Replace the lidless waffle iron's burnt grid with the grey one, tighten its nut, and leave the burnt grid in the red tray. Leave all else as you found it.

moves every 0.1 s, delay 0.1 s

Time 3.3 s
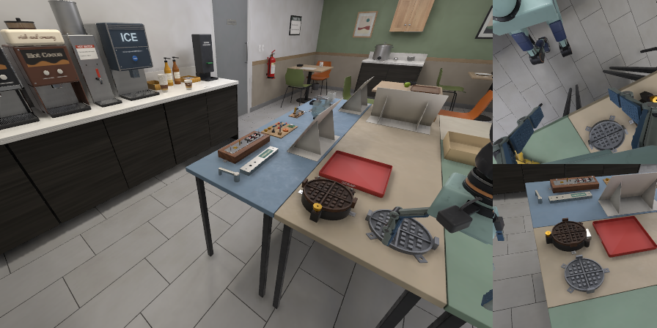C533 R585592304500600500437500578138e547506226 E551532

hold
E490503
E466509
E433518
E402526
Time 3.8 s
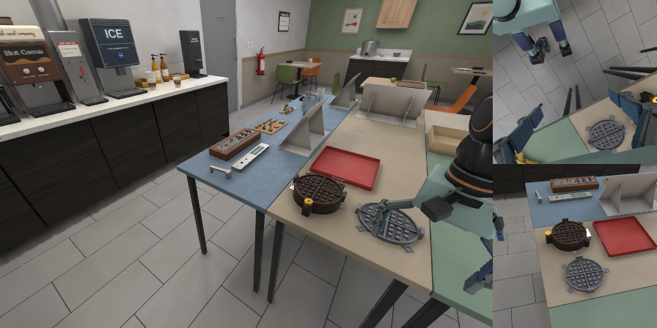C534 R578592310500600500431500572138e546505230 E547534

E380532
E374534
E386531
E412524
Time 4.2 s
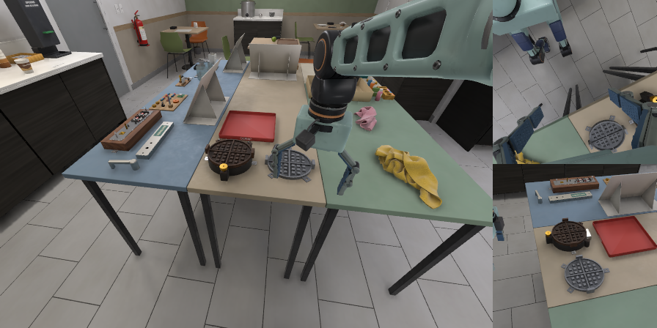C541 R529589339500600500405500531138e539502253 E518541

E448514
hold
hold
hold
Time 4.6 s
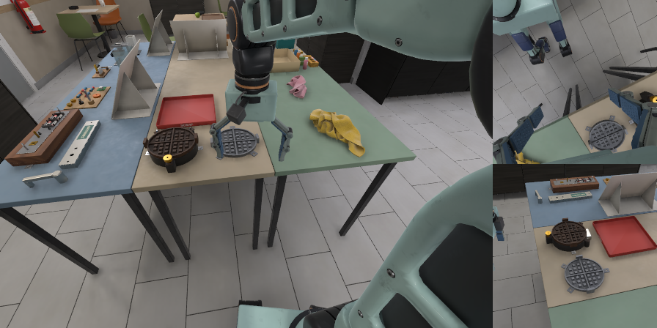C545 R502587343500600500400500507138e532501263 E504545

hold
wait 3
B502503500
B506507500
B510511501
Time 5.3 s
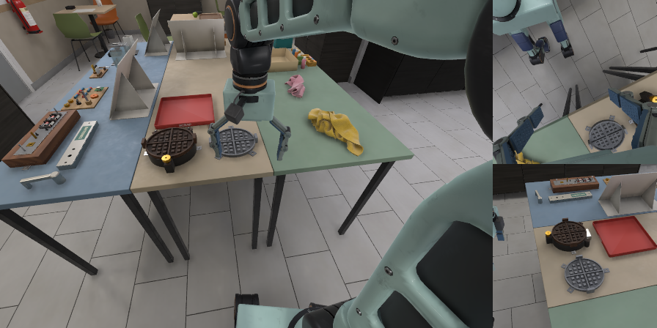C545 R501587343500600500400500507138e532501263 E504545

B513515501
B516520501
B519524502
B522527502
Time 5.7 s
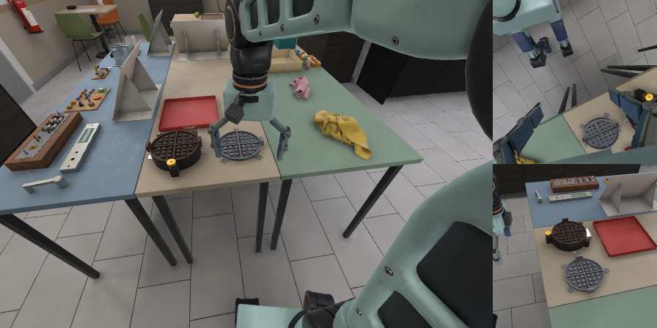C545 R501587343500600500400500507138e533501262 E504545

B524530502
B527533502
B528534502
B529535502
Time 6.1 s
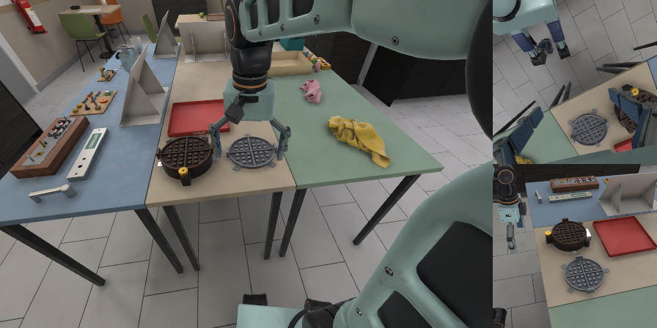C545 R501587343500600500400500507138e534501261 E504545

B530537502
B531538503
B531538503
B530536502
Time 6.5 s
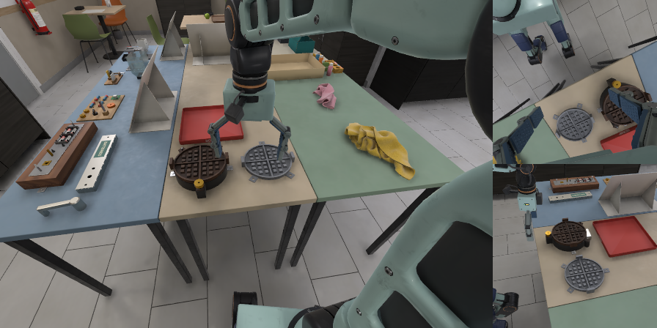C545 R502588343500600500400500507138e534501261 E504545

B530536502
B529535502
B527533502
B525530502
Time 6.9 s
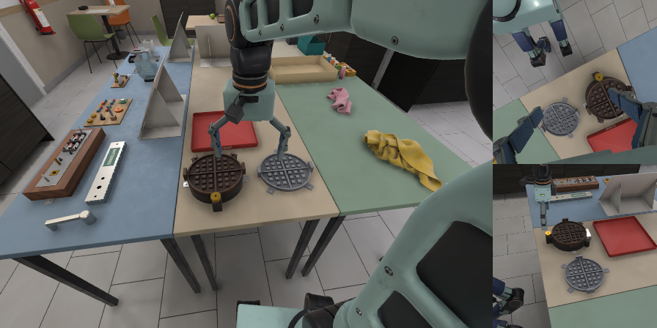C545 R501587343500600500400500507138e532501263 E504545

B522527502
B519524502
B516520501
B512515501
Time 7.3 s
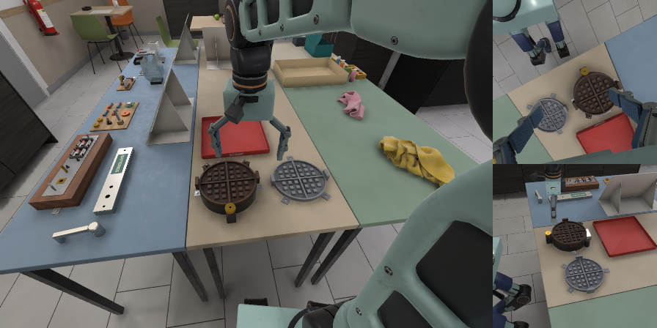C545 R502588343500600499400500507138e533501262 E504545

B509511501
B506507501
hold
hold
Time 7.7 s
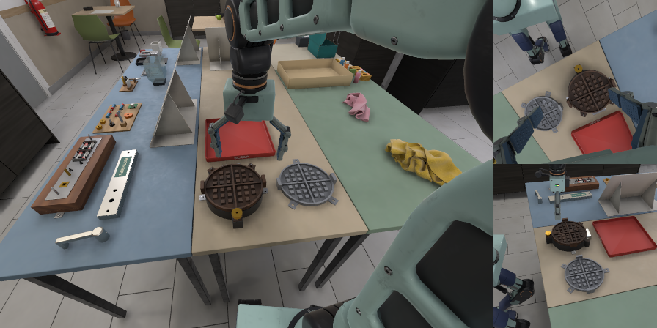C545 R501588343500600499400500507138e532501263 E504545

hold
hold
R500501500500501500494
R499503498500508500500
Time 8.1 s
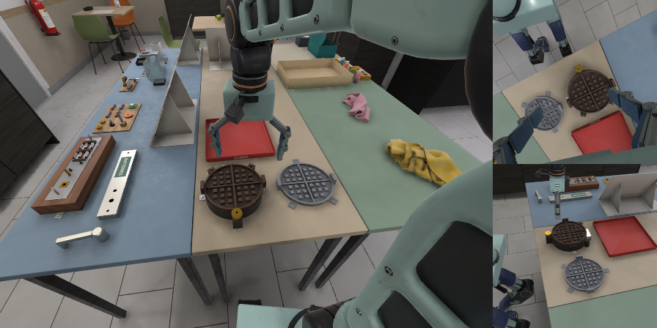C545 R501588343500600500400500507138e532501263 E504545

R498507496500518500484
R496512494500530500500
R495516492500540500479
R494518491500544500500
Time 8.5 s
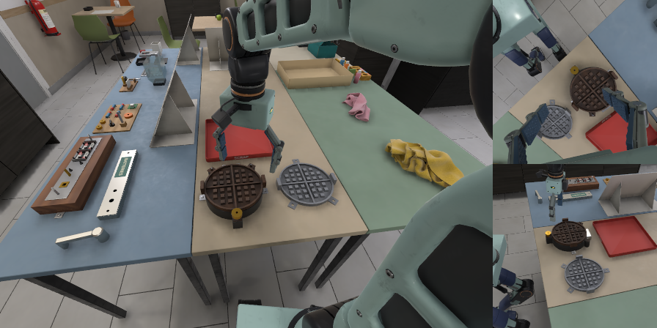C545 R500591341500600499409500541118e532501262 E504545

R494518491501545500478
R494519490501547500500
R494519490500548501480
R494518491500547501500
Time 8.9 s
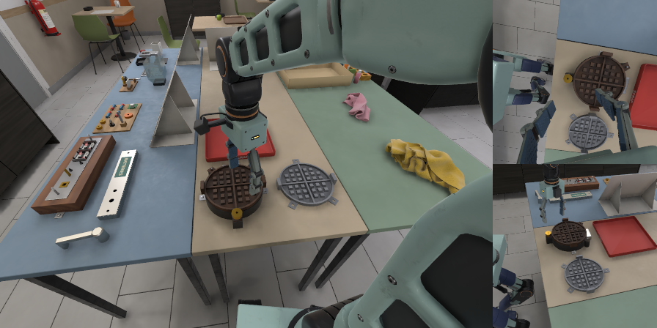C545 R498600337500600500456500590091e532501262 E504545

R494518491500546500480
R494519490500547500500
R495519491500547501480
R495519492500547501500
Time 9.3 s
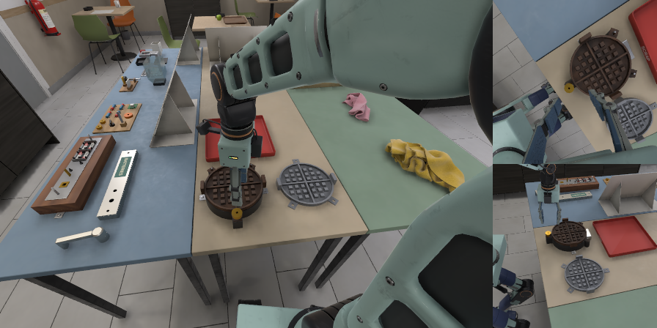C545 R495608333500600500525500597065e531501262 E504545

R495519493500543500491
R496522494500534500500
R497523496500522500500
R499521497500512500500
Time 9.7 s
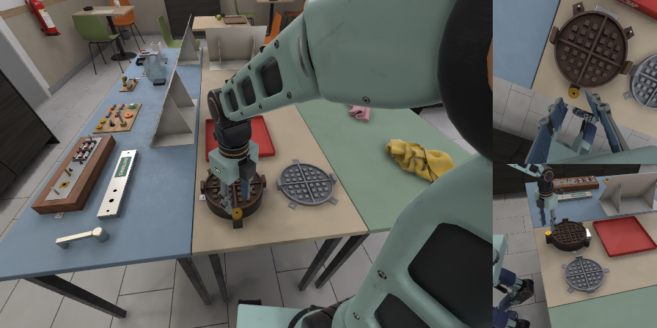C545 R493617330500600500573500569052e530501264 E504545

R499518498500507500500
R500510500
R500504500501501500500
hold
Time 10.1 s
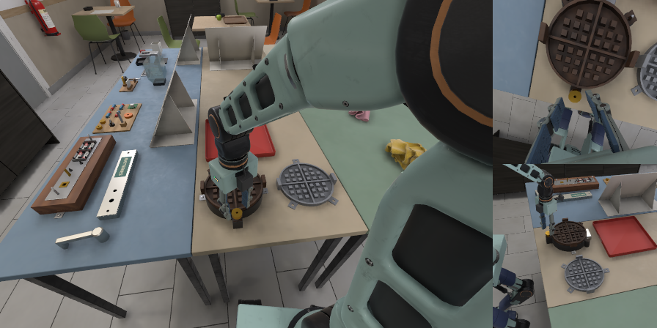C545 R493623330500600500579500562052e528502268 E504545

hold
hold
R500505500499500500497
R500511500499500500494
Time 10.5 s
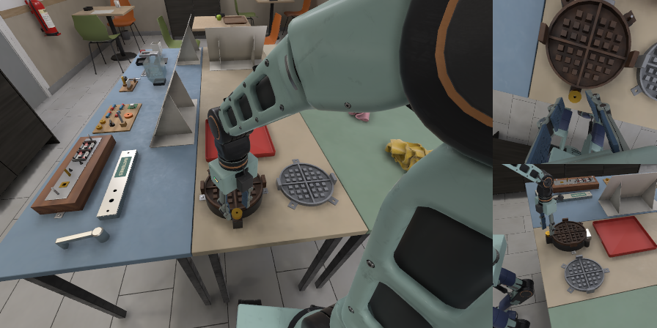C545 R493623330500600500579500561052e529501268 E504545

R500513501
R500511500501500500460
R501506500501500500460
R500502500500500500460
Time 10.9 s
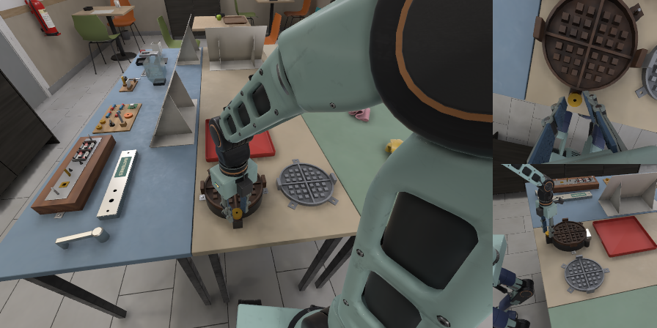C545 R493628330500600500579500561035e527502271 E504545

R500500500
hold
hold
R500500500500497501500
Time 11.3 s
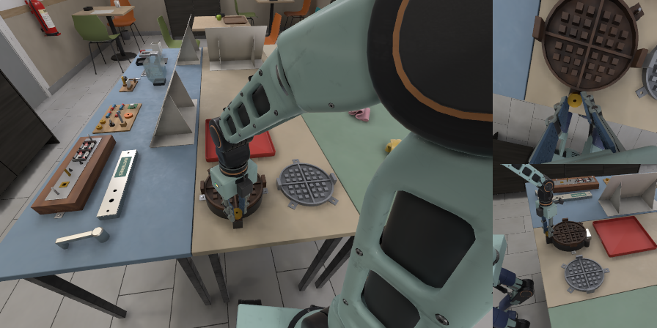C545 R493629330500600500579500561030e527502272 E504545

R500500500500484500500
R500500500500469500500
R500500500500455500500
R500500500500447500500
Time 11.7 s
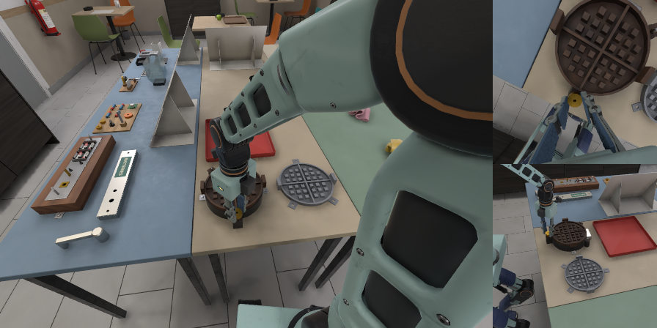C545 R493629330500600500546500589030e528502272 E504545

R500500500500444500500
R500500500500441500500
R500500500500443500500
R500500500500443499500
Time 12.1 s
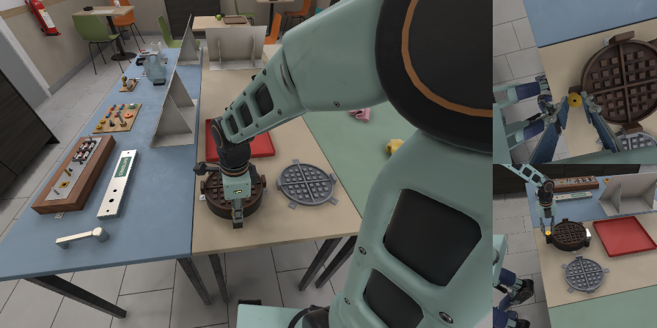C545 R493628330500600500473500596030e528502272 E504545

R500500500500442499500
R500500500500442500500
R500500500500443500500
R500500500500441500500
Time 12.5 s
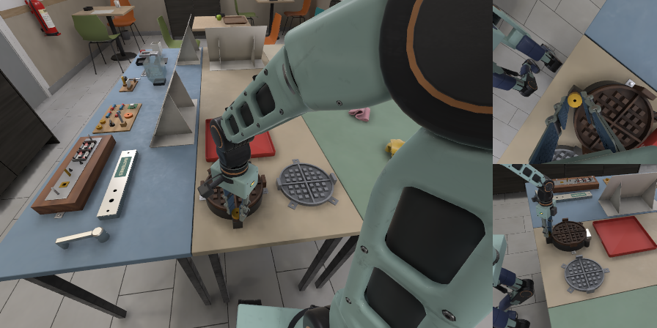C545 R493628330500600500409500543029e529502272 E504545

R500500500500442500500
R500500500500441499500
R500500500500442499500
R500500500500443499500
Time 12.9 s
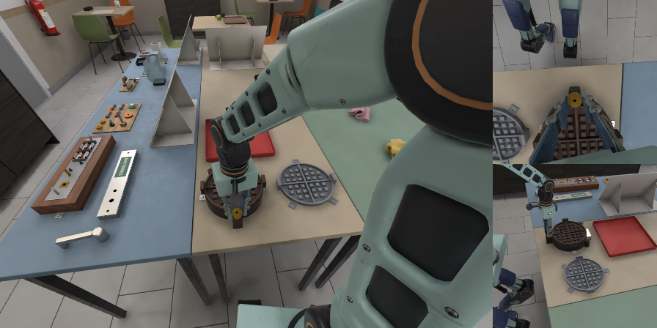C545 R493628330500600500409500457029e530502273 E504545

R500500500500443500500
R500500500500441500500
R500500500500442500500
R500500500500443499500
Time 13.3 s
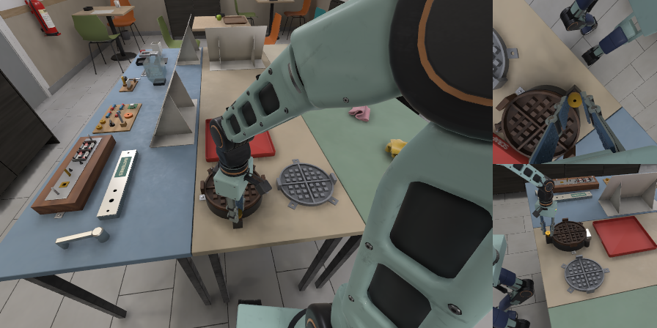C545 R493628330500600500473500404029e531502273 E504545

R501500500500442499500
R501500500500442500500
R501500500500443500500
R500500500500442500500
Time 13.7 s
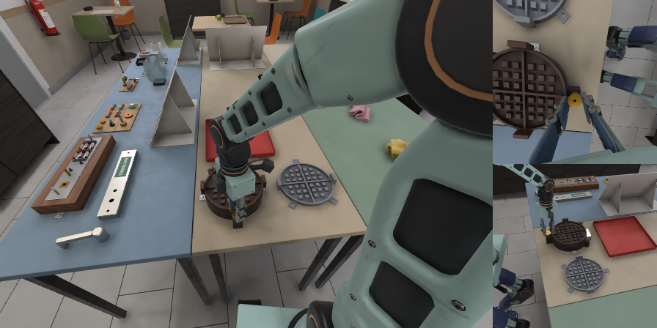C545 R493628330500600500557500418029e532503274 E504545

R500500500500443500500
R500500500500442500500
R500500500501441500500
R500500500501445500500
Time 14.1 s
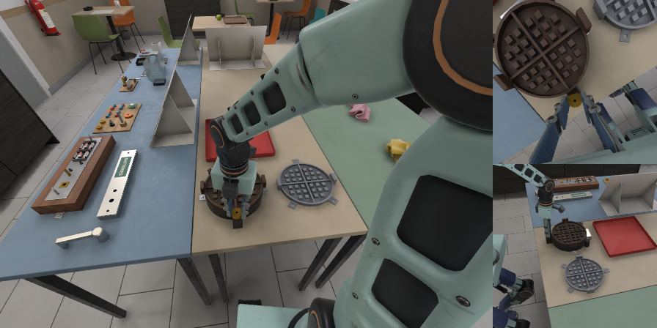C545 R493628330500600500600500491029e533503275 E504545

R500500500500460500500
R500500500500475500500
R500500500500482500500
R500500500500484499500e506501504
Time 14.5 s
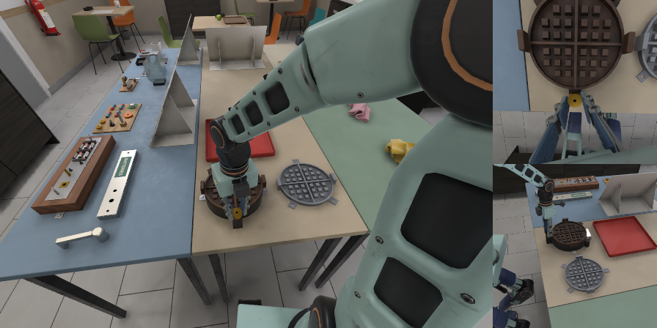C545 R493628330500600500590500543029e534503275 E504545

R501500500500484499500e517503511
R501500500500483500500e527506518
R501501500500482500500e533510523
R501501499500475500500e545518534
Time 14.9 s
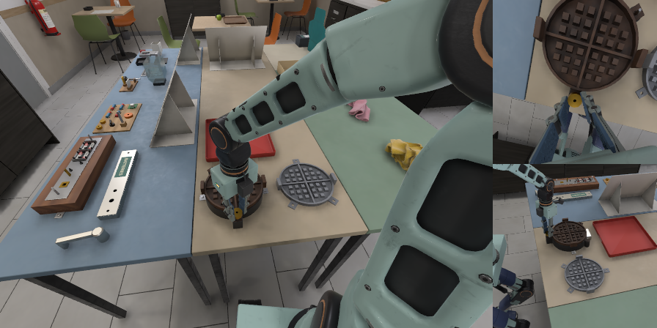C545 R493628330500600500576500565029e541504279 E504545

R501501499500471500500e555529544
R500500500500479500500e542526535
hold
hold
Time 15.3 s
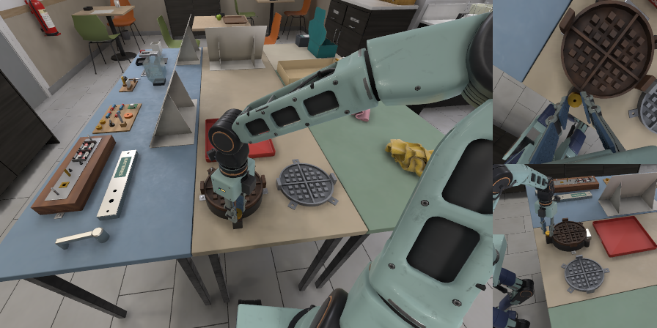C545 R493628330500600501552499586029e559513293 E504545

hold
R501500500499500500512
hold
hold
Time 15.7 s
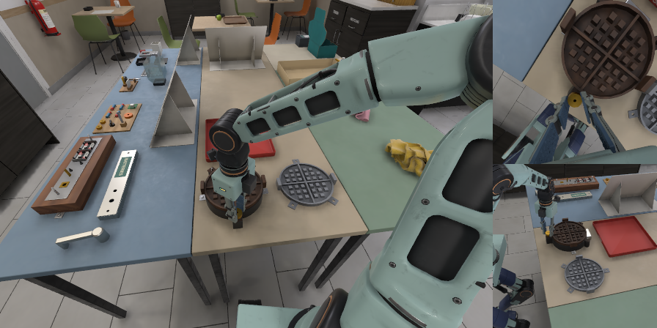C545 R493628330500600500552500586031e560514294 E504545

hold
R500501500500507500500e503503503
R500501500500522500500e507507507
R500500500500537500500e500500500
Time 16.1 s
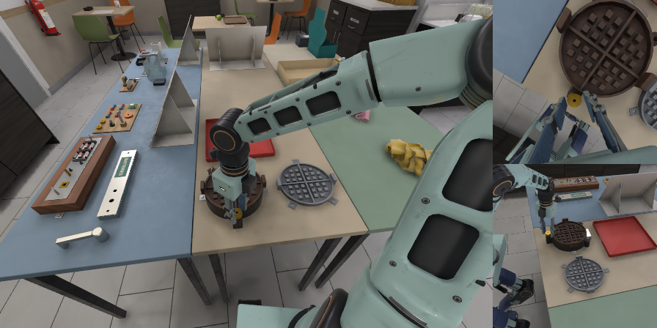C545 R493628330500600500559500581041e561514295 E504545

R499499500500549500500
R499500499500555500500
R500500500501559500500e467479472
R500500500501558500500
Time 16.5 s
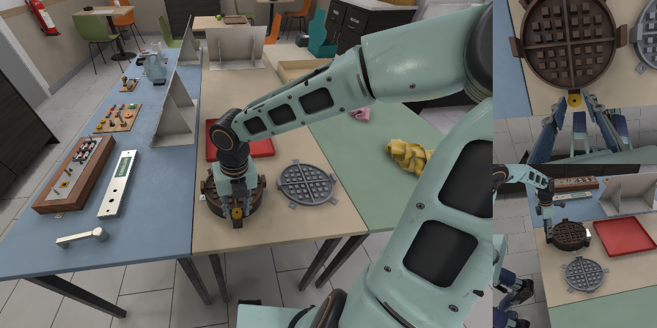C545 R493628330500600500598500519041e556511291 E504545

R499499500500558500500
R500499501500558501500
R500499500500557500500
R500500499500558500500
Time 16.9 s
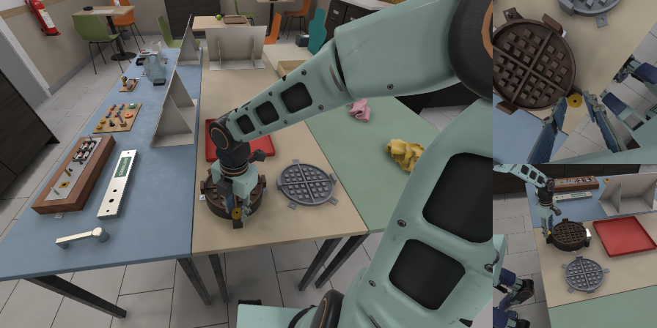C545 R493628330500600500576500435041e544505282 E504545

R500500501500557500500
R500500500500559500500
R500500500500559500500
R500500500500559500500
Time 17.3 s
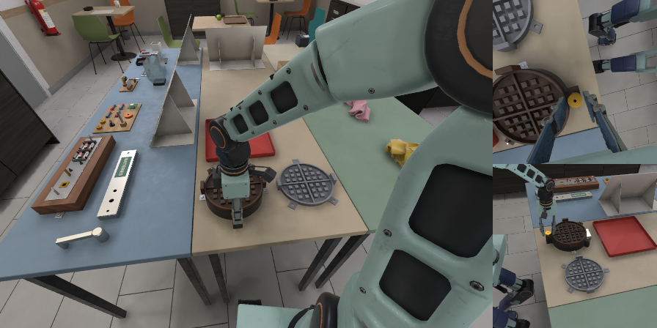C545 R493628330500600500501500400041e538504278 E504545

R500500500500559500500
R500500500501557500500
R500500500500559500500
R500500500500559500500
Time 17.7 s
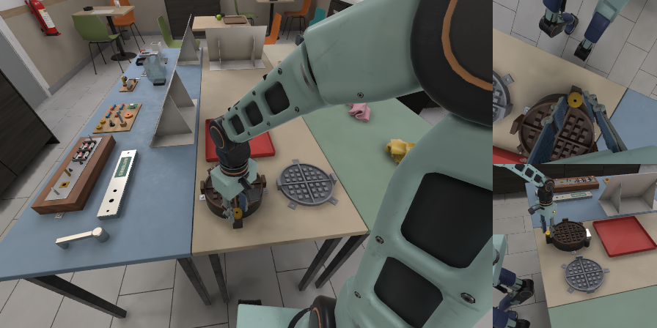C545 R493628330500600500424500436041e534503275 E504545

R500500500500559500500
R500500500500558501500
R500500500500557501500
R500500500500558500500
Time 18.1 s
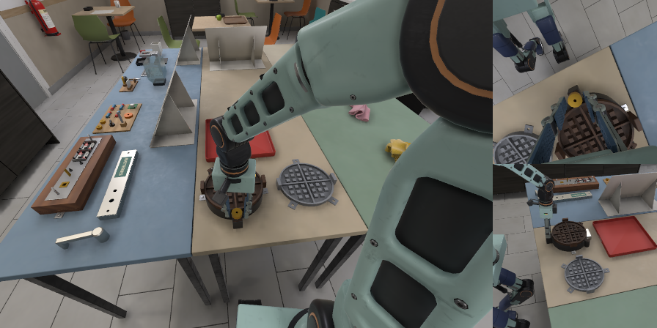C545 R493628330500600500402500519041e532503274 E504545

R500500500500558500500
R500500500500558500500
R500500500500559500500
R500500500500559500500
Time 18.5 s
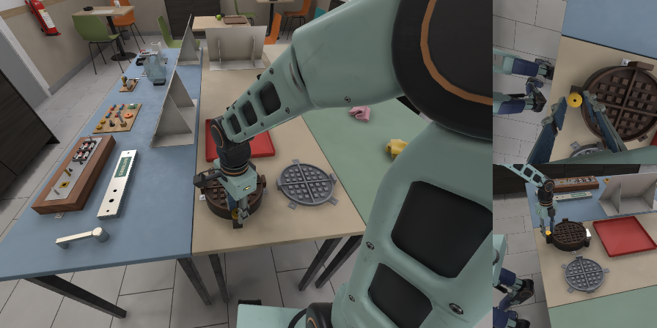C545 R493628330500600500451500587041e531502273 E504545

R500500500500558500500
R500500500500555500500
R500500500500546500500
R500500500500533500482
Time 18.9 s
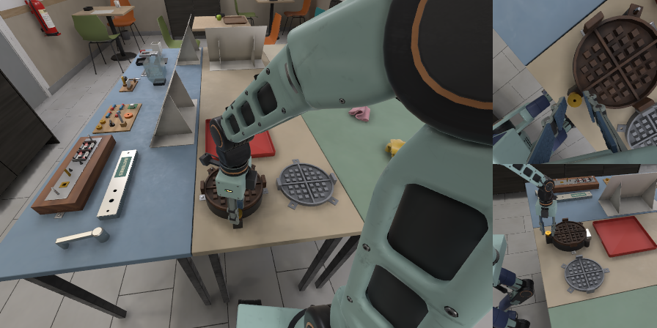C545 R493628330500600500531500595041e530502273 E504545

R500500500501517500500
hold
R500500499500500500500
hold
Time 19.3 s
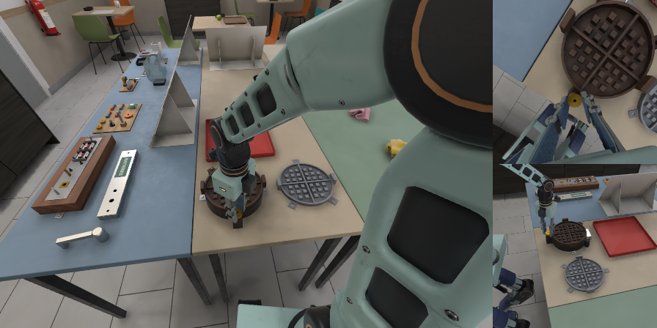C545 R493628330500600500552500585029e529502272 E504545

hold
R500500500500492500493
R500500500500477500504
R500500500500462500500
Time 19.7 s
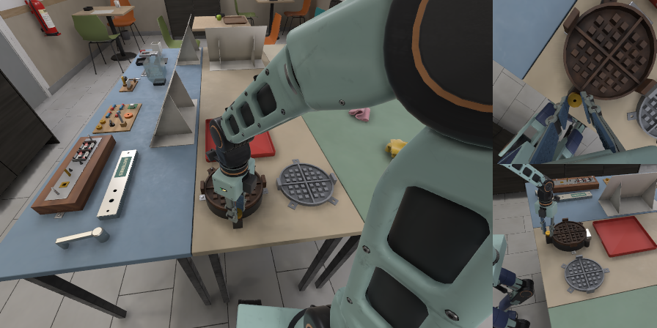C545 R493628330500600500538500592029e529502272 E504545

R500500500500451500500e505501503
R500500500500445500500
R500500500500443499500
R500500500500442499500
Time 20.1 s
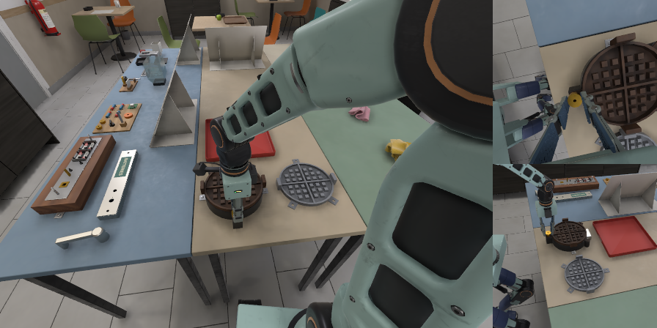C545 R493628330500600500471500596029e531502273 E504545

R500500500500442500500
R500500500500441500500
R500500500500442500500
R500500500500441499500
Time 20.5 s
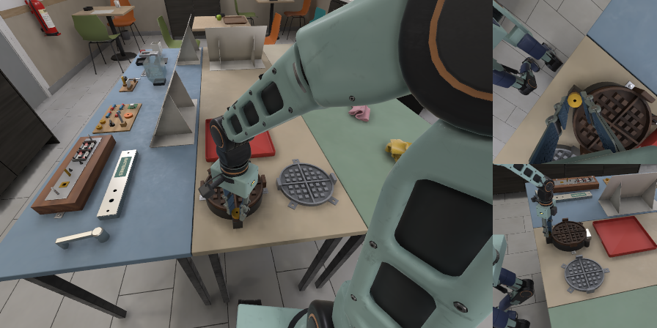C545 R493628330500600500408500539029e532502274 E504545

R500500500500441499500
R500500500500440499500
R500500500500441499500e506501504
R500500500500442499500
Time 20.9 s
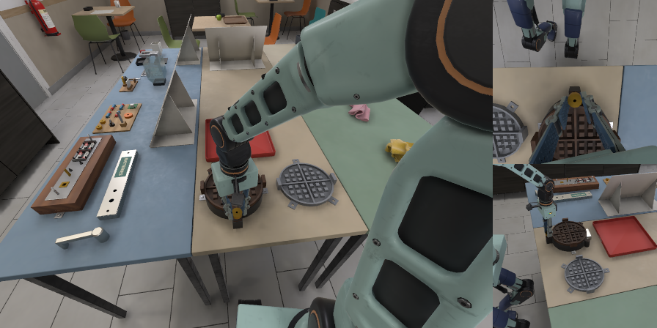C545 R493628330500600500411500454029e533503275 E504545

R500500500500442499500
R500500500500442499500
R501500500500441499500
R501500500500442500500e509501505
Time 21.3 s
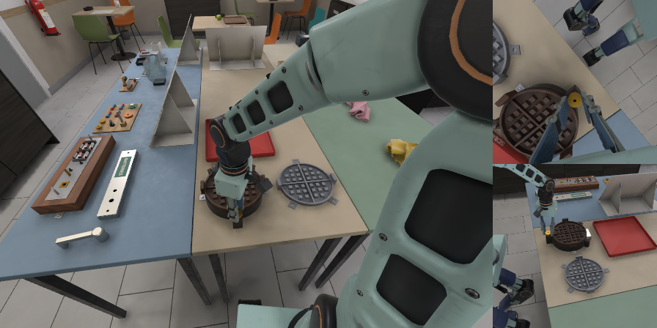C545 R493628330500600500479500402029e536503276 E504545

R501500500500442500500
R501500500501441500500
R501500500501443500500
R501500500500442499500e516504511
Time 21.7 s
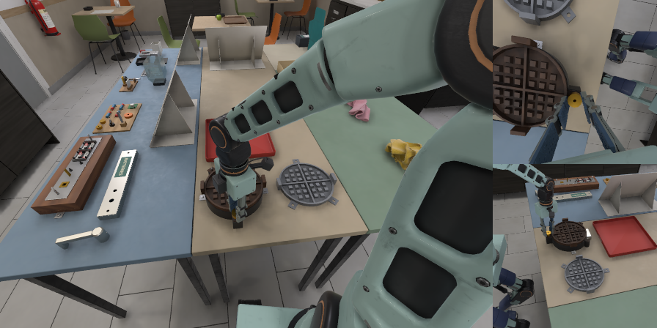C545 R493628330500600500562500421029e540504279 E504545

R501500500500441499500
R501500500500441500500
R501500500500441500500
R501500500500442500500
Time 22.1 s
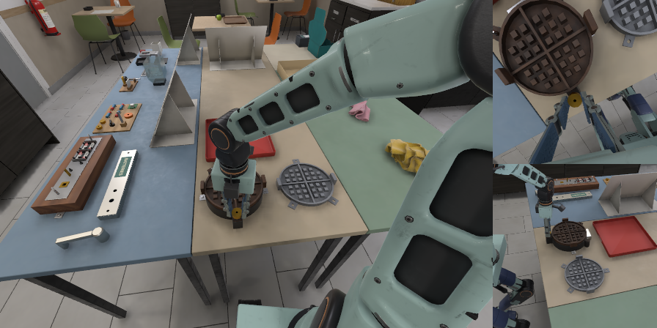C545 R493628330500600500600500498029e547506284 E504545

R501500500499442500500
R501500500499446500500e530521527
R501500500499454499500e536531534
R500500500500467500500e535534535
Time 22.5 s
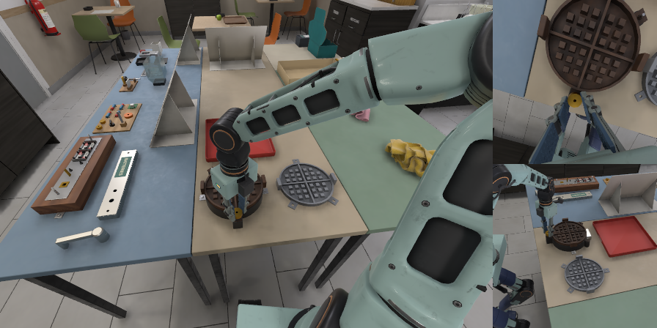C545 R493628330500600500569500572029e559513293 E504545

R500500500500484500500
hold
hold
R501500500499501500512
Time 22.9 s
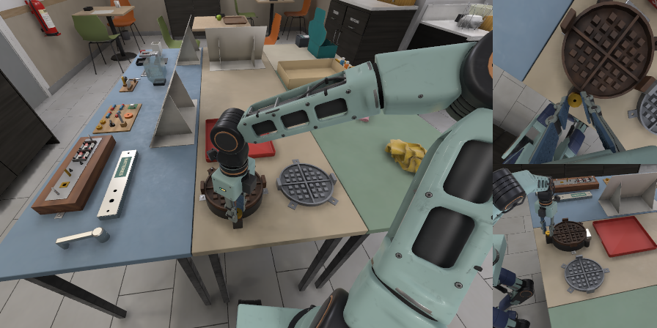C545 R493628330500600501551499586029e568522302 E504545

hold
R500501500
R499501500500500500500
R499500500500501500500
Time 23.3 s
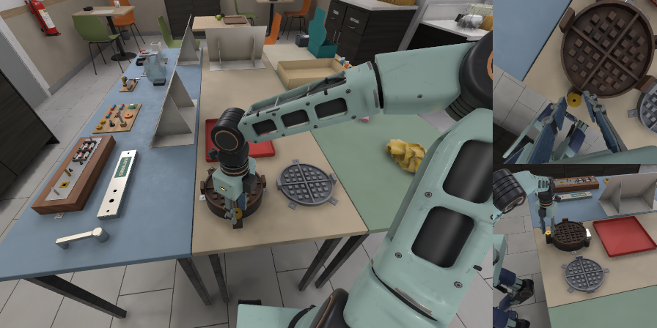C545 R493628330500600500552500585041e568522302 E504545

R500500500500514500500
R500500500500530500500
R500499499500545500500
R500499499500554500500
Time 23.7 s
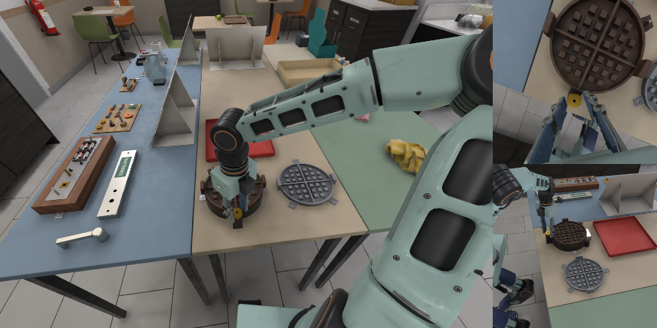C545 R493628330500600500575500566041e565519300 E504545

R500500500501557500500
R500500500501558500500
R500499500500558501500
R500499500500558501500
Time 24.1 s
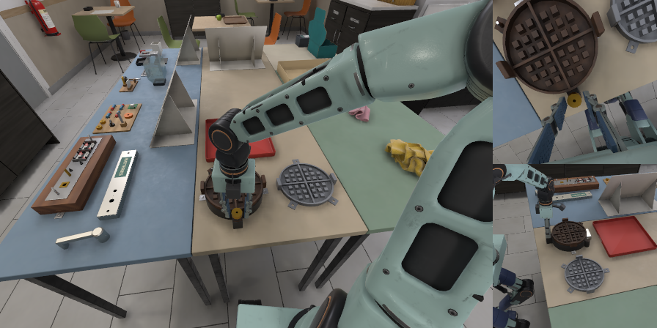C545 R493628330500600500599500486041e554510289 E504545

R500500500500558500500
R499500500500558500500
R500500500500558500500
R500500500500559500500
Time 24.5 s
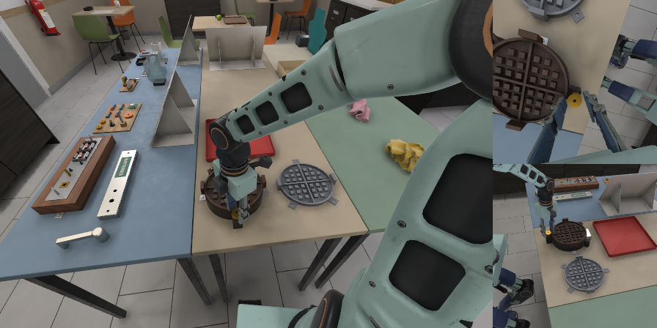C545 R493628330500600500542500409041e542504280 E504545

R500500500500557500500
R500499500500557500500
R500499500500559500500
R500500500500559500500
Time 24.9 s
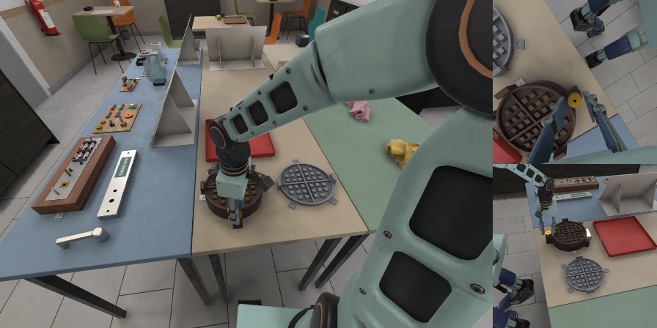C545 R493628330500600500468500405041e537503277 E504545

R500500500500558500500
R500500500500558500500
R500500500500558500500
R500500501500559500500
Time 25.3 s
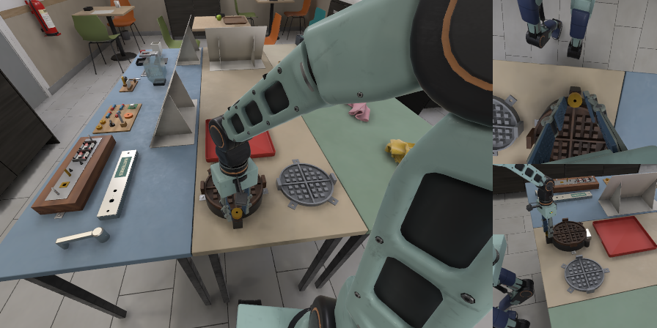C545 R493628330500600500406500465041e534503275 E504545

R500500500501557501500
R500500500501559501500
R500500500500558500500
R500500500499558500500
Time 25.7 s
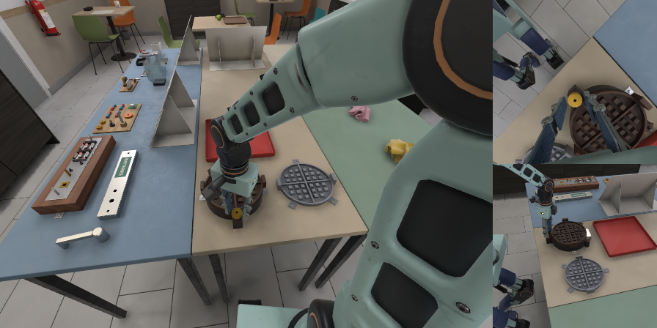C545 R493628330500600500413500549041e532502274 E504545

R500500500500558500500
R500500500500559500500
R500500500500558500500
R500500500500558500500
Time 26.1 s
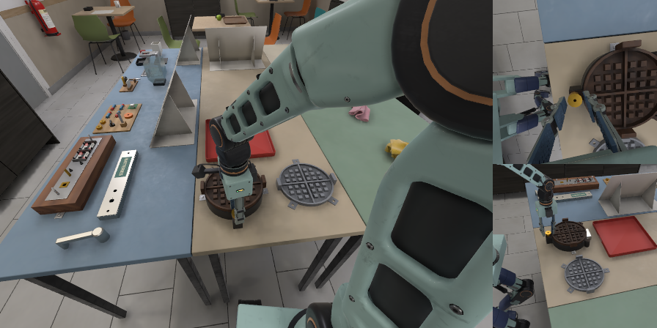C545 R493628330500600500483500598041e531502273 E504545

R500500500501550500500
R500500500501540500482
R500500500500525500500
hold
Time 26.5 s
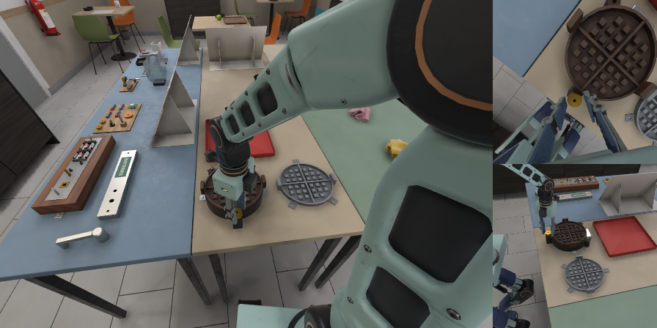C545 R493628330500600500549500587039e530502273 E504545

hold
hold
R500500500500500500500
R500500500500498500493
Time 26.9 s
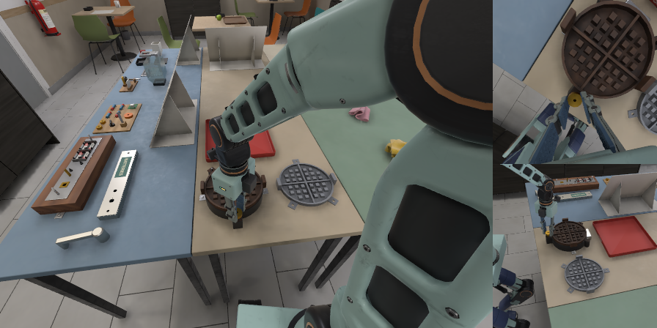C545 R493628330500600500552500586029e530502273 E504545

R500500500500486500504
R500500500500470500500
R500500500500456500500e505501502
R500500500500447500500
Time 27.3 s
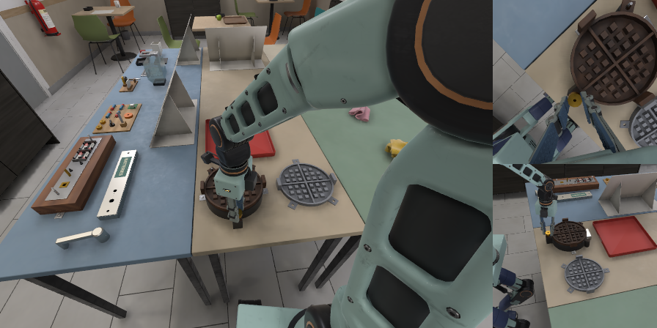C545 R493628330500600500524500597029e530502273 E504545

R500500500500442500500
R500500500500441500500
R500500500500442500500
R500500500500441500500
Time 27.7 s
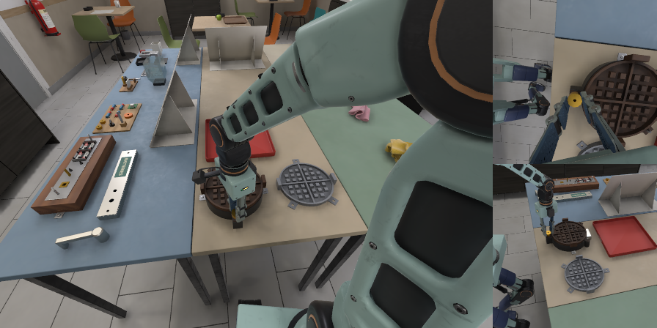C545 R493628330500600500433500574029e532502274 E504545

R500500500500442500500
R500500500500442500500
R500500500500441499500
R500500500500442499500e506501504
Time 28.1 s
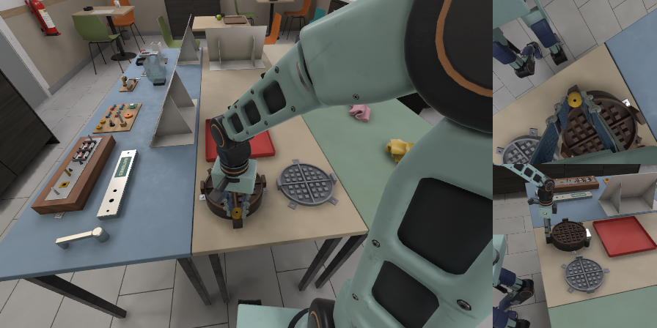C545 R493628330500600500400500507029e533503274 E504545

R500500500500441500500
R501500500500442499500
R501500500500441499500
R501500500500441500500
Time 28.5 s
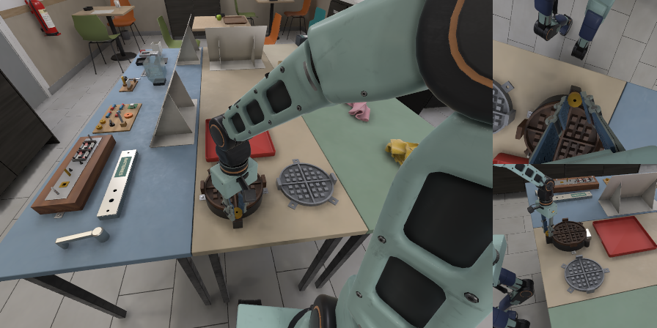C545 R493628330500600500431500428029e535503276 E504545

R501500500500441499500e509501506
R501500500500441499500
R501500500500441500500
R501500500500441500500
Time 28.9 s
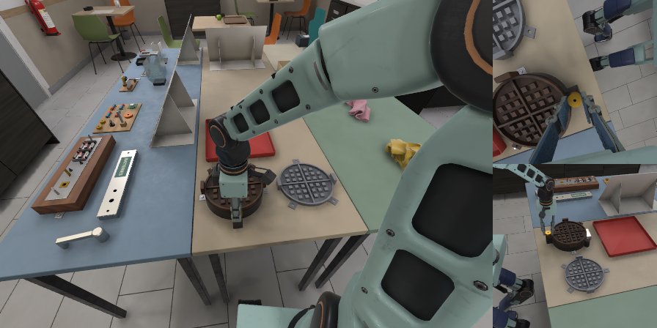C545 R493628330500600500511500401029e539504278 E504545

R501500500500441500500e516504510
R501500500500442500500
R501500500500442500500
R501500500500442500500e525511518
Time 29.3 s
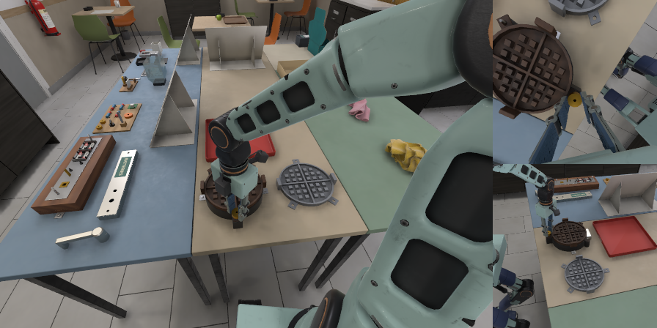C545 R493628330500600500584500445029e545505282 E504545

R501500500500441500500
R501500500500441500500
R501500500500441500500
R500501500500444500500
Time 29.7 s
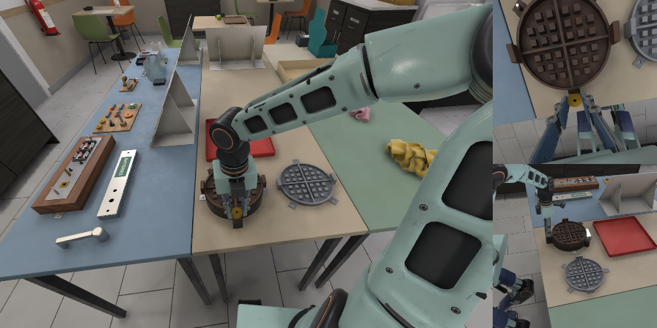C545 R493627330500600500595500531029e556511290 E504545

R500501500500450500500
R500501500500459500500e525527527
R500501500500476500500e519523521
R500501500500491500500
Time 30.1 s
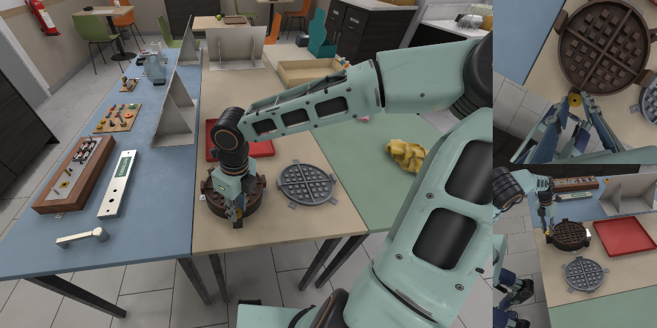C545 R493627330500600500555500584029e568521301 E504545

hold
hold
R500501500500500500512
hold
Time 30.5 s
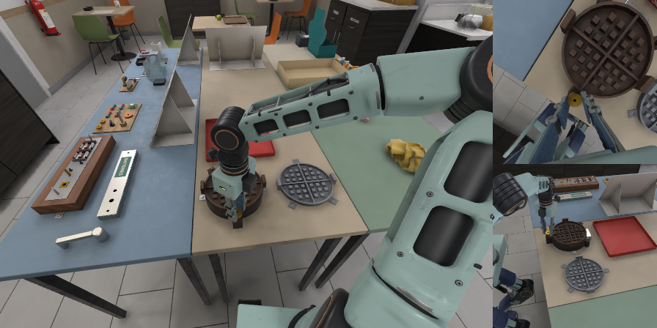C545 R493627330500600500552500586029e570523303 E504545

hold
hold
R500500500500508500500
R500500500500522500500
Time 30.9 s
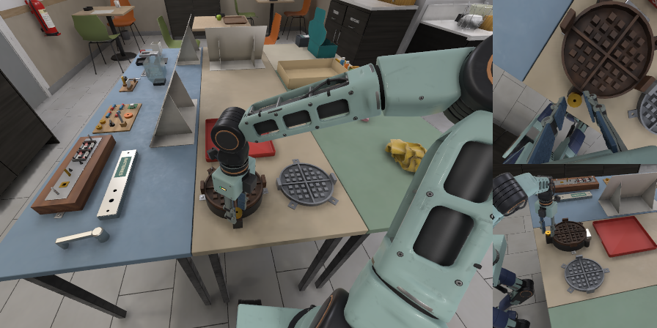C545 R493628330500600500553500585041e570523303 E504545

R500499500500537500500
R500499500500550500500
R500500500500556500500
R500500500500558500500
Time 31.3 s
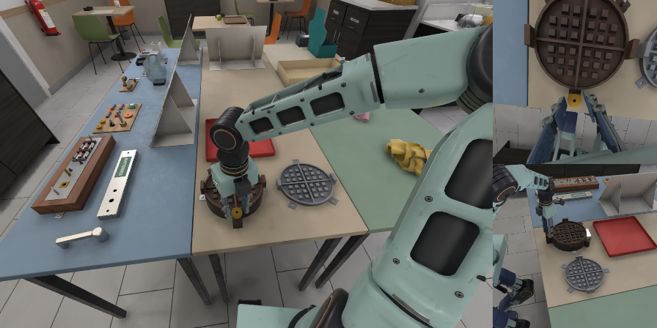C545 R493628330500600500592500539041e564517297 E504545

R500499500500557500500
R500499500500559500500
R499500500501559500500
R500500500501559500500
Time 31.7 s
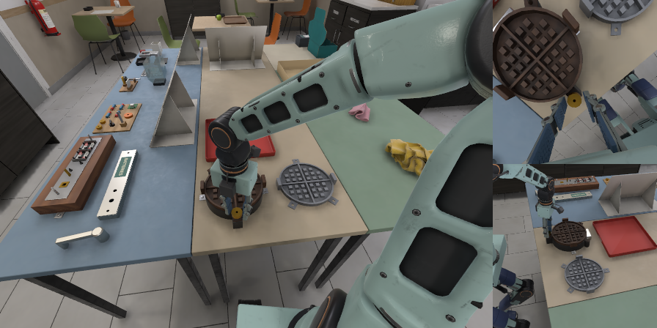C545 R493628330500600500589499454041e552508287 E504545

R500500500500557501500
R500500500500558501500
R500500500500558500500
R500499500500559500500
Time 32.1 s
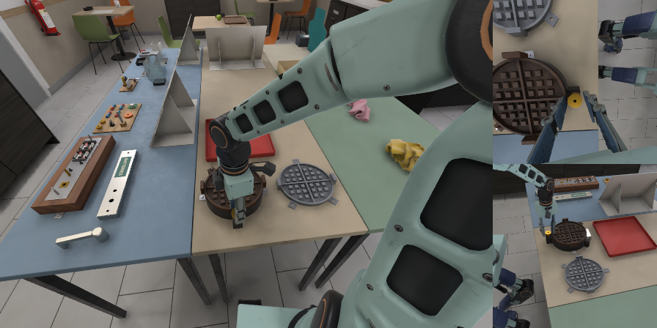C545 R493628330500600500522500402041e542504280 E504545

R500499500500558500500
R500500500500559500500
R500500500500559500500
R500500500500559500500
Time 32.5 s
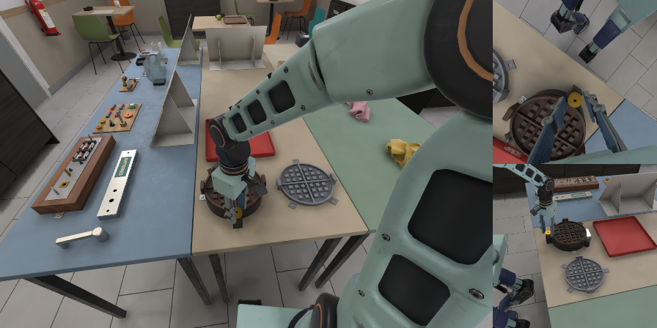C545 R493628330500600500439500421041e536503276 E504545

R500500500500559500500
R500500500500557501500
R500500500500559501500
R500500500500558500500
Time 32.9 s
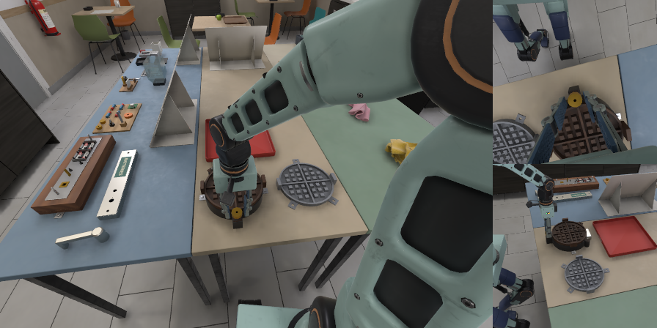C545 R493627330500600500400500496041e534503274 E504545

R500500500500559500500
R500500500500558500500
R500500500500558500500
R500500500500559500500
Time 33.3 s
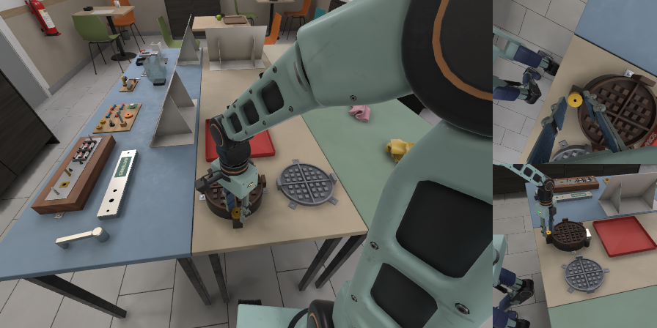C545 R493627330500600500433500574041e532502273 E504545

R500500500500558500500
R500500500500557500500
R500500500501555500500
R500500500501546500500
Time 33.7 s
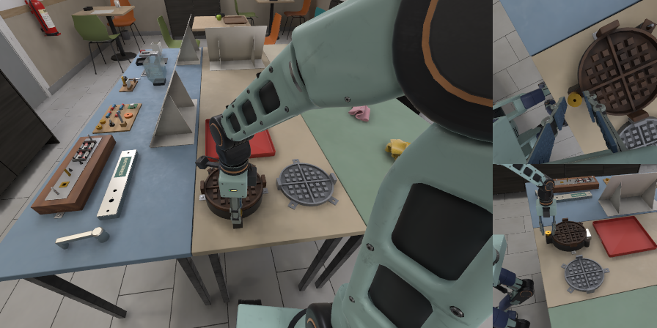C545 R493627330500600500514500599041e531502273 E504545

R500500500500533500482
R500500500500517501500
R500500500
R500500500500500500500
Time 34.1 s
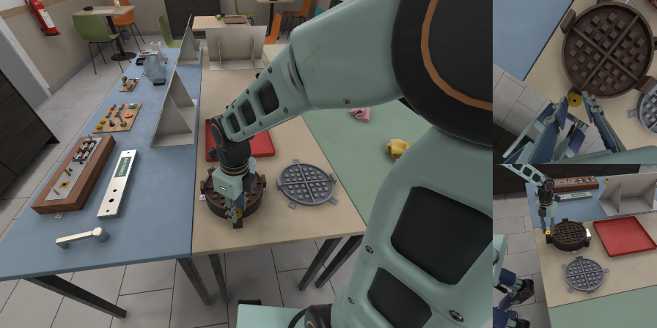C545 R493628330499600500552500585029e530502272 E504545

hold
hold
R500500500500492500493
R500500500500478500504
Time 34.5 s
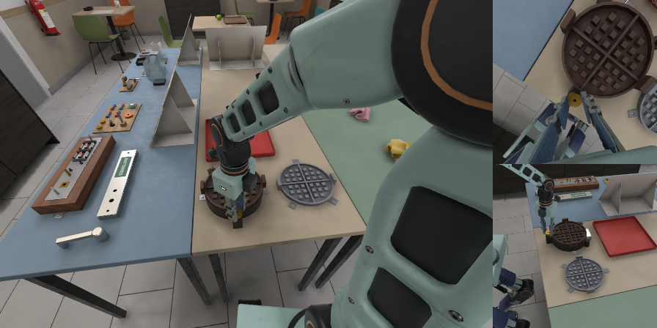C545 R493628330500600500548500588029e530502272 E504545

R500500500500463500500e504500503
R500500500500451499500
R500500500500444499500
R500500500500441500500
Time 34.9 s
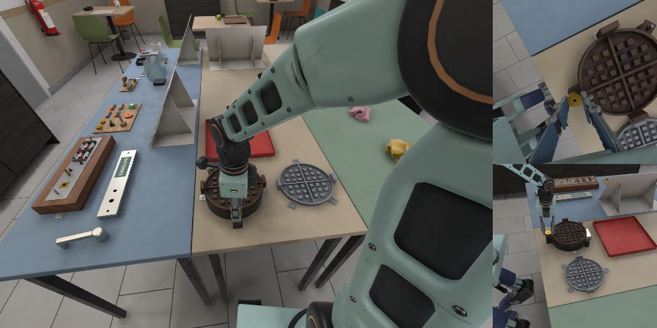C545 R493628330500600500492500600029e531502273 E504545

R500500500500442500500
R500500500500441500500
R500500500500441500500
R500500500500441499500
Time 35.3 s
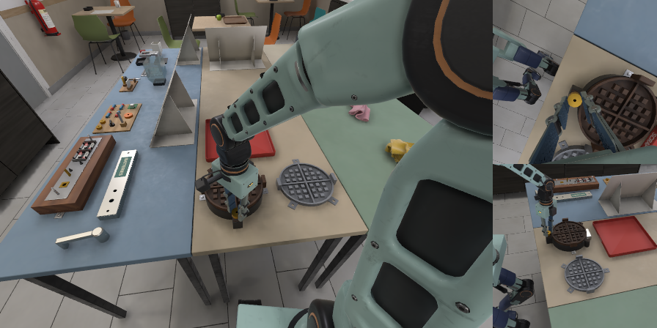C545 R493628330500600500419500558029e532502274 E504545

R500500500500441500500
R500500500500442500500e507501503
R500500500500441499500
R500500500500442500500
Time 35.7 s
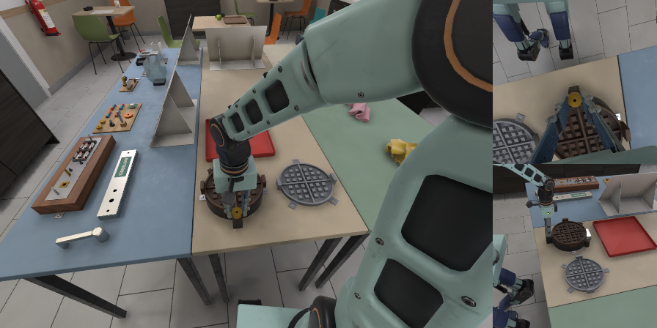C545 R493627330500600500403500474029e534503275 E504545

R501500500500441500500
R501500500500441499500
R501500500500441499500e509501505
R501500500500441500500
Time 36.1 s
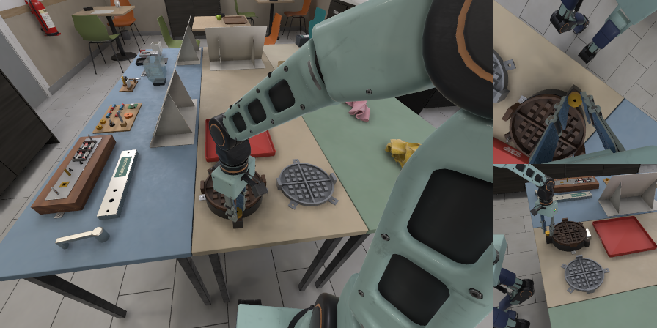C545 R493627330500600499458500409029e536503276 E504545

R501500500500441500500
R501500500501442500500
R501500500500441500500e516504510
R501500500500442499500
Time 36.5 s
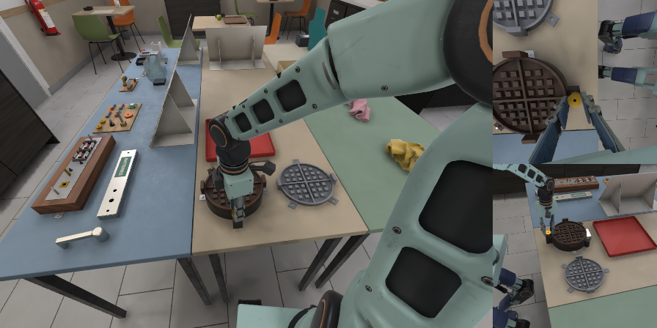C545 R493627330500600500543500410029e541504279 E504545

R501500500500441500500
R501500500500442500500e525510518
R501500500500441500500
R501500500500442500500
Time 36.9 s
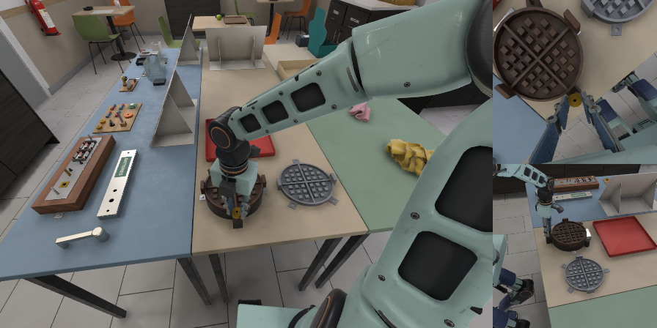C545 R493627330500600500597500475029e550507285 E504545

R501500500500441500500
R501500500500441500500
R500500500500446500500
R500500500500453500500
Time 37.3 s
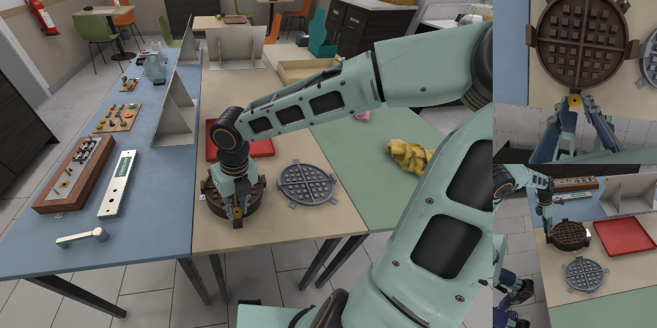C545 R493627330500600500581500559029e563515295 E504545

R500501500500468500500e517522520
R500501500500484500500
hold
hold
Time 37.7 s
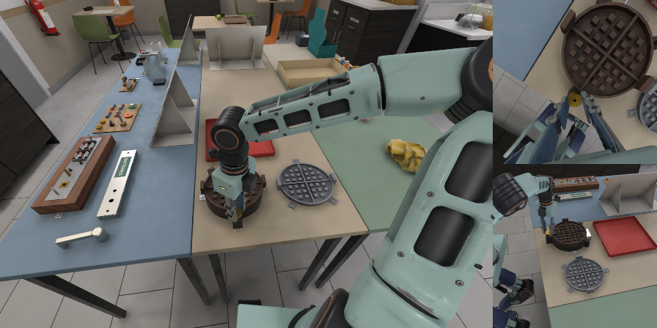C545 R493627330500600500552500586029e570523303 E504545

R500501500500500500512
hold
hold
R500500500
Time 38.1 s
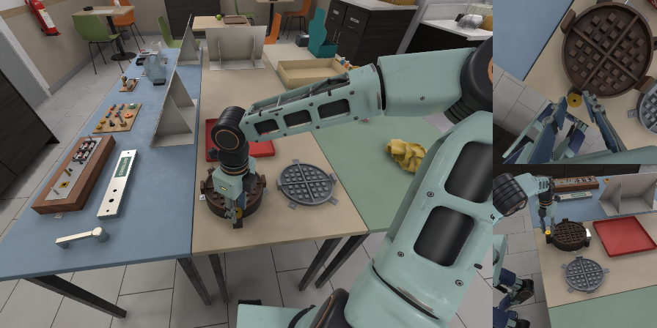C545 R493627330500600500551500586041e570524303 E504545

R500500500500502500500
R500500500500515500500
R500500500500530500500
R500499500500544500500
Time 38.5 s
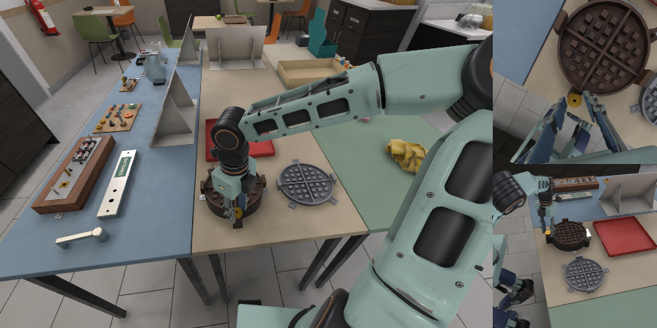C545 R493627330500600500564500577041e569522302 E504545

R500499500500553500500
R500499500500558500500
R499500500500559500500
R500500500500558500500
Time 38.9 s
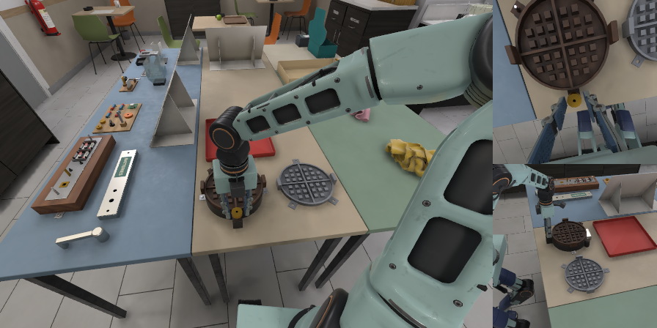C545 R493627330500600500600500509041e560513293 E504545

R500499500500559500500
R500499500501559501500
R499500500501559500500
R500500500500559500500
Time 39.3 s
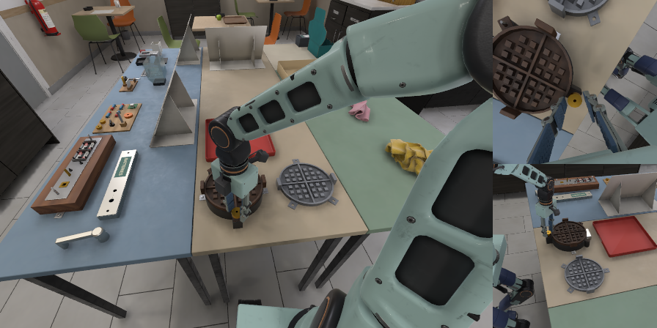C545 R493627330500600500570500428041e548506283 E504545

R500500500500558500500
R501500500500557500500
R500500500500558500500
R500499500500558501500
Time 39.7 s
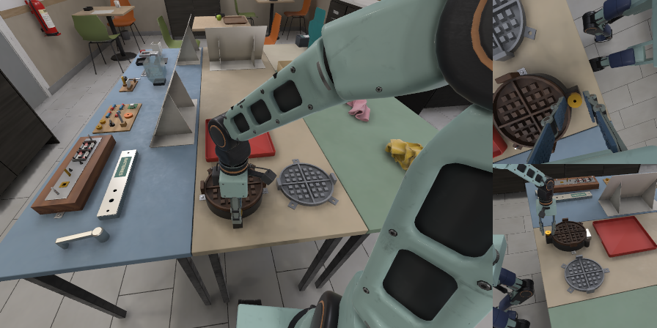C545 R493627330500600500488500401041e539504278 E504545

R500499500500557501500
R500500500500557500500
R500501500500558500500
R500500500500559500500
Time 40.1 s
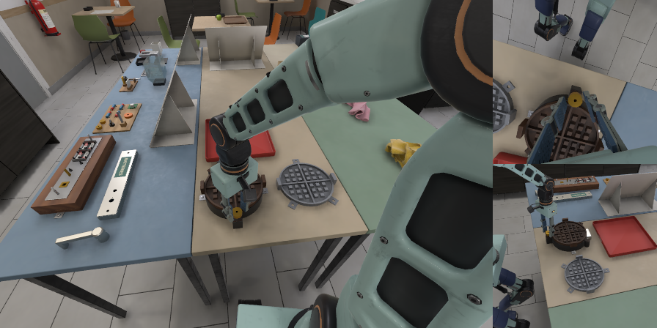C545 R493627330500600500416500445041e535503275 E504545

R500500500500558500500
R500500500500558500500
R500500500500558500500
R500500500500559500500
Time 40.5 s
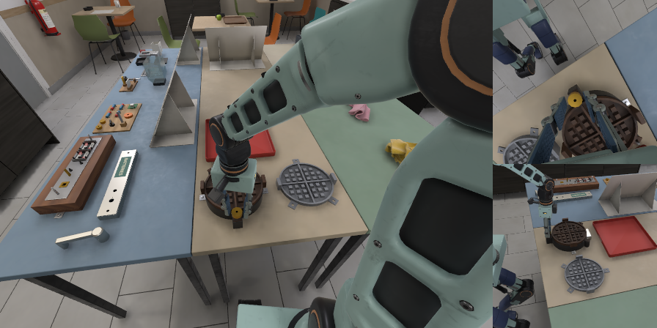C545 R493627330500600500404500529041e533502274 E504545

R500500500500559500500
R500500500500559501500
R500500500501558501500
R500500500500558500500
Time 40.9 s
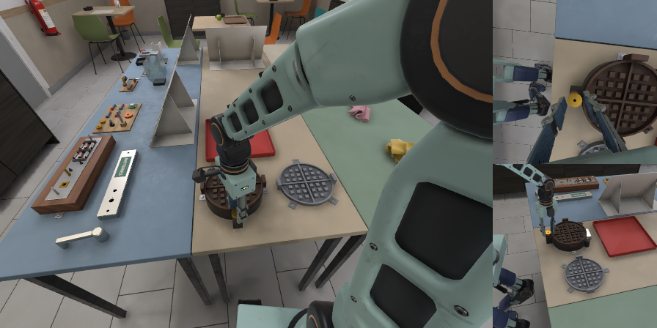C545 R493627330500600500461500592041e532502273 E504545

R499500500500558500500
R500500500500551500500
R500500499500540500460
R500500500500525500500
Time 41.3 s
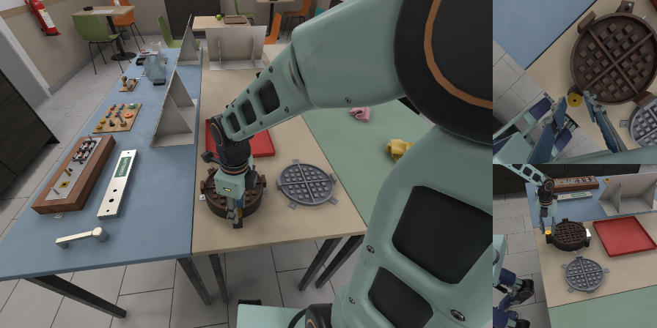C545 R493627330500600500539500592041e530502272 E504545

hold
hold
hold
hold
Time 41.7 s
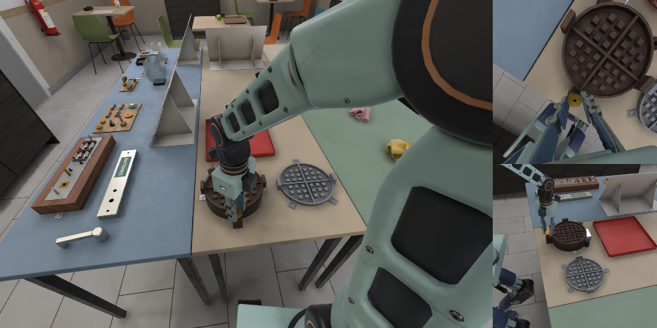C545 R493627330500600500552500586029e530502272 E504545

R500500500500498500500
R500500500500486500500
R500500500500471500500
R500500500500456500500e505500502
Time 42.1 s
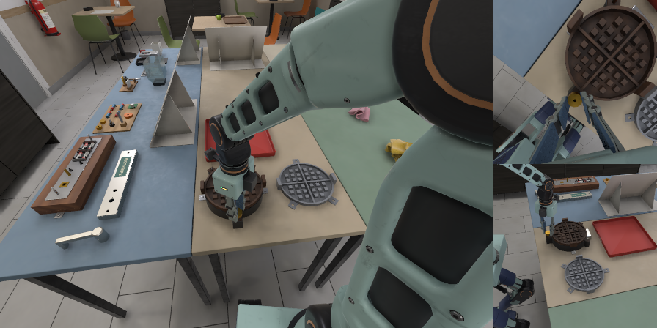C545 R493627330500600500539500592029e530502272 E504545

R500500500500447500500
R500500500500443500500
R500500500500441500500
R500500500500441500500
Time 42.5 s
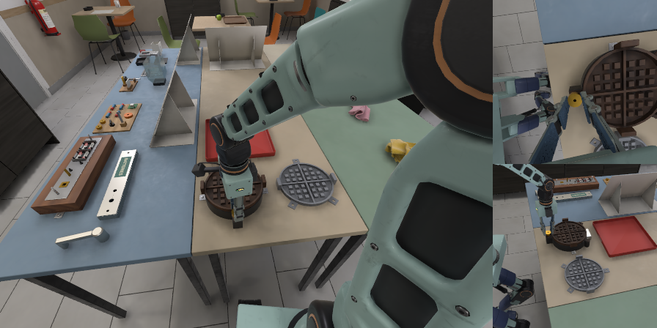C545 R493627330500600500461500592029e532502273 E504545

R500500500500443500500
R500500500500442500500
R500500500500443499500
R500500500500442499500
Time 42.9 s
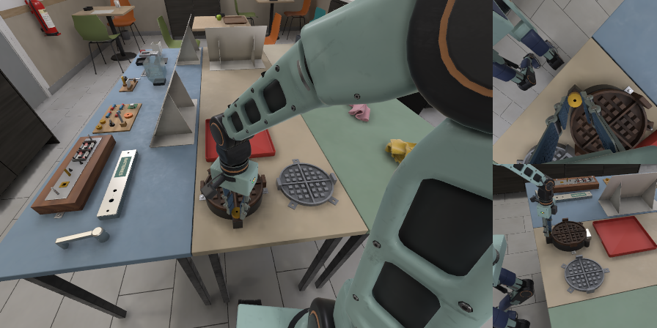C545 R493627330500600500405500531029e533502274 E504545

R500500500500441500500e507500503
R500500500500441500500
R500500500500442500500
R500500500501442500500
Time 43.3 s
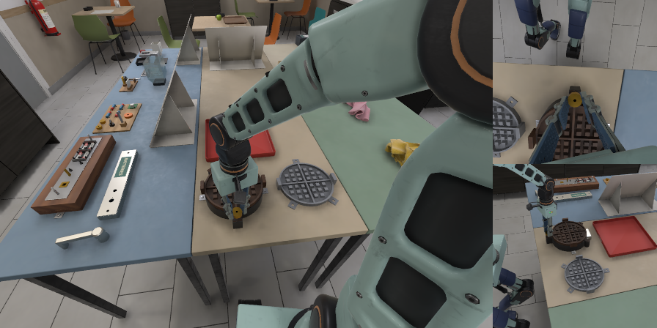C545 R493627330500600499415500447029e535503275 E504545

R501500500501443500500
R501500500500441499500e509501506
R501500500500442499500
R501500500500442500500
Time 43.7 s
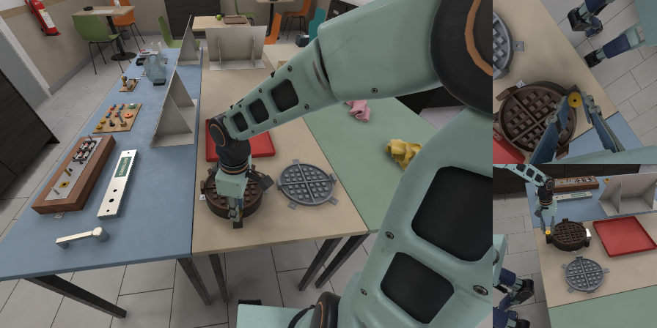C545 R493627330500600500486500401029e538503277 E504545

R501500500500443500500e514504508
R501500500500443500500
R501500500500441500500
R501500500500442500500e523508517
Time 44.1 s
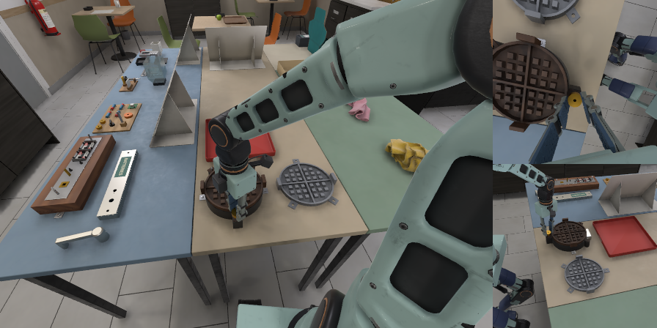C545 R493627330500600500567500425029e544505281 E504545

R501500500500443500500
R501500500500443500500
R501500500500442500500
R501500500500442500500
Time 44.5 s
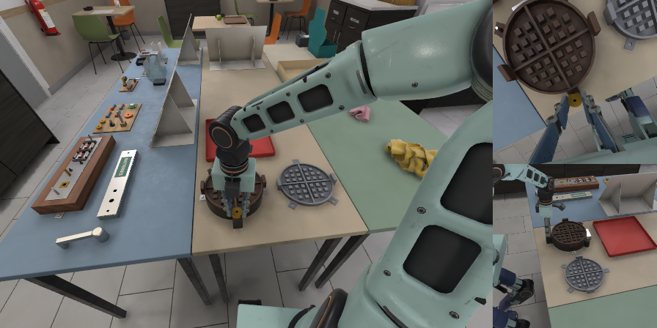C545 R493627330500600500600500503029e554509288 E504545

R501500500500443500500
R500500500500443500500
R500500500500444500500
R500500500500457500500e521528524
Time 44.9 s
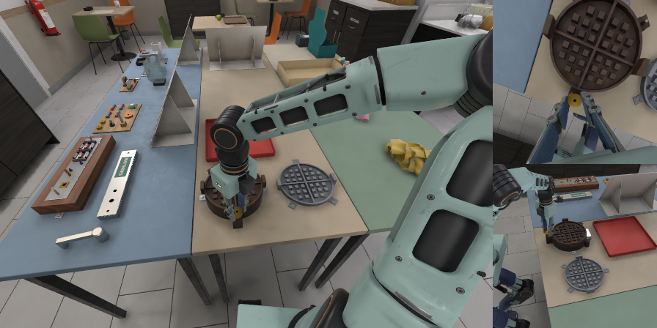C545 R493627330500600500562500578029e566519299 E504545

R500499500500473500500e520531524
R500498499500480500500e522542530
R500498499499482500500e523560540
R500499500499489500500e514549531
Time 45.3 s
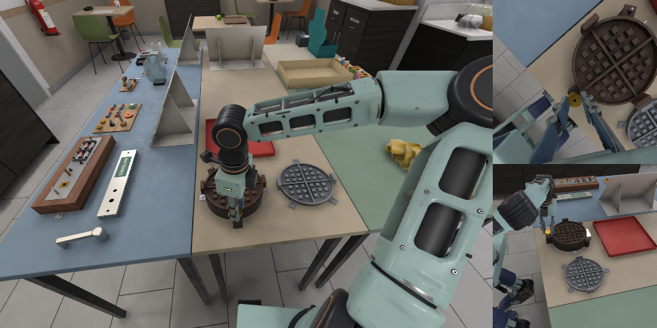C545 R493626330500600501524500597029e576534311 E504545

hold
hold
hold
R502491500e502502500
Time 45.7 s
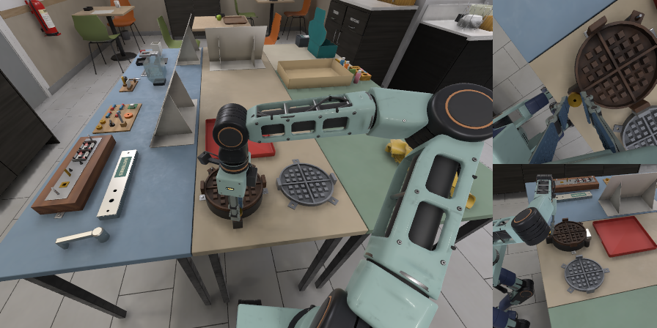C545 R493626330500600500518500598029e580546318 E504545

R506484501500503500500e507503497
R522487503500514500500e520499484
R540494506500527500500e532496470
R553500508500536500500
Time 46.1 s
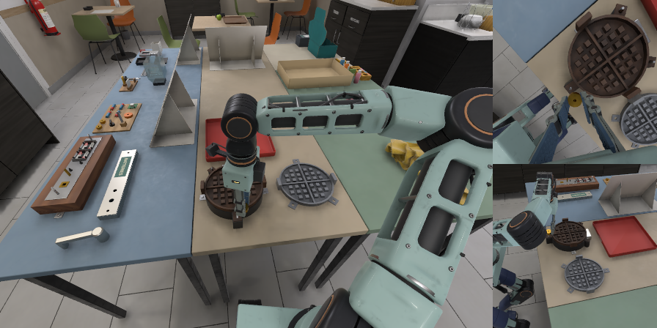C545 R500621331500600500532500595029e584546315 E504545

R556507509500540500500
R542523506500537499500
R526536504500532499500
R511536502500522499500
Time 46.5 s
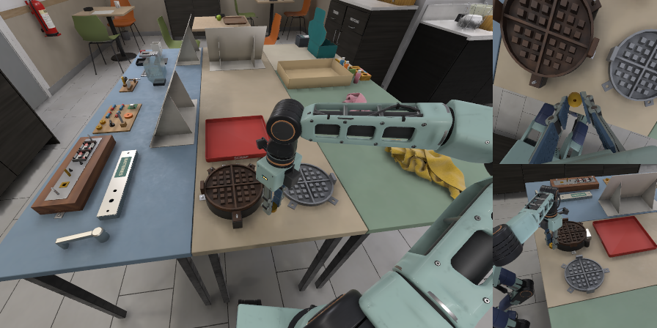C545 R520628334499600500577501563029e599545299 E504545

R503527500500513500500
R500517500501506500500
R500512500501502500519
R500506499500500500500
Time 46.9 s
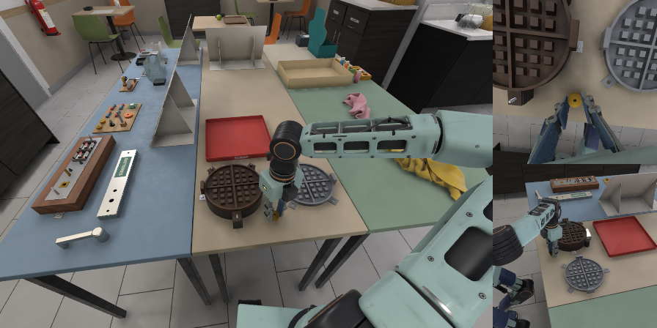C545 R522639334500600500587500549029e599545299 E504545

hold
hold
hold
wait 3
R500492500500501500500e501500499
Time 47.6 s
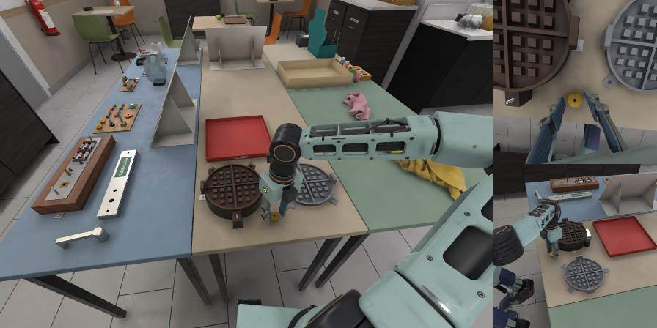C545 R522640334500600500587500549048e599546299 E504545

R499483501500503500500e500496496
R498471505500506500500e497489492
R498465510500509500494e494486493
R494468527500514500500e486486504
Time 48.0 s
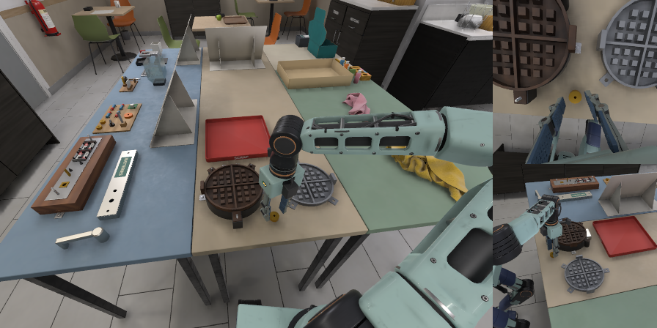C545 R521633335500600500589500545048e599543297 E504545

R490479542500516500491e478490518
R487489549500516500500e474496526
R488497546500514500500e476501527
R491505537500511500500e481504523
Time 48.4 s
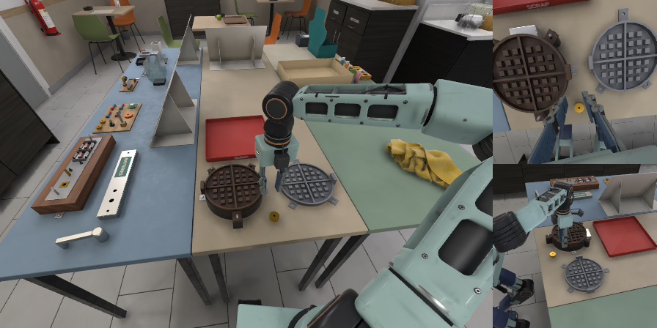C545 R518622350500600500597500524036e591539303 E504545

R494510525501507500497e488506517
R497513513
R499514505501501500500
R500509502
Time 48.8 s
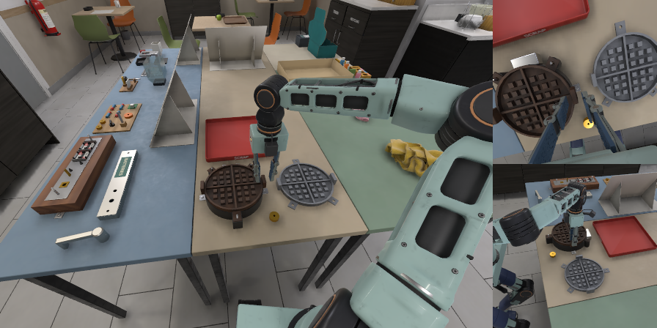C545 R515626362500600499599500513033e585542311 E504545

hold
hold
hold
hold
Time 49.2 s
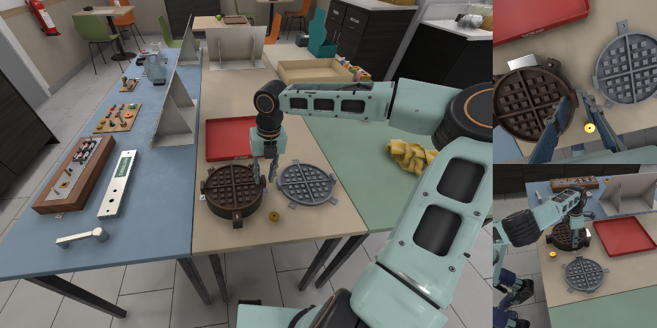C545 R515628362500600500599500513033e585543312 E504545

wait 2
R500502500500500500488
R499504500500499500466
hold
R500501500
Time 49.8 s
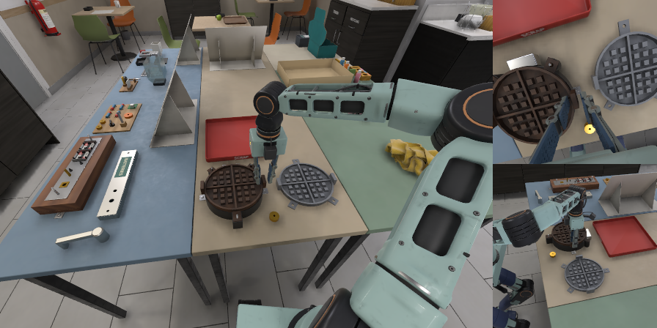C545 R514629362500600500599500513022e585543312 E504545

hold
hold
hold
R500499500
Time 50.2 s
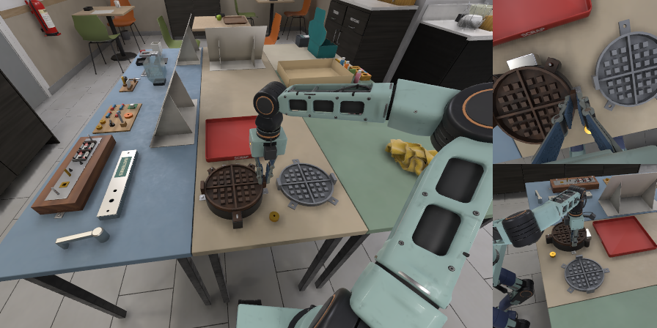C545 R515629362500600500599500513011e585543312 E504545

R501494500500500503500
R501487500499500505500
R500477502499500505500
R498472505500502503500
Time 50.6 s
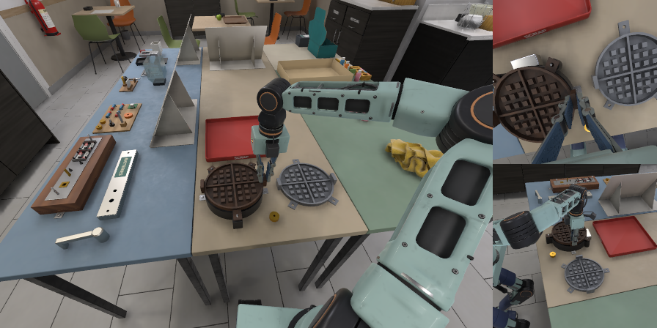C545 R515626362497600499599503513011e586543311 E504545

R494477516501513502500
R490485527500525502500e483495510
R486492536500531502500e477499517
R485496538501532502500e475501518
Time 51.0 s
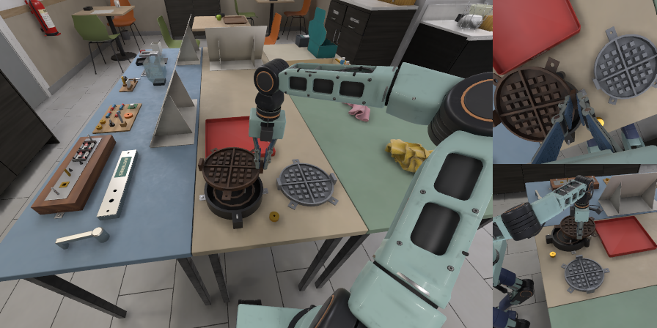C545 R512618371496600500599504488011e582540312 E504545

R485498540501533502500
R485498541501533502500
R485498541502533502500
R485498540502532502500
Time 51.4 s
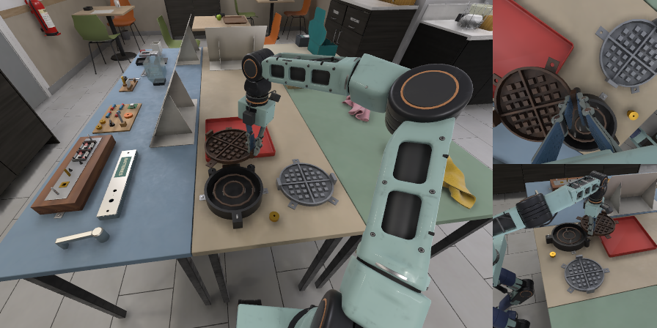C545 R506618388498600501581503441011e568540321 E504545

R486498540503533502500
R485499540503533502500e470515518
R486501537503533502500
R488506534503530501500
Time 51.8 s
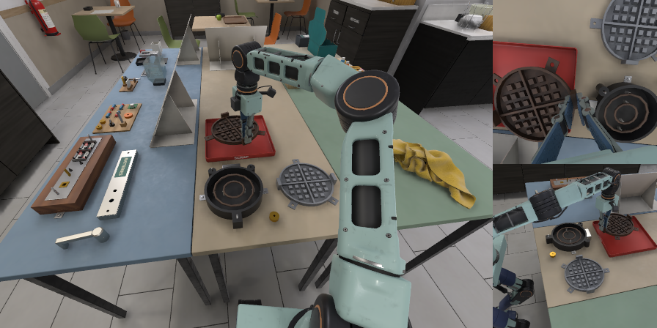C545 R499618405499600502541503409011e552546330 E504545

R491514527503521501500
R493523520503512501500
R498524511
R499519504
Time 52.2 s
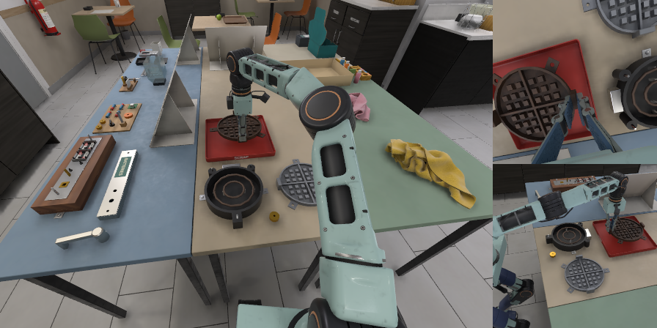C545 R496626415500600503514503401011e540555336 E504545

R500509501
R500502500502501500500
hold
hold
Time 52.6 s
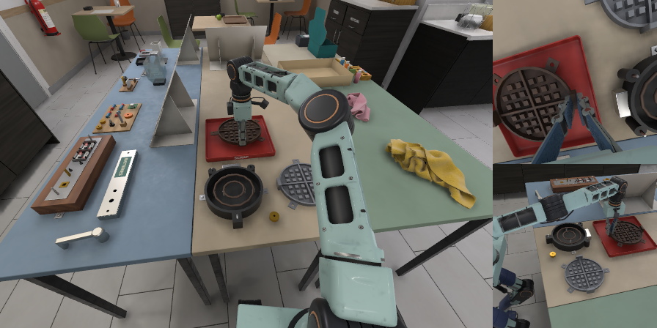C545 R496631416500600503513503401011e540557337 E504545

R500497501503499501500
hold
hold
hold
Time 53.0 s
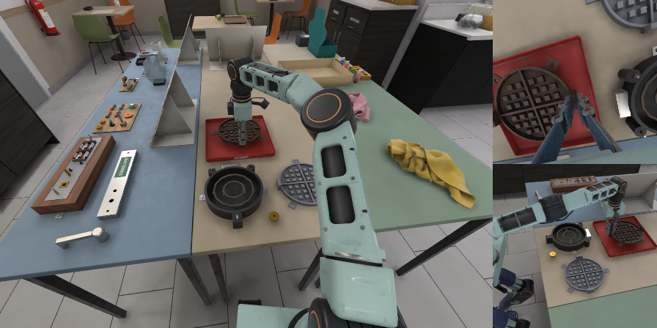C545 R496631416499600504514504401011e541557337 E504545

hold
R500498500503500500500
R500499500
R500500501
R500502501
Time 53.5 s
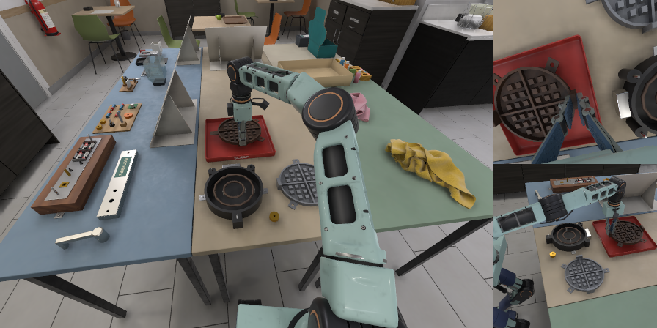C545 R496631416499600505514505401011e542556337 E504545

R500503501502501500500
R501503501
R500503500503500500500
R500503500
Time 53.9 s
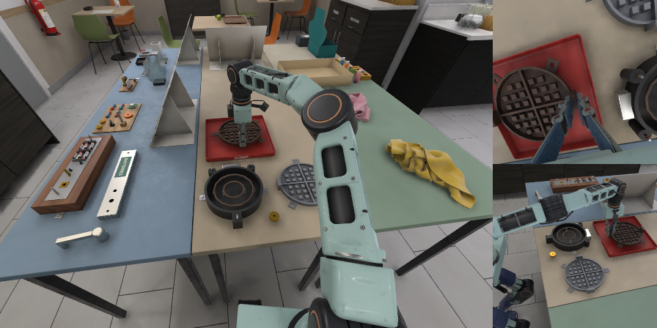C545 R496633416500600505513505401011e542557337 E504545

R500503501
R501503501
R500503500
R500503500
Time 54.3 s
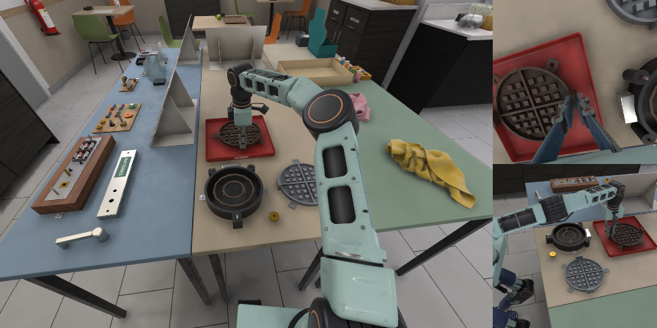C545 R496636416500600506513506401011e542557337 E504545

R500503501
R500503501
R499503500
R499503500
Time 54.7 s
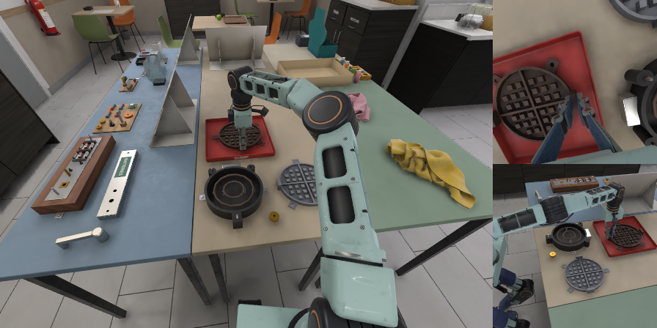C545 R496638416500600506513506401011e542558337 E504545

R500503500e501505503
R501503501500500500522e501505502
R500500500e500499500
hold
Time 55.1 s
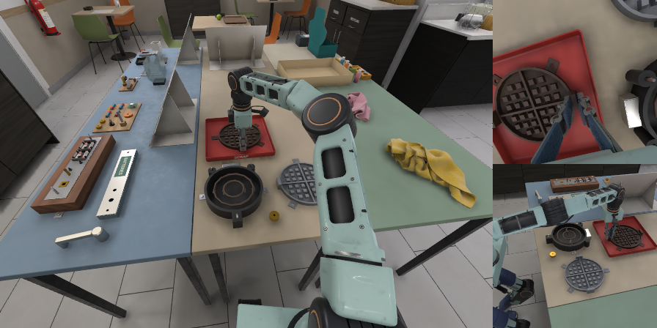C545 R496639416500600505513505401020e542560338 E504545

hold
hold
hold
hold
R500492500499500500500
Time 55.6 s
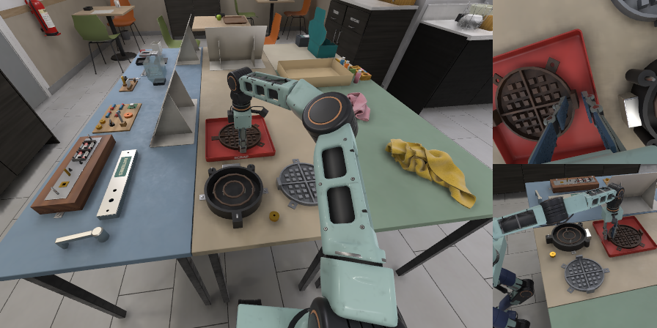C545 R496638416500600506513506401034e542559338 E504545

R500483499498500500500
R503472495496502500500
R508468488495507500500
R517475476497522501500
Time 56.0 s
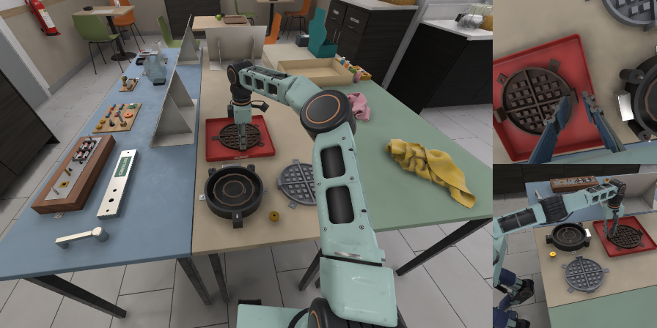C545 R496632415500600503512503401034e541557337 E504545

R525487464499537501500
R531496457499544500500e541461470
R533499453499546500500
R534500452499546501500
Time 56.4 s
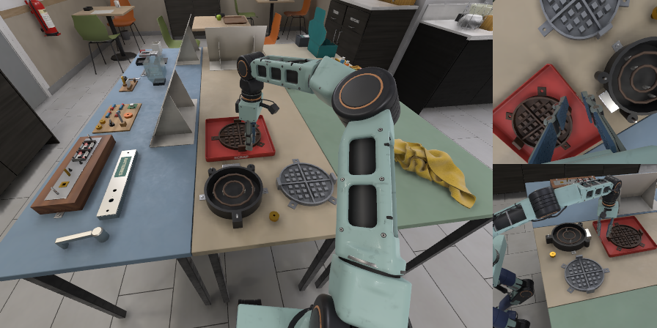C545 R506625401500600501466501406034e553542328 E504545

R533500453499545501500
R532501454499544500500
R531502456499544500500e507469459
R526507464499537501500
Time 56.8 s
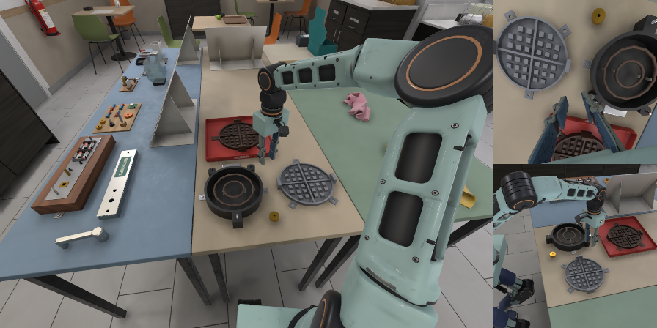C545 R520625381500600501414501448034e562524309 E504545

R520512472498528501500
R511515483499515500500
R506515492
R502509498499500500500
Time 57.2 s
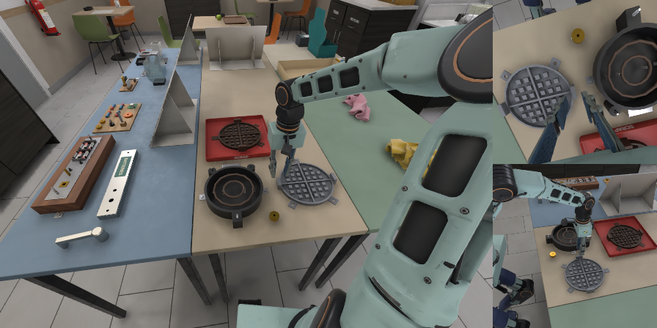C545 R529629369500600501401500488034e563517298 E504545

hold
hold
hold
hold
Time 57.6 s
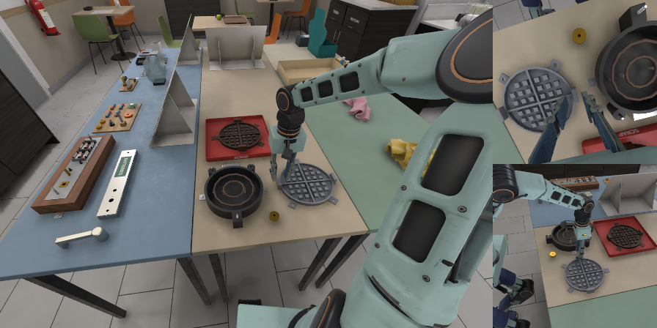C545 R529631368500600500401500488034e563518299 E504545

R500508500
R499517500
R499520500
R499516500
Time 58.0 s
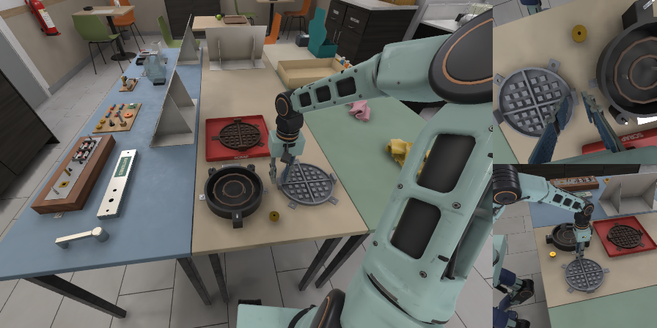C545 R529636368500600500401500488034e563519301 E504545

R499509500
hold
hold
R501500500500500500466
hold
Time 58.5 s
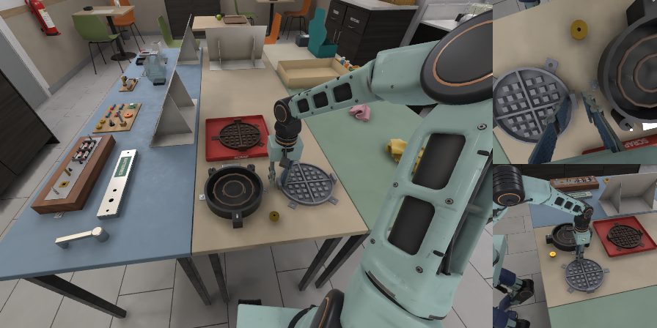C545 R529639368500600500401500488034e563521303 E504545

R500500500
hold
hold
hold
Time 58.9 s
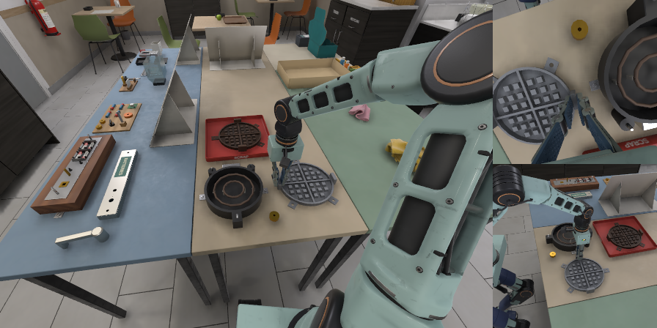C545 R529639368500600500401500488012e563521303 E504545

hold
hold
R499493500500500497500
R499485500501500495500
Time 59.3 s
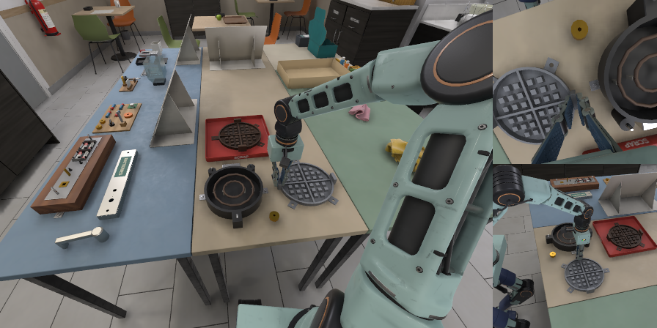C545 R529639368500600500401500488011e563521303 E504545

R500474501501500495500
R499464500501500496500e492487485
R496460498501498497500
R495464497501493498500
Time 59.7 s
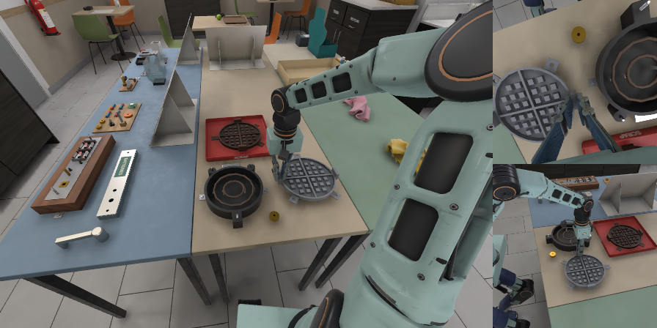C545 R528630368503600500401503488011e561517299 E504545

R494477497500482498500
R497490498499471498500
R497497499499466498500
R498497499500466498500e511504501
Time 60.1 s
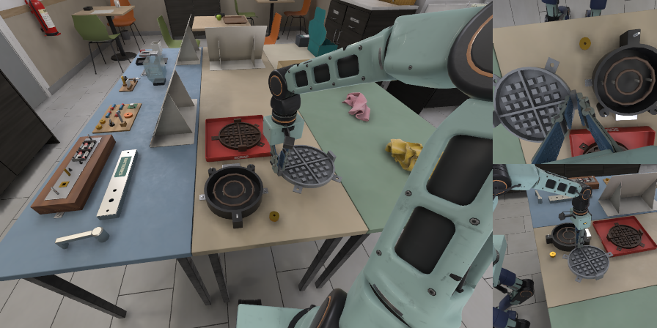C545 R526620367503600502407504463011e560514294 E504545

R496497498501466498500
R496497498501466498500
R496497498501466498500
R496497498501467498500e513507502
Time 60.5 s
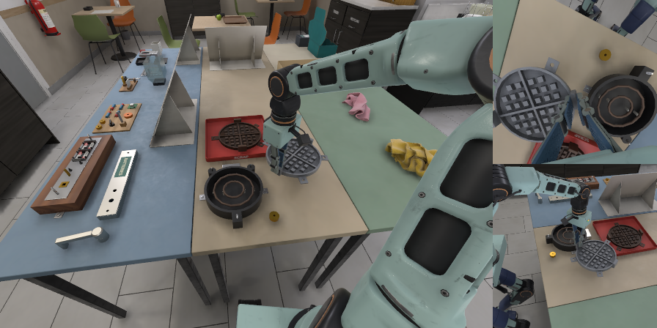C545 R525619366502600504439504421011e566516294 E504545

R496497498501466498500e514509503
R496498498501466498500e513508503
R495498498501467499500e512508503
R494498498501466500500e512508503
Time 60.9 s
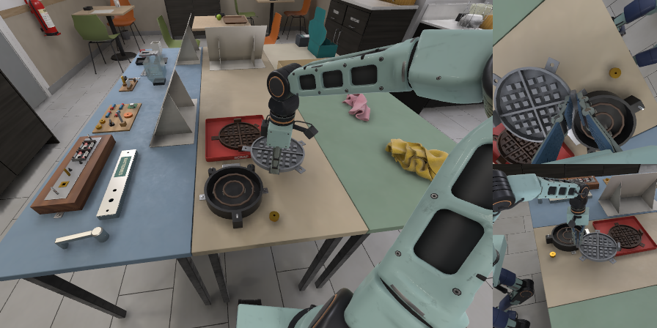C545 R523619365501600504487504401011e573520296 E504545

R494498498502466500500
R495498498503468499500
R495499498502467500500
R495499499502466500500
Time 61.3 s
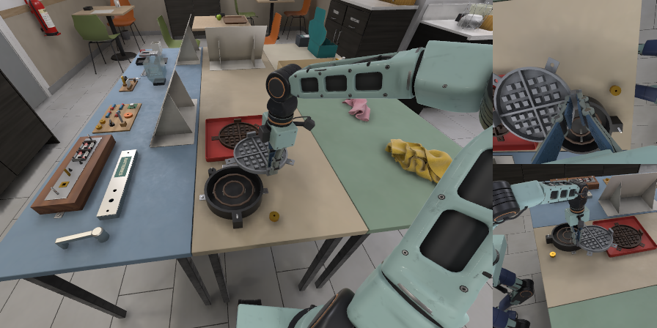C545 R521619365499600504538504407011e578525299 E504545

R495499499502466501500
R495498497502467501500e515518508
R496499498502466501500e515520509
R496500499502466501500e512518508
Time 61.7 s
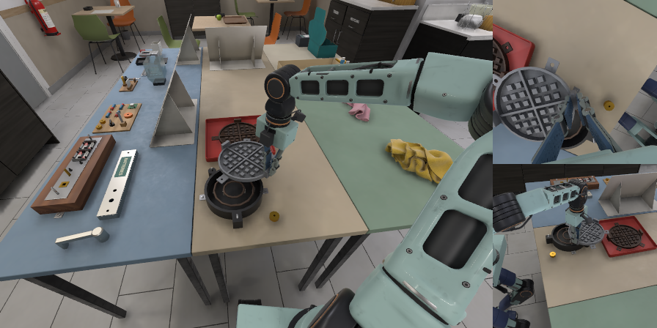C545 R519619364497600503579504439011e583532302 E504545

R496499499501467502500e509517508
R497499498501467502500e508517508
R497500498501469502500
R497501498501474502500
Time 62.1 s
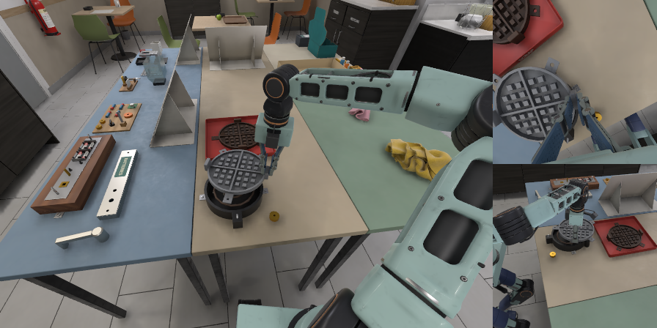C545 R517619363496600501599504487011e587539307 E504545

R496504498501485502500
R495508498500495503500
R496505498
R499501499
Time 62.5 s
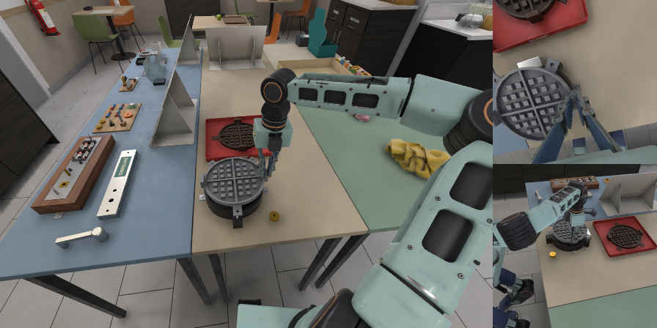C545 R515622362495600500599505512011e588543309 E504545

R499498499499500502500
hold
hold
hold
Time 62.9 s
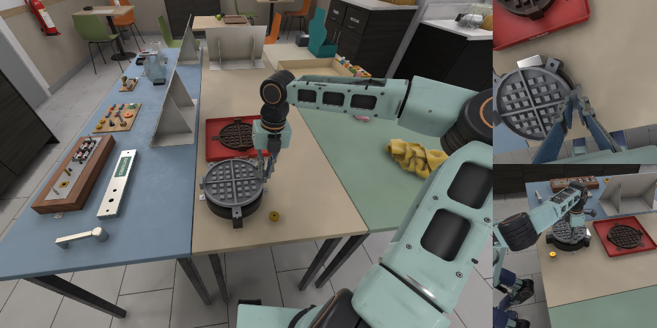C545 R515622362495600499599505513011e588543310 E504545

hold
R500500500
R500502501499499503500
R500503501
R500503501
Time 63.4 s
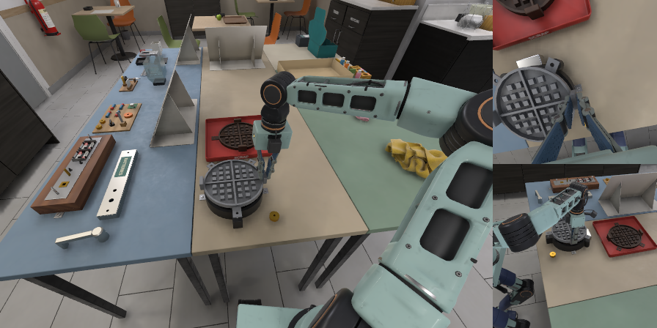C545 R515624362494600499599506514011e588544310 E504545

R500503500
R500503500
R500503500
R500503500
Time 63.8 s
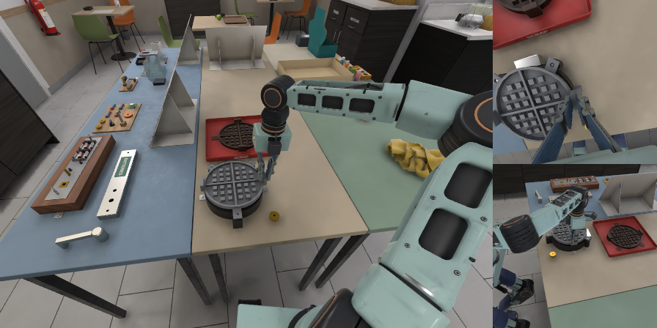C545 R515626363494600499599506514011e588545310 E504545

R500503500
R500503499
R500503499
R500503500
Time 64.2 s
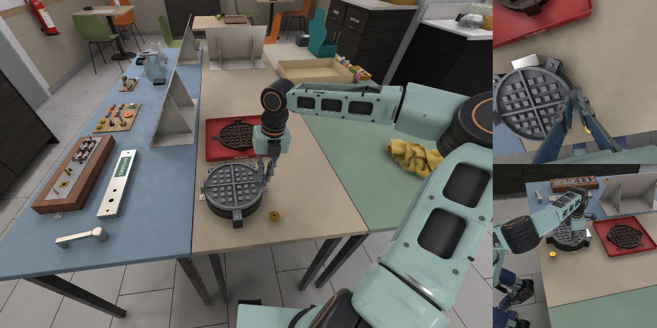C545 R515628362494600499599506513011e589546311 E504545

R500502500
hold
hold
R500501500500500500520
hold
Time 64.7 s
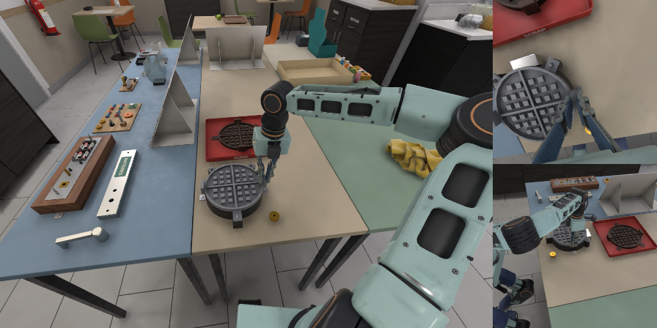C545 R515629363494600499599506514011e589546311 E504545

hold
hold
hold
hold
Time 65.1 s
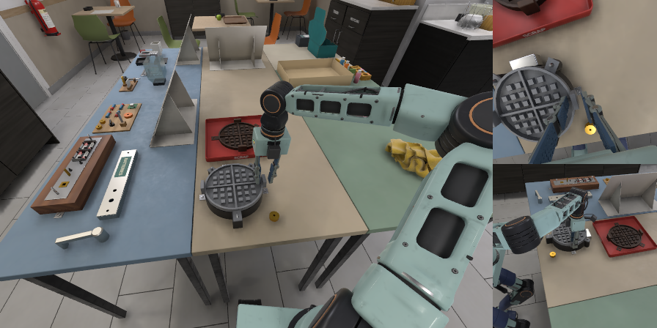C545 R515629363494600499599506514032e588546311 E504545

R500495499500500499500
R500486499501500496500
R502482489501504495508
R507485470500510496500
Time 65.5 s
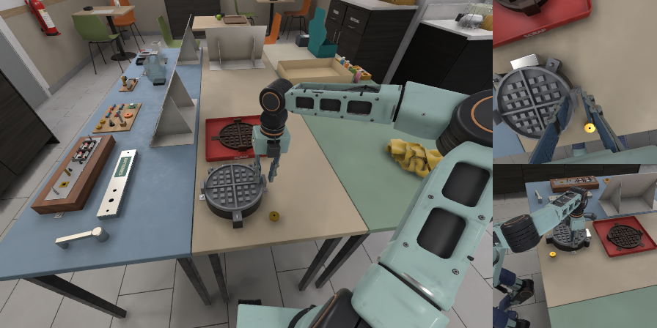C545 R515626362496600499599504513032e587544311 E504545

R513492455500515498515e513480467
R514497446500518500500e518482459
R513507449499519500506e515485462
R509518463499517500500e508491477
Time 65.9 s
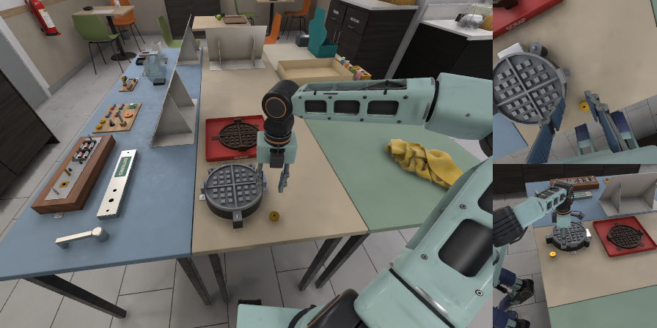C545 R519622345500600501600500493048e591535297 E504545

R505524479499512500500
R502523491499508500500
R500516498499504500500
hold
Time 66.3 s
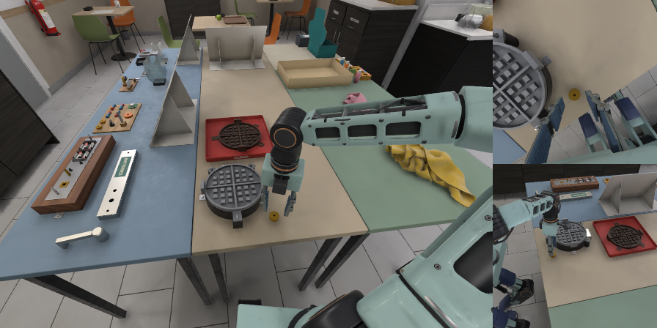C545 R522631334500600500596500474052e593532291 E504545

hold
hold
R500500500
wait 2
R500507500500500500497
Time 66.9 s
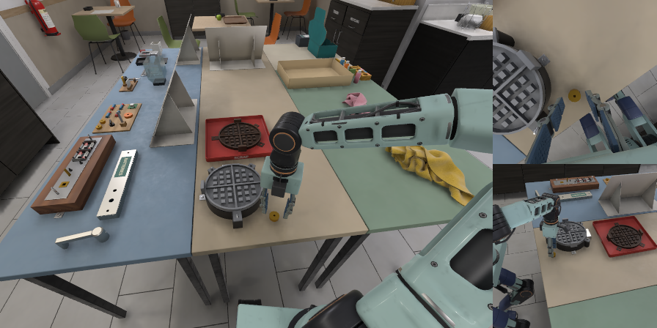C545 R522633334500600500596500473052e593533292 E504545

R500513500500500500494
R501516500
R500513500
R500508500
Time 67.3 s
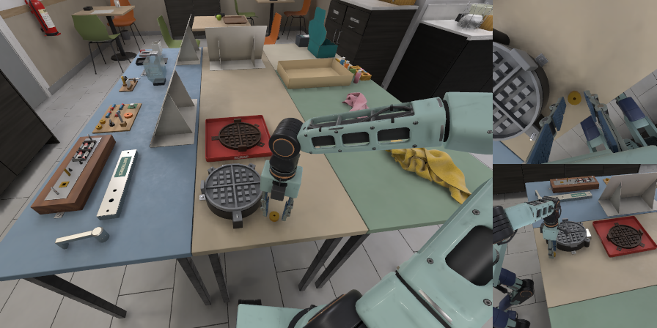C545 R522637334500600500596500473046e592534294 E504545

hold
hold
R500500500500500500460
R500500500500500500460
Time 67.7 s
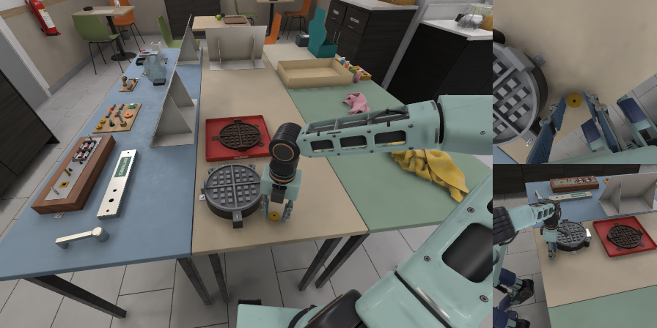C545 R522639334500600500596500473046e592534295 E504545

R500500500500500500460
R500500500500500500463
hold
hold
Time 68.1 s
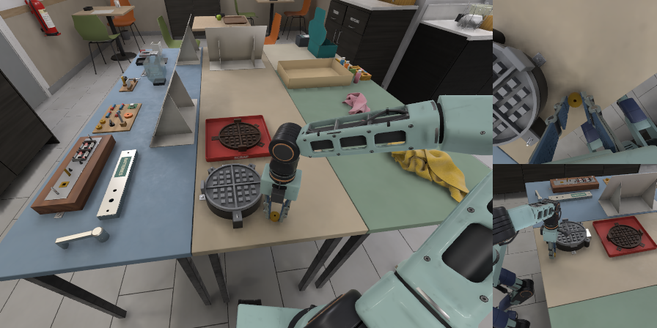C545 R522639334500600500596500473029e592534295 E504545

hold
hold
R500492500500499500500
R500482500500496500500
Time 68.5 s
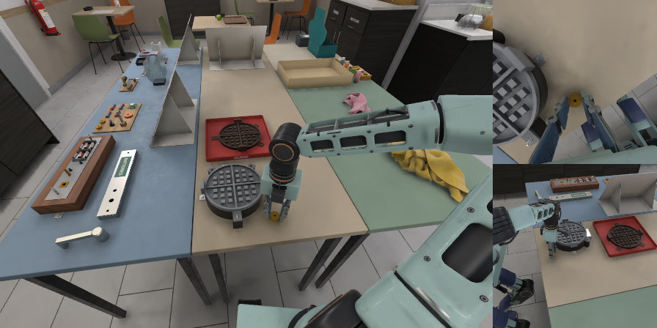C545 R522639334500600500596500473029e592534295 E504545

R500470499500488500500
R497461499500480500500
R490459499500472500500e505506501
R482463498499465500500
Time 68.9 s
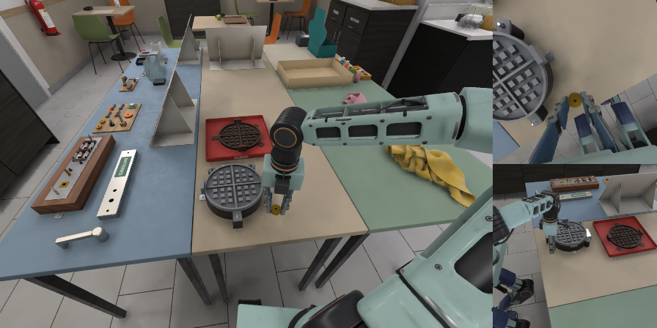C545 R521627334500600500599500490028e594533291 E504545

R476473497499458500500
R473484496499455499500
R469493495500454499500
R465497495500455500500
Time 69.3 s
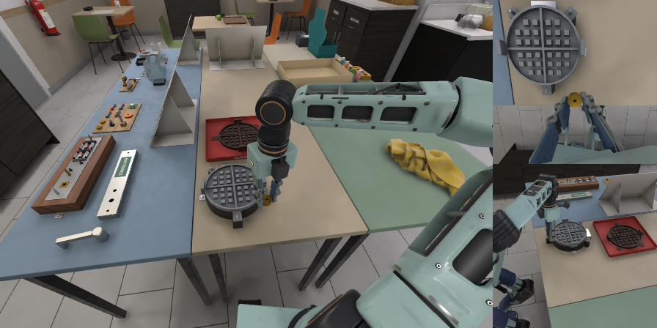C545 R512615333500600500588500547029e593538299 E504545

R465500494500456501500
R468500495500460501500
R476500497500470500500
R483500497500479500500
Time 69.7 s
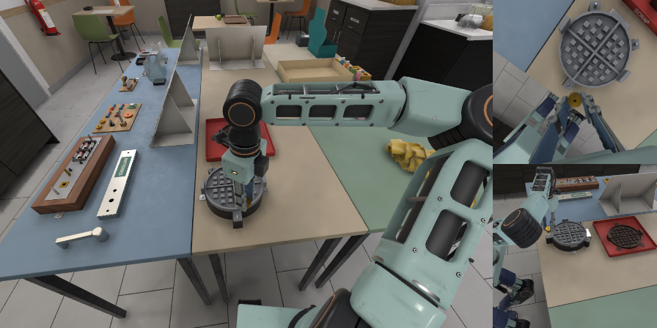C545 R498615331500600500542500591029e584543313 E504545

R491500498500489501500
hold
R500500500
hold
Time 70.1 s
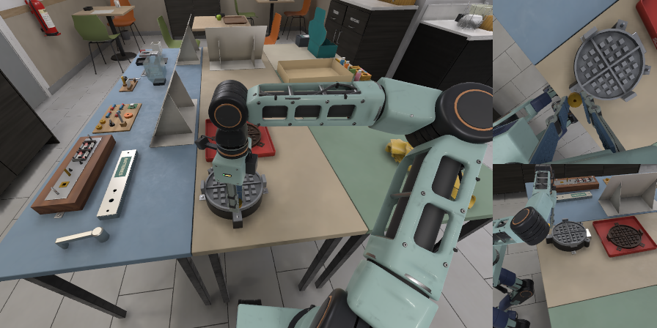C545 R493615330500600500522500597029e580545318 E504545

hold
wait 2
R500509500
R500518500e500509506
R500522500
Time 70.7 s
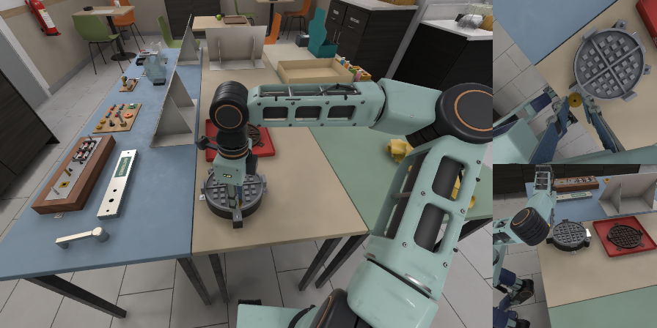C545 R493616330500600500523500597029e580546318 E504545

R500521500
R500515500500500500500
R500510500
R500507501
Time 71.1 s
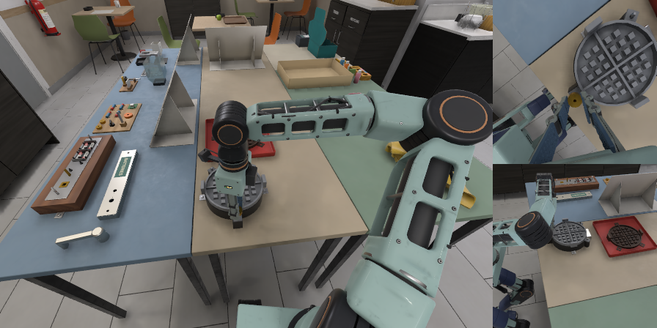C545 R493625330500600500523500597028e580550320 E504545

R500506500
hold
R501502500
hold
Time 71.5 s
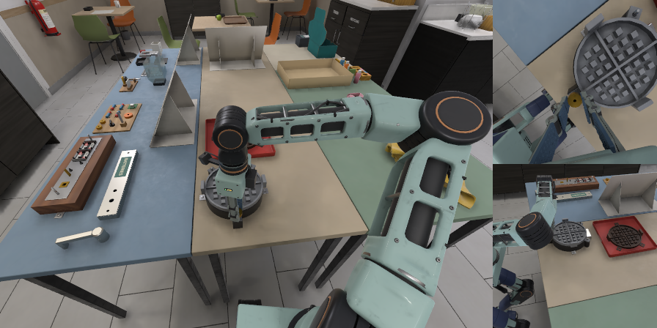C545 R493627330500600500523500597029e580550321 E504545

hold
R501502500500516500500
R501502500500533500500
R501502500500546500500
R501502500500555500500e494475485
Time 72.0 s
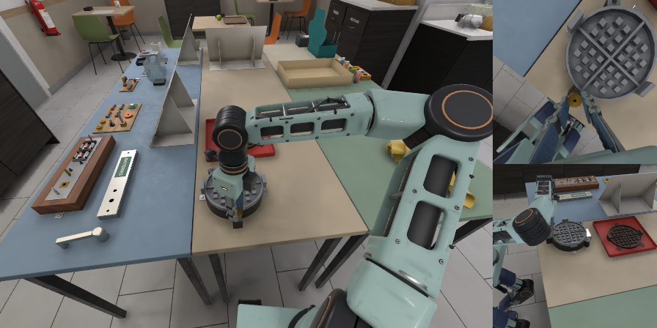C545 R493627330500600500552500585029e579547319 E504545

R501502500500558500500
R501502500500558500500
R501502500500559500500
R501502500500558500500e486472480
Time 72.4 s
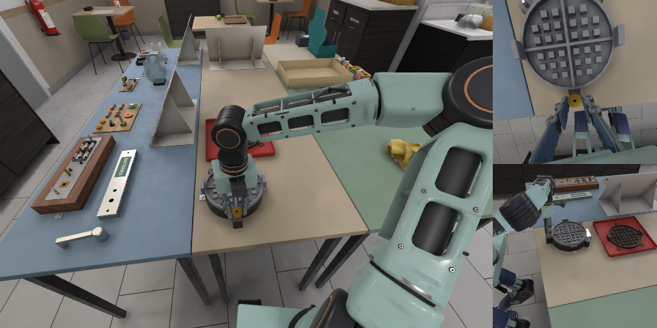C545 R493627330500600500599500516029e576535312 E504545

R501502501500558500500
R501502501500558500500
R501502501500559500500
R501502501500559500500
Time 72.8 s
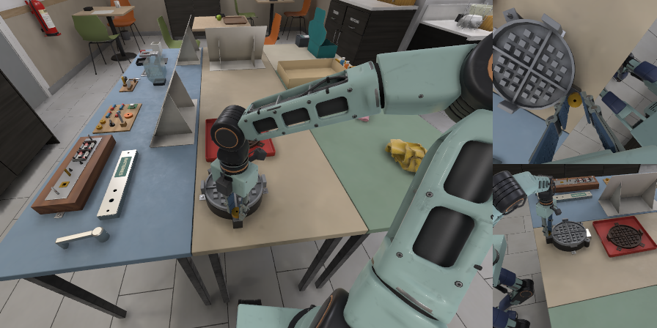C545 R493627330500600499577500436029e569522303 E504545

R501502501501560500500e473476474
R501502501501559499500
R501502501500559499500
R501502501500558499500
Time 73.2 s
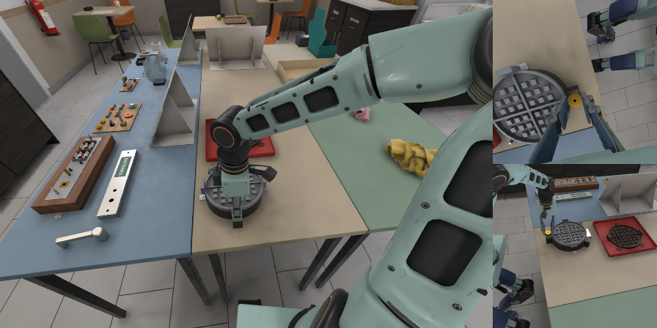C545 R493627330499600500499500400029e558512292 E504545

R501502501500560499500
R501502501500559499500e475489482
R501501501500560499500
R501501501500558500500
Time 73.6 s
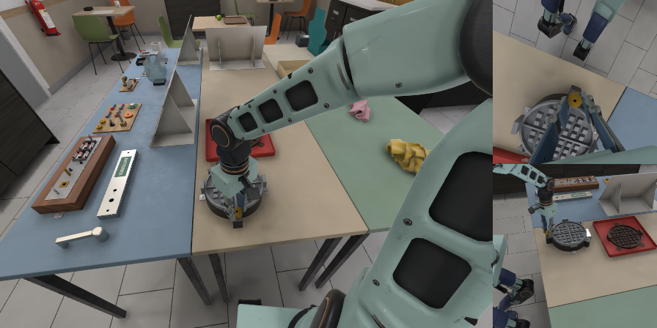C545 R493627330499600500423499437029e546505282 E504545

R501501501500559500500
R501501500500559500500
R501501500500560500500e491498495
R501501500500559500500
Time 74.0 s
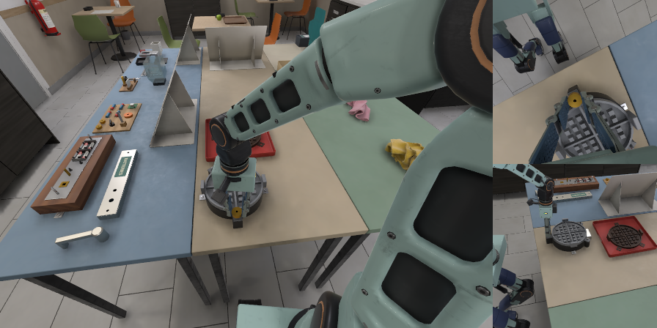C545 R493627330500600500402500519029e538503277 E504545

R501501500500558500500
R501501500500559500500
R501501500500559500500
R501501500500558500500
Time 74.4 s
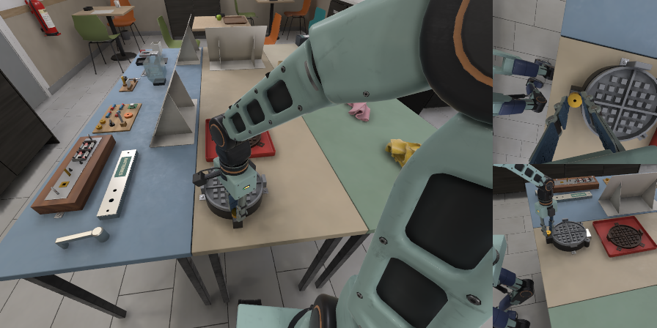C545 R493627330500600500451500587029e535503275 E504545

R501501500500559500500
R501501500500558500500
R501501500500551500500
R501501500500539500500
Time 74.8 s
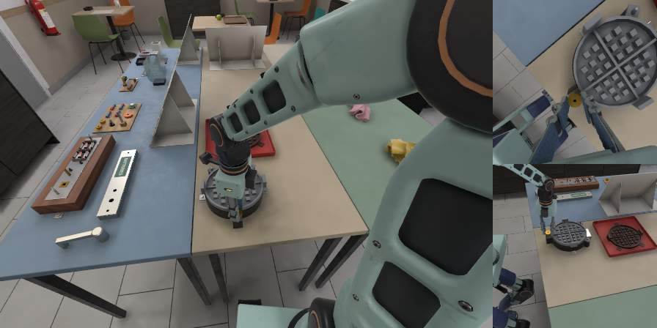C545 R493627330500600500534500594029e533502274 E504545

R501501500500523500500
R501501500500509500500
hold
hold
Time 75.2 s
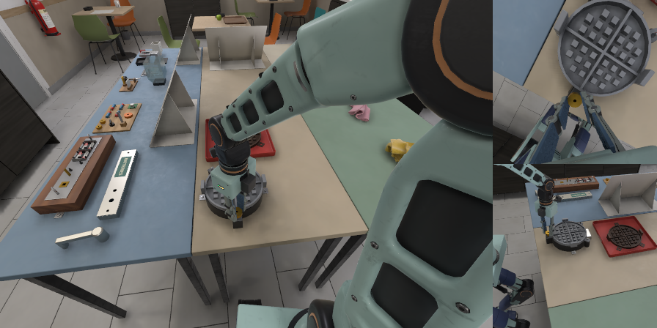C545 R493627330500600500559500581029e532502274 E504545

R500500500
hold
hold
hold
R500500500500500500512
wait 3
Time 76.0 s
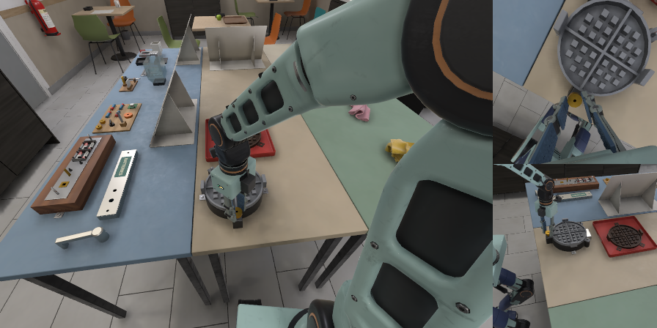C545 R493627330500600500559500580038e532502274 E504545

R500500500500499500500
R500501500500487500500
R501501500500471500500
R501501500500457500500
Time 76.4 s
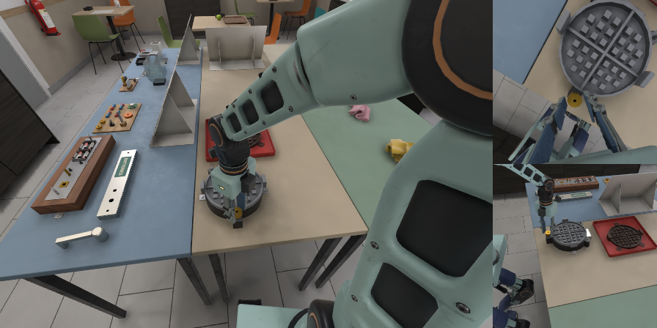C545 R493627330500600500553500585041e532502274 E504545

R500500500500448500500
R500500500500442500500
R500500500500441500500
R500500500500442500500
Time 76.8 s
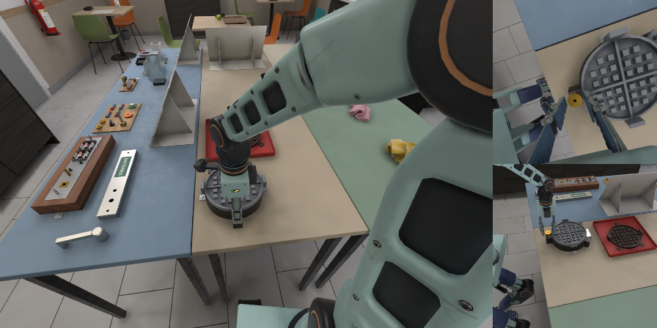C545 R493628330500600500481500598041e533502274 E504545

R500500500500441500500e507501505
R500500500500441499500
R501500500500443499500
R500500500500442500500
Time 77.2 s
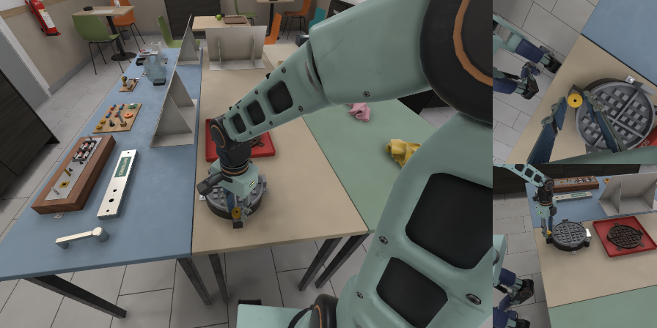C545 R493628330500600500413500549041e535503275 E504545

R500500500500441500500
R500500500500442500500e511503508
R500500500500441499500
R500500500500442499500
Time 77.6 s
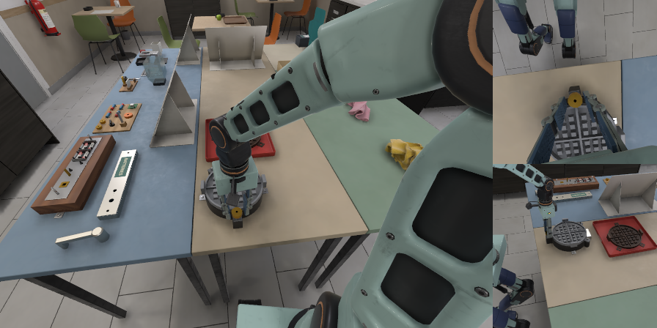C545 R493628330500600501407500463041e539503277 E504545

R499500500499442500500
R500500500499443500500e521508515
R501500500500443500500
R500500500500443500500
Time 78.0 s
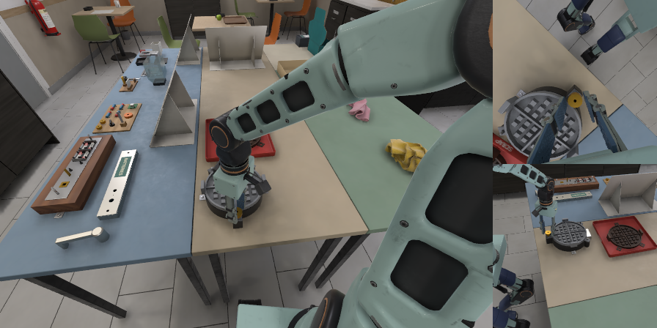C545 R493627330500600500469500405041e546506282 E504545

R500501500500442500500e528515523
R500501500500442500500
R500500500500442500500
R500500500500442499500
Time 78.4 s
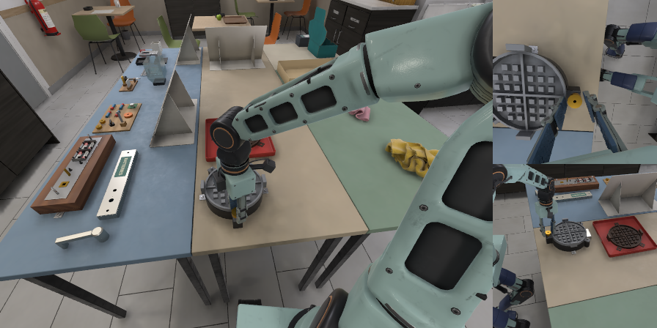C545 R493627330499600500553500415041e558512291 E504545

R500500500500442499500
R500500500500441500500
R500501500500441500500e524530527
R500501500500442500500
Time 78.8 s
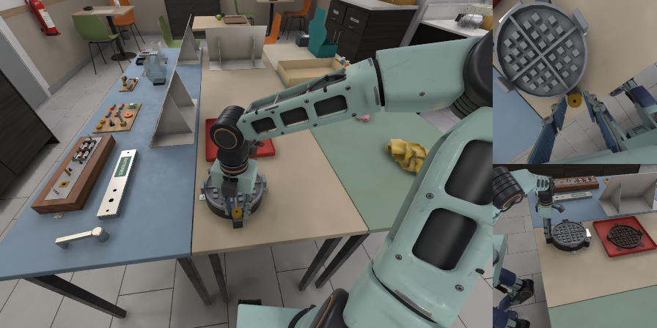C545 R493627330500600500599500486041e569522302 E504545

R500501500500442500500
R500500499500449500500
R500500499500458499482
R500500500500474499500
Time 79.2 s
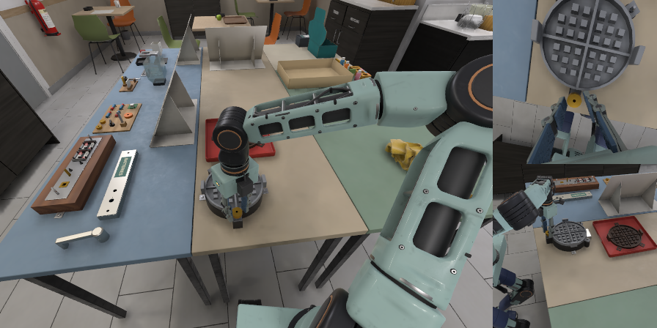C545 R493627330500600500576500564041e576535311 E504545

R499500500500490500500
R500500500
hold
hold
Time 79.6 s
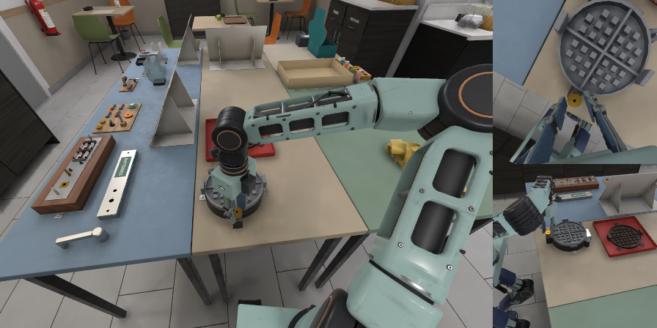C545 R493627330500600500559500581041e577538314 E504545

hold
hold
R500500500500502500500
R500500500500513500493
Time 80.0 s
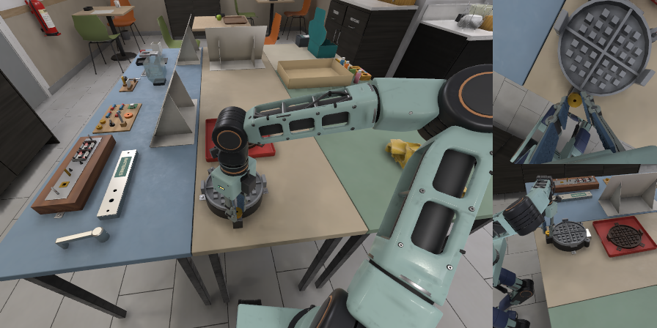C545 R493627330500600500559500581029e577538314 E504545

R500500500500528500504
R500500500500543500500e491480486
R501500500500554500500
R501500500500557500500
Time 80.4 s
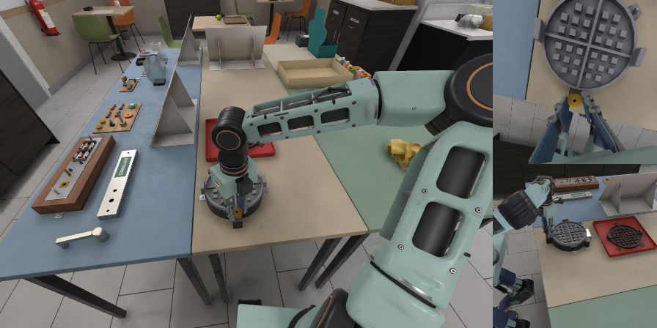C545 R493627330500600500585500552029e575532310 E504545

R501500501500558500500
R501500501500558500500
R501500500500558500500
R501500500500559500500
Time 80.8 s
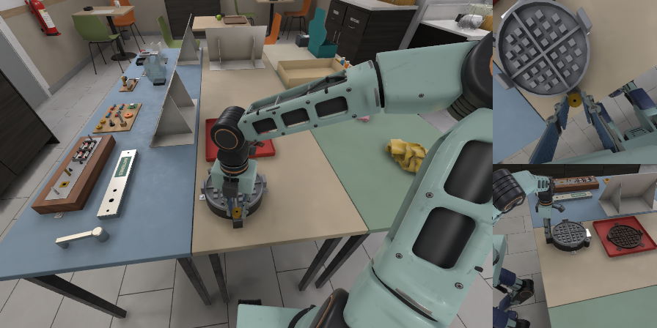C545 R493627330500600499595500469029e567520300 E504545

R501500500500559499500
R501500500500559499500
R501500500500558499500e472483477
R501500500500558499500
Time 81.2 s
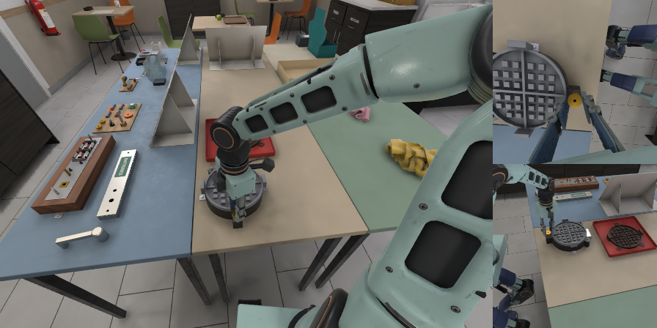C545 R493627330499600499537500407029e555510289 E504545

R501500500500559499500
R501500500500558499500
R501500500500559499500e481494487
R501500500500557500500
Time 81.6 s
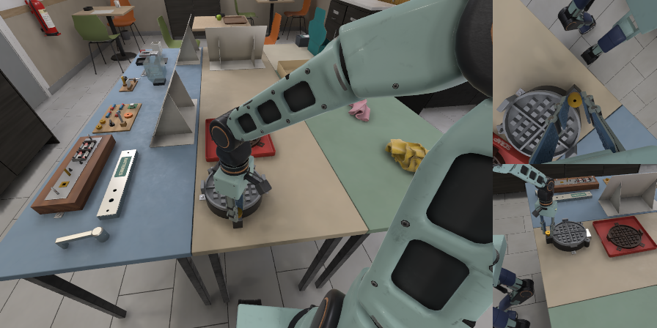C545 R493627330499600500451500413029e544505281 E504545

R501500500500557500500
R501500500500558500500
R501500500500558500500
R501500500500558500500
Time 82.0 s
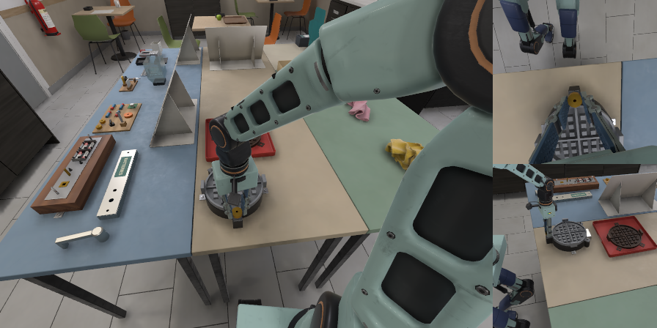C545 R493627330500600500402500481029e538503277 E504545

R501500500500558500500
R501500500500559500500
R501500500500558500500
R501500500500559501500
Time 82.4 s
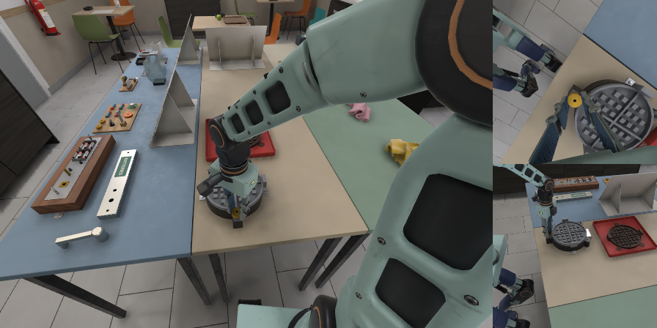C545 R493628330500600500423500563029e534503275 E504545

R500500500500558501500
R500500500500558500500
R500500500500557500500e499499499
R500500500500551500500
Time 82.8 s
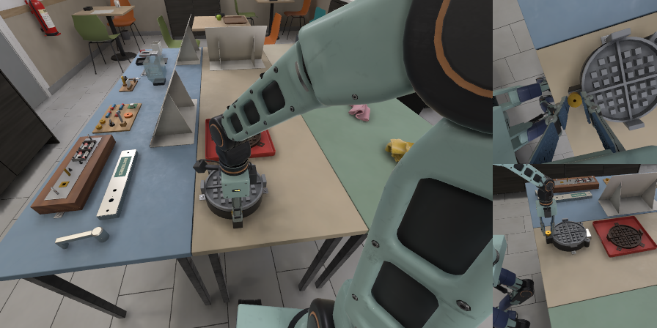C545 R493628330500600500500500600029e532502274 E504545

R500499500500542500500
R500499500500527500500
hold
hold
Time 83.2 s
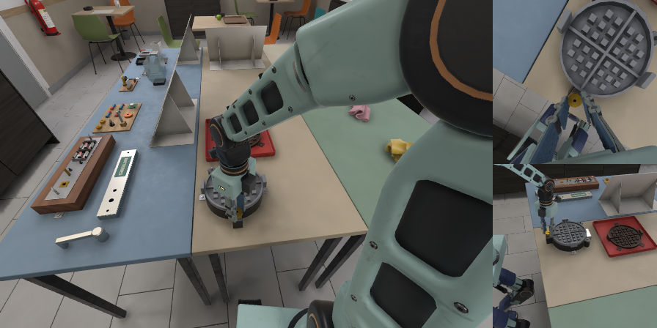C545 R493628330500600500558500581029e532502274 E504545

R500499500500500500512
hold
hold
hold
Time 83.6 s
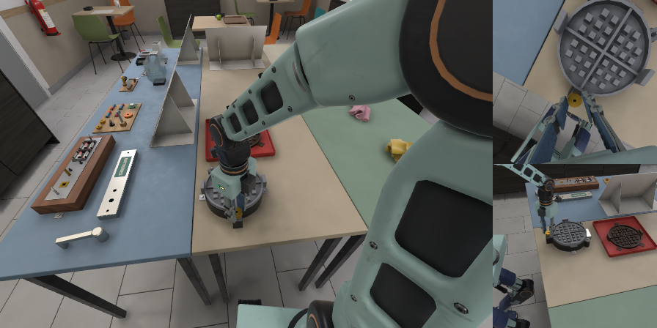C545 R493627330500600500559500581039e532502273 E504545

R500501500500499500500
R500501500500487500500
R500500500500471500500
R500500500500457500500
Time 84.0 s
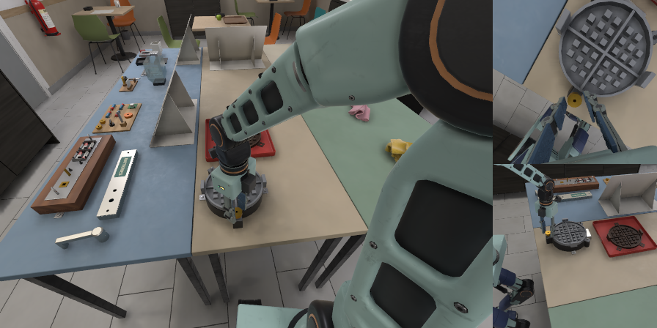C545 R493628330500600500553500585041e532502274 E504545

R500500500500448500500
R500500500500444500500
R501500500500442500500e506500503
R501500500500441500500
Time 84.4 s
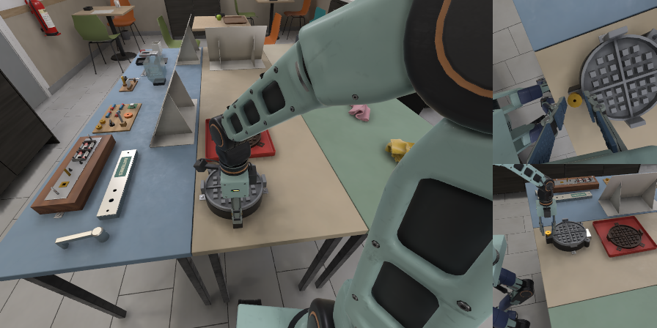C545 R493628330500600500482500598041e533502274 E504545

R500500500500442500500
R499500500500442499500
R500500500500441499500
R500500500500441500500e509502504
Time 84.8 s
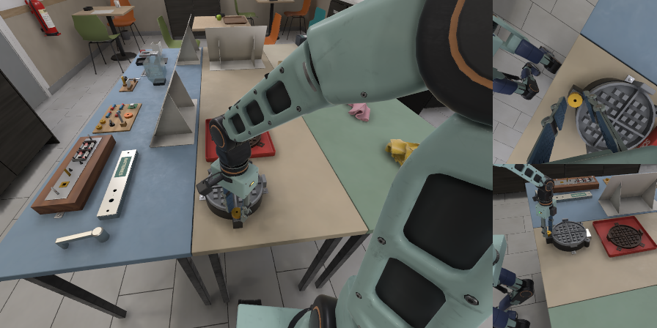C545 R493628330500600500413500549041e535503275 E504545

R500500500500442500500
R501500500500441500500
R500500500500441500500
R500500500500441499500e514503511
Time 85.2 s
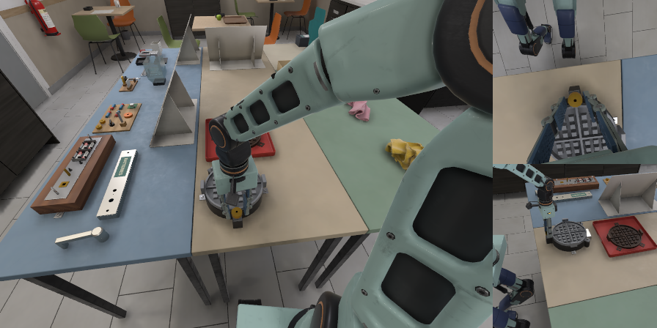C545 R493627330500600501407500464041e538503277 E504545

R500500500500442499500
R500500500499442500500
R500500500499442500500e523509516
R500500500500442500500
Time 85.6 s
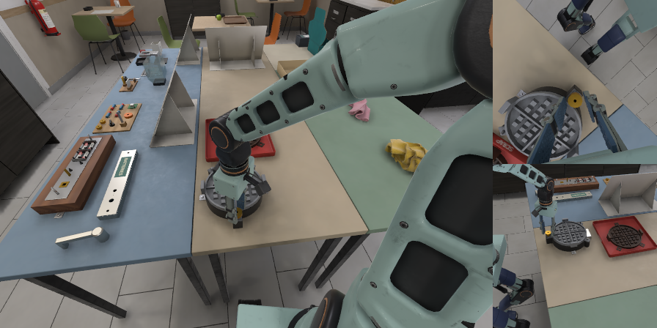C545 R493628330500600500469500405041e545505282 E504545

R500500500500442500500
R500500500500441500500e529517524
R500500500500442500500
R500500500500442500500
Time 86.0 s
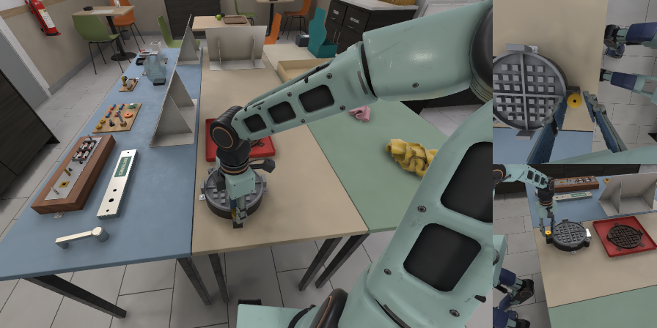C545 R493627330500600500553500415041e557511291 E504545

R500501500500441500500
R500501500500441500500
R500500500500442499500
R500500500500442499500
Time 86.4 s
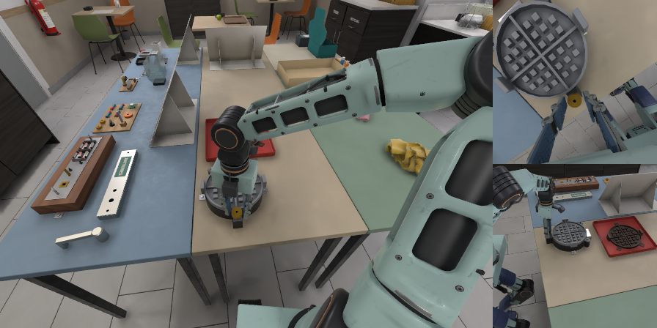C545 R493627330500600499599500486041e568521301 E504545

R500500500500443500500e518531524
R500500500500449500500
R500501500500458500482
R500501499500474500500
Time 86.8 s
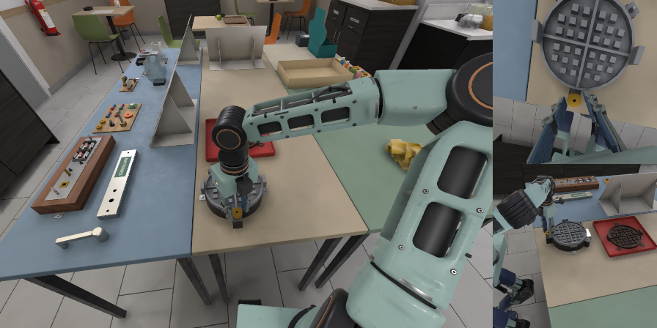C545 R493627330500600500576500565041e576534311 E504545

R500500500500491500500
hold
hold
hold
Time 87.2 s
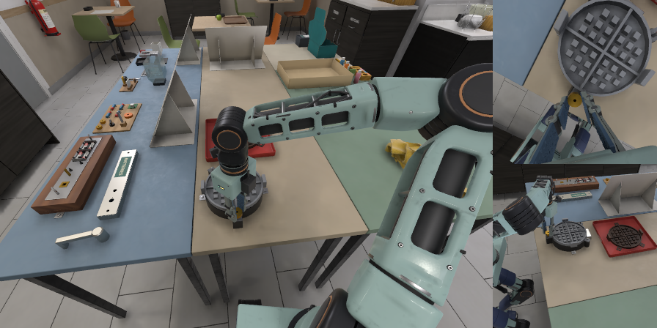C545 R493627330500600500559500581029e577537313 E504545

R500500500500501500493
R500500500500513500504
R500500500500529500500
R501500500500543500500
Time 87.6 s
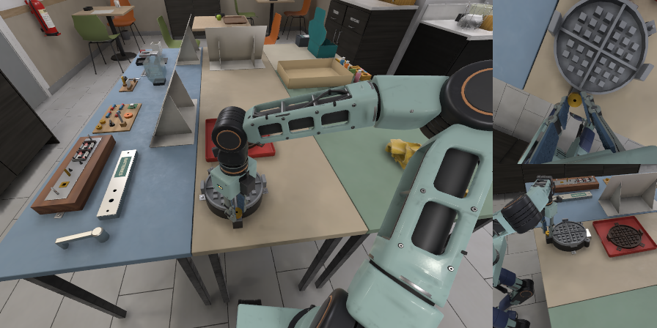C545 R493627330500600500569500572029e577536313 E504545

R501500500500553500500
R501500500500557500500
R501500500500558500500
R501500500500558500500e479475477
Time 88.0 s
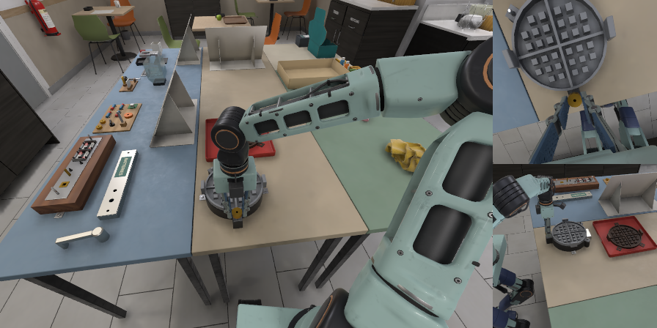C545 R493627330500600500600500501029e571525305 E504545

R501500500500558500500
R501500500500558500500
R501500500500558499500
R501500500500558499500
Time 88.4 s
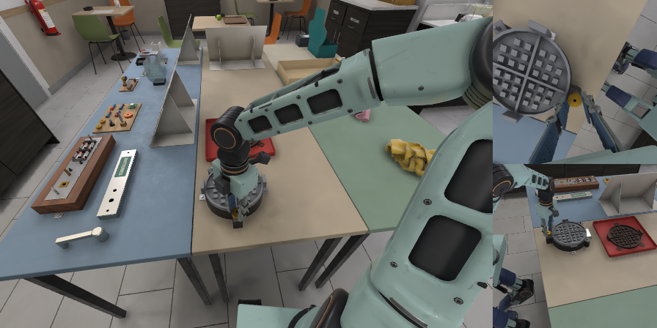C545 R493627330499600499565500424029e561514294 E504545

R501500500500558499500
R501500500500559499500
R501499500500559499500e475489481
R501499500500558499500
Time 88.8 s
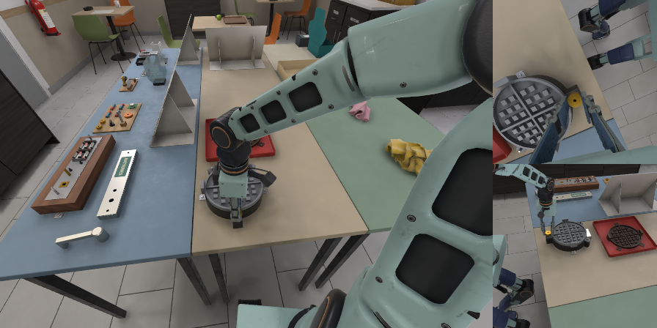C545 R493627330499600500483500401029e548506284 E504545

R501499500500559500500
R501499500500558500500
R501499500500558500500
R501499500500559500500
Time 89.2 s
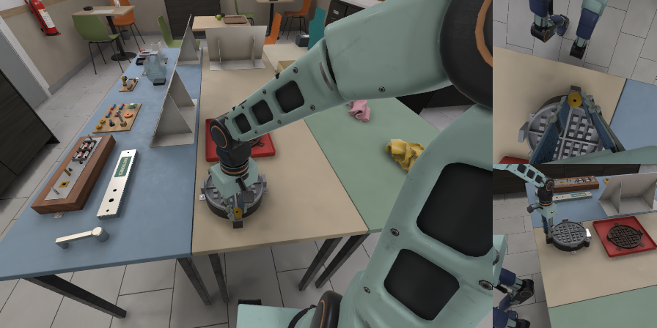C545 R493628330499600500413500451029e540504278 E504545

R501499500500558500500
R501499500500559500500
R501499500500559500500
R501499500500558500500
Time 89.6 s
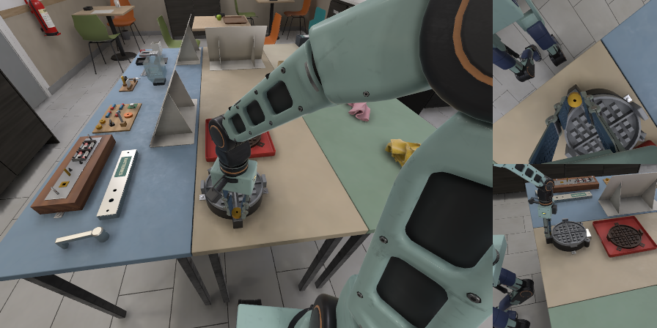C545 R493628330500600500407500536029e536503275 E504545

R501499500500558501500
R501499500500559501500
R500499500500557500500
R500499500500559500500
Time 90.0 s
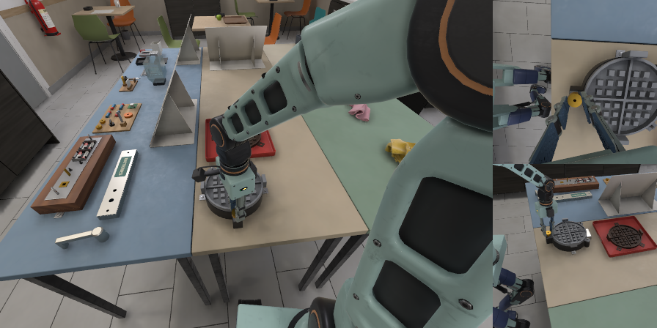C545 R493628330500600500468500595029e533503274 E504545

R500499500500558500500e500500499
R500499500500553500500
R500499500500542500500
R500499500500526500500
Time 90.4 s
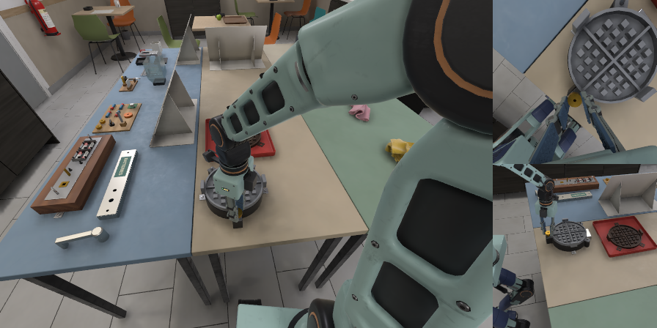C545 R493628330500600500546500589029e532502274 E504545

R500499500500510500500
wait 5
R500498500
hold
hold
R500498500500500500512
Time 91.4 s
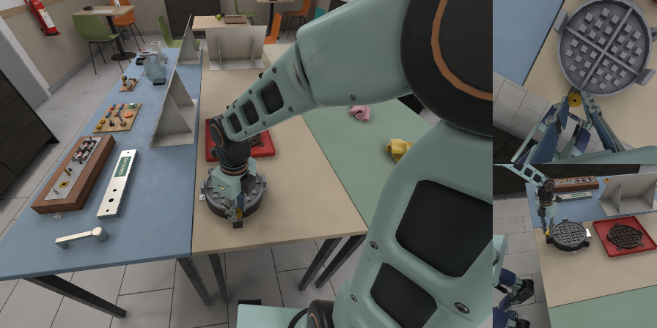C545 R493628330500600500559500580029e532502273 E504545

hold
hold
hold
R501501500500494500500
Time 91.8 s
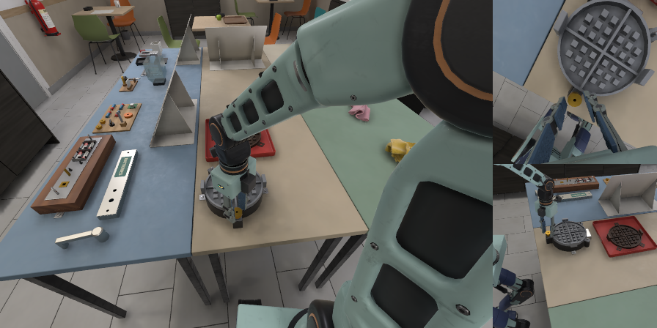C545 R493627330500600500559500580041e532502273 E504545

R501500500500479500500
R500500500500464500500
R500500500500452500500
R500500500500444500500
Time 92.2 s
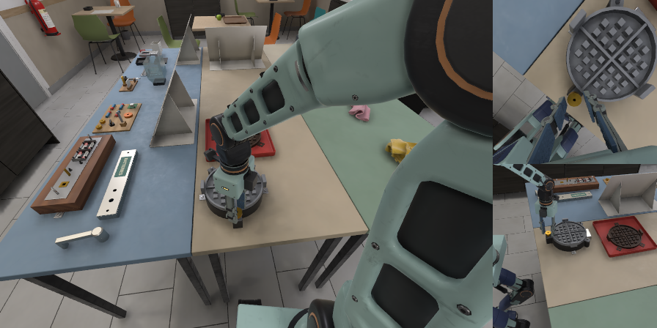C545 R493627330500600500534500594041e532502273 E504545

R500500500500441500500
R500500500500441499500
R500500500500442499500e506500504
R500500500500441500500
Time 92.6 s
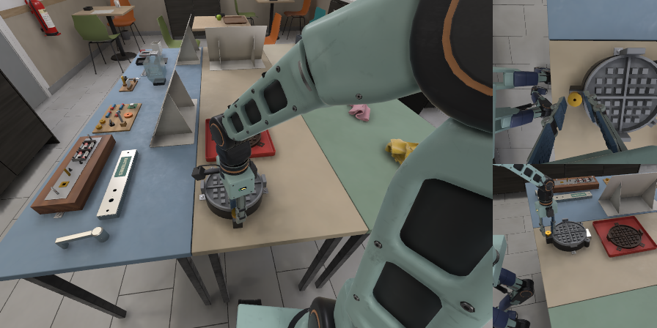C545 R493627330500600500451500587041e533502274 E504545

R500500500500442500500
R500500500500442500500
R500500500500441500500
R500501500500442500500e510502507
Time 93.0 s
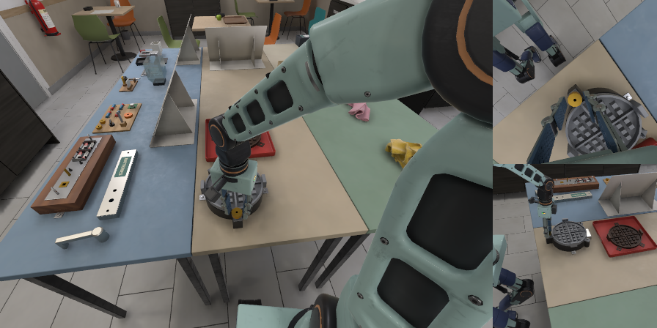C545 R493627330500600501402500517041e536503275 E504545

R500501500500442499500
R500500500500441499500
R500500499500442500500
R500500500500442500500e517505512
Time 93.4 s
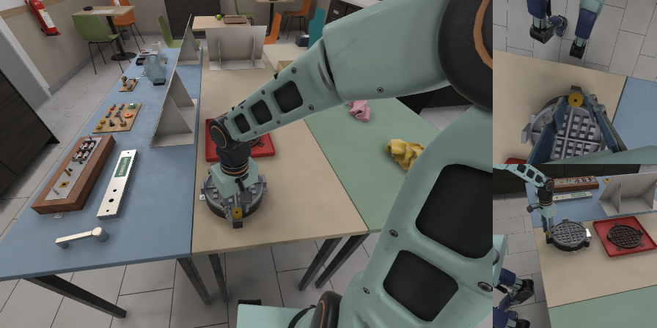C545 R493627330500600500424500435041e540504278 E504545

R500500500500442499500
R500500501500441499500
R500500500499442500500e526512520
R500500500499441500500
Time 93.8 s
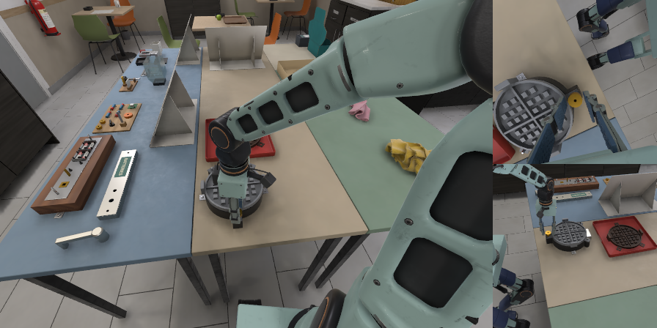C545 R493627330500600500500500400041e548506284 E504545

R500500500500443500500e529517524
R500500500500443500500
R501501500500443500500
R500501500500442500500
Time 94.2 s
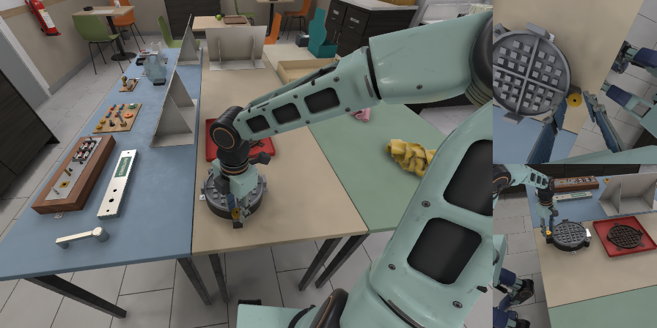C545 R493627330500600500578500437041e561514294 E504545

R500500500500442500500
R500500500500443500500
R500501500500443499500
R500501499500444499500
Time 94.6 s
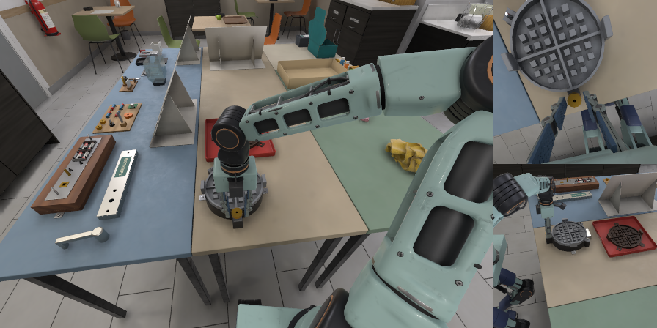C545 R493627330500600500598500519041e571525304 E504545

R499500500500453500500
R500500500500465500482e510521514
R500501500500482500500
hold
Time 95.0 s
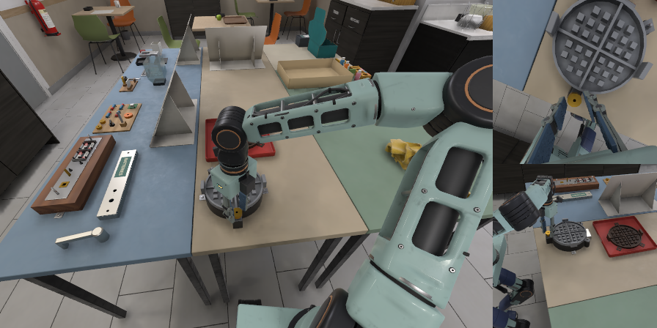C545 R493627330500600500563500578039e576535312 E504545

hold
hold
R500500500500500500493
R501500500500506500504
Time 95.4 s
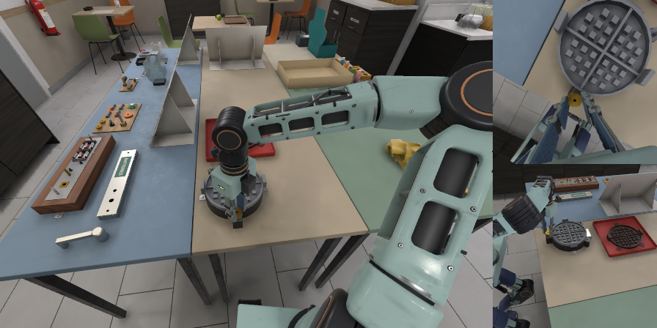C545 R493627330500600500559500581029e577536313 E504545

R501500500500521500500
R501500500500536500500
R501500500500549500500
R501500500500557500500
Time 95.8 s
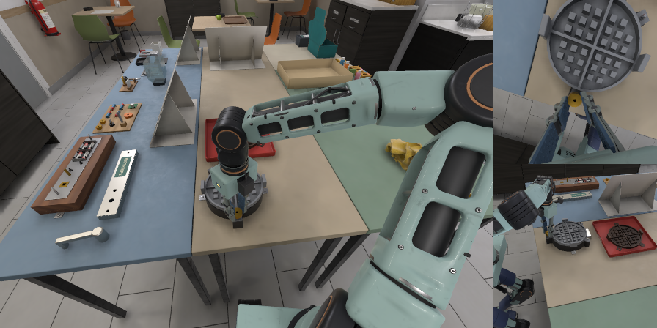C545 R493627330500600500579500561029e575532310 E504545

R501500500500559500500
R501500500500559500500
R501500500500559500500
R501500500500559499500
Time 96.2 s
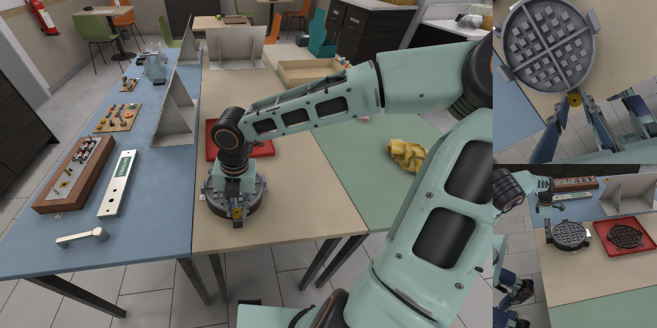C545 R493628330499600500598500480029e567520300 E504545

R501499500500560499500
R501499500500560499500
R501499500500560499500
R501499500500558499500
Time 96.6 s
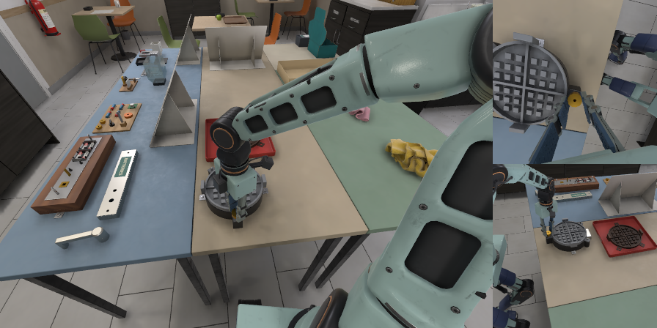C545 R493628330499600500547500412029e555510289 E504545

R501499500500559499500e476490482
R501499500500560499500
R501499500500559500500
R501499500500559500500
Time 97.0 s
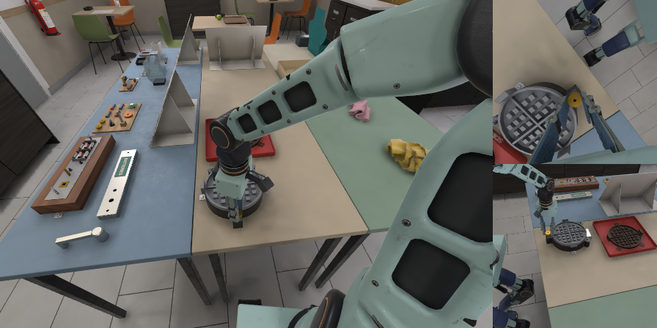C545 R493628330499600500462500408029e544505281 E504545

R501499500500559500500
R501499500500560500500
R501499500500559500500
R501499500500560500500
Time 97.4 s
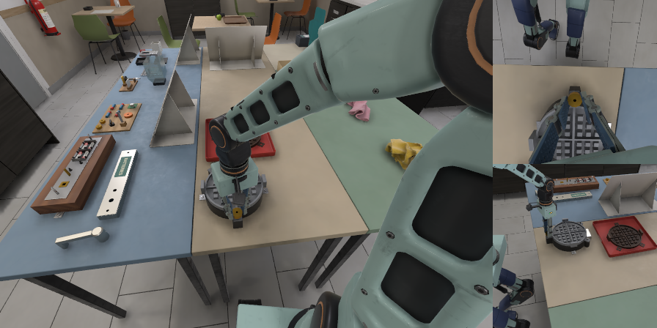C545 R493628330500600500405500469029e538503277 E504545

R501499500500560500500
R501499500500560500500
R501499500500558501500
R501499500500560501500
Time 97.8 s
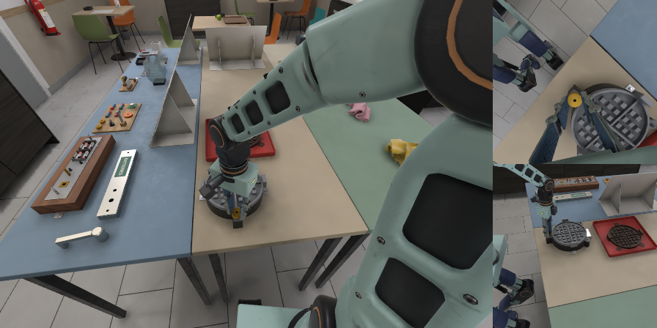C545 R493628330500600500416500554029e534503275 E504545

R501499500500559500500
R500499500500560500500
R500499500500558500500
R500499500500556500500e500499499
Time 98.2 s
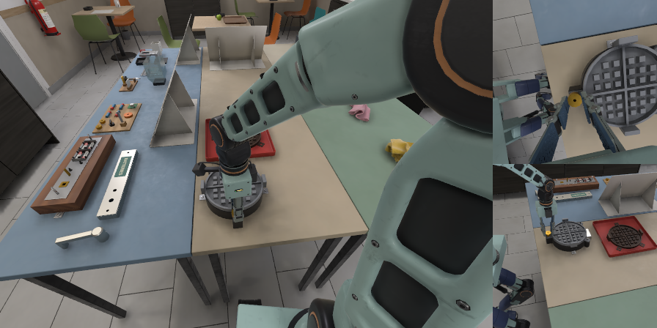C545 R493628330500600500489500599029e532503274 E504545

R500499500500547500500
R500499500500534500500
R500499500500518500500
hold
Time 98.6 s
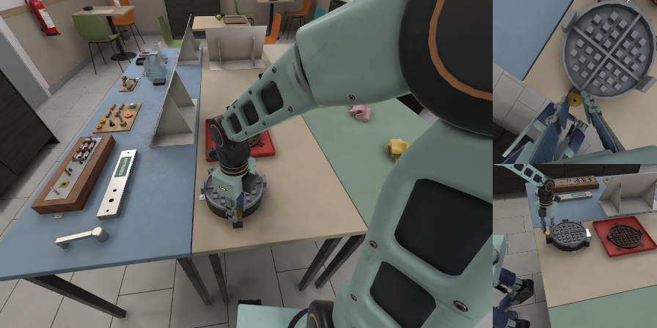C545 R493628330500600500555500583029e532502274 E504545

hold
R500499500500500500512
hold
hold
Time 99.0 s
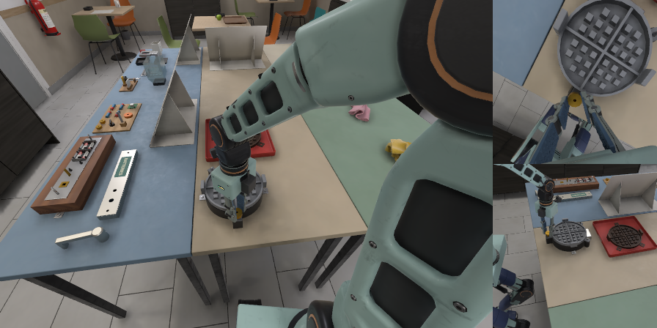C545 R493628330500600500559500580030e532502274 E504545

hold
R500500500500499500500
R500500500500487500500
R500500500500471500500
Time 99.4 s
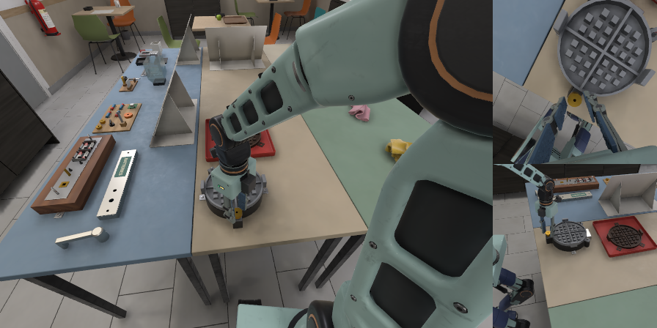C545 R493628330500600500559500581041e532502274 E504545

R500500500500457500500
R501500500500447500500
R501500500500443500500
R500500500500442500500
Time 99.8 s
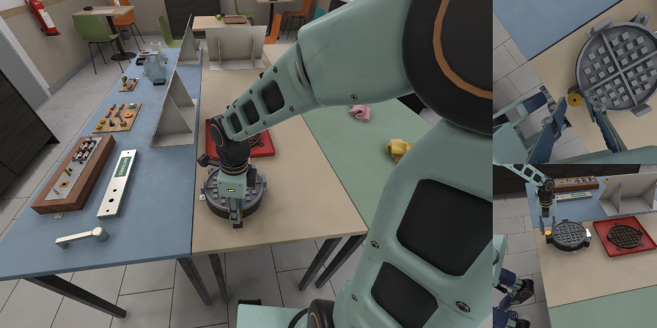C545 R493628330500600500503500600041e532502274 E504545

R500501500500442500500e506501504
R500500500500441500500
R500500500500442500500
R499500500500441499500
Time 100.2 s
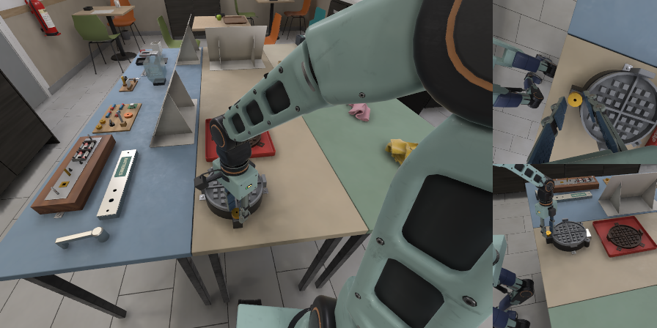C545 R493628330500600500426500567041e534503275 E504545

R500500500500442499500
R500500500500442500500e509501505
R501500500500443500500
R501500500500442500500
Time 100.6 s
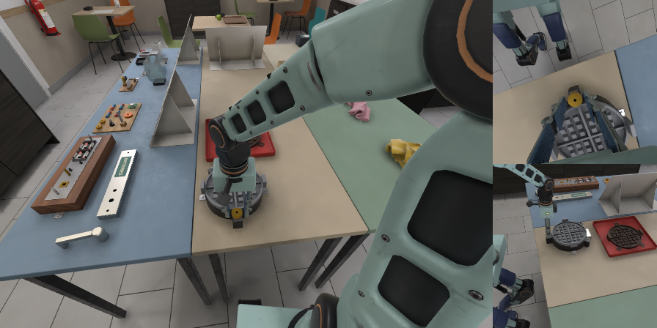C545 R493628330500600500403500474041e538503277 E504545

R500500499500442500500
R500500500500441499500e516505512
R500501500500442499500
R500501501499441500500
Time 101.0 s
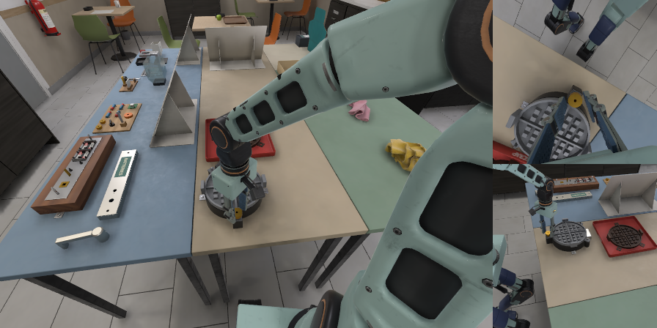C545 R493628330500600500448500414041e542504280 E504545

R500500500499442500500
R500500500500443500500
R500500500500443500500e527515521
R500500500500441500500
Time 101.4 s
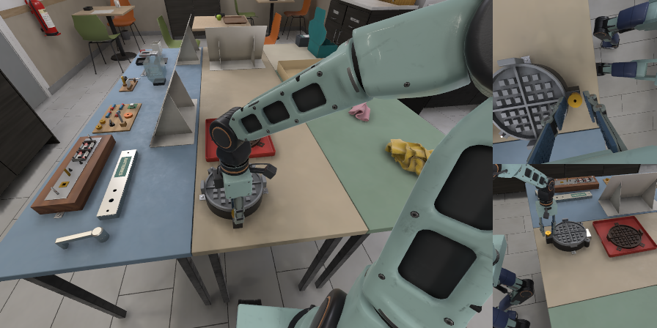C545 R493628330500600500533500405041e552508287 E504545

R500500500500441500500
R500501500500443500500
R500501500500442500500
R500500500500442500500
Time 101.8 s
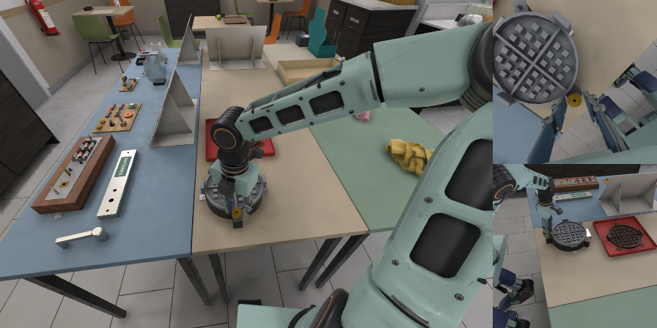C545 R493627330500600500594500465041e564517297 E504545

R500500500500441500500
R500501500500443499500e518531526
R500501500500448499500
R499500499500458500460
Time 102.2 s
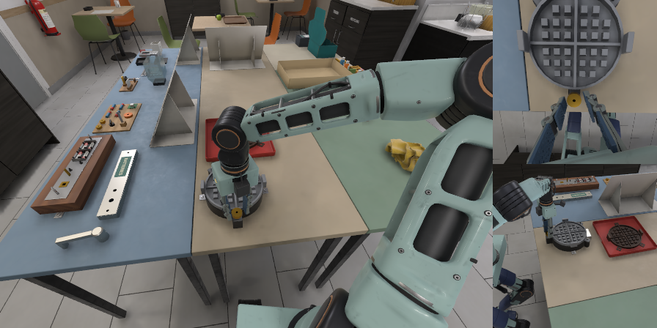C545 R493627330500600500587500550041e574530308 E504545

R500500499500475500500
R501501500500490500500
hold
R500500501
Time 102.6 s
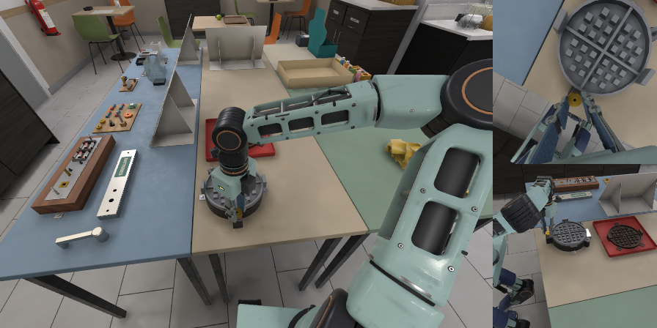C545 R493628330500600500559500581029e576536312 E504545

hold
R500500501500502500500
R500500501500520500500
R500500501500542500500
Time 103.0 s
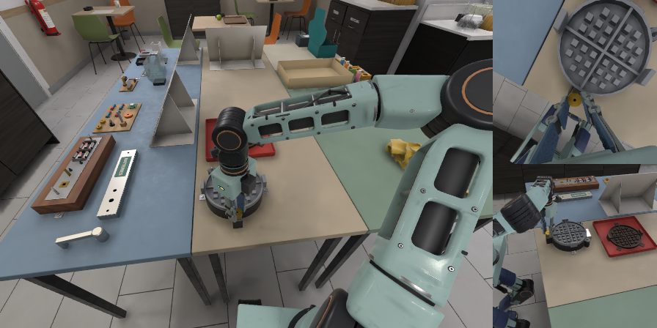C545 R493628330500600500559500580029e576536312 E504545

R500500501500554500500
R500500501500558500500
R500500501500557500500
R501500501500558500500
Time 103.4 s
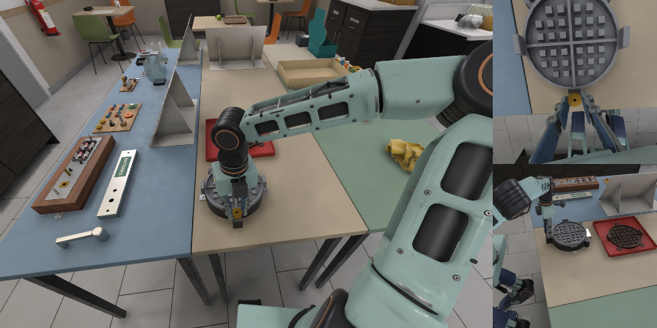C545 R493628330500600499597500523029e571525305 E504545

R501500501501557500500
R501500501501557500500
R501500501501557500500
R501499501500559499500
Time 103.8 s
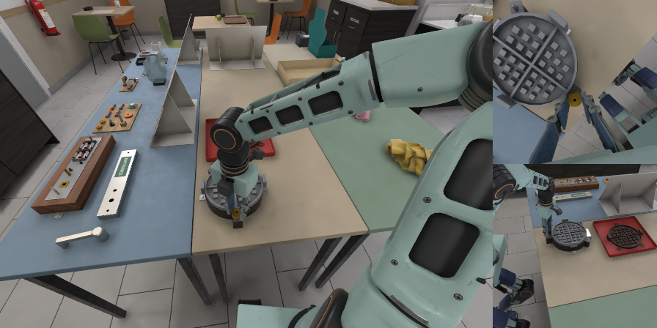C545 R493628330499600499582500443029e561514295 E504545

R502499501500558499500e473483477
R502499501500558499500
R502499500500558499500
R502499500500557499500
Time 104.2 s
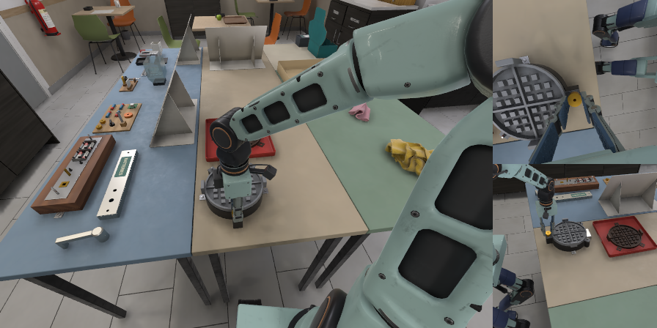C545 R493628330499600500510500400029e549507285 E504545

R502499500500558499500
R502499500500557499500
R502499500500558499500e488497491
R502499499500559500500
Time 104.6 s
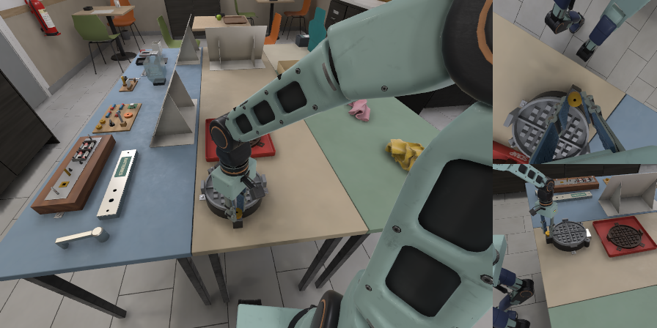C545 R493628330499600500433500426029e540504279 E504545

R501499499500558500500
R501499499500557500500
R501499499500558500500
R501499499500557500500
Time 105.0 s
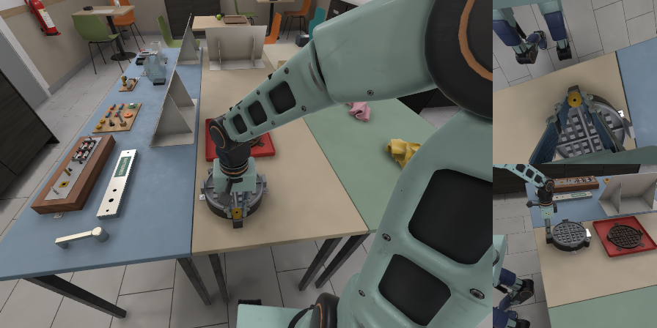C545 R493628330500600501400500503029e536503276 E504545

R501499499500557501500
R500498499500557501500
R500498499500558501500
R500498499500558501500
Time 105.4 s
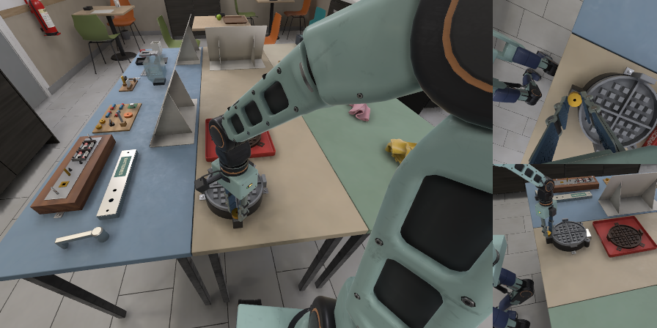C545 R493628330500600500436500577029e534503274 E504545

R500498500500558501500
R500498500500556501500
R500498500500552500500
R500498500500547500500
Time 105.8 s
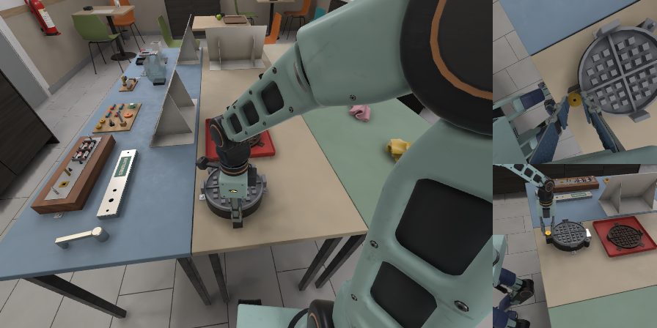C545 R493628330500600500515500599029e532502274 E504545

R500498500501539500500
R500498501501531500500
R500498501500522500500
R500498501500513500500e496499497
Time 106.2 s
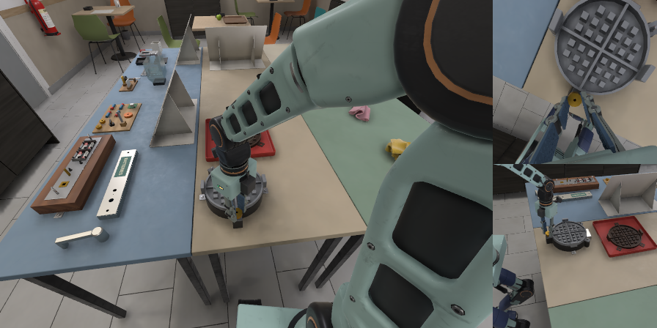C545 R493628330500600499570500572029e531502273 E504545

R500499501500509500500
R500499500501509500500
R500498501501509500500
R500499501501509500500
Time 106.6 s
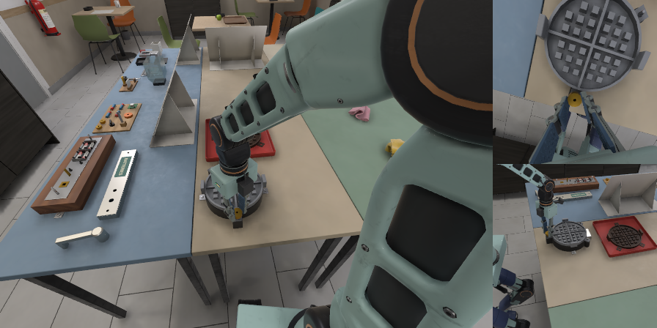C545 R493628330500600499577500564029e528502272 E504545

R500498501500508500500
R500498501500506500500
hold
hold
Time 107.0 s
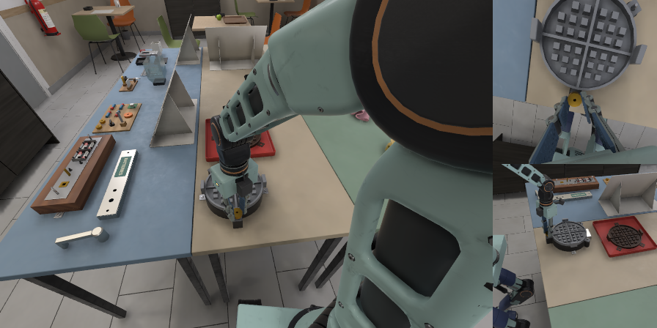C545 R493628330500600499582500557029e524502270 E504545

R500498501501502500500
hold
hold
hold
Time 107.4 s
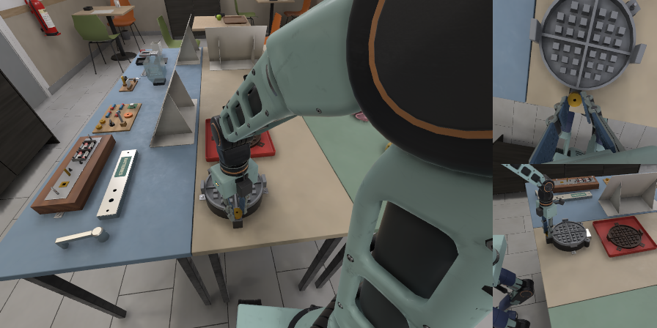C545 R493628330500600499582500557029e524502270 E504545

R500499500500505500500
R500499500500508500500e485500491
R500499500500510500500e482501490
R500499500500510500500e483501490
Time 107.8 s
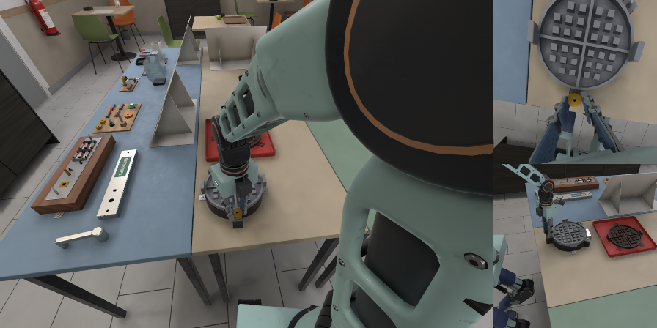C545 R493628330500600499585500553029e521502268 E504545

R500498500501511500500e485502491
R500498500501512500500e485502491
R500498500500511500500
Re492502496
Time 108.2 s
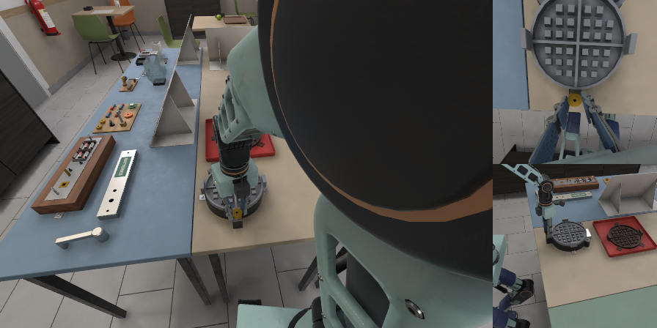C545 R493628330500600500591500541030e515503264 E504545

hold
hold
hold
R500499500500502499518
hold
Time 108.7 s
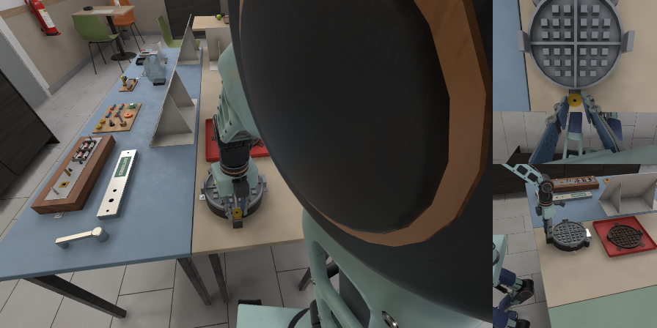C545 R493628330500600500592500539030e512504263 E504545

hold
R501500500500501500500
hold
hold
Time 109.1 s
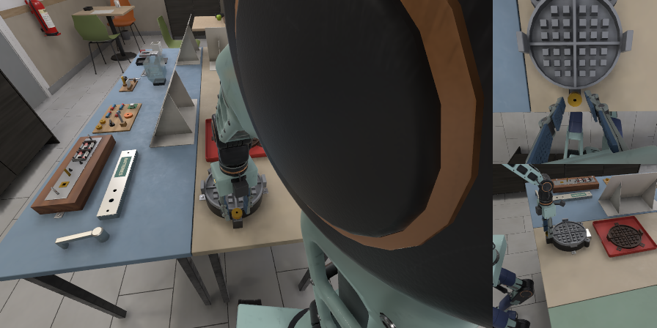C545 R493628330500600500593500538048e512504263 E504545

hold
Re491502496
Re482505492
Re478506490
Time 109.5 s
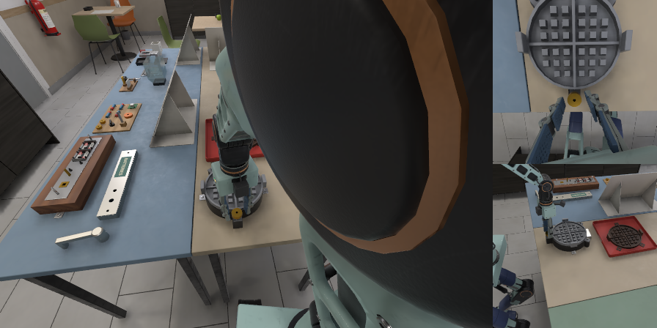C545 R493628330500600500593500537048e511504263 E504545

Re476507490
Re474509490
Re472512489
Re470514489
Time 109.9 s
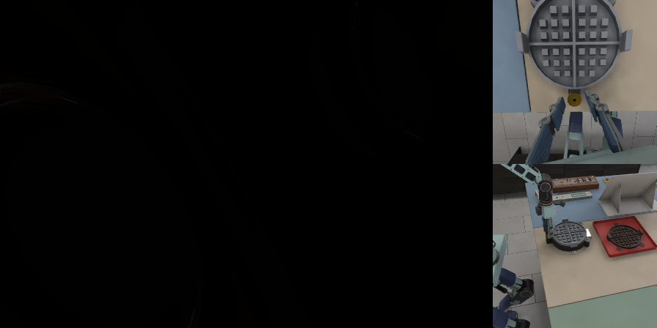C545 R493628330500600500593500537048e501507259 E504545

Re469516490
Re468518490
Re468520491
Re468522492
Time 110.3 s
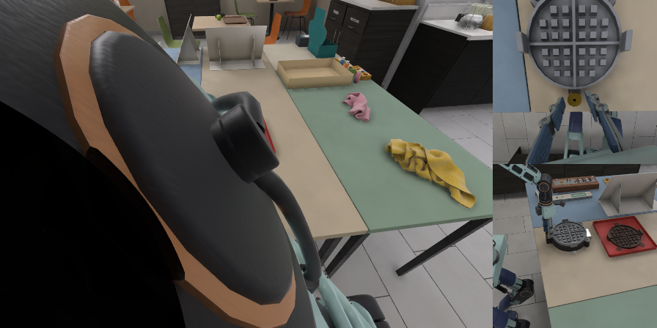C545 R493628330500600500593500537048e487514254 E504545

R500500499e467525493
R499496499e475521494
R500489500e490510494
R503479502500500500505
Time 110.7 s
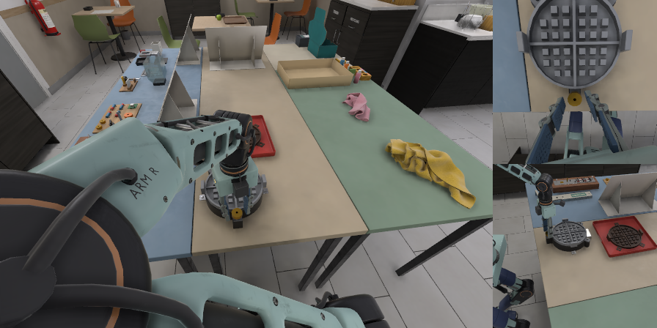C545 R493627330500600500593500537048e475523251 E504545

R508469505
R516462510499500500516
R526461518
R532464522500500500517
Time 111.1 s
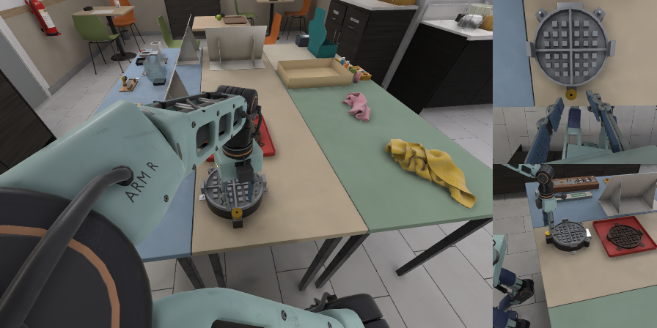C545 R498612333500600500593500537064e479520252 E504545

R531468521
R525475516500500500508
R518482512
R511490507500500499500
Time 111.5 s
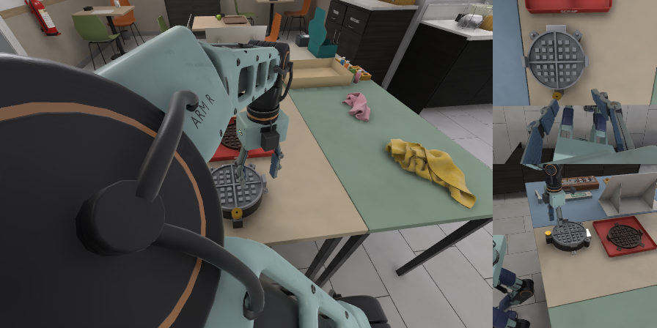C545 R509600341499600500593501537080e483516258 E504545

R504495503
R501499501
hold
hold
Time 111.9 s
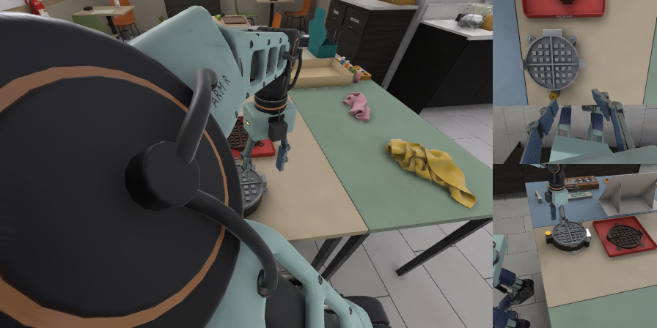C545 R512597342500600500593500537080e485516260 E504545

hold
hold
hold
R500501500
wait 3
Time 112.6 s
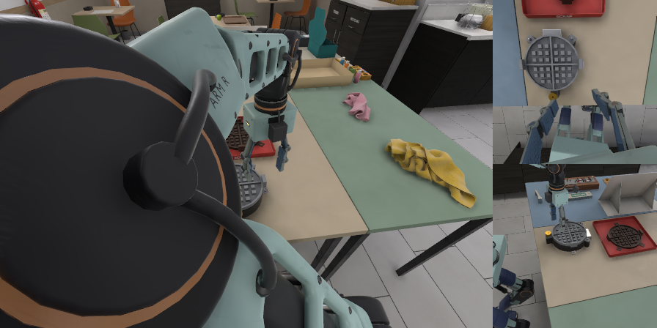C545 R512598342500600500593500537080e485516260 E504545

hold
hold
hold
hold
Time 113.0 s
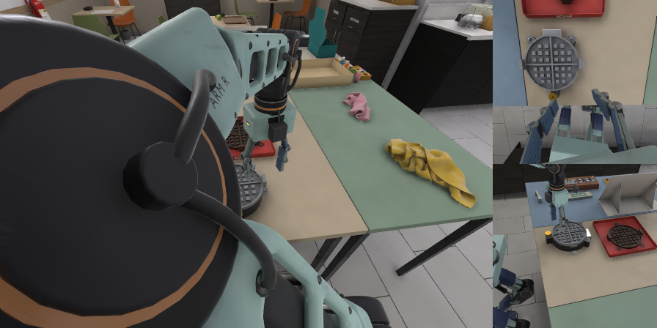C545 R512598342500600500593500537080e485516260 E504545

hold
hold
hold
hold
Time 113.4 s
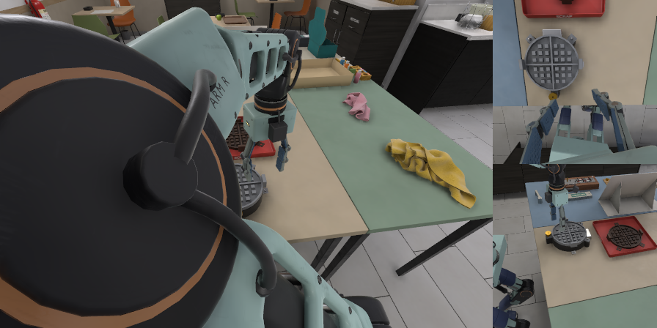C545 R512598342500600500593500537080e485516260 E504545

done
